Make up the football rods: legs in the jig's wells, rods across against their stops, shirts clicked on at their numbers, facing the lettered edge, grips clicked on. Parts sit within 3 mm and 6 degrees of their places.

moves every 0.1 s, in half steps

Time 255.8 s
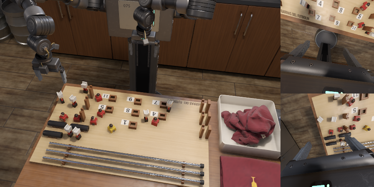C549 R397715458500600500599500486110e372629512 L505706495500600500401500514110e558622467

R500500500500500500493
R500508504500496500500
R497520510500488500474
R492546523500474500500
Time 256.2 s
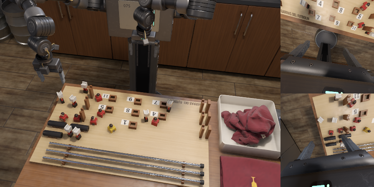C549 R397717459500600500600500490084e371630513 L505706495500600500401500514110e558622467

R487574534500458500472
R486598549500444500500
R484610553500436500478e454572515
R485608551500440500500e453582517
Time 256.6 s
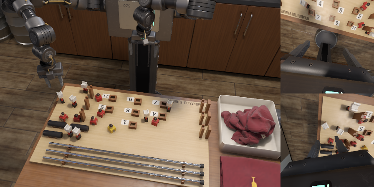C549 R394735468500600500597500526048e365639515 L505706495500600500401500514110e558622467

R485600542500448500500e463582513
R490578529500464500500
R495556518500478500500
R500530507
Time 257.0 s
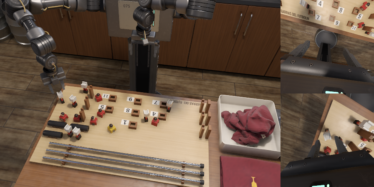C549 R392749473500600500588500547048e360652516 L505706495500600500401500514110e558622467

R501512503500498500497
R500502500500500500497
R500498500500500500497
hold
hold
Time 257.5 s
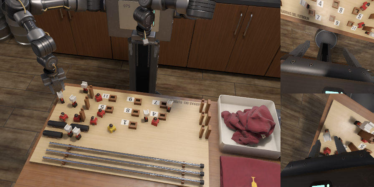C549 R392750473500600500588500547045e360653516 L505706495500600500401500514110e558622467

R500500500
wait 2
R500510500
R500522500e498520496
R500538500e492538498
R500546500
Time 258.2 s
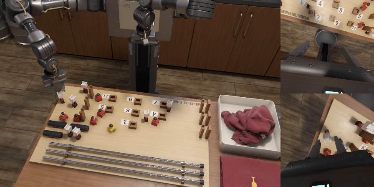C549 R392753473500600500588500547045e359656516 L505706495500600500401500514110e558622467

R499544502
R500530500500502500473
R500514500
hold
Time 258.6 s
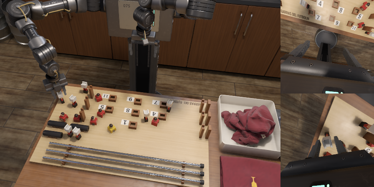C549 R392760473500600500589500546040e359661514 L505706495500600500401500514110e558622467

hold
hold
hold
R500498500
R502484501498500499490
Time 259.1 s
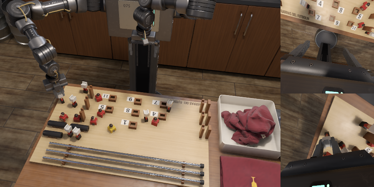C549 R392760473500600500589500546025e359661514 L505706495500600500401500514110e558622467

R502464501
R509428501500496500500
R521402503502490501500
R558396503500478500500e521434491
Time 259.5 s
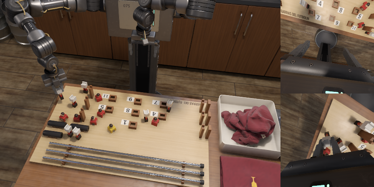C549 R393749473500600500587500549025e359655517 L505706495500600500401500514110e558622467

R593414507500466500500e539436469
R622448508502454501500
R640474509502448501500
R645496509500446500500
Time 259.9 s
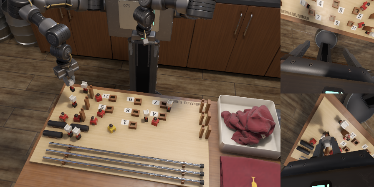C549 R414737475499600500571501570025e368645507 L505706496500600500401500514110e558622467

R646500510501446498500e598480413
R646500510501444498500
R646500510501444498500
R639512511500448500500
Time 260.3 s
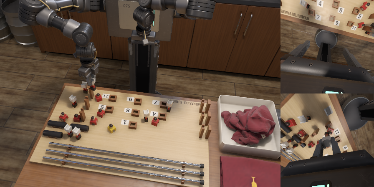C549 R441737476500600500542500591025e388642491 L505706495500600500401500514110e558622467

R626530510500454500500
R595554506500464500500
R560570504499476497500e561548461
R529564503e532546477
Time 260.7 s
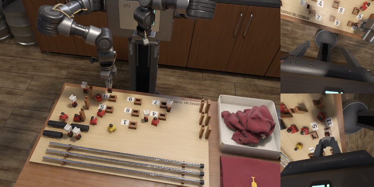C549 R461745478499600500518500598025e407648480 L505706495500600500401500514110e558622467

R509546501
R502530501500500500500
R500520500
R502514501
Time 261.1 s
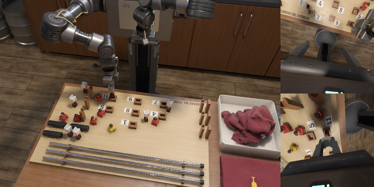C549 R462753478500600500516500599025e409654478 L505706495500600500401500514110e558622467

R500510500
hold
hold
hold
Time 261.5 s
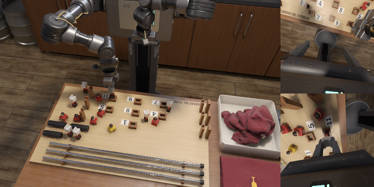C549 R462754478500600500516500599025e409655478 L505706495500600500401500514110e558622467

hold
hold
R500500500
R500502500
R500508500
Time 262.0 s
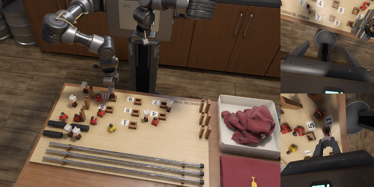C549 R462754478500600500517500599025e409655478 L505706495500600500401500514110e558622467

R500510500
R500512500
R500512500
R500514500
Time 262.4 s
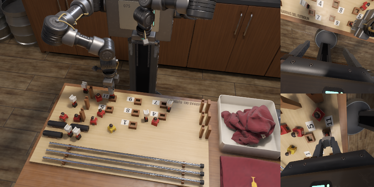C549 R462757478500600500517500599025e409657477 L505706495500600500401500514110e558622467

R500514500
R500514500
R500512500
R500512500
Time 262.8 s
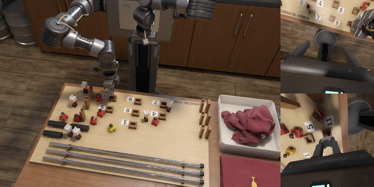C549 R462759478500600500517500599025e410659477 L505706495500600500401500514110e558622467

R500510500
hold
hold
R500502500500500500510 L515498495500496500500e519486506
R500500500 L530496487500492500500e540476511
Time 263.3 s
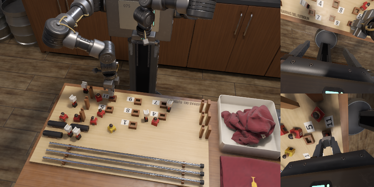C549 R462760478500600500517500599025e410660477 L506706495500600500401500514110e559621468

R500488500 L562492473500482500500e576478512
R496470502500500500503 L588488463500474500500e608492509
R477442508 L613486452500468500500e637486523
R453426517500502500504 L624484449500464500500e650488536
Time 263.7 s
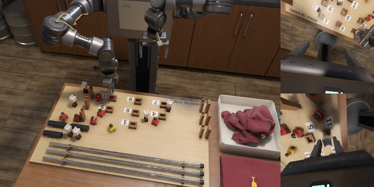C549 R461755478500600500517500599036e408656478 L520704489500600500400500499110e577618470

R417434528500504500500 L628482446500462500500e652496544
R388458539500506500503 L627482448500462500500e645498558
R374484543500506500500 L623482446499464497500e631496566
R375498541500506500500 L620484447499464497500e614492575
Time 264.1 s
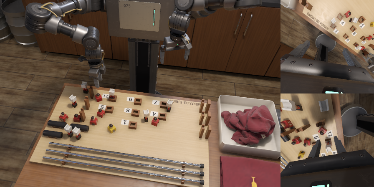C549 R442746484500600499520501598043e388648489 L545701479499600500403499475110e606617481

R389510537502506501500 L609486452498468499500e588492571
R406516531502506501500 L595488460498472499500e569496560
R439520522 L567490472498482499500e544502537
R464520511500502500503 L543494481499488497500e526506519
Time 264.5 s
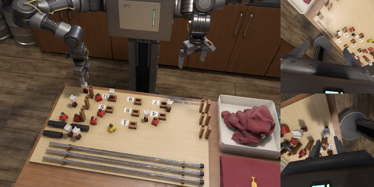C549 R424748491500600500523500597043e371652502 L562699471499600500410499457110e621617492

R485514503 Le510502506
L507500495
L501498498500500500500
L500498500
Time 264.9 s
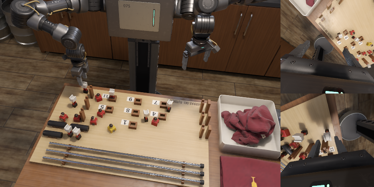C549 R422750491501600500523500597046e369653503 L565699470500600500411500455110e622618493

hold
hold
hold
hold
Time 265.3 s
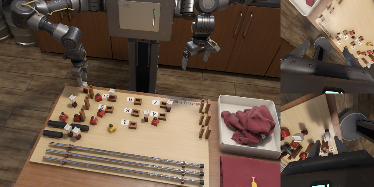C549 R422750491500600500523500597046e370653503 L565698470500600500411500455110e622618493

R500510500
R502522501
R502540501
R500548500500502500500
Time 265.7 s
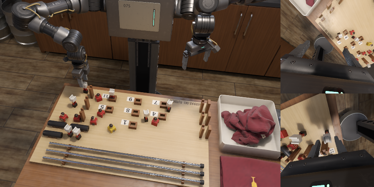C549 R423755491500600500523500597046e370656502 L565698470500600500411500455110e622618493

R500544500
R500528500500502500472
R502512501
R502504501
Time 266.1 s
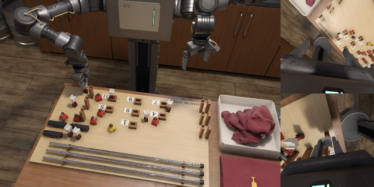C549 R423760491500600500525500597026e370661501 L565698470500600500411500455110e622618493

hold
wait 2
R500498500
R500484500500500500490
R500464500
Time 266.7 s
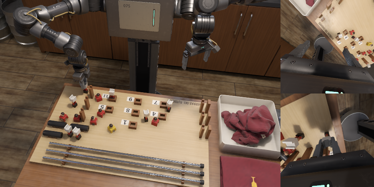C549 R423759491500600500525500597025e370661501 L565699470500600500411500455110e622618493

R500430500e498438515
R503400499
R516378496
R539382492
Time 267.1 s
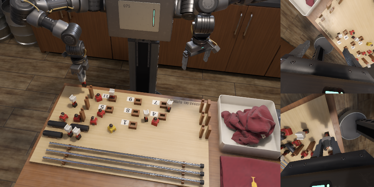C549 R423743491500600500525500597025e370647505 L565698470500600500411500455110e622618493

R577418482500498500500
R608460472502496501500e602450431
R630500466502494501500
R637520463500494500500
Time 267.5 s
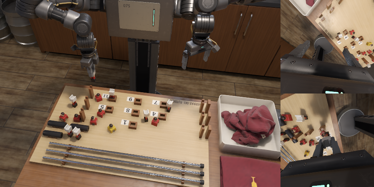C549 R441732486500600500523500597025e387637494 L565698470500600500411500455110e622617493

R639530467
R637532466498496499500e637522431
R636532468498496499500e637524442
R635532467498496499500e636526456
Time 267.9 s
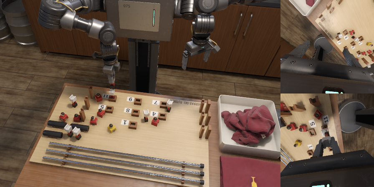C549 R467738480499600500520500598025e413641480 L565698470500600500411500455110e622618493

R632532467498496499500
R625534468498496499500
R607540474499496497500
R585544477
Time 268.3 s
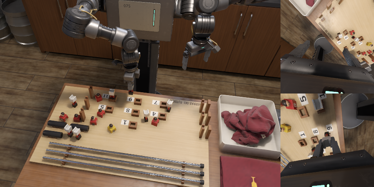C549 R491745474499600500517500599025e437647475 L565699470500600500411500455110e622618493

R550542485500498500500
R524534491
R506526497
R501520498
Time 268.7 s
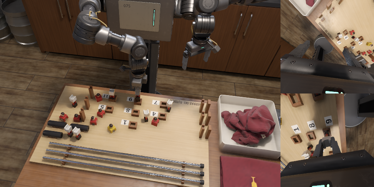C549 R498752472499600500516500599025e445654474 L565699470500600500411500455110e622618493

R500516500
R500510500
hold
hold
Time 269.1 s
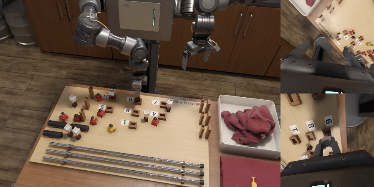C549 R498754472499600500516500599025e445655473 L565699470500600500411500455110e622618493

R497500501
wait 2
R500500500
hold
R500502500
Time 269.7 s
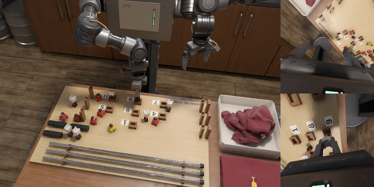C549 R498754472499600500516500599025e445655473 L565698470500600500411500455110e622618493

R500504500
R500508500e504500500
R500510500
R500512500
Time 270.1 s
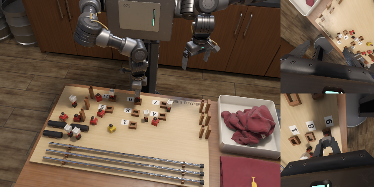C549 R498755472499600500516500599025e445656473 L565698470500600500411500455110e622618493

R500512500
R500514500
R500512500
R499512502
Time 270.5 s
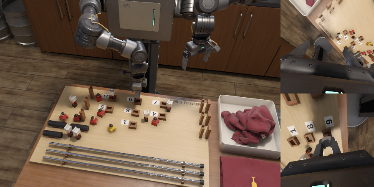C549 R498758472499600500516500599025e446658473 L565699470500600500411500455110e622618493

R500512500
R500514500
R500510500
hold
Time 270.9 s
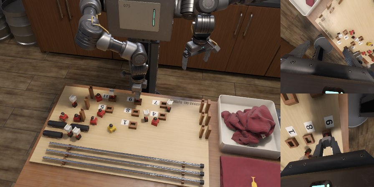C549 R498760472499600500516500599025e446660473 L565698470500600500411500455110e622618493

hold
R500500500
hold
hold
hold
R500500500500500500510
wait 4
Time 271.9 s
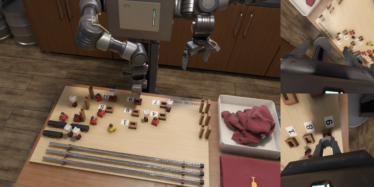C549 R498760472499600500516500599026e446660473 L565698470500600500411500455110e622618493

hold
hold
hold
R499494502
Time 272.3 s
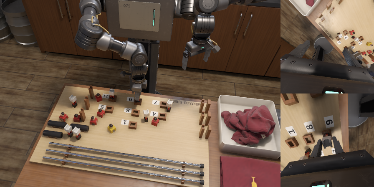C549 R498760472499600500516500599035e446660473 L565698470500600500411500455110e622618493

R499484502
R495462501498498499500
R482434499498492499500
R458416497500484500503
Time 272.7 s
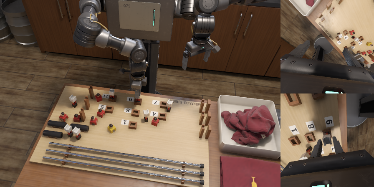C549 R497754472500600499514501599035e444655473 L565699470500600500411500455110e622618493

R424424496500470500500
R393450494500458500500e398444517
R373478492500450500500e382464520
R365496490502446501500e378478524
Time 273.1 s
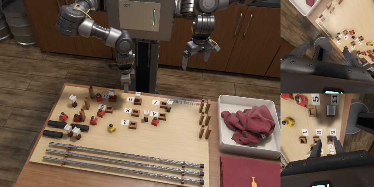C549 R479743471500600499490501599038e426644477 L565698470500600500411500455110e622617493

R363506490502444501500e377492529
R364508491502444501504e382494536
R363508490500444500500e383496543
R363508493500444500500
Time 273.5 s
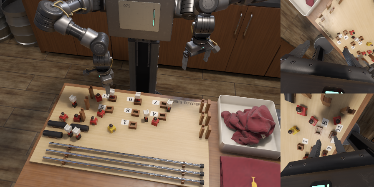C549 R454744469500600500455500589042e403643483 L565699470500600500411500455110e622618493

R364506491500444500500
R364508491499446502503
R367508491499446502500
R378510492499450502500e413524559
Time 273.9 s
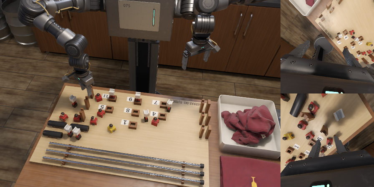C549 R428745467500600500427500568045e383644494 L565698470500600500411500455110e622617493

R396514493500456500500e430532550
R421520494500466500500e446536538
R452522495500478500500e466530522 L500500500
R476520498e484530507
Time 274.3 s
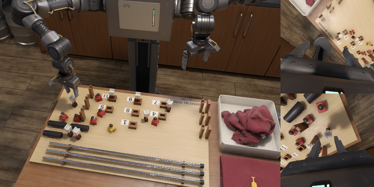C549 R412749466501600500413501549045e372650502 L565698470500600500411500455110e622618493

R491512499499496502500
R497504501
hold
hold
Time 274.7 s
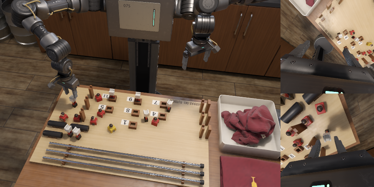C549 R411750466500600500412500548045e371652502 L565699470500600500411500455110e622618493

R502508501
R502520501
R502538501
R500548500
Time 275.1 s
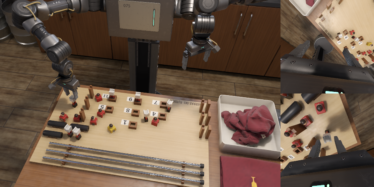C549 R411754466500600500412500548045e371654501 L565699470500600500411500455110e622618493

R500544500
R500530500500502500473
hold
hold
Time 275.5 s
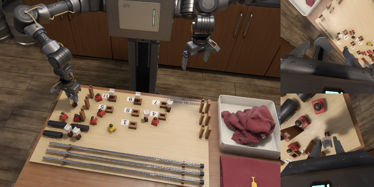C549 R411760466500600500412500548031e371659500 L565699470500600500411500455110e622618493

R500500500
hold
hold
R500498500
R500484500500500500490
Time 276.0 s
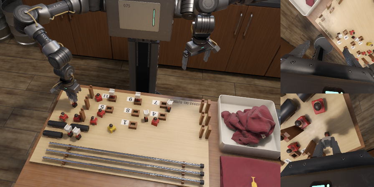C549 R411760466500600500412500548025e371659500 L565699470500600500411500455110e622618493

R500464500
R502430501
R507402500500504500500e502434517
R527390497500520500500e516426509
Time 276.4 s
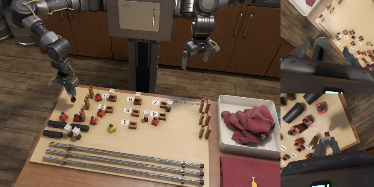C549 R412746466500600499413500550025e371652503 L565699470500600500411500455110e622618493

R553398491502540501500
R591436486502564501500
R619474478502584501500
R636508476501598498500
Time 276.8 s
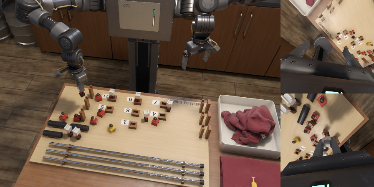C549 R429735463499600500443499582025e380643497 L565698470500600500411500455110e622618493

R638518476499602497500e601518424
R632528479498598499500e603526430
R618536483500588500500e599530439
R591552486500568500500
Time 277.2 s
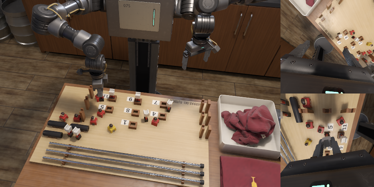C549 R453741459500600500500500600025e400647483 L565699470500600500411500455110e622617493

R562564489500548500500
R531558495498524499500
R512544500499510497500
R500528500
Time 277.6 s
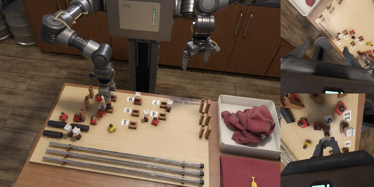C549 R459751458500600500516500599025e408656478 L565699470500600500411500455110e622618493

R499520502500502500500
R500514500
R500510500
hold
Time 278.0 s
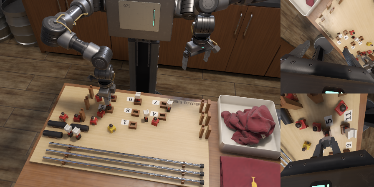C549 R459754458500600500517500599025e408659478 L565699470500600500411500455110e622618493

hold
hold
hold
hold
R501500498
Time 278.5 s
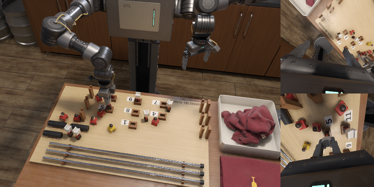C549 R459754458500600500517500599025e408659478 L565699470500600500411500455110e622618493

R501504498
R500506500
R500510500
R500512500
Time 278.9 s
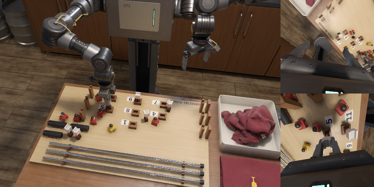C549 R459755458500600500516500599025e408660477 L565699470500600500411500455110e622618493

R500514500
R500512500
R500512500
R500512500
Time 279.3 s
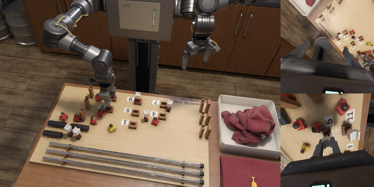C549 R459758458500600500516500599025e408662477 L565699470500600500411500455110e622618493

R499514502
R499514502
R500512500
R500508500
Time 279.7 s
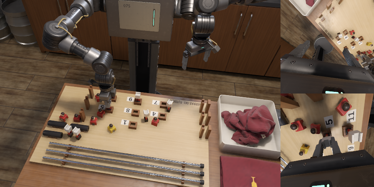C549 R459760458500600500517500599025e408664477 L565699470500600500411500455110e622618493

hold
hold
hold
R500500500
hold
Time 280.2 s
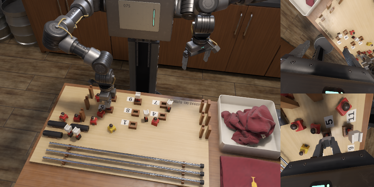C549 R459760458500600500517500599025e408664477 L565699470500600500411500455110e622618493

hold
hold
R500500500500500500510
hold
hold
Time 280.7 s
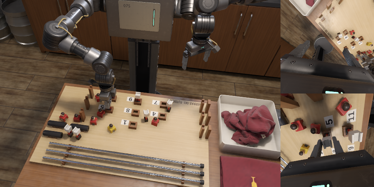C549 R459760458500600500517500599035e408664477 L565699470500600500411500455110e622618493

hold
hold
R500490500
R500474500
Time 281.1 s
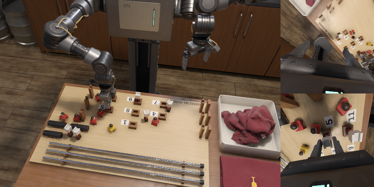C549 R459760458500600500516500599035e408663477 L565699470500600500411500455110e622618493

R498448499
R497426498
R485430482500502500500
R468452463500508500503
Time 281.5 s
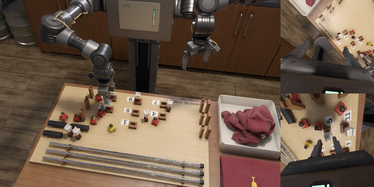C549 R458748457500600500517500599035e407655478 L565699470500600500411500455110e622618493

R451480442500512500500
R441494427500516500505
R433500420500516500500e491498504
R434502418500516500500
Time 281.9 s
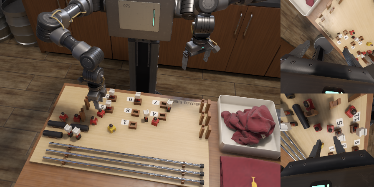C549 R448746444500600500526500597040e404654480 L565699470500600500411500455110e622618493

R433500420500516500500
R435502421500516500504
R433500420500518500500
R436502419497516501500
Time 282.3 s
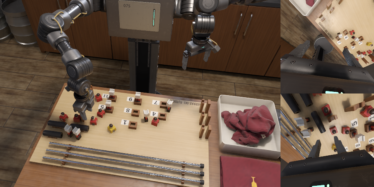C549 R435746429500600501536499593044e406656479 L565699470500600500411500455110e622618493

R438506423497516501500
R445512431499514502500
R461518452499510502500
R481522473
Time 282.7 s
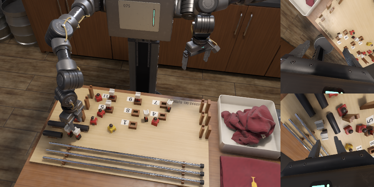C549 R425748416500600500544500590044e415661475 L565699470500600500411500455110e622618493

R493520492
hold
R499502502500502500500
hold
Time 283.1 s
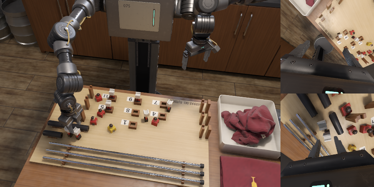C549 R424750415500600500545500589044e416663475 L565698470500600500411500455110e622618493

R500500500
hold
hold
R500510500
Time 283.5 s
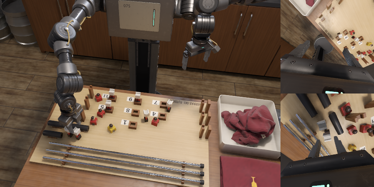C549 R424750415500600500546500589044e416664475 L565699470500600500411500455110e622618493

R500522500
R501538503
R499546502
R499542502
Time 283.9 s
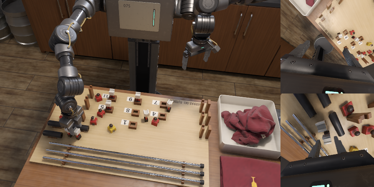C549 R424756415500600500546500589044e416668474 L565699470500600500411500455110e622618493

R500530500500500500474
hold
hold
hold
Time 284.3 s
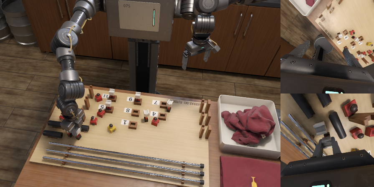C549 R424760415500600500546500589026e417671474 L565699470500600500411500455110e622618493

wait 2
R500498500
R502486501500500500490
R505470503500496500500
R522448506500482500500
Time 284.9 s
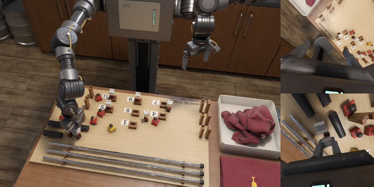C549 R424758415500600500545500589025e417669474 L565699470500600500411500455110e622618493

R546436512500462500500e500436504
R580440521500438500500
R606460528500418500500
R620478532500406500500
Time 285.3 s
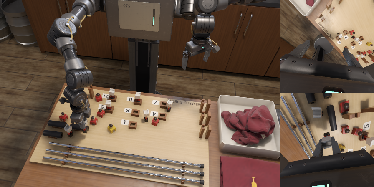C549 R437748419500600500511500599025e418658475 L565699470500600500411500455110e622618493

R624486530500400500500
R623490531501400498500
R624490532501402498500
R623488534501402498500e580466502
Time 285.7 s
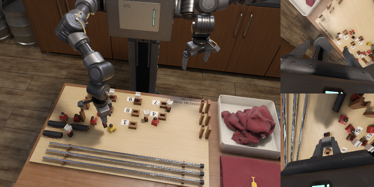C549 R460745424500600500449500586025e430652474 L565699470500600500411500455110e622618493

R622490533500402500500e586474503
R617494530500406500500e583488504
R609502528500414500500e572508502
R589518521498430499500e560522500
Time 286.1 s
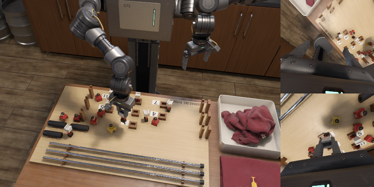C549 R483744430500600500409500541025e445649475 L565699470500600500411500455110e622618493

R566534517498448499500e548534497
R535540511501470498500e525536496
R514532504501486498500e512532495
R502526501e500526496
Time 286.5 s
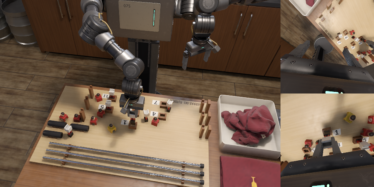C549 R492750433500600500401500516025e452655474 L565699470500600500411500455110e622618493

R500520500
R500514500
R500508500
hold
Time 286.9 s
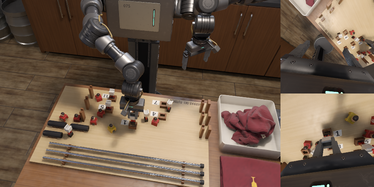C549 R492753433500600500401500516025e452658474 L565699470500600500411500455110e622618493

hold
hold
hold
R499502502
R499506502
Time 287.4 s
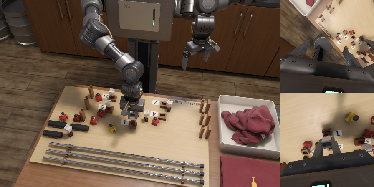C549 R492754433500600500401500516025e452658474 L565699470500600500411500455110e622618493

R499510502
R498512499
R500512500
R500512500
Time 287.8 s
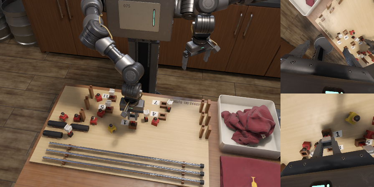C549 R491756433500600500401500516025e452660474 L565699470500600500411500455110e622618493

R500514500
R500514500
R500512500
R500512500
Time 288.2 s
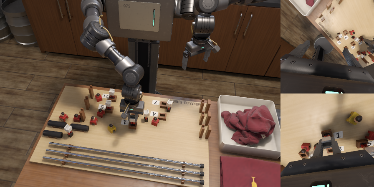C549 R491759433500600500401500516025e452662473 L565699470500600500411500455110e622618493

R500512500
R500510500
R500506500
hold
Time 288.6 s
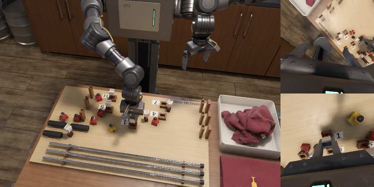C549 R491760433500600500401500516025e452663473 L565698470500600500411500455110e622618493

hold
hold
R500500500
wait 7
R500500500500500500510
hold
hold
hold
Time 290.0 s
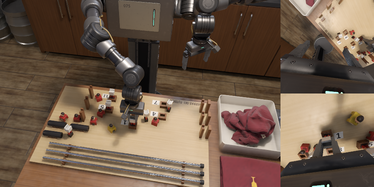C549 R491760433500600500401500516025e453663473 L565699470500600500411500455110e622618493

hold
hold
hold
hold
R500496500
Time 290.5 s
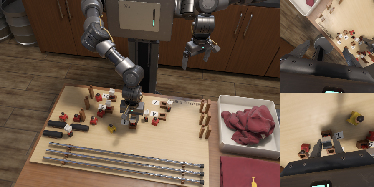C549 R492760433500600500401500516035e452663473 L565699470500600500411500455110e622618493

R500484500
R500466500e487486499
R497440501e486472501
R488424500
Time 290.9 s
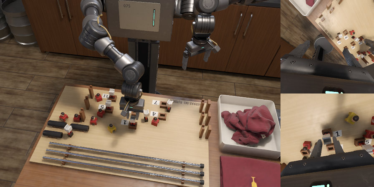C549 R491752433500600500401500516035e451660473 L565699470500600500411500455110e622618493

R464436495500504500500
R434462490500506500503
R410486483500510500500
R398498481500510500504
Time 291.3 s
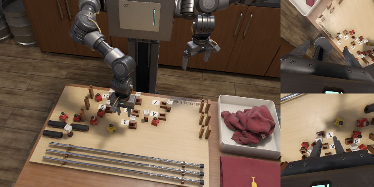C549 R479745430500600500402500521039e441654474 L565699470500600500411500455110e622618493

R391502481500510500500
R392502484500510500500
R393500482500510500500
R395500481500510500500
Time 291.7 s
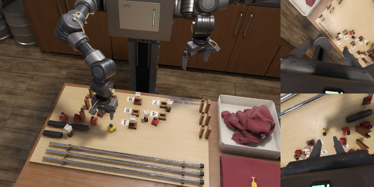C549 R458746427501600500404501527039e426653474 L565699470500600500411500455110e622618493

R394500480502510501500
R391500481502512501504
R391500481500512500500e449496512
R393500482500510500505
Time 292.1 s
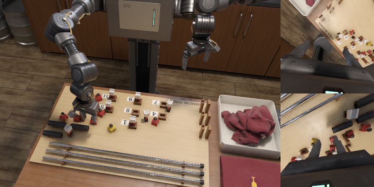C549 R438746423500600500406500534044e415654476 L565699470500600500411500455110e622618493

R394500480499510502500e454508513
R397500482499510502500e458520508
R402506483500510500500
R414512485500508500500
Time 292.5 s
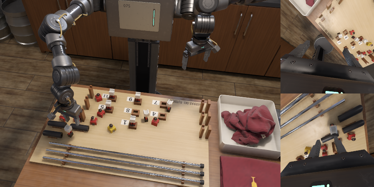C549 R419746420501600500408500540044e408656478 L565699470500600500411500455110e622618493

R440520491
R472522496
R492518498
hold
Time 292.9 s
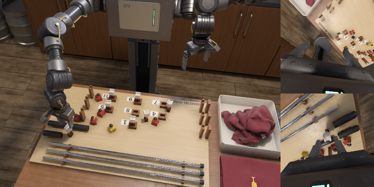C549 R413750419500600500409500541044e406660478 L565699470500600500411500455110e622618493

hold
hold
R501500503
R502508501500502500500
R500520500
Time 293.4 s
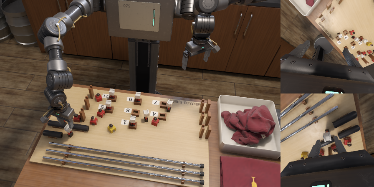C549 R413750419500600500409500541044e406660478 L565699470500600500411500455110e622618493

R500538500e500536496
R500548500
R500544500
R500530500500500500474
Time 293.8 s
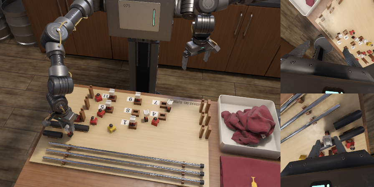C549 R413758419500600500409500542044e407666477 L565699470500600500411500455110e622617493

R500514500
hold
hold
R500498500
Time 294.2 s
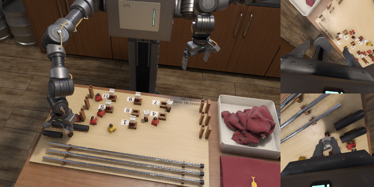C549 R413760419500600500409500542025e407668477 L565699470500600500411500455110e622617493

R502484501500502500500
R509466505500504500500
R533446514500516500490
R565440528500528500500
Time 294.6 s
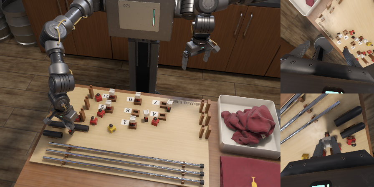C549 R417753420500600500412500548025e406664478 L565699470500600500411500455110e622617493

R597454540500544500500
R619478550500554500500e507482500
R633498553501560498500e528492491
R635502554500562500500e542490487
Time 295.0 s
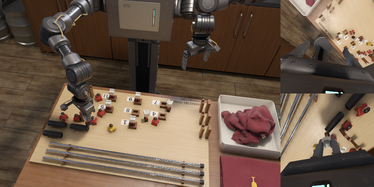C549 R439749429500600499433500575025e406659478 L565699470500600500411500455110e622618493

R634506556501562498500e553496484
R634504556501562498500e563496483
R634506556501562498500e574496483
R632504555501562498500e585492484
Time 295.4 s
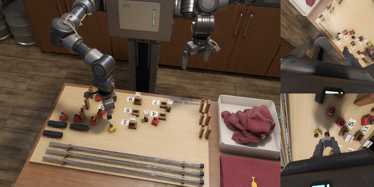C549 R464750440500600500468500595025e418658475 L565699470500600500411500455110e622618493

R632506555500562500500e589498486
R629504553500560500500e589506489
R612504546500552500500e586500494
R591504538501542498500e573500498
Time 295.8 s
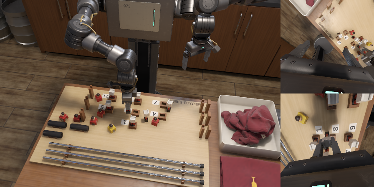C549 R487751449500600499504501600025e434658473 L565699470500600500411500455110e622618493

R563502527501530498500e553498500
R541502517501520498500
R518506508
R507512504500504500500
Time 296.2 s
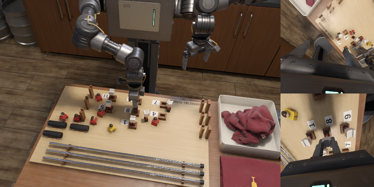C549 R495752452500600500516500599025e442659473 L565699470500600500411500455110e622618493

R500514500
R500512500
hold
hold
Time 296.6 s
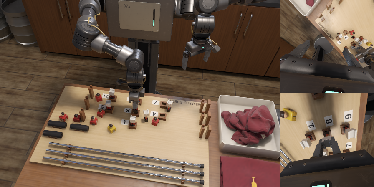C549 R495754452500600500516500599025e443660473 L565699470500600500411500455110e622618493

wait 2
R498500499
R498504499
R498508499
R500512500
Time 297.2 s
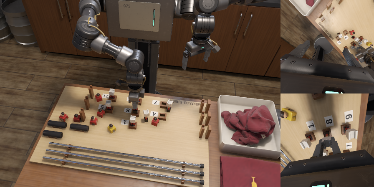C549 R495755452500600500516500599025e443661473 L565699470500600500411500455110e622618493

R500512500
R500512500
R500512500
R500514500
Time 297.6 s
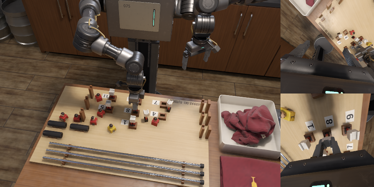C549 R495757452500600500516500599025e443663472 L565699470500600500411500455110e622618493

R500514500
R500514500
R500512500
R500510500
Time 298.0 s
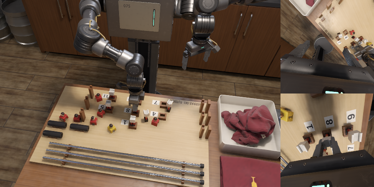C549 R495760452500600500516500599025e443665472 L565699470500600500411500455110e622618493

hold
hold
R500500500
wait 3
R500500500500500500510
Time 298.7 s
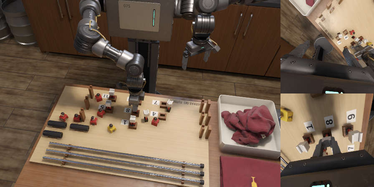C549 R495760452500600500516500599025e443665472 L565699470500600500411500455110e622618493

hold
hold
hold
hold
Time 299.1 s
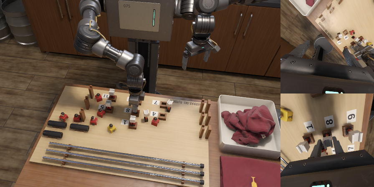C549 R495760452500600500516500599035e444665472 L565699470500600500411500455110e622618493

R499490502
R499478502
R500458500
R500442500
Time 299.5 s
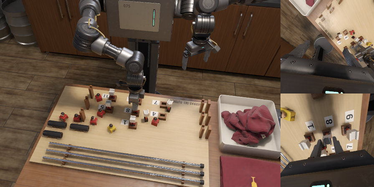C549 R495755452500600500516500599035e443662472 L565699470500600500411500455110e622618493

R500444500
R500458500
R500478500
hold
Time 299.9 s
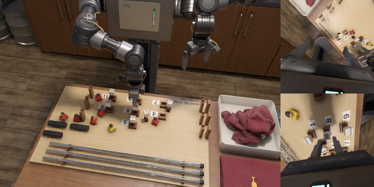C549 R495748452500600500516500599035e442657473 L565699470500600500411500455110e622618493

hold
hold
hold
B500500506
B500500519
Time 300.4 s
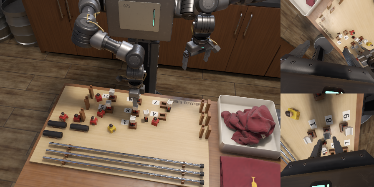C549 R496748452500600500515500599035e442657473 L566699470500600500411500454110e622618493

L502500501 B500500537
B500500552
R506498501 B500500563
L505500503 B500500570
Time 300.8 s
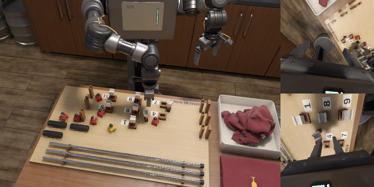C549 R515748452500600500500500600035e456657466 L581699481500600500419500441110e632618509

L501500503500498500500 B500500575
R499500502 B500500573
B500500569
B500500559
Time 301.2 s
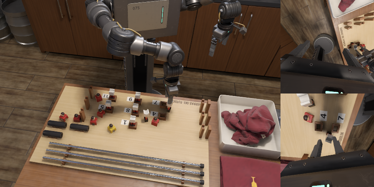C549 R540748457500600500480500598035e480657458 L599699499500600500433500426110e643618538

B500500547
L497498498 B500500532
R497500498 B500500516
R495500497 L496498495500502500500
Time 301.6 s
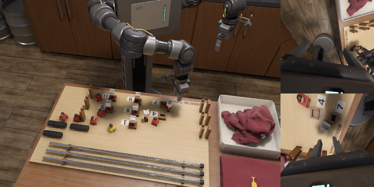C549 R549748460500600500472500596035e492657456 L605699507500600500439500420110e646618552

hold
hold
hold
hold
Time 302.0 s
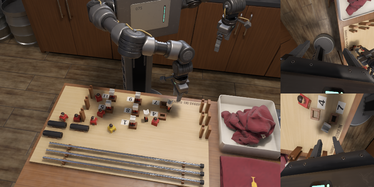C549 R549748460500600500472500596035e492657456 L604699506500600500439500421110e646618551

hold
hold
R483500493
R463498484500502500504
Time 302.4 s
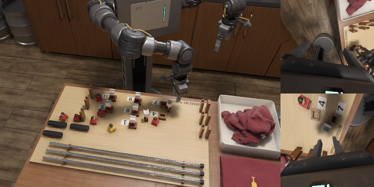C549 R547748459500600500472500596035e491657456 L604699506500600500439500421110e646618551

R427496467500506500500e434474474
R398494453500508500508e408468468
R375494444500508500500e380470464
R369496443500508500500e374486467
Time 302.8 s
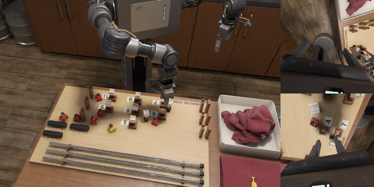C549 R528747450500600500477500597043e475652450 L604699506499600500439500421110e646618551

R379500446500508500500e383494474
R397508455502508501503e402502483
R428516468e434508490
R459520483
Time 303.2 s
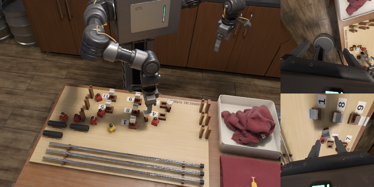C549 R510749443500600500481500598046e456652446 L604699506500600500439500421110e646618551

R483514493500502500500
hold
hold
hold
R500510500
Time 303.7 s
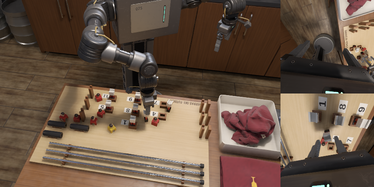C549 R509750442500600500482500598046e454653446 L604698506500600500439500421110e646618551

R500522500
R500538500
R498546499
R498542499
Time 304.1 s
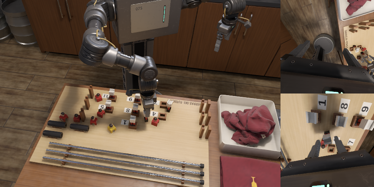C549 R509756442500600500482500598046e455658445 L604699506500600500439500421110e646618551

R498530499500500500472
R500514500
hold
hold
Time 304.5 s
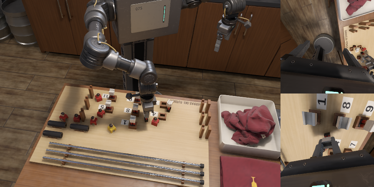C549 R509760442500600501482500598026e455661445 L604699506500600500439500421110e646618551

hold
hold
R499496502
R500482500500500500490
R503464502498494499500
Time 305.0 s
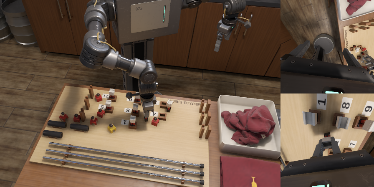C549 R509758442500600500481500598025e455660445 L604699506500600500439500421110e646618551

R514440504500476500500
R530426508500452500500e524434514
R548438509500426500500
R560466512499406502500
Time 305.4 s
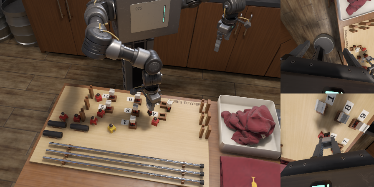C549 R515747443500600500449500586025e459650447 L604698506500600500439500421110e646618551

R566494513499396502500
R566504513500396500500
R560514512501404498500
R550518510501418498500e556498516
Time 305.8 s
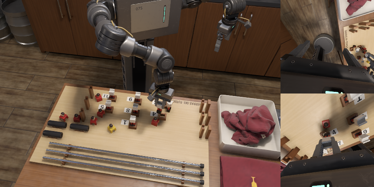C549 R527748445500600500407500537025e472648450 L604699506500600500439500421110e646618551

R533522507498442499500
R520522505498466499500
R508522502
R502520501
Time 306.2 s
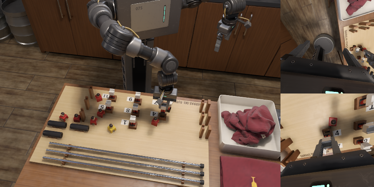C549 R531752446500600500401500517025e478649451 L604699506500600500439500421110e646618551

R498516499500500500500
R500510500
R500504500
hold
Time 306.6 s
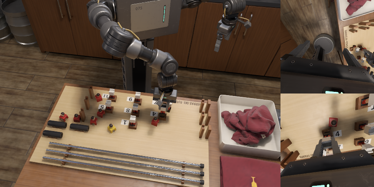C549 R531754446500600500401500516025e478651451 L604699506500600500439500421110e646618551

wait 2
R500502500500498500500
R500504500
R500506500
R500510500
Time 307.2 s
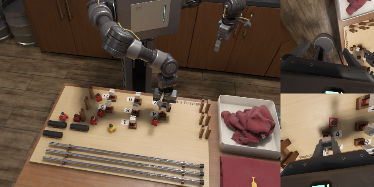C549 R531754446500600500401500516025e479652451 L604699506500600500439500421110e646618551

R500512500
R500512500
R500512500
R500512500
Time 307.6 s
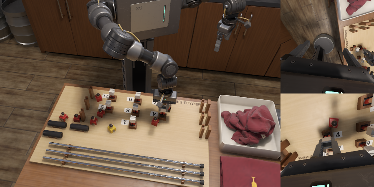C549 R531757446500600500401500516025e479653451 L604699506500600500439500421110e646618551

R500514500
R500514500
R499514502
R499512502
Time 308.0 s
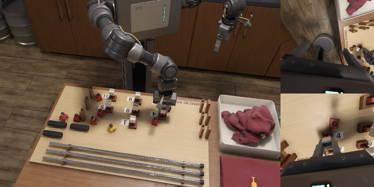C549 R531759446500600500401500516025e479656451 L604699506500600500439500421110e646618551

hold
hold
hold
R500504500500500500510
hold
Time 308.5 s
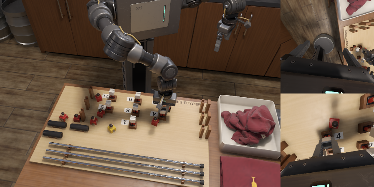C549 R531760446500600500401500516029e479656451 L604699506500600500439500421110e646618551

hold
hold
R500492500
R500480500
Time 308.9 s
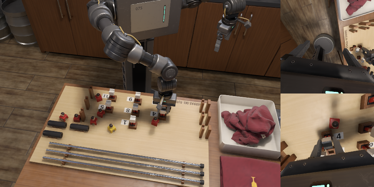C549 R531760446500600500401500516035e480656451 L604699506500600500439500421110e646618551

R502458504500502500500
R506432510500506500500
R518424524500516500507
R533436542500528500500e520458518
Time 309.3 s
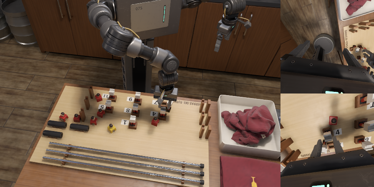C549 R532750448500600499402500520035e478649452 L604699506500600500439500421110e646618551

R543466554502536501511e536484518
R542500552502536501500e542508515
R533522540502526501500
R516530521500514500500
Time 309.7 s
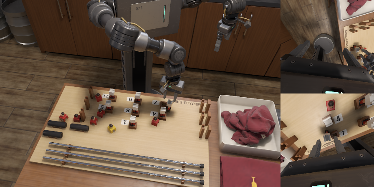C549 R540747457500600500409500540046e485649455 L605699506500600500439500421110e646618551

R505522507
hold
hold
hold
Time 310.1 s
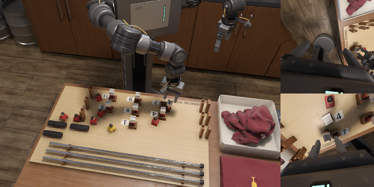C549 R540750458500600500409500542046e487651455 L604698506500600500439500421110e646618551

hold
R500510500500502500500
R500522500
R499540502500504500500
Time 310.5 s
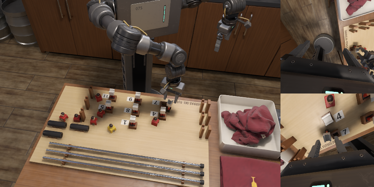C549 R540752458500600500410500543046e487652454 L604699506500600500439500421110e646618551

R500548500
R500542500500504500500
R500530500501502498472
hold
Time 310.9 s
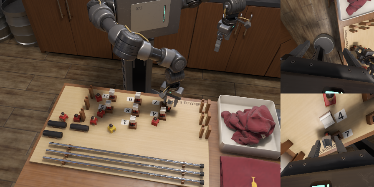C549 R540759458500600500411500545046e488658454 L604699506500600500439500421110e646618551

hold
R498500499
hold
hold
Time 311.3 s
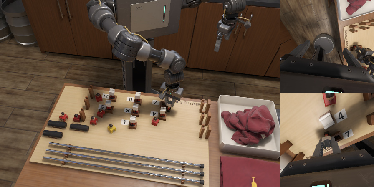C549 R540760458500600500411500545025e487659453 L604699506500600500439500421110e646618551

R500498500
R500484500
R500466500500504500490
R495444504499520502500
R492438509499540502500e487462502
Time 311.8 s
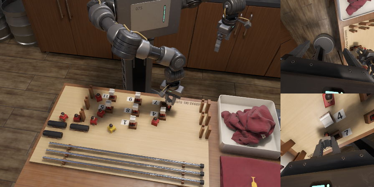C549 R540755458500600500413500549025e486655454 L604699506500600500439500421110e646618551

R488456516500568500500e481478496
R484484521500590500500e480504491
R480504523500604500500e484524488
R480510523502606501500e484528488
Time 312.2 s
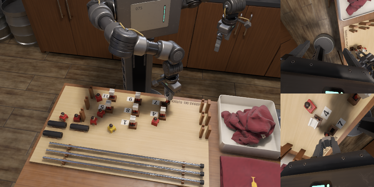C549 R537750462500600500449500586025e483654452 L604699506500600500439500421110e646618551

R484510521500600500500e485526489
R486508520500590500500e490510494
R488506516500568500500e496492500
R491504511500546500500
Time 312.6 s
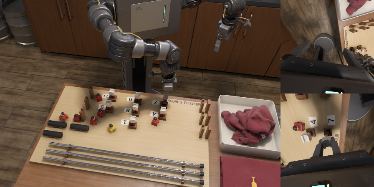C549 R534751465500600500506500600025e481657451 L604699506500600500439500421110e646618551

R495508504502524501500
R497512501
R498514499
R500510500
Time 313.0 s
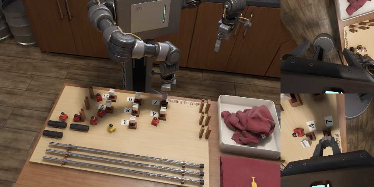C549 R534753466500600501516499599025e481658451 L604699506500600500439500421110e646618552

R502506501498500499500
hold
R499500502
hold
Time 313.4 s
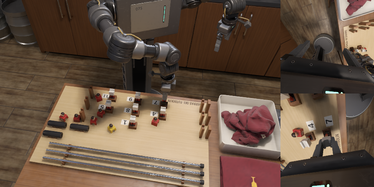C549 R534754466500600500516500599025e481658451 L604699506500600500439500421110e646618552

hold
R500500500
R502502501
R502506501
R502510501
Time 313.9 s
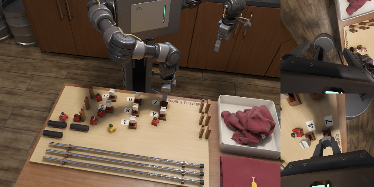C549 R534755466500600500516500599025e481659451 L604699506500600500439500421110e646618552

R500512500
R500512500
R500512500
R500512500
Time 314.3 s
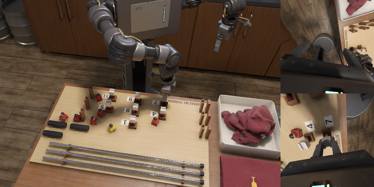C549 R534757466500600500516500599025e482660451 L604699506500600500439500421110e646618552

R500514500
R500514500
R500514500
R499512502
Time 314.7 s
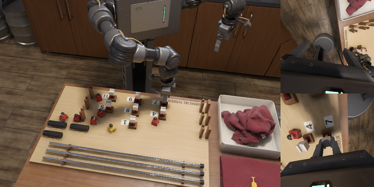C549 R534760466500600500516500599025e482663451 L604699506500600500439500421110e646618552

hold
hold
hold
R500502500500500500510
hold
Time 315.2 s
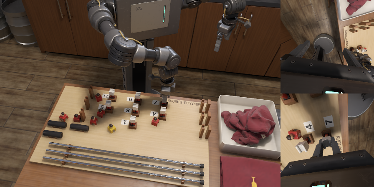C549 R534760466500600500516500599028e482663451 L604699506500600500439500421110e646618552

hold
R500502500
R500492500
R500476500
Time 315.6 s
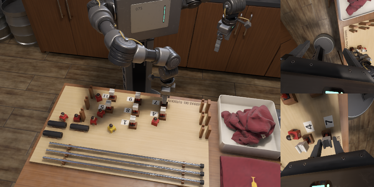C549 R534760466500600500516500599035e482663451 L604699506500600500439500421110e646618552

R489448498
R472420496e465436496
R441412487e434428490
R405428480e399436483
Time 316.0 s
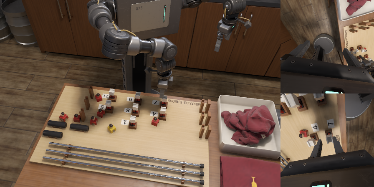C549 R527746465500600499516501599035e476653450 L605699506499600500439500421110e646618551

R374458474e373462480
R359482472e360482482
R357498471e359496488
R357504471e356500498
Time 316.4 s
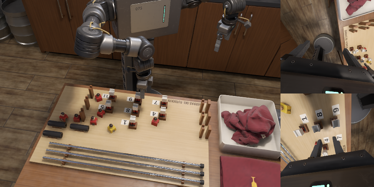C549 R501742459501600500516500599035e451648447 L604698506500600500439500421110e646618551

R359504472
R358502474
R357502471
R356502470e353508543
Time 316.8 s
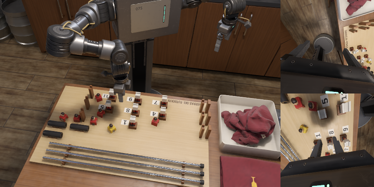C549 R475743454500600500516500599035e422650450 L604699506499600500439500421110e646618552

R357504471e356510554
R359502472e365514563
R359502472e374520571
R359502472e382522577
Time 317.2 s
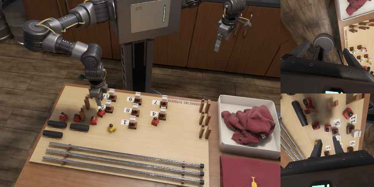C549 R448743449500600500516500599035e396652461 L604699506499600500439500421110e646618551

R359506472e398526577
R365514473
R384530477
R409550482
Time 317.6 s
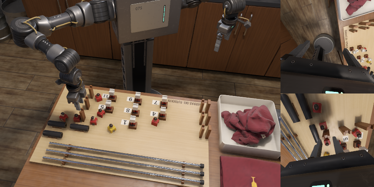C549 R424747444501600500516500599035e378658476 L604698506500600500439500421110e646618551

R441558487
R470550492
R492532498
R500514500
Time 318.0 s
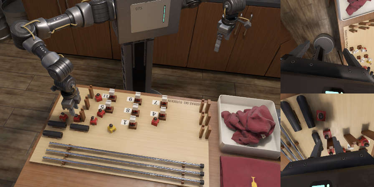C549 R418756443500600500516500599035e375663478 L604699506500600500439500421110e646618551

hold
R500498500500500500500
hold
R500502500
R501510498
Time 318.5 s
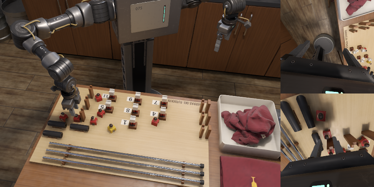C549 R418756443500600500516500599035e375664478 L604698506500600500439500421110e646618551

R502522501
R502538501
R502550501
R501544498
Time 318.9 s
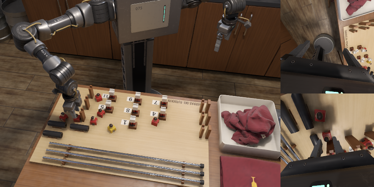C549 R418762443500600500516500599035e376666477 L604698506500600500439500421110e646618551

R501530498500500500474
R500514500
hold
hold
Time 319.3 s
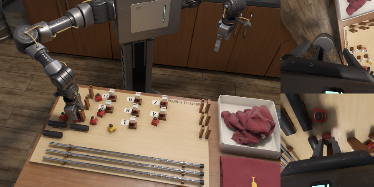C549 R418766443500600500516500599020e377668476 L604699506500600500439500421110e646618551

hold
hold
R500496500
R500482500
R500460500
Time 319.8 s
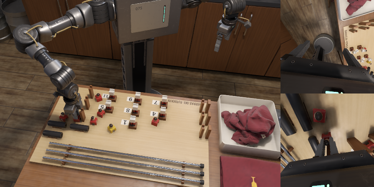C549 R418765443500600500516500599016e376667476 L604699506500600500439500421110e646618551

R500424500
R502392501
R504372498
R510376494e504452505
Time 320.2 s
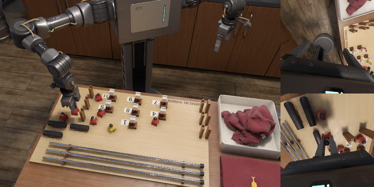C549 R418747443500600500516500599016e374662480 L604698506500600500439500421110e646618551

R530414480e522454482
R550464464e543464458
R568526449e563488435
R580572440e577510422
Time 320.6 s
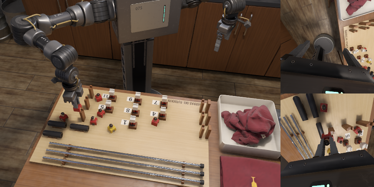C549 R426738437500600500516500599016e381655473 L604698506500600500439500421110e646618551

R584598438e585528420
R582602441e589540425
R573596450e579544439
R558584459e565544454
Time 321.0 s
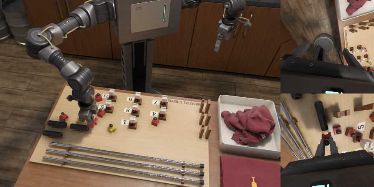C549 R442756426500600501516499599016e398661458 L604698506500600500439500421110e646618551

R538564474e547534470
R521544484
R507524495
hold
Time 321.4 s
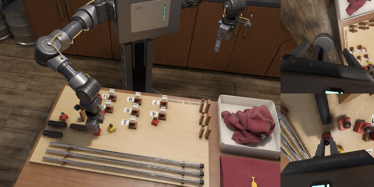C549 R447766422500600501516499599016e405667454 L604699506500600500439500421110e646618551

R500500500
hold
hold
R500500500500500500511
hold
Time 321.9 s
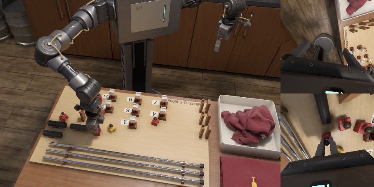C549 R447766422500600500516500599017e405667454 L604699506500600500439500421110e646618551

hold
hold
R500492500
R500476500
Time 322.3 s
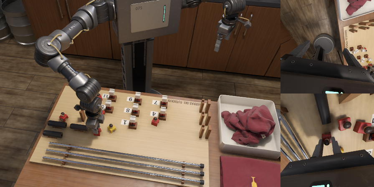C549 R447766422500600500516500599027e405667454 L604699506500600500439500421110e646618551

R502452497
R511428493
R531426478497500501500
R556450458495500501500
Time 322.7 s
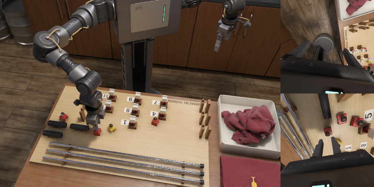C549 R450753420500600499516501599027e405661455 L604698506500600500439500421110e646618551

R576482444493500500500
R586500434493500500500
R587506432492500502500e602500466
R589508433492500502500
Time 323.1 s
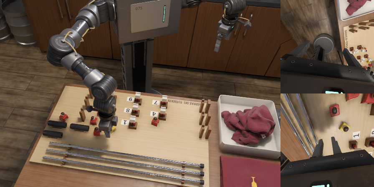C549 R466753408499600495516506599027e421660448 L604699506500600500439500421110e646618551

R587506437490500501500
R588506435490500501500
R584510438490500501500
R578516441492500502500
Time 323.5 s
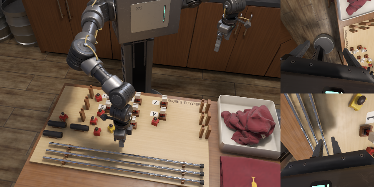C549 R482755396498599489516511598027e442663444 L604698506500600500439500421110e646618551

R562520452493500500500
R538524471
R515520486
R502514497
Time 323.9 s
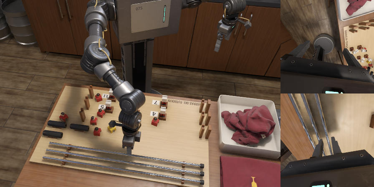C549 R489759390498599487516513598027e455668444 L604699506500600500439500421110e646618551

hold
hold
hold
R501510498
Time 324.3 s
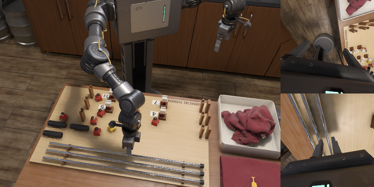C549 R489759390498599487516514598027e455668444 L604699506500600500439500421110e646618551

R499522497
R499542495
R499552495
R499548495
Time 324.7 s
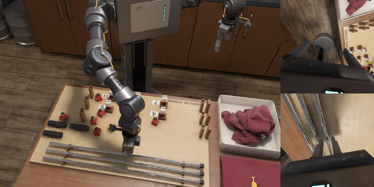C549 R489767389498599487516513598027e457673444 L604699506500600500439500421110e646618551

R500534496500498500473
R499516497
hold
hold
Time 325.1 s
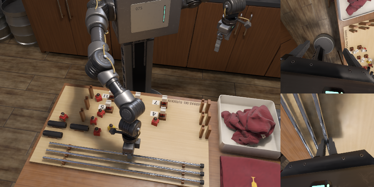C549 R489770389498599487516513598012e458677445 L604699506500600500439500421110e646618551

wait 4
R500496500
R499484502
R500464507
R506432526e466438494
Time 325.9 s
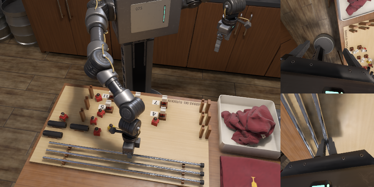C549 R489768389498599487516513598011e457675444 L604699506500600500439500421110e646618551

R510410554503500499500
R517414591504500500500
R520436622507500500500
R525458641507500500500
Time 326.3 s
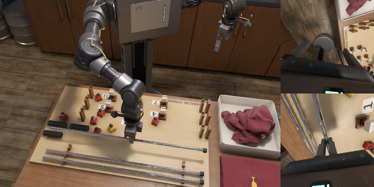C549 R492753403498599488516512598011e447662444 L604699506500600500439500421110e646618551

R528468645508498498500e469462505
R527474647508498498500e489454507
R526474648510498499500
R527474649510500499500e514458508
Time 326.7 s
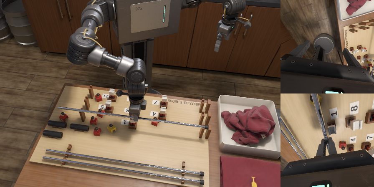C549 R497748430499600492516508598011e442655445 L604699506500600500439500421110e646618551

R528474648509498501500e528460507
R526480644509498501500e540466507
R525486641509498501500e546482504
R521502620507500500500e550502501
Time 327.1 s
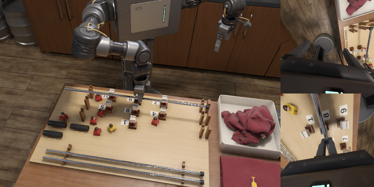C549 R502744457500600497517503599011e449649447 L604698506500600500439500421110e646618551

R517520600507498500500e551520499
R511534562e539530497
R507532532e521524496
R501520510
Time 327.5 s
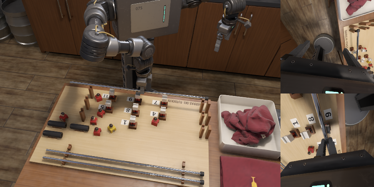C549 R504749471500600500516500599011e456653446 L604699506500600500439500421110e646618551

hold
hold
hold
hold
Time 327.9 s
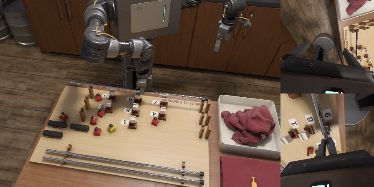C549 R504750471500600500516500599011e456654446 L604698506500600500439500421110e646618552

R500502500
R500506500
R502510501
R503510502
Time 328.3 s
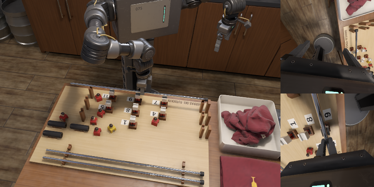C549 R504752471500600500516500599011e456655446 L604699506500600500439500421110e646618552

R504508500
R503506499
R501506498
R500508500
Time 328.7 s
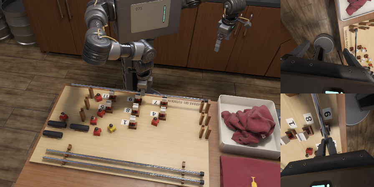C549 R505753471500600500516500599011e457656446 L604699506500600500439500421110e646618552

R500510500
R499510502
R499510502
R499510502
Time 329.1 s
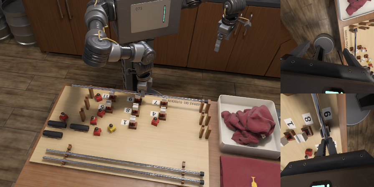C549 R505756471500600500516500599011e457658445 L604699506500600500439500421110e646618552

R500506500
hold
R505502499
R507502500
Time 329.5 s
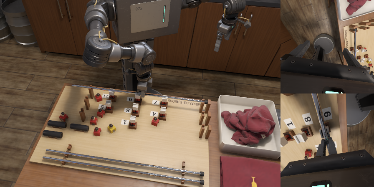C549 R505756471500600500516500599011e458659445 L604698506500600500439500421110e646618552

hold
hold
R500498500
hold
hold
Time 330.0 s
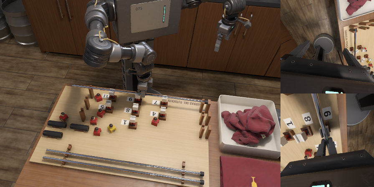C549 R505756471500600500516500599011e458659445 L604699506500600500439500421110e646618552

hold
hold
R502500501500500500510
hold
hold
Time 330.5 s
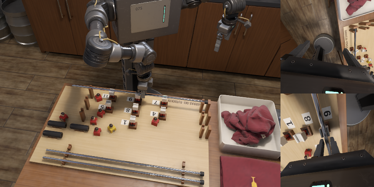C549 R506756471500600500516500599021e458659445 L604698506500600500439500421110e646618552

R500500500
R501492498
R502478497
R498456480498500499500
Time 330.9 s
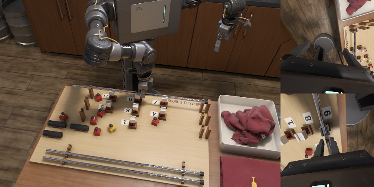C549 R506754470500600500516500599021e458658445 L604699506500600500439500421110e646618552

R492434454496500500500
R483438417493500500500
R477466383490500501500
R470498360489500503503e456494500
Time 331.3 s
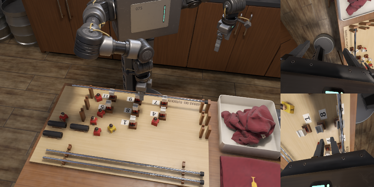C549 R503744454500600495516505599021e450650446 L604698506500600500439500421110e646618552

R468516350487500502500e466506499
R469522349487500502504e480510498
R470524351486500501500
R469522353485500503500
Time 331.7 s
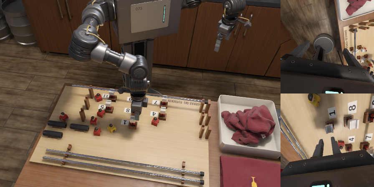C549 R497748426498599488516512598025e445652446 L604698506500600500439500421110e646618552

R468524350485500503500
R470526351487500502500
R470526351487500502500
R472528364487500502503e540538495
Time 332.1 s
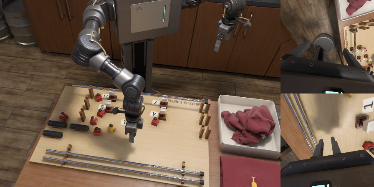C549 R491753398497598481515520597025e448658445 L604699506500600500439500421110e646618552

R476528380487500502500e548536497
R485530410490500501500
R491528444493500500500
R495524472
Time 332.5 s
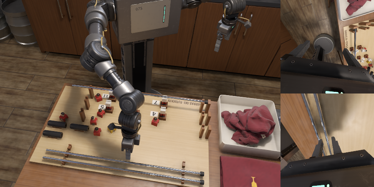C549 R488758383496597476515524596028e456665444 L604699506500600500439500421110e646618552

R499514490496500500500
R499504497497500501500
hold
hold
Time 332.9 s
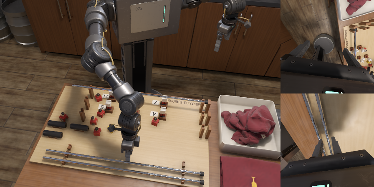C549 R488759382496597475515526595028e456666444 L604698506500600500439500421110e646618552

R501512498
R499524495
R499544490
R498552487
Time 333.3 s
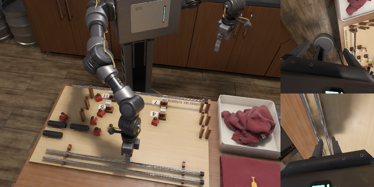C549 R488764380496597475515526595028e458670444 L604698506500600500439500421110e646618552

R500546488
R498532492500500500472e512536503
Re503524502
R500506500
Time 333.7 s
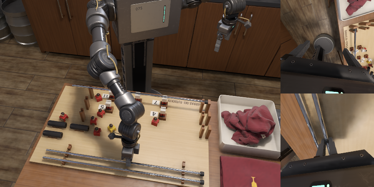C549 R487770379496597475515525595012e461677445 L604699506500600500439500421110e646618551

R500500500
hold
hold
R500498500
R500484504
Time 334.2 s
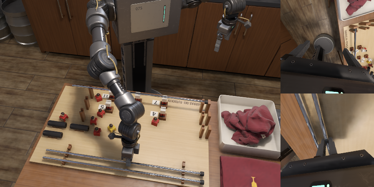C549 R487770379496597475515525595011e461678445 L604699506500600500439500421110e646618551

R502468513
R508446539503500499500
R512432571507500500500
R521434604511500497500e441430498
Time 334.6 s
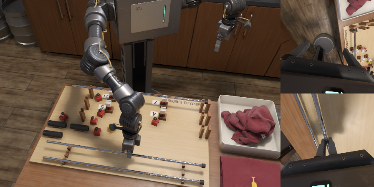C549 R489760388496597477516523596011e454670444 L604699506500600500439500421110e646618551

R524444627514500496500e446438501
R526454639515498497500e454450504
R528456645517498498500e465458505
R528458648517498498500
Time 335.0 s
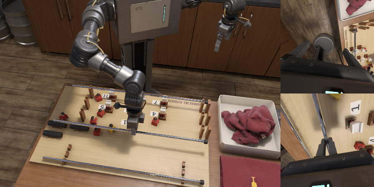C549 R494752413498599486516514598011e445659445 L604699506500600500439500421110e646618551

R527460647517500498500e489458507
R528462645515498497500e498456508
R525468641515498497500e509462508
R522488626514498499500e512486503
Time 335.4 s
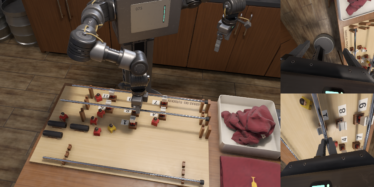C549 R499745440500600495516505599011e444652446 L604698506500600500439500421110e646618552

R519508603514500499500e517506498
R512526567
R506530534
R501520510
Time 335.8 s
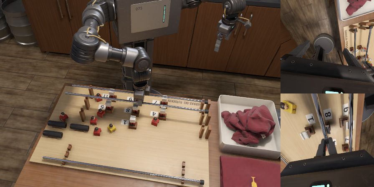C549 R501750451500600500516500599011e446654445 L604699506500600500439500421110e646618551

R500508504
hold
hold
hold
hold
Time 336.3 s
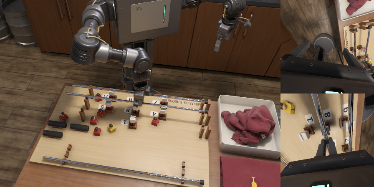C549 R501750451500600500516500599011e446655445 L604699506500600500439500421110e646618551

R500502500
R502508501
R504510500
R504510500
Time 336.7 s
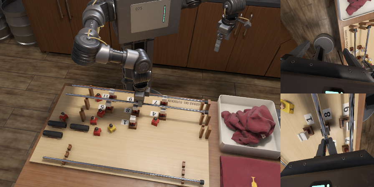C549 R502752451500600500516500599011e447656445 L604699506500600500439500421110e646618551

R505508499
R503508499
R502506501
R499508502
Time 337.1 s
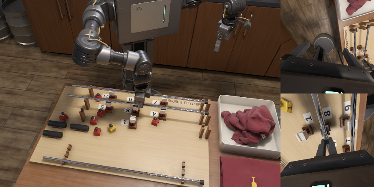C549 R502754451501600500517500599011e448658445 L604699506500600500439500421110e646618551

R499510502
R500512500
R500510500
R499508502
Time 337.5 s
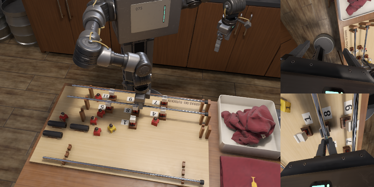C549 R502756451500600500516500599011e448660445 L604699506500600500439500421110e646618551

hold
R502502501
R505502499
R507502500
hold
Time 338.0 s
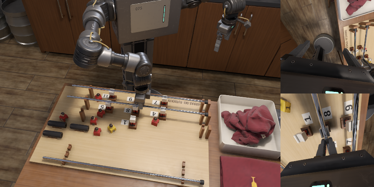C549 R502756451500600500516500599011e449660445 L604698506500600500439500421110e646618551

hold
R503498499500500500500
hold
hold
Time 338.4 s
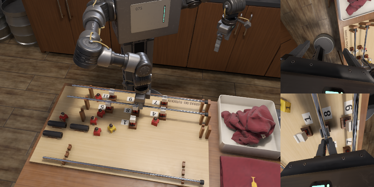C549 R502756451500600500516500599011e448660445 L604698506500600500439500421110e646618551

hold
hold
R500498500
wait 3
R502500501500500500510
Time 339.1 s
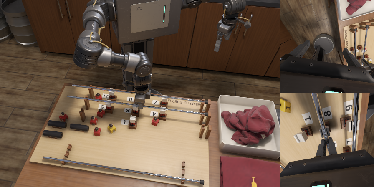C549 R502756451500600500516500599011e448660445 L604698506500600500439500421110e646618552

hold
hold
R500500500
R500496500
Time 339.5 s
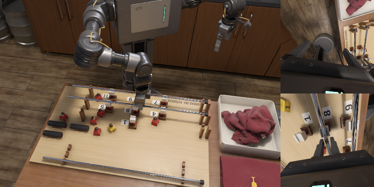C549 R502756451500600500516500599021e449660445 L604699506500600500439500421110e646618552

R501482498
R501464487498500499500
R495442460493500500500
R487438426486500501503
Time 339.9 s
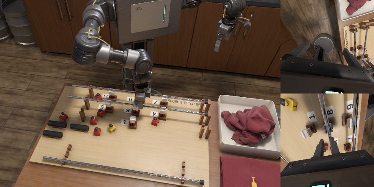C549 R502749447500600497516503599021e447656445 L604699506500600500439500421110e646618551

R477462388480500502500
R470496363475500504500e492490502
R467518349474500506500
R466526347472500505500
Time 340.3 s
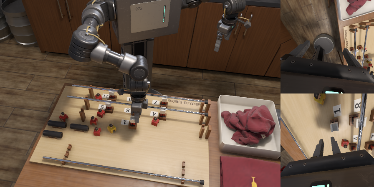C549 R497747421497598482516518597024e445652446 L604698506500600500439500421110e646618551

R466530347472500505500
R468530348469500505503
R468528350469500505500e524532495
R470530356472500505500e524544495
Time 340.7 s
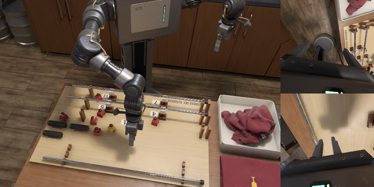C549 R491752393494593465515535592027e447659445 L604699506500600500439500421110e646618552

R471532373475500504500
R478534398480500502500
R486532432485500503500e513554498
R493528464
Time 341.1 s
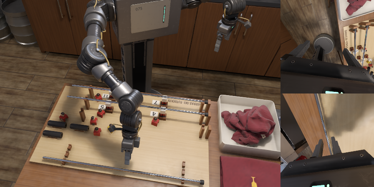C549 R487758375492589455514546588027e452668444 L604699506500600500439500421110e646618552

R498518487
hold
hold
hold
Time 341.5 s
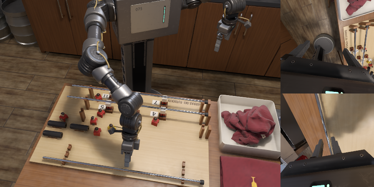C549 R487760374492588454514547587027e452671444 L604698506500600500439500421110e646618552

hold
R499510495
R497522489
R497538482
R495546476
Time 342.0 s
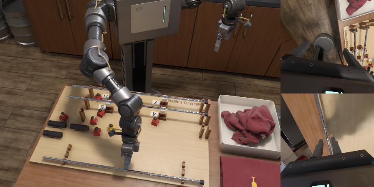C549 R486763373492588454515547587027e454674444 L604698506500600500439500421110e646618552

R497542477
R497530485498500499473
R500514493
hold
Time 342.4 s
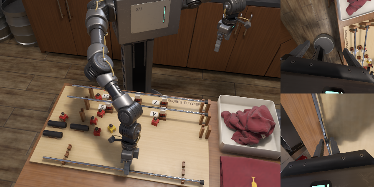C549 R486770369492588454515547587015e457680445 L604699506500600500439500421110e646618552

R498500499
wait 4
R500498500
R501486505502500501500
R503472515504500500500
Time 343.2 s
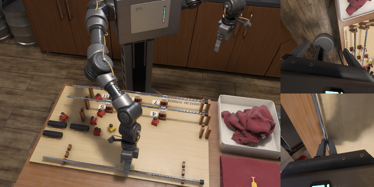C549 R486769369492588454515547587011e457680445 L604699506500600500439500421110e646618552

R510454547510500499500
R514446580518500497500e461438496
R523442612524498495500e455434497
R524448631530498496500e461440500
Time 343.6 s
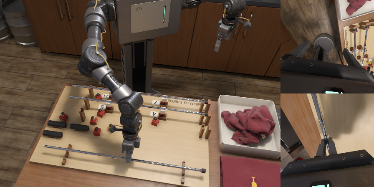C549 R488761382494592462515538591011e450670444 L604698506500600500439500421110e646618551

R527456642533500496500e464452502
R528460643534500494500e473462503
R529458641534500494500e479460504
R527460642533498496500e485454505
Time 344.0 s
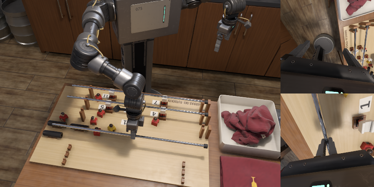C549 R494753408498598482517518597011e444662444 L604699506500600500439500421110e646618552

R523468629530498496500e493464505
R521482609525498496500e495472504
R514496575518500497500e501484503
R507508543512500500500e506490501
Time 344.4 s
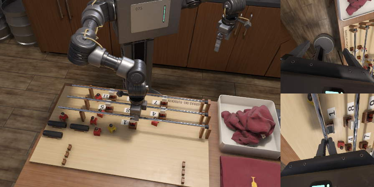C549 R497749429500600497516503599011e443656445 L604698506500600500439500421110e646618552

R504510521e509494501
R502504508e504498500
Re500498500
hold
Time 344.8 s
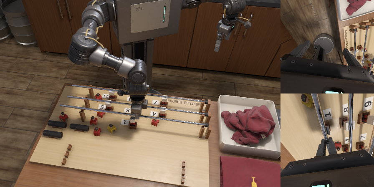C549 R498750432500600500516500599011e444656445 L604699506500600500439500421110e646618552

hold
R500502500
R503506499
R504508500
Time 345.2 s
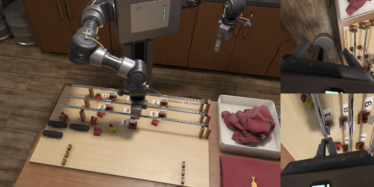C549 R498751431500600500516500599011e444656445 L604699506500600500439500421110e646618551

R504508500
R504508500
R503508499
R503506499
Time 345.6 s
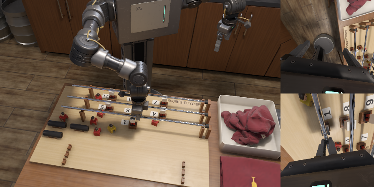C549 R499753431500600500516500599011e445658445 L604699506500600500439500421110e646618552

R500508500
R499510502
R499512502
R500510500
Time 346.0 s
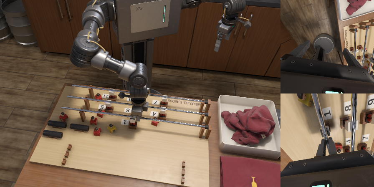C549 R499755431500600500516500599011e446659445 L604699506500600500439500421110e646618552

R500508500
R500506500
R502502501
R504502500
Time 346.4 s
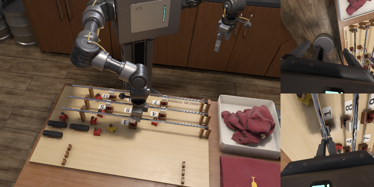C549 R499756431500600500516500599011e446660445 L604698506500600500439500421110e646618551

R507502500
hold
hold
hold
R503498499
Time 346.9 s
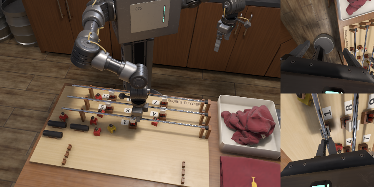C549 R499756431500600500516500599011e446660445 L604698506500600500439500421110e646618551

hold
hold
R503498499
R500498500
hold
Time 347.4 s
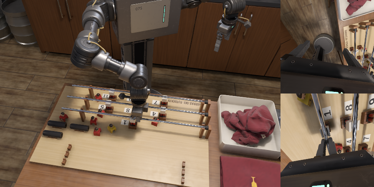C549 R499756431500600500516500599011e446660445 L604698506500600500439500421110e646618552

hold
hold
R500500500500500500510
hold
hold
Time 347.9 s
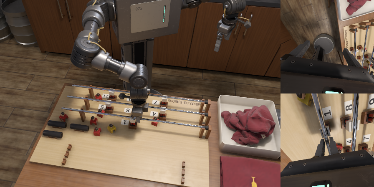C549 R499756431500600500516500599021e446660445 L604698506500600500439500421110e646618552

hold
R500498500
R502490501500498500500
R502476501500496500503
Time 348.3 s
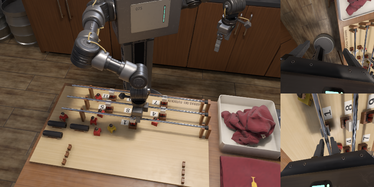C549 R499755431500600500516500599024e446660445 L604699506500600500439500421110e646618552

R483458497500480500500
R455446495500460500505
R420458491500434500500
R398482490500414500504
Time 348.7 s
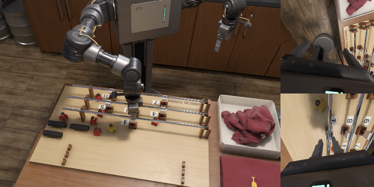C549 R490747430500600500486500599033e438653446 L605699506499600500439500421110e646618551

R385506487500404500500e408482519
R386518485500404500500
R403526488500416500500
R424532491500432500500
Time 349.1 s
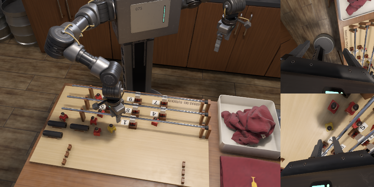C549 R470750428500600500433500574033e422651450 L604698506500600500439500421110e646618552

R452534495500456500500e462530506
R474532497500476500503e477536500
R491522499
hold
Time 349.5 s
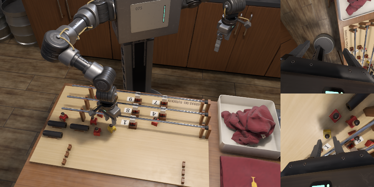C549 R465756427500600500422500563036e416657450 L604698506500600500439500421110e646618551

hold
hold
hold
hold
hold
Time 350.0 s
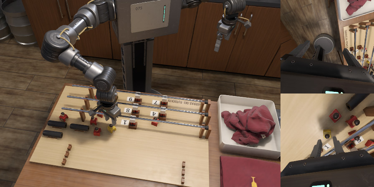C549 R465756427500600500423500563036e416657450 L604699506500600500439500421110e646618551

R500510500
R500522500
R500540500
R500550500
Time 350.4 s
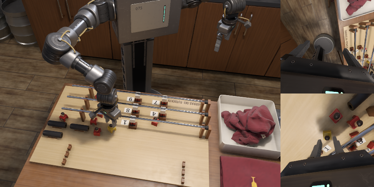C549 R465761427500600500423500563036e417659450 L604698506500600500439500421110e646618551

R500546500
R500532500500500500473
R500514500
hold
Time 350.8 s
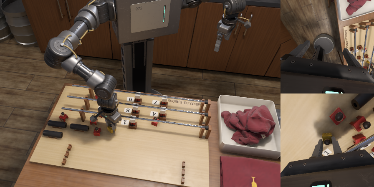C549 R465766427500600500423500563022e418664449 L604699506500600500439500421110e646618551

hold
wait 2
R500496500
R500482500
R500460500
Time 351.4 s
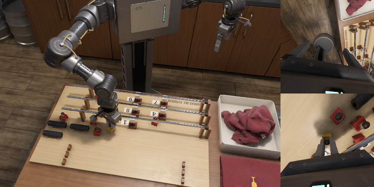C549 R465765427500600500423500563016e417663449 L604699506500600500439500421110e646618551

R500422500e491444511
R503390502500496500500
R520374505500486500500
R542384511502470501500
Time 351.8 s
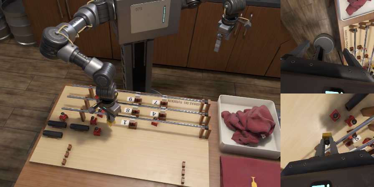C549 R466747427501600499421501561016e416651452 L604698506500600500439500421110e646618552

R574430515502446501500
R602478519502426501500
R605514521500424500500
R593524519500434500500e586500483
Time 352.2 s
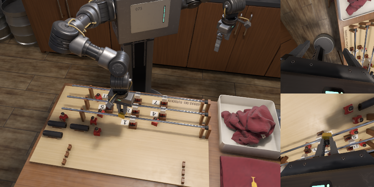C549 R482739431500600500403500524016e429646449 L604699506500600500439500421110e646618552

R564520514500454500500
R541514510500470500500
R516514504498486499500
R506516501
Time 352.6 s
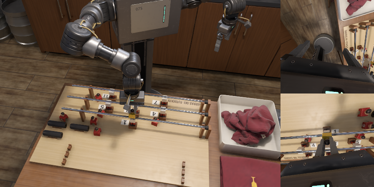C549 R492743433500600500400500500016e439646448 L604699506500600500439500421110e646618552

R500514500
R498510499
R498504499500500500500
hold
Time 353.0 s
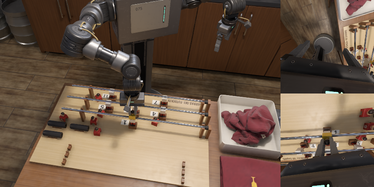C549 R492745433500600500400500500016e439648447 L604699506500600500439500421110e646618552

hold
hold
R500502500
R502504501
R502506501
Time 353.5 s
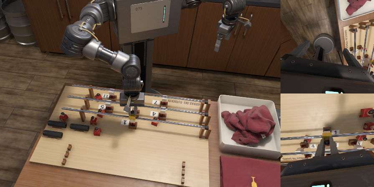C549 R492745433500600500400500500016e439648447 L604699506500600500439500421110e646618552

R500508500
R500512500
R499512502
R499512502
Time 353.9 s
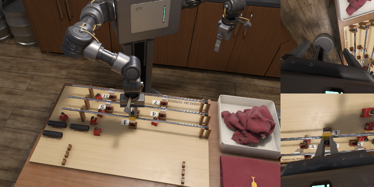C549 R492747433500600500400500500016e439649447 L604699506500600500439500421110e646618552

R500512500
R500512500
R500516500
R500520500
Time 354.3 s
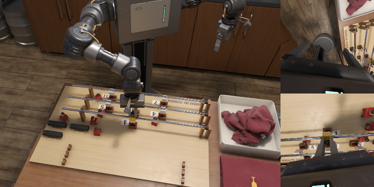C549 R492748433500600499400500500016e439650447 L604698506500600500439500421110e646618552

R500524500
R498528499
R498530499
R498532499
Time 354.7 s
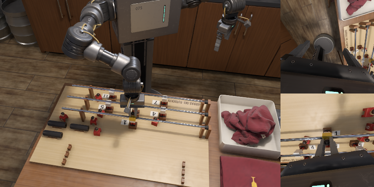C549 R492748433500600499400500500016e440651447 L604698507500600500439499421110e646618551

hold
hold
hold
R500520500
R500512500
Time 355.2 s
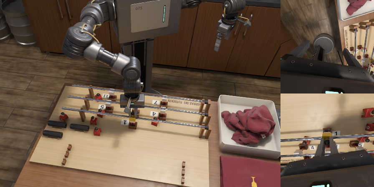C549 R492749433500600499400500500016e440651447 L604698507500600500439499421110e646618552

R500506500
R499500502503500499511
R499498502
hold
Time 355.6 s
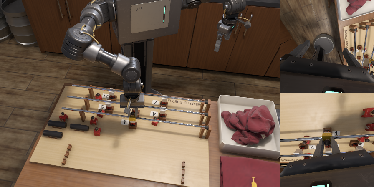C549 R492749433500600500400500500027e439650447 L604699506500600500439500421110e646618552

hold
R500498500
R500494500
R500492500
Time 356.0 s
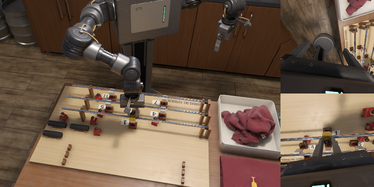C549 R492748433500600500400500500027e439650447 L604698506500600500439500421110e646618552

R500492500
hold
hold
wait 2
R500492500e504488500 L500492500e501492498
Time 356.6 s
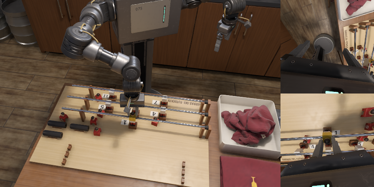C549 R492747433500600500400500500027e439650447 L604698506500600500439500421110e646618552

R500480500e504476500 L500480500e501478498
R500464500e503460499 L500464500e500462500
R499452502e500452500 L499452502e499454502
R499440502e499444502 L499438502e497448505
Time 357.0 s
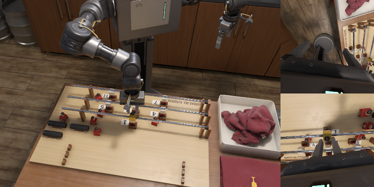C549 R492741433500600500400500500027e439643447 L604693506500600500439500421110e646612552

R500440500e499446502 L500442500e498448503
R500448500e500452500 L500448500e499450502
R500456500e501456498 L500456500e501454498
R500456500e501456498 L500456500e501454498
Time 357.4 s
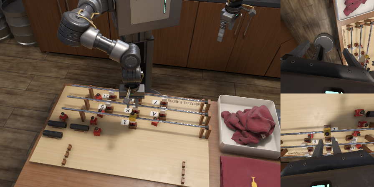C549 R492731433500600500400500500027e439633447 L604682506500600500439500421110e645603552

R500452500e500452500 L500452500e500452500
R499454502e500454500 L499454502e500454500
R499454502e500454500 L499454502e500454500
R499454502e500454500 L499454502e500454500
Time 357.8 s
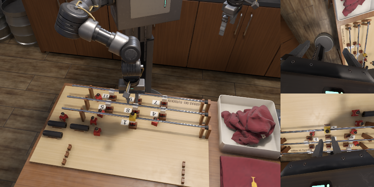C549 R492722433500600500400500500027e439624447 L604673506500600500439500421110e645594552

R500454500e503454499 L500454500e500454500
R500462500e503460499 L500462500e502458497
R500476500e504472498 L500476500e503468495
hold
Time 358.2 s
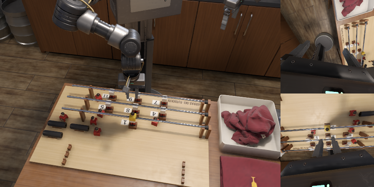C549 R492715433500600500400500500027e439617447 L604666506500600500439500421110e646586552

hold
hold
hold
R500498500
hold
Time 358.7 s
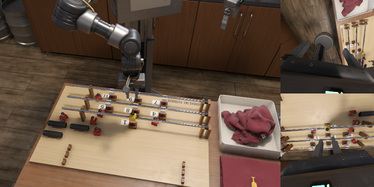C549 R492714433500600500400500500027e439616447 L604666506500600500439500421110e646585552

R488506500
R474518501503502499503
R445538503507506500500
R421556505512508500504
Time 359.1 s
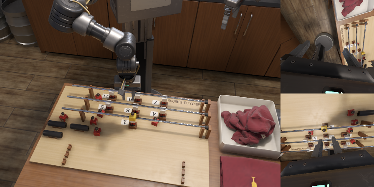C549 R485719433500600503400500502031e435619447 L605666506499600500439500421110e646585552

R398572506514510499500
R388580507515510497500
R383582507515510497500e405568517
R385582508514510499504
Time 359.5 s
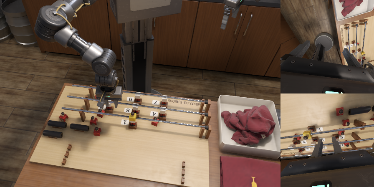C549 R465734434502599513400501508035e419630449 L604666506500600500439500421110e646585552

R386580506514510499500
R393578505514510499500e439562522
R406572506512508500500e449560524
R424568505509506501500
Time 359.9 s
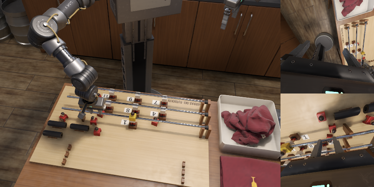C549 R445749436504598522401501514035e407642453 L604666506500600500439500421110e646586552

R450552503506504501500
R473540503
R493520500
hold
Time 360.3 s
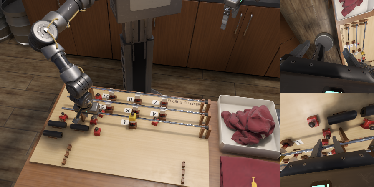C549 R440755436504597524401500516035e406647454 L604666506500600500439500421110e646585551

R500500500
hold
hold
R501510503
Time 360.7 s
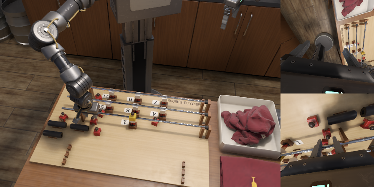C549 R440755436503597523401500516035e406647454 L604666506500600500439500421110e646585551

R501522505
R503538511501500498500
R503546511
R503544511
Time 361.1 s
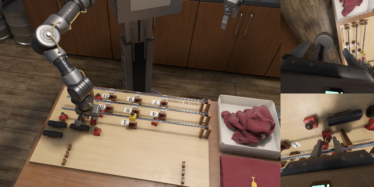C549 R440763438504597524401500516035e407652454 L604666506500600500439500421110e646585551

R500530507500502500474
R500514504
R501506503
hold
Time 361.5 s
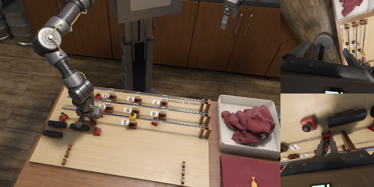C549 R440766438504597524401500517016e408654454 L604666506500600500439500421110e646585551

hold
R500500500
R501498498
R503490490
R506478481
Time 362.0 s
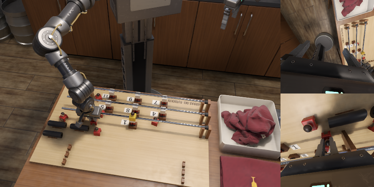C549 R441765437504597524401500517016e408654454 L604666506500600500439500421110e646585551

R510458474
R510436474
R508402482
R506376494500496500500e475420507
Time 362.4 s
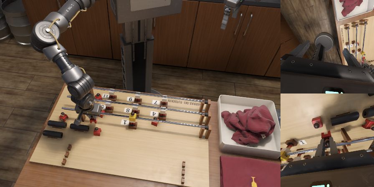C549 R443751433504597524401500517016e408647453 L604666506500600500439500421110e646585551

R516368512498486499500e476414509
R535382527497472498500e493420505
R566424549494448499500
R594470565491426499500
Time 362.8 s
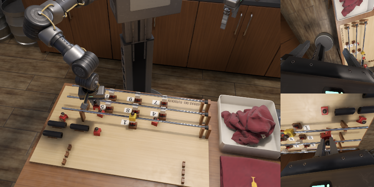C549 R451732439500598521400501493016e406633454 L604666506500600500439500421110e646585551

R612508578493412500500
R618524579496408500500
R619528582497406501500
R617528581499408502500e657514468
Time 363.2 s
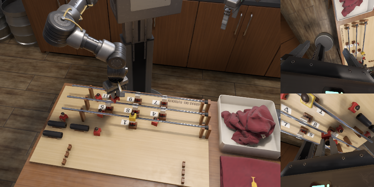C549 R473736454489598514422500438016e426633446 L604666506500600500439500421110e646585551

R614528582500408504500e674512478
R609526576503414506500
R596522566505426507500
R578518554506440506500
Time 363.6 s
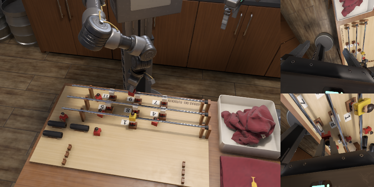C549 R492740468479597507465499406016e459637444 L605666506500600500439500421110e646585551

R552512539504458505500
R531508522503474502500
R513510510502488501500
R502514504
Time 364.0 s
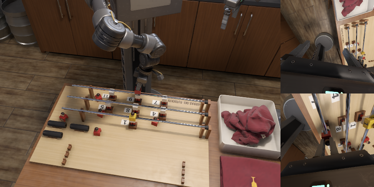C549 R498742472476597505481500402016e471639447 L604666506500600500439500421110e646585551

R500514500
R500510500
R501506498
R500502500
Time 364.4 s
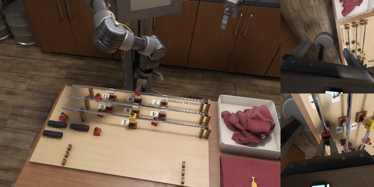C549 R498744472476597505481500402016e472641447 L604666506500600500439500421110e646585551

hold
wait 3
R500502500
R498506499500502500500
R498510499
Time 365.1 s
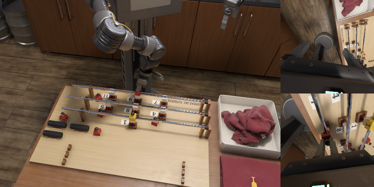C549 R498745472476597505481500402016e472641447 L604666506500600500439500421110e646585551

R498510499
R500512500
R502512501
R502514501
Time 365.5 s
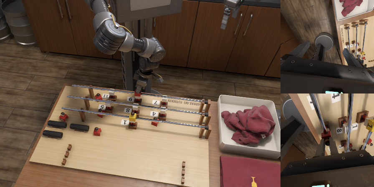C549 R498747472476597505480500402016e472643447 L604666506500600500439500421110e646585551

R500512500
R500512500
R498518499
R498522499
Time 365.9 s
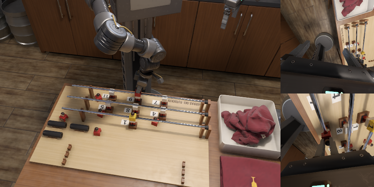C549 R498748472476597505480500402016e472644447 L604666506500600500439500421110e646585551

R500526500
R500530500499500497500
hold
hold
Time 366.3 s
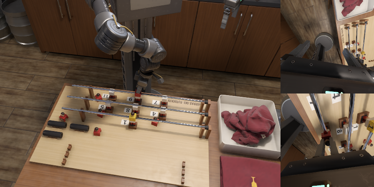C549 R499748472475597504481499402016e473644447 L604666507500600500439499421110e646585551

R498502496501500498500
hold
hold
hold
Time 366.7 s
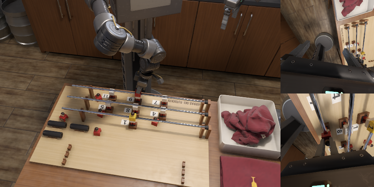C549 R499748472476597505480501402016e472644447 L604666506500600500439500421110e646585551

hold
hold
hold
L499502497
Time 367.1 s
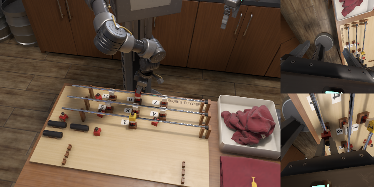C549 R499748472476597505481500402016e472644447 L604666506500600500439500421110e646585551

hold
hold
hold
R500500500500500500500
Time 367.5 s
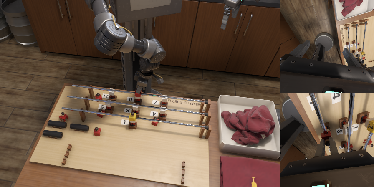C549 R499748472476597505481500402016e472644447 L604666506500600500439500421110e646585551

hold
hold
hold
R500500500500500500511
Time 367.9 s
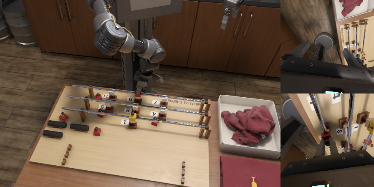C549 R499748472476597505481500402016e472644447 L604666506500600500439500421110e646585551

hold
hold
hold
R498496499
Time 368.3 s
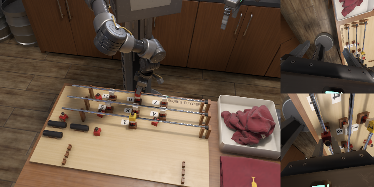C549 R499748472476597505480500402027e472644447 L604666506500600500439500421110e646585551

R497484501498502499500
R490466501498506499500
R475444504497518498500
R453440505495534497500
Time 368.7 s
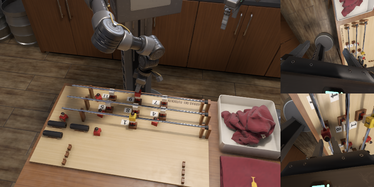C549 R497743472477597505476499403027e469640446 L604666506500600500439500421110e646585551

R421460505491560492500
R394494508489580491500
R377520510489594491500e335522495
R371532511492598491500e327526512
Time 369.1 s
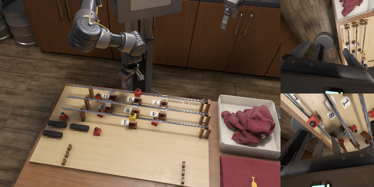C549 R479739473485599507435496424027e445639444 L604666506499600500439500421110e646585551

R374536511493598492500e316530528
R376536512497598494500e307540551
R383538511499594495500e311548572
R393540510500586496503
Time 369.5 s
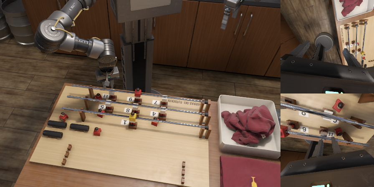C549 R456746475496599510402498478027e409645452 L604666506499600500439500421110e646585551

R411544507502568497500
R435542504502550497500
R464538502501528498500
R486528501500512500500
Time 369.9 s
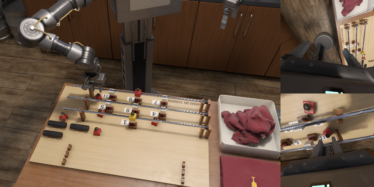C549 R442754476502599512401501515030e390651464 L604666506500600500439500421110e646585551

R498516499
hold
R500500500500500500500
hold
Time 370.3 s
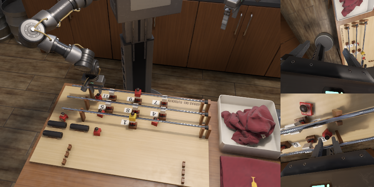C549 R442756476502599512401500516030e390652464 L604666506500600500439500421110e646585551

hold
R502508501
R503518502
R502534504
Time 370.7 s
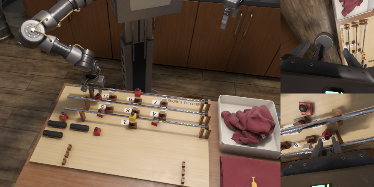C549 R442757477502599512401500516030e391653464 L604666506500600500439500421110e646585551

R502546508
R500546507
R501534505500500500479
R501518503
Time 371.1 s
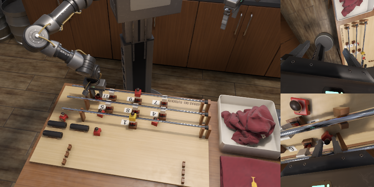C549 R442765478502599512401500516026e392658464 L604666506500600500439500421110e646585551

R502508501
hold
hold
R500498493
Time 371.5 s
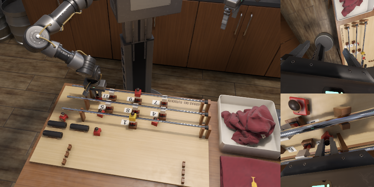C549 R443766478502599512401500516017e393659464 L604666506500600500439500421110e646585551

R497488485
R496470475
R495452472
R497422477e487444499
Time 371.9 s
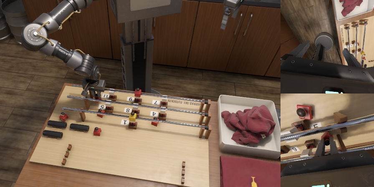C549 R442761474502599512401500516017e391655464 L604666506500600500439500421110e646585551

R500394488e483430502
R519380495500504500500e497424494
R545384498500510500500
R584410495502516501500
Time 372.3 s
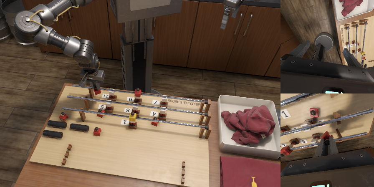C549 R445741472503599511402501519017e390642463 L604666506500600500439500421110e646585551

R615442492501522503500
R638472489501526503500
R645488489500528500500
R644494490501526498500e638496448
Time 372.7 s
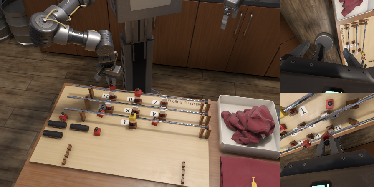C549 R468733470503599511406499534017e412638451 L604666506500600500439500421110e646585551

R643494492499526497500e639496460
R640494493498528499500e640496470
R641496491500528500500e635502478
R642496489500528500500
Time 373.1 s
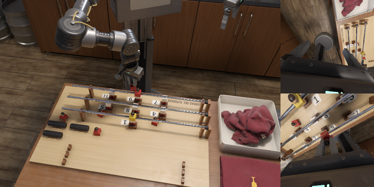C549 R495732468506599510413500550017e439638444 L604666506500600500439500421110e646585551

R642494489501526498500
R638500492501526498500
R632508491499526497500
R610528494498522499500
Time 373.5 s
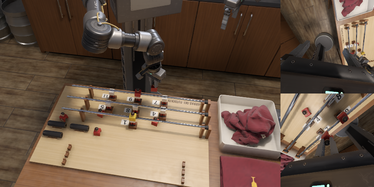C549 R522732467508599510423499564017e462640445 L604666506500600500439500421110e646585551

R582548494498516499500e580536518
R550556497500510500500
R521546496
R504532498
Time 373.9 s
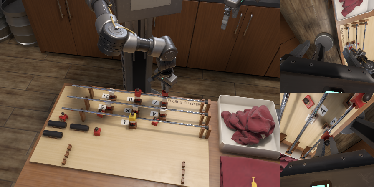C549 R534741466508599509429499570017e474647448 L605666506500600500439500421110e646585551

R498524499
R497516501
R500512500
hold
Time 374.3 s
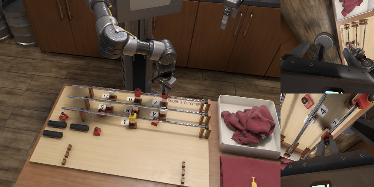C549 R533744466508599509429500570017e474649448 L604666506500600500439500421110e646585551

hold
hold
hold
hold
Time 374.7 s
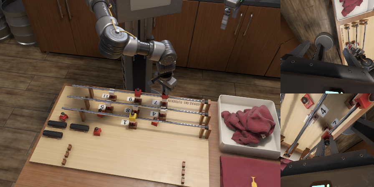C549 R534745466508599509429500570017e474650448 L604666506500600500439500421110e646585551

hold
R500502500
R500504500500498500500
R499508502
R499510502
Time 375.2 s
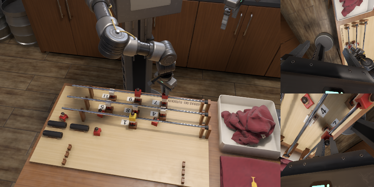C549 R534745466508599509428500570017e474650448 L604666506500600500439500421110e646585551

R499512502
R500512500
R500512500
R500512500
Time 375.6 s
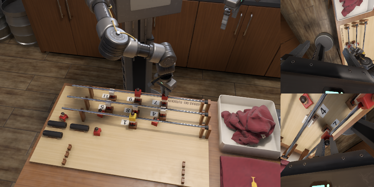C549 R534748466508599509428500570017e474652449 L604666506500600500439500421110e646585551

R500514500
R500520500
R498524499500500500500
R497528501
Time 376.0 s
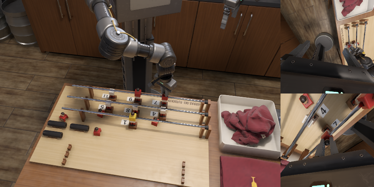C549 R534748466509599509428500570017e475652449 L604666506500600500439500421110e646585551

R497532501
R497534501
hold
hold
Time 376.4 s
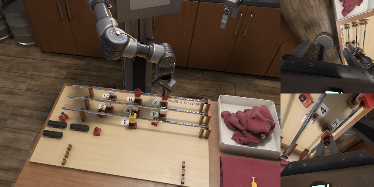C549 R534749466509599509428501569017e474653449 L604666507500600500439499421110e646585551

hold
R497520498
R498512499
R498504499
R498498499499500502510
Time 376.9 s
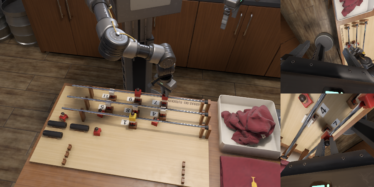C549 R534749466509599509428500570017e474653449 L604666506500600500439500421110e646585551

R498496499
hold
R499498502
R499498502
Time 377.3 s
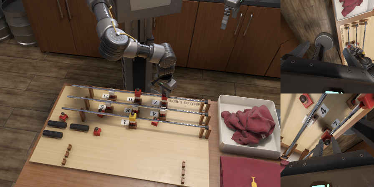C549 R534748466509599509428500570027e474652449 L604666506500600500439500421110e646585551

R500488500
R499474495
R492456482499498502500
R483450465496496502505e484452491
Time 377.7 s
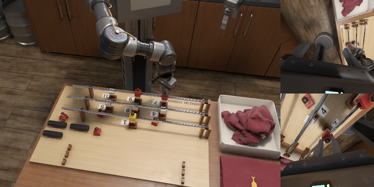C549 R533744465508599509428500569027e473649448 L604666506500600500439500421110e646585551

R470474439493494505500e482462492
R460510417492494507505e478484494
R455542405492494509500e488510497
R458556404493494508500e493518500
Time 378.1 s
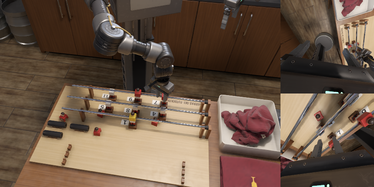C549 R527743451504600504425500566034e470645447 L604666506500600500439500421110e646585551

R463560419492494507500e496528502
R471554437493494505500
R481544464
R490530481497498501503
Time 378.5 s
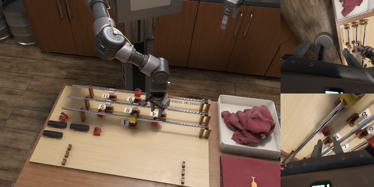C549 R521754438500600501423500564034e470651447 L604666506500600500439500421110e646585551

R497516494
hold
hold
hold
hold
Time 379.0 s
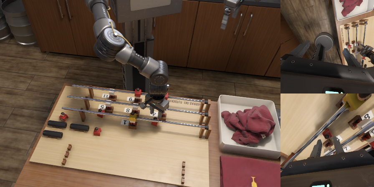C549 R521756437501600500423500563037e470652448 L604666506500600500439500421110e646585551

hold
R500510500
R500524500
R500542500
R500550500
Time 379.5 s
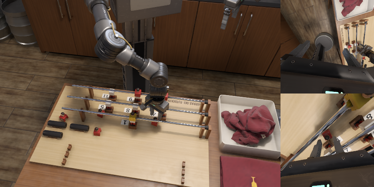C549 R521759437501600500423500564037e471655448 L604666506500600500439500421110e646585551

R500544500
R500530500500500500472
R500514500
hold
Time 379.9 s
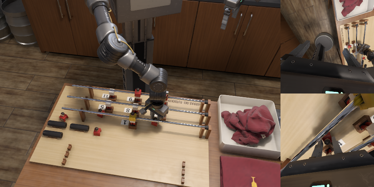C549 R521766437500600500423500563023e473660450 L604666506500600500439500421110e646585551

hold
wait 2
R500498500
R500486500
R499466502
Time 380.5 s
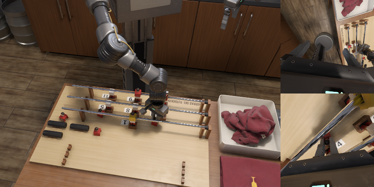C549 R521765437500600500423500563016e473659450 L604666506500600500439500421110e646585551

R492430502
R480402507500498500500e462424478
R449398517500492500500e436416475
R416414530502488501500
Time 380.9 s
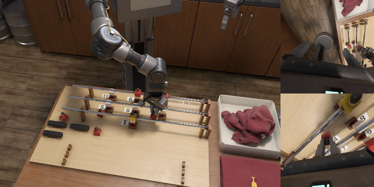C549 R517750439501600499422501562016e466647446 L604666506499600500439500421110e646585551

R385446540502484501500
R369474543502482501500
R361494545502482501500
R363498546500482500500e373484508
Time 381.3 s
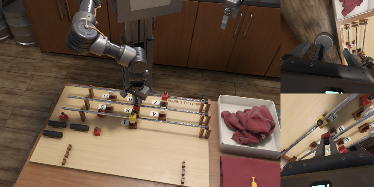C549 R494743446500600500415500553016e443641444 L604666506500600500439500421110e646585551

R363498546500482500500
R367498546500482500500
R383500543502484501500
R398500536502486501500
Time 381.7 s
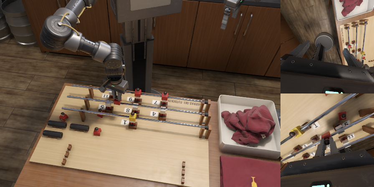C549 R469743455501600500410501543016e419639448 L604666506499600500439500421110e646585551

R430500525502490501500
R455500514
R480506507499496502500e473516510
R493512500e483524506
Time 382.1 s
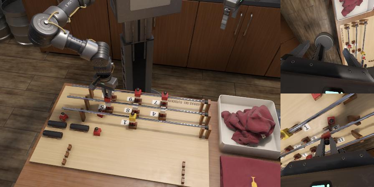C549 R459743458500600500408500538016e408640452 L604666506500600500439500421110e646585551

R500514500
R501510498
R499506502
hold
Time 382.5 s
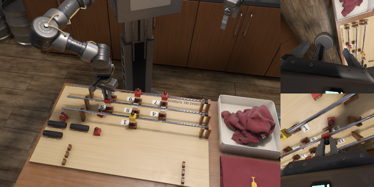C549 R459745458500600500407500538016e408643453 L604666506500600500439500421110e646585551

hold
hold
R500502500
R501504498500502500500
R500506500
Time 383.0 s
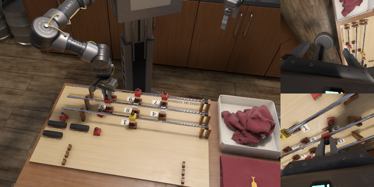C549 R459745458500600500408500538016e408643453 L604666506500600500439500421110e646585551

R502508501
R502510501
R500512500
R500514500
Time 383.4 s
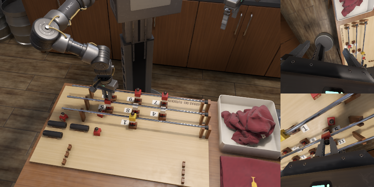C549 R459747458500600500408500539016e408644452 L604666506500600500439500421110e646585551

R500514500
R500512500
R500516500
R500522500
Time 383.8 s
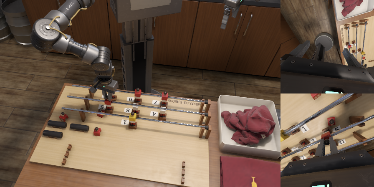C549 R459748458500600499408500539016e409645452 L604666506500600500439499421110e646585551

R499526502
R498530499
R498532499
hold
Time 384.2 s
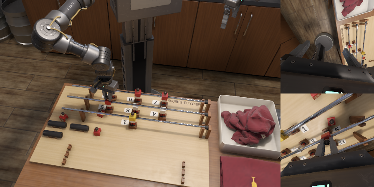C549 R459749458499600499408500539017e409646452 L604666507499600500439499421110e646585551

hold
hold
hold
R497520501
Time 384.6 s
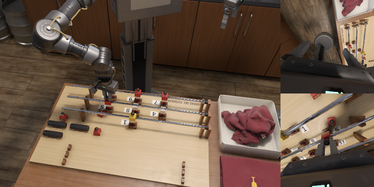C549 R459749458499600499408500539016e409646452 L604666507499600500439499421110e646585551

R499512502
R500504500
R500498500503500499511
hold
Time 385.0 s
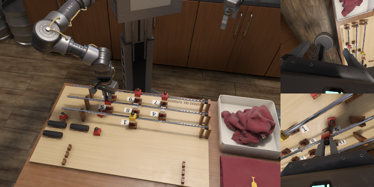C549 R459749458500600500408500539017e409646452 L604666506500600500439500421110e646585551

R501498503
hold
R502496501
R500484500
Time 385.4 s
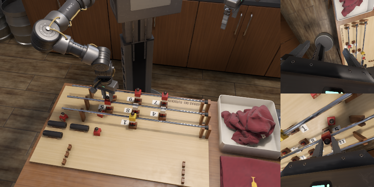C549 R459748459500600500408500539027e409646452 L604666506500600500439500421110e646585551

R498466496501502498500
R487450490502508497500
R475448483505518496507
R458486473510528494500e447480527
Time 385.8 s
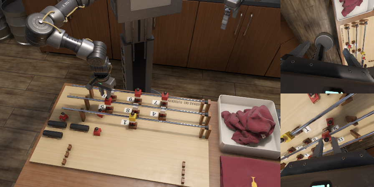C549 R457740456502600502411501546031e404641455 L604666506500600500439500421110e646585551

R447530463514536492509e444512533
R449568464513534494500e460538525
R461578471510526494500e479546516
R479568484e497538505
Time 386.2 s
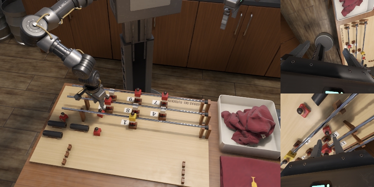C549 R448752450508599509422500562036e396645459 L604666506500600500439500421110e646585551

R492546493501506498500e504526500
R500522500
hold
hold
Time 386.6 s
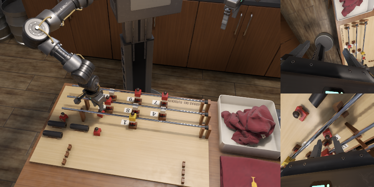C549 R448756450508599509423500563036e397648459 L604666506500600500439500421110e646585551

hold
hold
R502510501
R502522504
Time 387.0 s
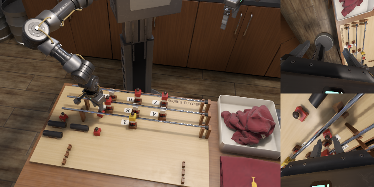C549 R448757450508599509423500563036e397649459 L604666506500600500439500421110e646585551

R504540505
R504550505
R502544504
R501530503500500500473
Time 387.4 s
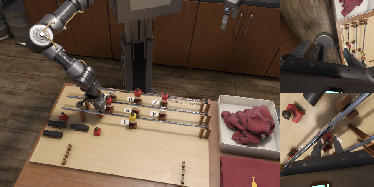C549 R448765451508599509423500563036e399654459 L604666506500600500439500421110e646585551

R500514500
R502506501
hold
hold
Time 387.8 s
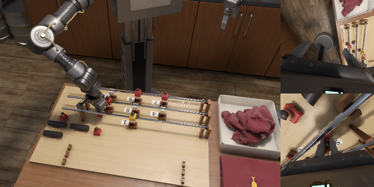C549 R448766451508599509423500563016e400655458 L604666506500600500439500421110e646585551

hold
R500498500
R500486500
R500466500
R500432500
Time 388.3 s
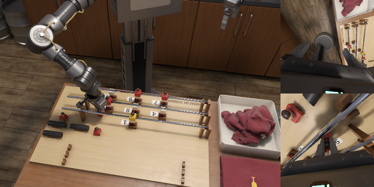C549 R448764451508599509423500563016e399654459 L604666506500600500439500421110e646585551

R499404502e479438504
R500382500
R499376502
R502388501
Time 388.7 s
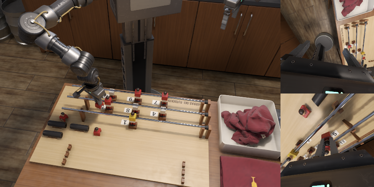C549 R448743451508599509423501563016e394641461 L604666506500600500439500421110e646585551

R508410502502498501500
R533446503502492501500
R564472500502486501500
R601492500500480500500e594490445
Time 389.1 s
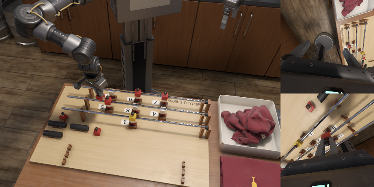C549 R453731451507599509420500560016e396635459 L604666506500600500439500421110e646585551

R625498500500476500500e618492439
R637500503500472500500e635498441
R638500505500472500500e635502450
R626500505500474500500e628502463
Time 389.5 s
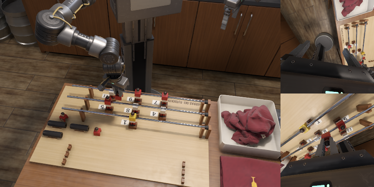C549 R478731451505599511411500546016e420634448 L604666506500600500439500421110e646585551

R605502505501478498500e606502476
R574514503501484498500
R543528502
R518542501498496499500
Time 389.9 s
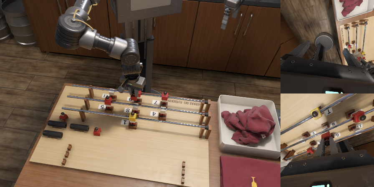C549 R494733452504599512406500535016e437636444 L604666506500600500439500421110e646585551

R504550500
R500546500
R498536499
R500526500
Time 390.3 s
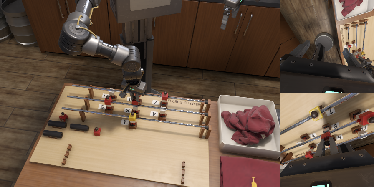C549 R495741452504599511406500535016e439642444 L604666506500600500439500421110e646585551

R500520500
R500514500
R500510500
hold
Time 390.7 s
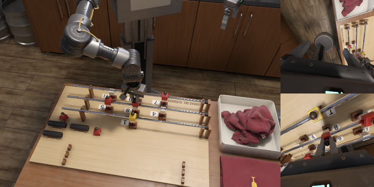C549 R495745452504599511406500535016e439644444 L604666506500600500439500421110e646585551

hold
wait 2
R500502500
R498504499
R498508499
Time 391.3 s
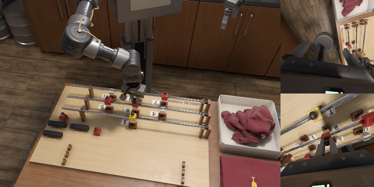C549 R495745452504599511406500535016e439645444 L604666506500600500439500421110e646585551

R500510500
R500512500
R500512500
R500512500
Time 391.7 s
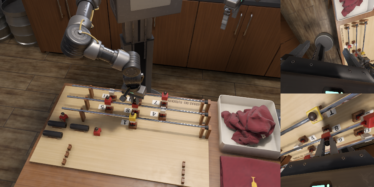C549 R495747452505599511406501535016e439646444 L604666506500600500439500421110e646585551

R499516502
R497520501
R498524499
R497530498
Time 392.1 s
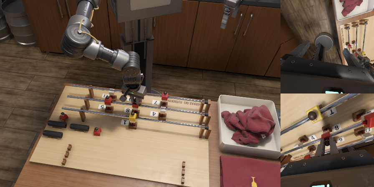C549 R495747452505599511406501535016e439647445 L604666507500600500439499421110e646585551

R498534499
R499534502
R501502498
R500502500
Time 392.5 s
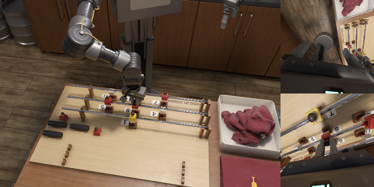C549 R495749451504599510406500535017e440648445 L604666507500600500439499421110e646585551

R500502500
L499500497
hold
hold
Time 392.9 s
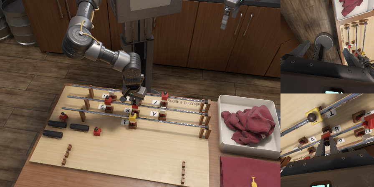C549 R495749451504599510406500535016e440648445 L604666506500600500439500421110e646585551

R502502501503500499511
R501502503
hold
R499502502501498498500
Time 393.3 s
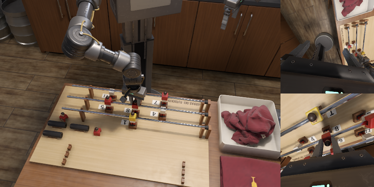C549 R495749452504599511406500535027e440648445 L604666506500600500439500421110e646585551

hold
R499490502
R497472501
R484454491500498500500
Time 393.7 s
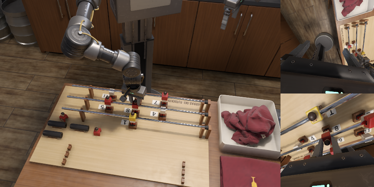C549 R495747452504599511406500534027e439646445 L604666506500600500439500421110e646585551

R466446478497496501503
R433468459495492501500
R404500443495490501505
R381528430494488503500e418500518
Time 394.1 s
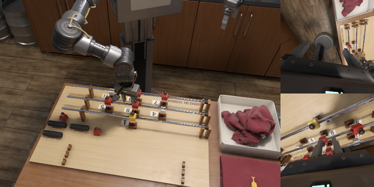C549 R484741445503600509405501530032e429641446 L605666506499600500439499421110e646585551

R375536424492486502500e422502520
R375540424490486501500e428502521
R379538426490486501504e435508520
R390538435492488502500e440522523
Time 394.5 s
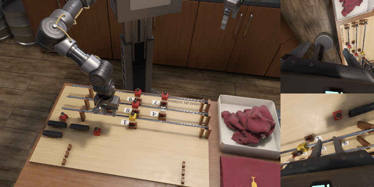C549 R461748431502600504402501522036e415642450 L604666506500600500439500421110e646585551

R406536444494490503500e454536520
R436536463495492501500
R464534479
R489522491497498501500
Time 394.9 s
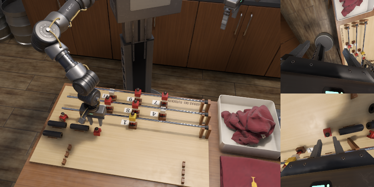C549 R447755423501600501401501516036e409647453 L604666506500600500439500421110e646585551

hold
hold
hold
hold
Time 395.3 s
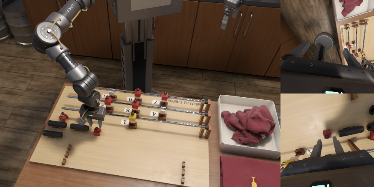C549 R447756422500600500401500516036e409648452 L604666506500600500439500421110e646585551

R500510500
R500522500
R500540500
R500548500
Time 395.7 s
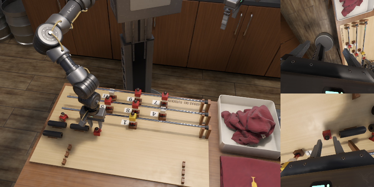C549 R447760422500600500401500516036e410650452 L604666506500600500439500421110e646585551

R502544501
R500532500500500500473
hold
hold
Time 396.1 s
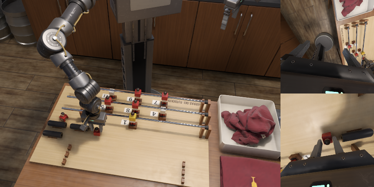C549 R447766422500600500401500516028e412655452 L604666506500600500439500421110e646585551

R500500500
hold
hold
R500498500
R500486500
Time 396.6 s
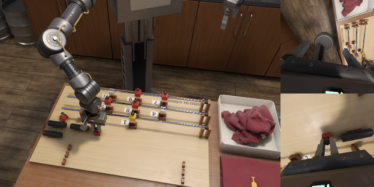C549 R447766422500600500401500516017e412655452 L604666506500600500439500421110e646585551

R500468500
R502434501
R503406506
R507386525e466426508
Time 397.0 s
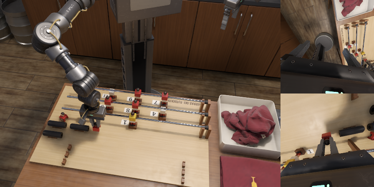C549 R447753423500600500401500516017e409648453 L604666506500600500439500421110e646585551

R512386548e464426511
R520404578e463438516
R528428604502502501500
R533452623
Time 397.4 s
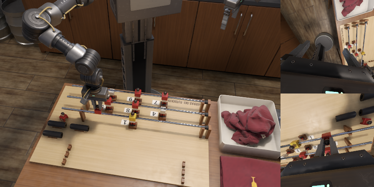C549 R451736438500600499401500517017e402637455 L604666506500600500439500421110e646585551

R536466629
R535474631
R537480632e535494483
R534494626e552502474
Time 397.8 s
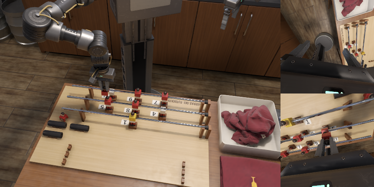C549 R458731462500600499401500517017e403635455 L604666506500600500439500421110e646585551

R531514615502502501500
R525540588
R516560557
R506558529
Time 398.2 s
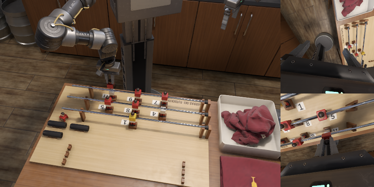C549 R462739477499600500402499518017e415642450 L605666506500600500439500421110e646585551

R502544513
R501528503
R502520501
R500514500
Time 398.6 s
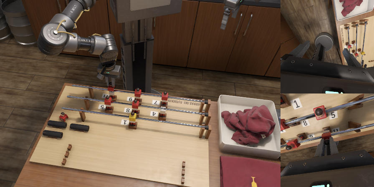C549 R462744478500600500402499518017e416648450 L604666506500600500439500421110e646585551

R500510500
hold
hold
hold
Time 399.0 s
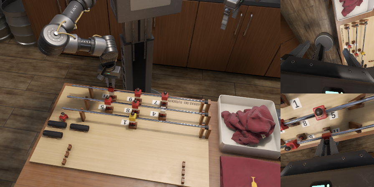C549 R462745478500600500402500518017e415649450 L604666506500600500439500421110e646585551

hold
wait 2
R500502500
R500506500
R500510500
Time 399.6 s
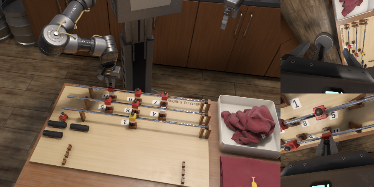C549 R462746478499600500402499518017e415650450 L604666506500600500439500421110e646585551

R500512500
R500512500
R500512500
R500512500
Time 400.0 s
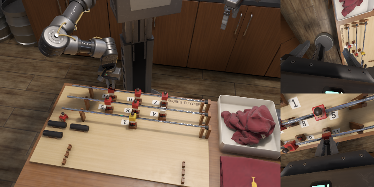C549 R462748478499600500402499518017e415651450 L604666506500600500439500421110e646585551

R500512500
R500516500
R500520500
R498524499
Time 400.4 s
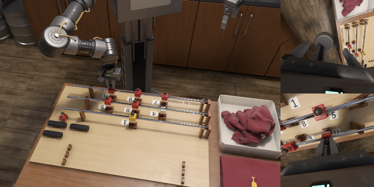C549 R462748478499600500402499518017e415652451 L604666506500600500439499421110e646585551

R498528499501500498500
R498530499
hold
hold
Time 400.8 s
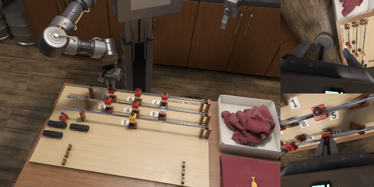C549 R462749478500600499402500518017e414653451 L604666507500600500439499421110e646585551

R499502497
L499500495
hold
hold
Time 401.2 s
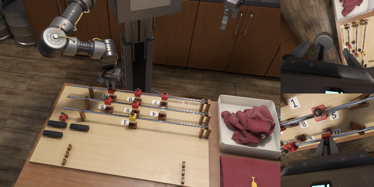C549 R462749478500600501402500518017e414653451 L604666506500600500439500421110e646585551

hold
hold
hold
R498502499
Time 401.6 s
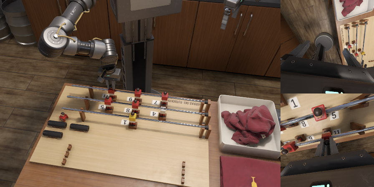C549 R462749478500600500402500518017e414653451 L604666506500600500439500421110e646585551

hold
R500500500
hold
hold
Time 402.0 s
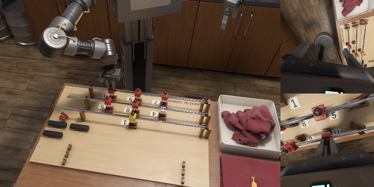C549 R462749478500600500402500518017e414653451 L604666506500600500439500421110e646585551

hold
R500500500500500500510
hold
hold
hold
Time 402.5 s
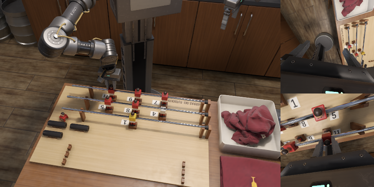C549 R462749478500600500402500518027e414653451 L604666506500600500439500421110e646585551

R500498500
R499486502
R496470500
R485442494500504500500
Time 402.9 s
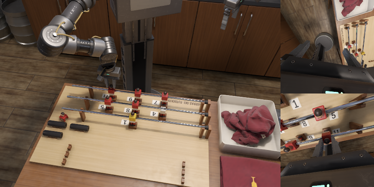C549 R462745478500600500402500518027e414651451 L604666506500600500439500421110e646585551

R470424485501508498503
R438434467503514499500
R410464453504520498504
R389500443506524497500e358484591
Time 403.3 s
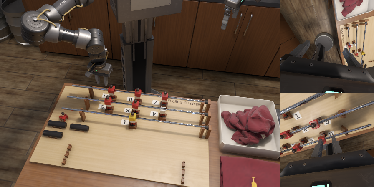C549 R450735471501600502404501528031e398641458 L605666506499600500439500421110e646585551

R382522437505526496500e371496596
R383534435506526497500
R385536436505528499503
R385536436505528499500
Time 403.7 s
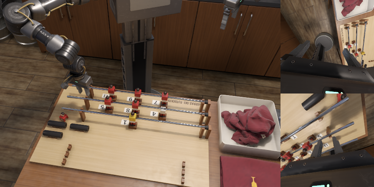C549 R427741459504600506410501544034e378641474 L604666506500600500439500421110e646585551

R385536436505526499500
R388536438504526498500
R393538441504524498500e488504516
R410542453503520499500
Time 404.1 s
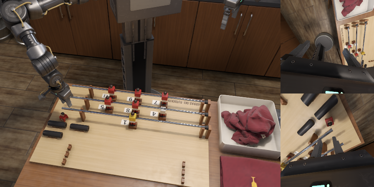C549 R406748448508599508419501559034e372643482 L604666506500600500439500421110e646585551

R430544462504516500503
R459542479
R482532487
R496518495
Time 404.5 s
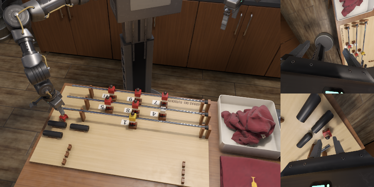C549 R399755443508599510422500563037e374646479 L604666506500600500439500421110e646585551

hold
hold
L500500500
R500500500500502500500
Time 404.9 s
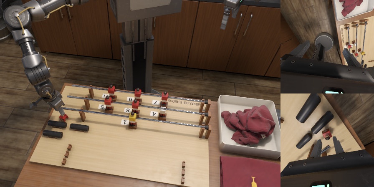C549 R399756443508599510422500563037e374646479 L604666506500600500439500421110e646585551

hold
hold
hold
R501510503
R502522504
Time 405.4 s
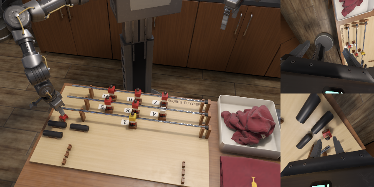C549 R399756443508599510423500564037e374646479 L604666506500600500439500421110e646585551

R504538505
R504548505
R502542504
R502530504498500499472
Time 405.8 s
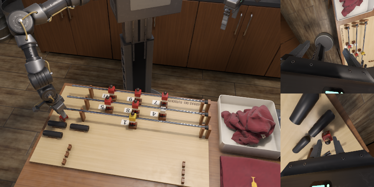C549 R399764444508599510423500563037e377650477 L604666506500600500439500421110e646585551

R502514501
hold
hold
hold
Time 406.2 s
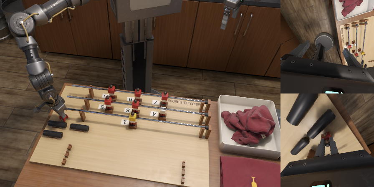C549 R400766444508599509423501564016e377651477 L604666506500600500439500421110e646585551

R500500500
R497498501
R487492502
R477482503
R466472506
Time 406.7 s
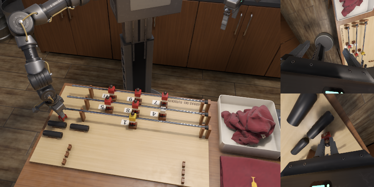C549 R398765445508599509423501563016e376650478 L604666506500600500439500421110e646585551

R463460509
R472432505
R487404502500498500500
R511382502500490500500
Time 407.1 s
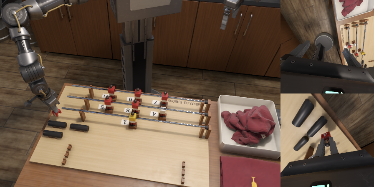C549 R392753445509599508423501563016e370645484 L604666506500600500439500421110e646585551

R530380504499478502500
R568404502496452500500e498464503
R601436500492428498500
R629468500490408497500
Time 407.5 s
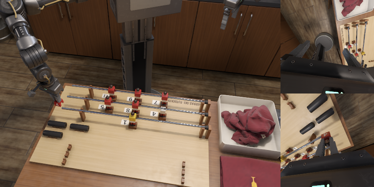C549 R403735446507600507409503540016e369638486 L604666506500600500439500421110e646585551

R640486502490400497500
R644496502490398497500
R644498502489398498500e579490414
R642496501489398498500e592486412
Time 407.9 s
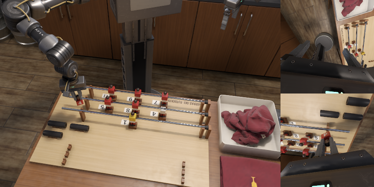C549 R429733446504600504403505476016e380637472 L604666506500600500439500421110e646585551

R641496503489398498500e604488415
R643496504491398499500e617490417
R641498503492400502500e625492422
R640496502493400505500e640490428
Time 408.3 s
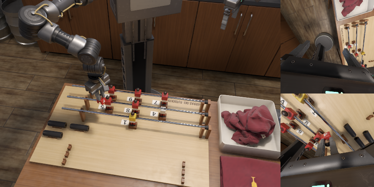C549 R456732446502600500440501420016e402634455 L604666506500600500439500421110e646585551

R640496502493400505500e645494440
R642494501493398505500e648490451
R641496503494398506500e654492464
R641496503493398508500e659486476
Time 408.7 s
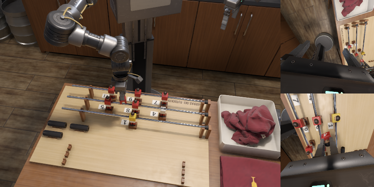C549 R483732446500600496502496400016e430633446 L604666506500600500439500421110e646585551

R641496503495398509500
R641496500495400509500
R640498502497400510500
R632504502496404511500
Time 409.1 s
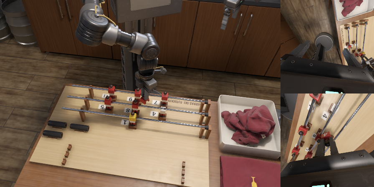C549 R510731447497600492564495423016e460631445 L604666506500600500439500421110e646585551

R623514503497412510500
R594536501498432508500
R564552500499452506500
R532554500498474503500
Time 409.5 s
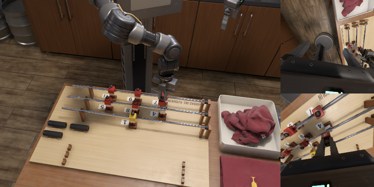C549 R529737447495599489592500461016e482634450 L605666506500600500439500421110e646585551

R512542500
R500528500
R498520499
R499514502
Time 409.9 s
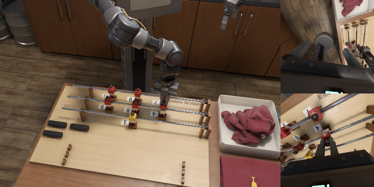C549 R531743447496599488594500465016e484639451 L604666506500600500439500421110e646585551

R500510500500498500500
R500506500
hold
hold
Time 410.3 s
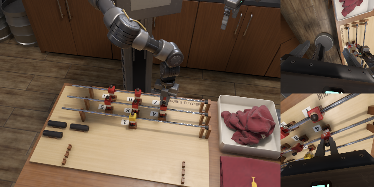C549 R531745447496599488594500466016e485640451 L604666506500600500439500421110e646585551

hold
R500500500500502500500
R500502500
R500506500
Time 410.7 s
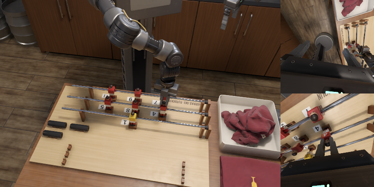C549 R531745447496599488594500465016e485640451 L604666506500600500439500421110e646585551

R498510499
R498512499
R500512500
R499512502
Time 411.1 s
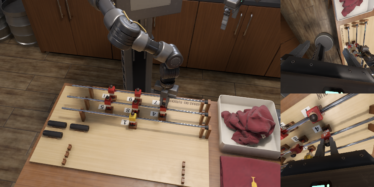C549 R531747447496599488594500465016e485642452 L604666506500600500439500421110e646585551

R499512502
R500512500
R500514500
R499520502
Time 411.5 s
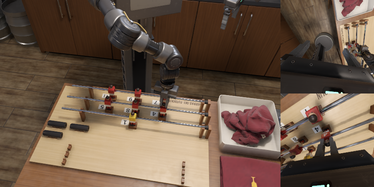C549 R531748447495599488594500465016e485643452 L604666506500600500439500421110e646585551

R499524502
R500530500
R500530500
R500530500503500499500
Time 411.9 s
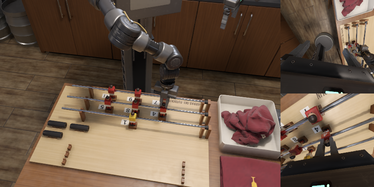C549 R531748447495599487594500465016e486643452 L604666507500600500439499421110e646585551

R499530502
hold
hold
hold
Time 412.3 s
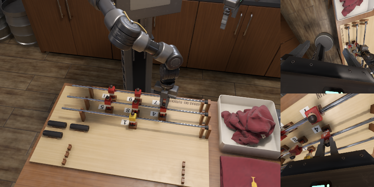C549 R531749447496599487594499465016e486643452 L604666507500600500439499421110e646585551

R499520502
R499512502
R499504502
R499498502503500499511
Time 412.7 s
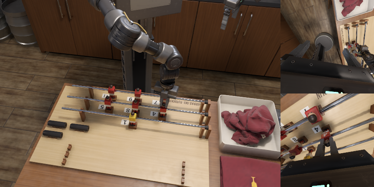C549 R531749447496599487594500465016e485643452 L604666506500600500439500421110e646585551

R501496503
hold
hold
R497496501
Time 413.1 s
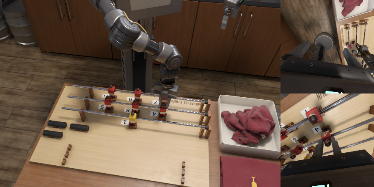C549 R531748447496599488594500465027e485643452 L604666506500600500439500421110e646585551

R498484499
R496466500
R483436497501506498500
R460418493501516498503
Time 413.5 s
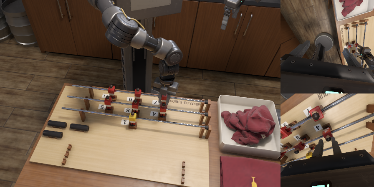C549 R529740447496599488593499463027e483638451 L605666506499600500439500421110e646585551

R423432486502530497500
R389468480503542495505
R364504475503550495500e371498472
R359524472504552493500e364510480
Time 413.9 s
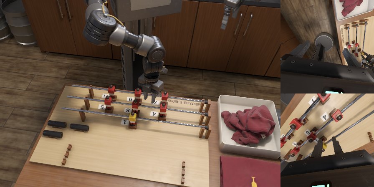C549 R508734443497599491579497439032e463632445 L604666506499600500439500421110e646585551

R358532474503552495500
R362532476503552495504
R361532478503554495500
R361532478503554495500
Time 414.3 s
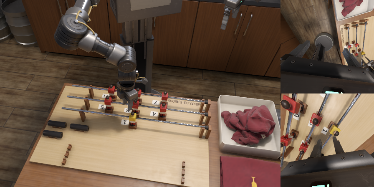C549 R482740438498600494553496415036e437635444 L604666506499600500439500421110e646585551

R360532475503554495500
R360534475505552496505
R361532473505552496500e378530543
R362532476504552498500e390532547
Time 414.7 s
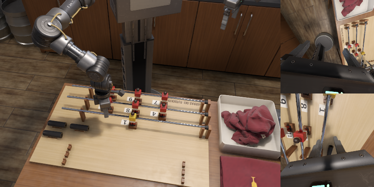C549 R455747433499600497521497402041e412640451 L604666506500600500439500421110e646585551

R364532475504552498500
R372534477503550499503
R387540479503542499500
R411544486503534499500
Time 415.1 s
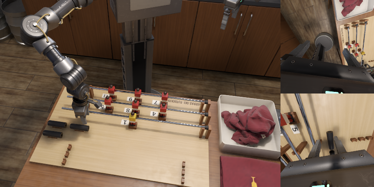C549 R432754429500600500490500400044e396645459 L604666506500600500439500421110e646585551

R446542490501520498500
R473534494500510500500
R492520498
hold
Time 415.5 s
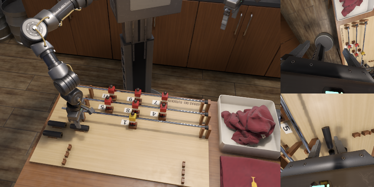C549 R427759428500600500483500401044e394649461 L604666506500600500439500421110e646585551

hold
hold
R500500500
R500508500
R500520500
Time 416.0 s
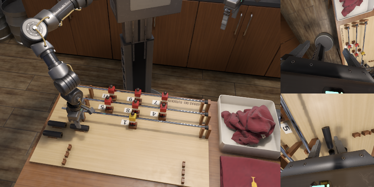C549 R427760428500600500484500401044e394649461 L604666506500600500439500421110e646585551

R502536501
R503554499
R500558500
R500546500
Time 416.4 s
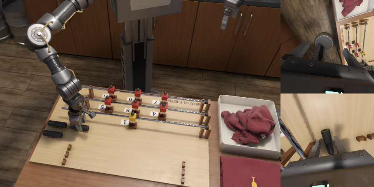C549 R427769428500600500484500401044e397655460 L604666506500600500439500421110e646585551

R500526500498502499460
R502510501500500500460
R500502500500500500460
R500500500500500500469
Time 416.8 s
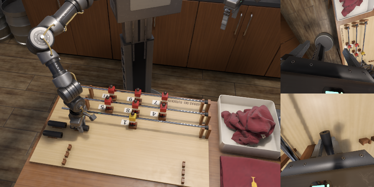C549 R427772428500600500483500401029e399657460 L604666506500600500439500421110e646585551

hold
hold
R500492500
R500480500
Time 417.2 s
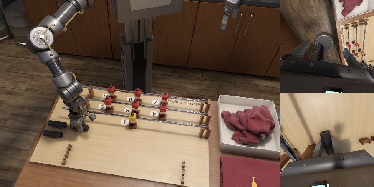C549 R427771428500600500483500401029e398657460 L604666506500600500439500421110e646585551

R500452500
R500418500
R496390507
R492374518e455422522
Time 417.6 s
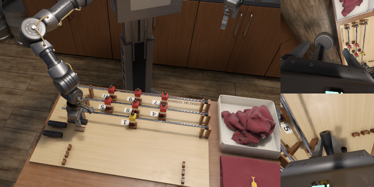C549 R427756429500600499483499401029e393649462 L604666506500600500439500421110e646585551

R479386545
R463410576
R447448604
R439476617
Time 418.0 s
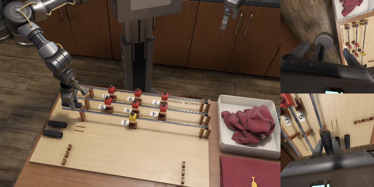C549 R419740443500600499483499401029e380639472 L604666506499600500439500421110e646585551

R437496625
R437504625
R440506625
R441504623
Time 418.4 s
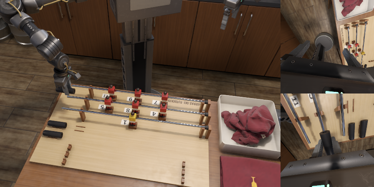C549 R408741467500600500483500401029e365641493 L604666506500600500439500421110e646585551

R444514618
R447530608
R456550588
R470566561
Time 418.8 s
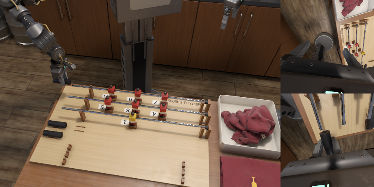C549 R398747486500600500483500401029e356642512 L604666506500600500439500421110e646585551

R484564532
R493550512500498500500
R498530503
hold
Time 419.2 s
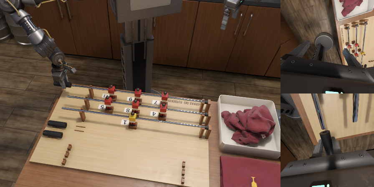C549 R397756489500600500484500401029e357643510 L604666506500600500439500421110e646585551

hold
hold
R500500500
hold
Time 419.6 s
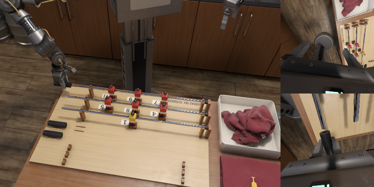C549 R397756489500600500484500401029e357643510 L604666506500600500439500421110e646585551

hold
hold
R504498498
R508498498
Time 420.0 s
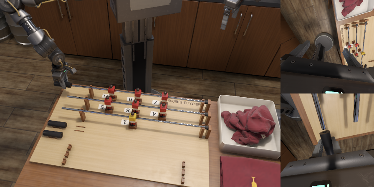C549 R397756489500600500484500401029e357643510 L604666506500600500439500421110e646585551

R512498495
R513498498
R515498497
R514500499
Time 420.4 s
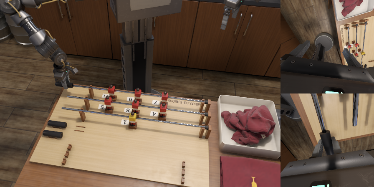C549 R400756488500600500484500401029e358644508 L604666506500600500439500421110e646585551

R514500499
R513498498
R513498498
R513500498
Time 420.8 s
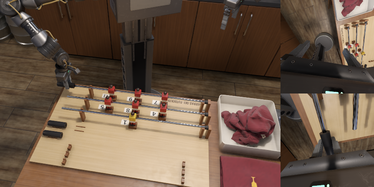C549 R402756488500600500484500401029e359644505 L604666506500600500439500421110e646585551

R514500499
R513498498
R513498498e506506494
R513498498e507508492
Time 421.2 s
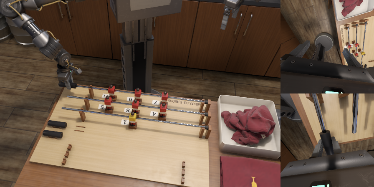C549 R404756487500600500484500401029e360645503 L604666506500600500439500421110e646585551

R514500499e505508491
R515498497
R515500497
R513498498
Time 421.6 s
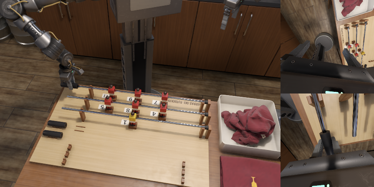C549 R407756487500600500484500401029e361646501 L604666506500600500439500421110e646585551

R513498498
R513498498
R514500499
R514500499
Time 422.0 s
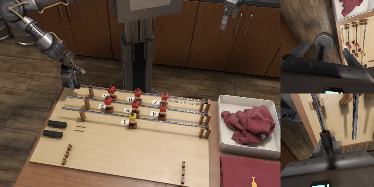C549 R409756487500600500484500401029e362647498 L604666506500600500439500421110e646585551

R514498499
R513498498
R513498498
R513498498
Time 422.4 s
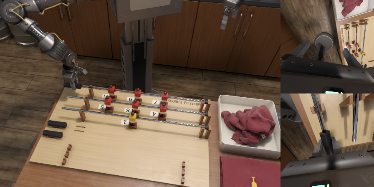C549 R411756486500600500484500401029e363648496 L604666506500600500439500421110e646585551

R518498497
R521498496
R526498494
R531498495
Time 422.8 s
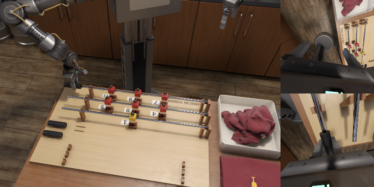C549 R411756487498600500484500401029e364648494 L603666506500600500439500421110e646585551

R536498493
R539496492 L509502501
R505498499499500497500 L510504499 B500500500
hold
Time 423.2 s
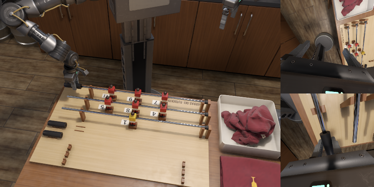C549 R412756486498600501484500401029e365649493 L603666506500600500438500421110e646585551

hold
hold
hold
L496498500
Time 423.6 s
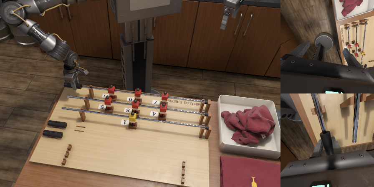C549 R412756486498600501484500401029e365649494 L604666506500600500439500421110e646585551

R504498498498500496510
R504498498499500495509
hold
L502500501
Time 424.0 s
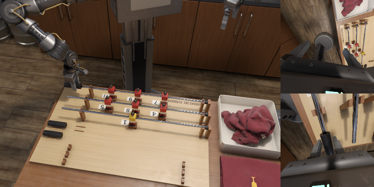C549 R412756486500600500484500401038e364648495 L604666506500600500439500421110e646585551

R498496499
R498484499 L500500500
R500466493
R495442476
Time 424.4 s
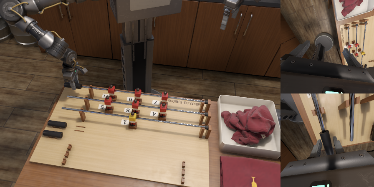C549 R412752485501600500484500401038e363647497 L604666506500600500439500421110e646585551

R486430453500500500504
R474442416
R468466392500500500503
R465490372
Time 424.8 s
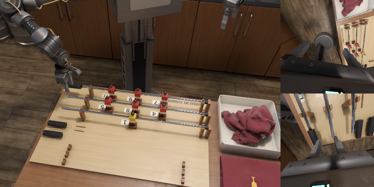C549 R407742470501600500484500401043e362643499 L604666506500600500439500421110e646585551

R465502369
R466510367498500499500
R468514375499500497504e535500439
R470530388e542508434
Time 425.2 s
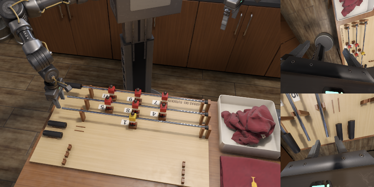C549 R401745445502600500484501401047e367644489 L604666506500600500439500421110e646585551

R474546404
R482564432
R491568460
R496558484
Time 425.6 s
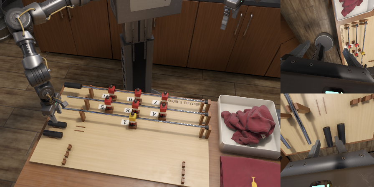C549 R398756433502600500484501401047e375648478 L604666506500600500439500421110e646586551

R499538497
R500518500
hold
R500500500
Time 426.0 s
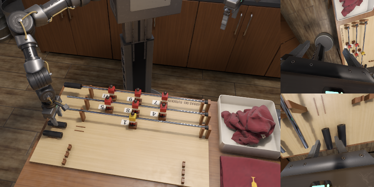C549 R398759433502600500484500401047e377651476 L604666506500600500439500421110e646586551

hold
hold
R499508502
R499522502
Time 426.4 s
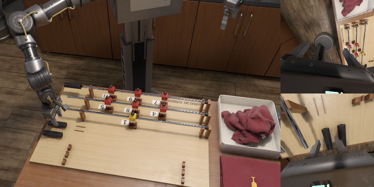C549 R398760433502600500484500401047e377651476 L604666506500600500439500421110e646586551

R499542502499500502500
R499558502
R499556502501500503500
R497542501501502503460
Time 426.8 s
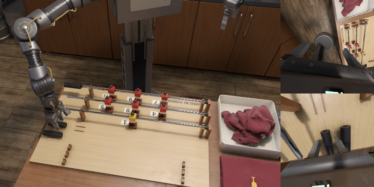C549 R398770433501600500484500401047e380656474 L604666506500600500439500421110e646586551

R500522500499500502460
R499510502499500502460
R502502501500500500461
R500500500
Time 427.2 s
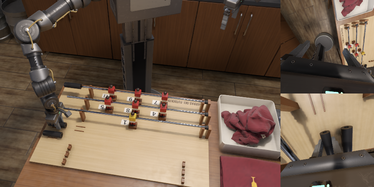C549 R397772433500600500483500401029e381658473 L604666506500600500439500421110e646586551

hold
hold
R500490500
R500476500
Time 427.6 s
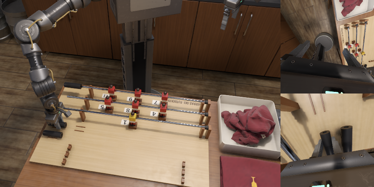C549 R397771433500600500483500401029e381658473 L604666506500600500439500421110e646586551

R500444500
R498414503
R497390521
R494388547
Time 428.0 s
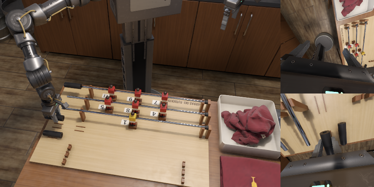C549 R397755435500600499483499401029e376650478 L604666506500600500439500421110e646586551

R493410581
R487442610
R487480626
R487508626501498498500
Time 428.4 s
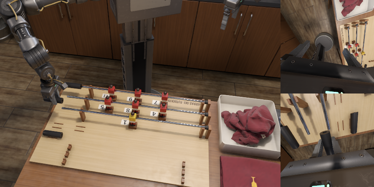C549 R395745455500600499483499401029e364644494 L604666506500600500439500421110e646586551

R490534605
R492552578
R496554546e499502502
R499546522
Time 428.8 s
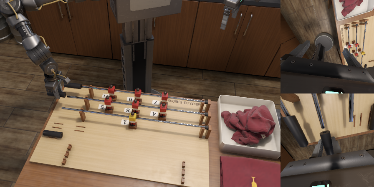C549 R394754469501600500484500401029e360645502 L604666506500600500439500421110e646586551

R500526504
hold
hold
hold
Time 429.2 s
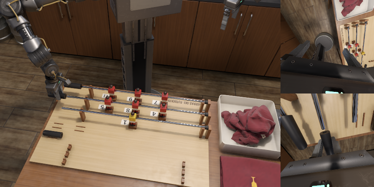C549 R394756469501600500484500401029e361645501 L604666506500600500439500421110e646585551

hold
hold
R503500499
R508498498
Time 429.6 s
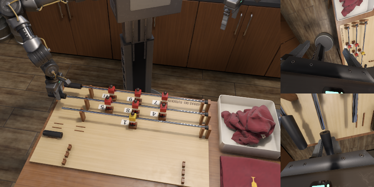C549 R394756469501600500484500401029e361645501 L604666506500600500439500421110e646585551

R513498498
R513498498
R513500498
R513500498
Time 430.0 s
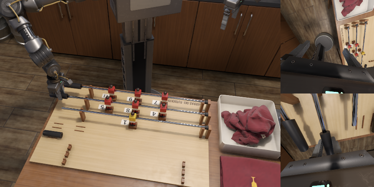C549 R396756468501600500484500401029e361645499 L604666506500600500439500421110e646585551

R513498498
R513498498
R513498498
R515500497
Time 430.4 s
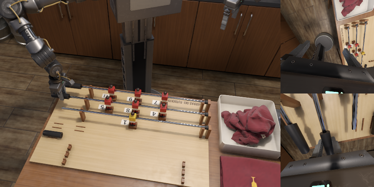C549 R399756468501600500484500401029e362646498 L604666506500600500439500421110e646585551

R515500497
R515498497
R513498498
R513498498
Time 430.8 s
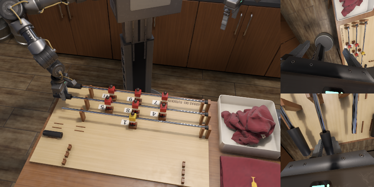C549 R401756468501600500484500401029e363646496 L604666506500600500439500421110e646585551

R513498498
R513498498
R514498499
R515498497
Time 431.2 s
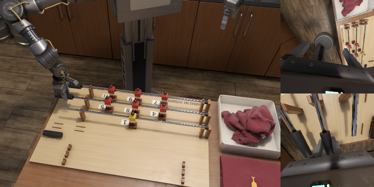C549 R404756467501600500484500401029e364646494 L604666506500600500439500421110e646585551

R515500497
R514500496
R514498499
R513498498
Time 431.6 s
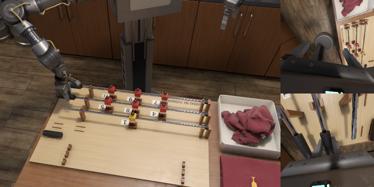C549 R406756467501600500484500401029e365647492 L604666506500600500439500421110e646585551

R514498499
R513498498
R513498498
R513498498
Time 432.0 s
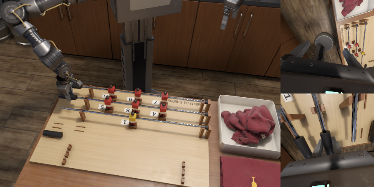C549 R408756467500600500484500401029e366648491 L604666506500600500439500421110e646585551

R515498497
R521498496
R525498496
R528498495
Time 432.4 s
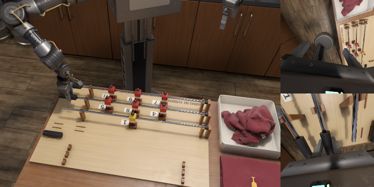C549 R408756467499600500483500401029e367648490 L603666506500600500438500421110e646585551

R534498494
R537496491 L509502501
R540496491
R505498499499500497500 L510504499 B500500500
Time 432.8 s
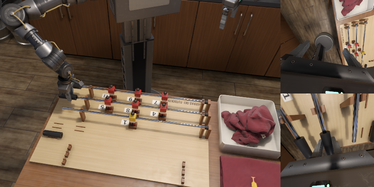C549 R409756467497600501483500401029e368648488 L603666506500600500438500421110e646585551

hold
hold
R505498499499500497500
hold
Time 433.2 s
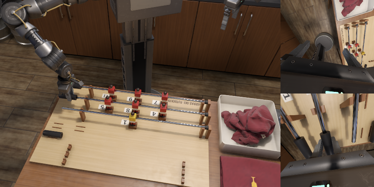C549 R409756467498600500484500401029e367648489 L604666506500600500439500421110e646585551

R505498499 L497498498
R499500502500500500500 B500500500
hold
hold
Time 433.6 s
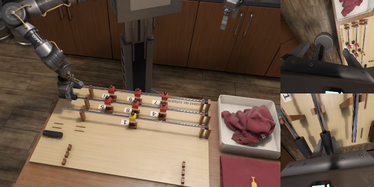C549 R409756467498600500484500401029e367648489 L604666506500600500439500421110e646585551

hold
L499500502
hold
hold
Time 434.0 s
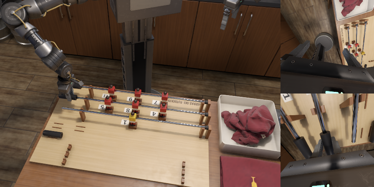C549 R409756467498600500484500401029e367648489 L604666506500600500439500421110e646585551

hold
R500500500500500500510
R500500500500500500509
hold
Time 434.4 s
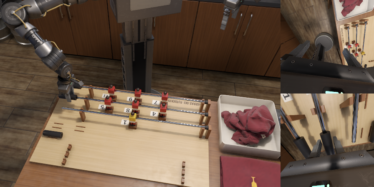C549 R408756467498600500484500401038e367648489 L604666506500600500438500421110e646585551

hold
R500496500
R503482499499500495500
R503462495
R499436481
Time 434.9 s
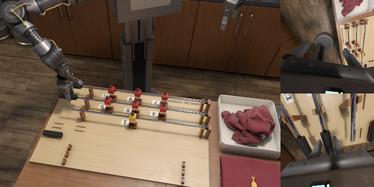C549 R409753466500600500484500401038e366647491 L604666506500600500438500421110e646585551

R491424460500500500503
R478446425
R467482396500500500506
R462518377
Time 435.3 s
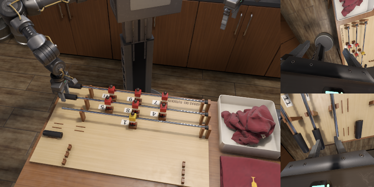C549 R405743454501600499484500401044e366644490 L604666506500600500438500421110e646585551

R463538372
R462548374
R465548381499500502504e565522422
R469548397
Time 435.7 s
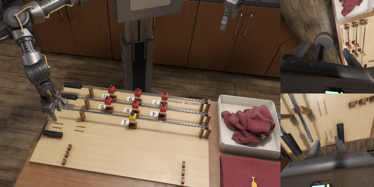C549 R398751431501600500483500401048e376648477 L604666506500600500438500421110e646585551

R477544415
R482540446
R489532471
hold
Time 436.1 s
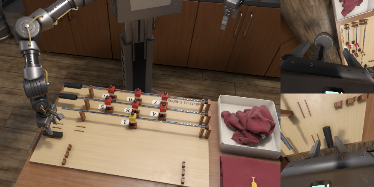C549 R395758419501600500484500401048e386653468 L604666505500600500438500421110e646585551

R499506497
hold
hold
hold
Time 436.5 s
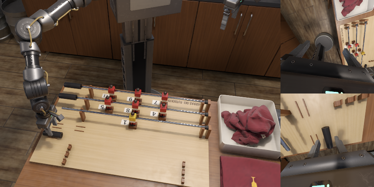C549 R395759418500600499484500401048e386653468 L604666506500600500438500421110e646585551

hold
R500514500
R500528500
R502550501
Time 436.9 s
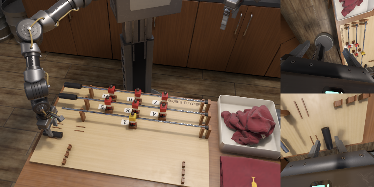C549 R395762418500600500484500401048e387655467 L604666506500600500438500421110e646585551

R500560500
R502554501502500501500
R500538500500500500460
R501518498500500500460
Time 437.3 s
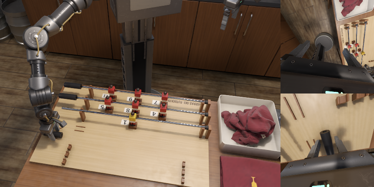C549 R395771418500600500484500401048e392661466 L604666506500600500438500421110e646585551

R499506502500500500460
R502498501500500500463
hold
hold
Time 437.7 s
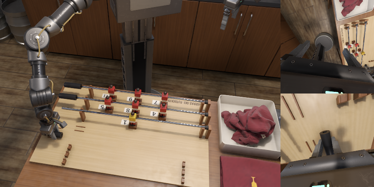C549 R395772418500600500483500401029e392662466 L604666506500600500438500421110e646585551

R500498500
R500486504
R498468515
R493446540
R490428570
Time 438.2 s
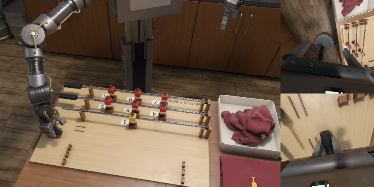C549 R395767421500600500484500401029e387658468 L604666505500600500439500421110e646585551

R485418595
R485416607
R485428602
R488446590
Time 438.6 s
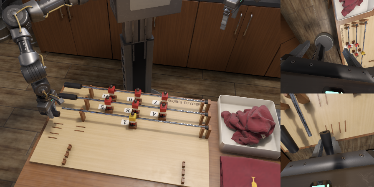C549 R392752440500600499484499401029e370647485 L604666506500600500438500421110e646585551

R491488564
R495524541
R497544521
R499540509
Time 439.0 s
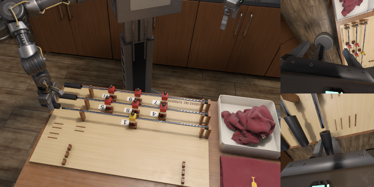C549 R390753449500600500483500401029e366646491 L604666506500600500439500421110e646585551

R499524502
hold
hold
hold
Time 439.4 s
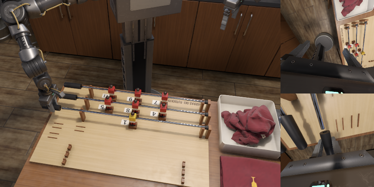C549 R390756449500600500483500401029e367648490 L604666506500600500438500421110e646585551

hold
hold
hold
R503498499
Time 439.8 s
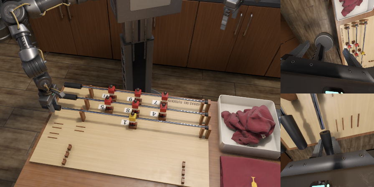C549 R390756449500600500483500401029e367648490 L604666506500600500438500421110e646585551

R503498499
hold
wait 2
R503500499
R507500500
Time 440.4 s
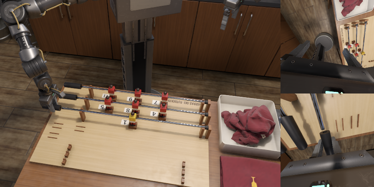C549 R391756449500600500483500401029e367648490 L604666506500600500438500421110e646585551

R510498499
R512498500
R513498498
R513500498
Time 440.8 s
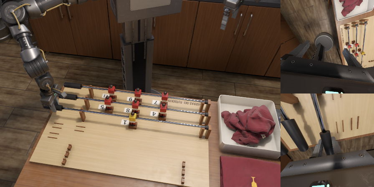C549 R392756449500600500483500401029e367648489 L604666506500600500438500421110e646585551

R515500497
R521500496
R525500496
R531500495
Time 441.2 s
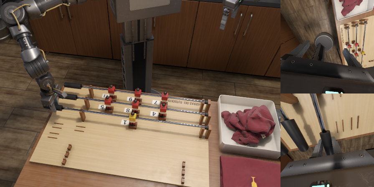C549 R392756449499600500483500402029e368648488 L603666506500600500438500421110e646585550

R536500493499498497500 L507502500
R541500493 L509502501
R505496499500500500500 L508502498 B500500500
R505498499500498496500 L510504499
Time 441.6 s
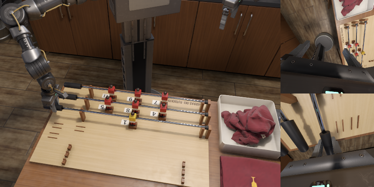C549 R393756449497600500483500402029e368648488 L603666506500600500438500421110e646585550

hold
R506498501
hold
R506498501499500497500
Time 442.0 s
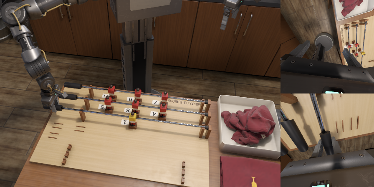C549 R393756449498600500483500401029e368648488 L604666506500600500438500421110e646585551

R504498500499500497500 L501500498
R496500502499500497500
R487500502
L501500503
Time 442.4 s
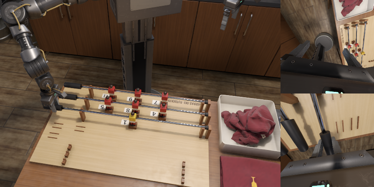C549 R392756449500600500483500401029e367648489 L604666505500600500438500421110e646585550

hold
hold
R500498500
hold
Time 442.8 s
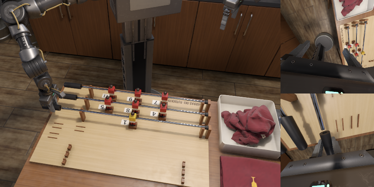C549 R391756449500600500483500401029e367648490 L604666506500600500438500421110e646585550

R503498499501498503500
R503500499501498505500
R507500500500498507500
R510500499
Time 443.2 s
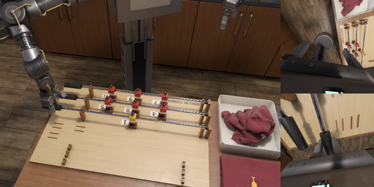C549 R391756449497600500484500401029e368648489 L604666506500600500438500421110e646585550

R513500498
R513498498
R514498499 L502500501
R517498498
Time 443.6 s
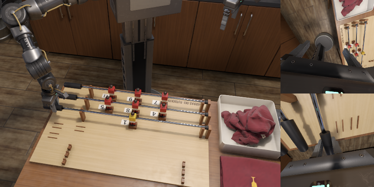C549 R393756449496600500484500401029e368648488 L604666505500600500438500421110e646585550

R523500497
R527500497
R532500497
R538500494
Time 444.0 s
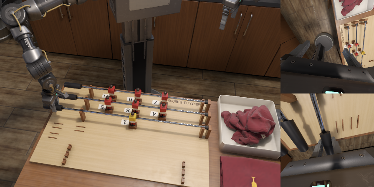C549 R392756449494600500483499401029e369649487 L603666505500600500438500421110e646585550

R542500494
R505498499499498497500 B500500500
hold
hold
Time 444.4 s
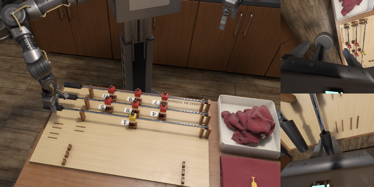C549 R393756448495600500484499401029e369649487 L603666505500600500438500421110e646585550

hold
hold
R504498500
R501498503500500496500
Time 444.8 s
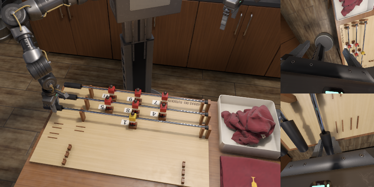C549 R393756448495600500484499401029e369649487 L603666505500600500438500421110e646585550

R491498504
R484500504
hold
R493500500
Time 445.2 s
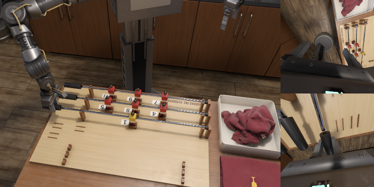C549 R391756449497600500484500401029e367648489 L604666505500600500438500421110e646585550

hold
hold
hold
R504498500501500503500
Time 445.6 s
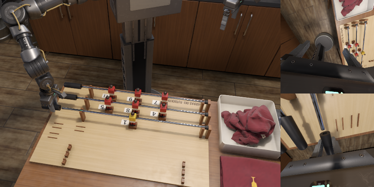C549 R391756449497600500484500401029e367648489 L604666505500600500438500421110e646585550

R507498500500500507500
R511498497
R514498496
R513500498502500501500
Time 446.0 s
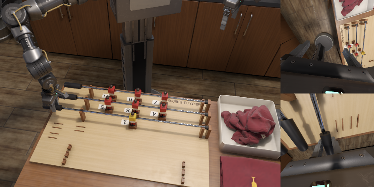C549 R392756449493600501484499401029e369649487 L604666505500600500438500421110e646585550

R513500501
R514500499
R520500498
R524500498
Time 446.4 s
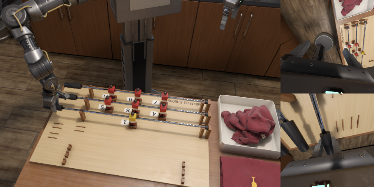C549 R393756449492600501483500401029e369649486 L603666505500600500438500421110e646585550

R528500495
R535500495
R540500495 L509502501
R505496499500500500500 L507502500 B500500500
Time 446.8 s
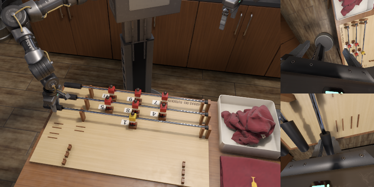C549 R393756449490600502482500402029e370649485 L602666505500600500438500422110e646585550

R505498499499498497500 L510504499
L510504499
hold
hold
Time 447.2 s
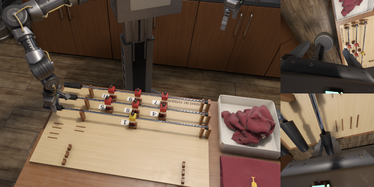C549 R393756448490600501483500401029e370649485 L604667505499600500438500421110e646585550

R506500501500500496500
hold
R499500502499498497500
R489498503499498497500
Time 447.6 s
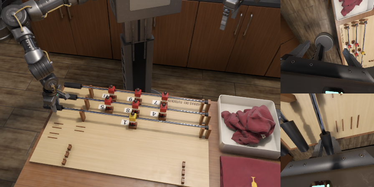C549 R393756449492600501483500401029e369649486 L603666505500600500438500422110e646585550

R487498502
R490500501
hold
hold
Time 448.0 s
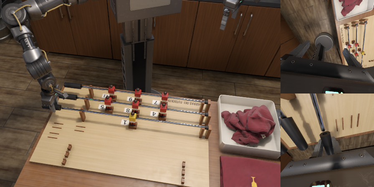C549 R391756449493600501484500401029e368649488 L603666505500600500438500422110e646585550

hold
hold
R499502502500500504500
R499506502501500505500
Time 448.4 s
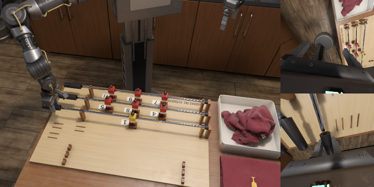C549 R391756449492600501484500401029e369649487 L604666505500600500438500422110e646585550

R503506499
R505502499
R510500499
R514498499
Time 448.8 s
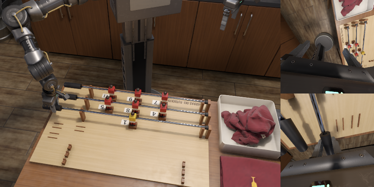C549 R392757449491600502484500401029e370650486 L604666505500600500438500422110e646585550

R514498499
R513500498
R513500498
R514500496
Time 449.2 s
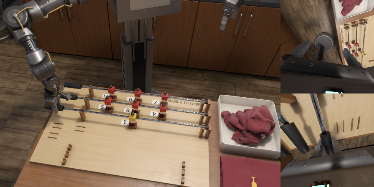C549 R394757449491600502484500401029e371650485 L604666505500600500438500422110e646585550

R515500497
R515500497
R514500499
R513500498
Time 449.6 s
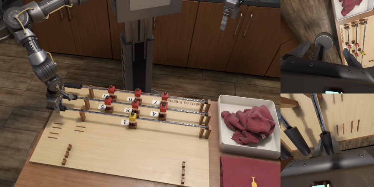C549 R397757448491600502484500401029e372651483 L604666505500600500438500422110e646585550

R513500498
R513500498
R513500498
R513500498
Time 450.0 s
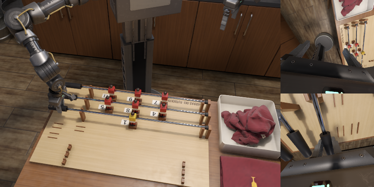C549 R399757448491600502484500401029e373651482 L604666505500600500438500422110e646585550

R513500498
R513500498
R513500498
R514500496
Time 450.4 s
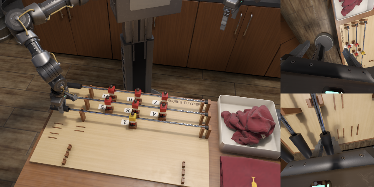C549 R402757447491600502484500401029e374651481 L604666505500600500438500422110e646585550

R514500496
R514500496
R513500498
R514500499
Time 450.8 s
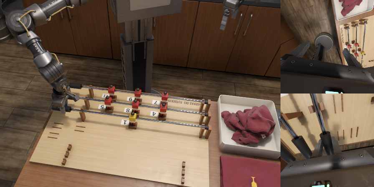C549 R404757447491600502484500401029e375652479 L604666505500600500438500422110e646585550

R513500498
R513500498
R518500497
R523500497
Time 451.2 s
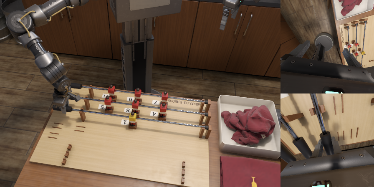C549 R405757447490599502483500401029e376652478 L603666505500600500438500422110e646585550

R528500495
R533500496499500497500 L506502501
R536500493
R541500493
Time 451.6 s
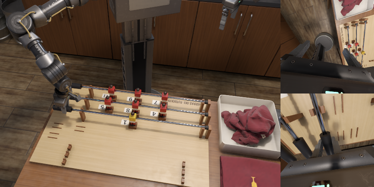C549 R405757447488599502483500401029e377652477 L602666505500600500438500422110e646585550

R505498499501500498500 B500500500
R505500499500500496500
hold
hold
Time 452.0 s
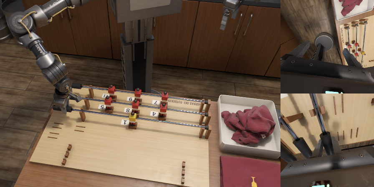C549 R405757447488599502484500401029e377653478 L604667505499600500438500422110e646585550

hold
R505498499 L497500498
R500500500500500500500 B500500500
hold
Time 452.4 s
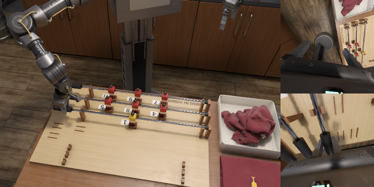C549 R405757447488599502484500401029e377653477 L603666505500600500438500422110e646585550

hold
hold
R500500500
hold
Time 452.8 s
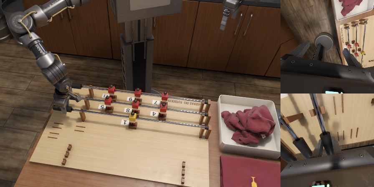C549 R405757447488599502484500401029e377653477 L603666505500600500438500422110e646585550

hold
hold
R500500500500500500510
R500500500500500500509
hold
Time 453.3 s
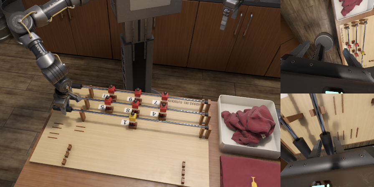C549 R405757447488599502484500401039e377653478 L603667505500600500438500422110e646585550

hold
hold
R502488501499500497500
R504474500499500495500
R504442500
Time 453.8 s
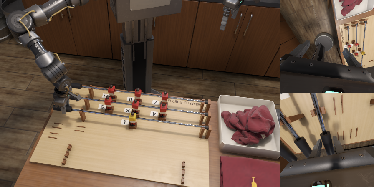C549 R406755447490599502484500401038e375652479 L603667505500600500438500422110e646585550

R503412499
R500398500
R500402500
R500426500e493464505
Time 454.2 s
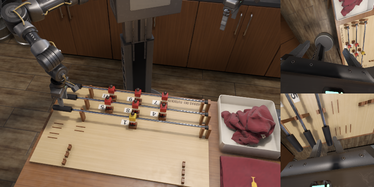C549 R406738447491600501484500401038e372645482 L603667505500600500438500422110e646585550

R500450500e497470501
R498476499
R499490502
hold
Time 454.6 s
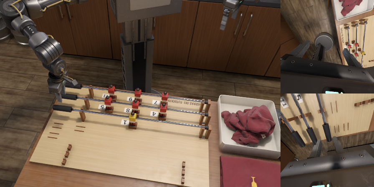C549 R406731447491600502484500401038e371641483 L603667505500600500438500422110e646585549

hold
hold
hold
hold
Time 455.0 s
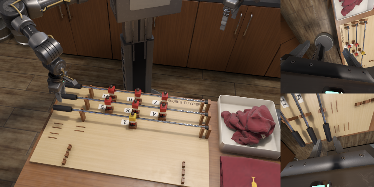C549 R406731447490600502484500401038e371641483 L603667505500600500438500422110e646585550

hold
hold
hold
hold
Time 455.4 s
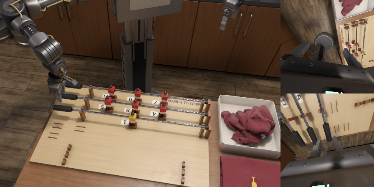C549 R406731447490600502484500401038e371641483 L603667505500600500438500422110e646585550

done
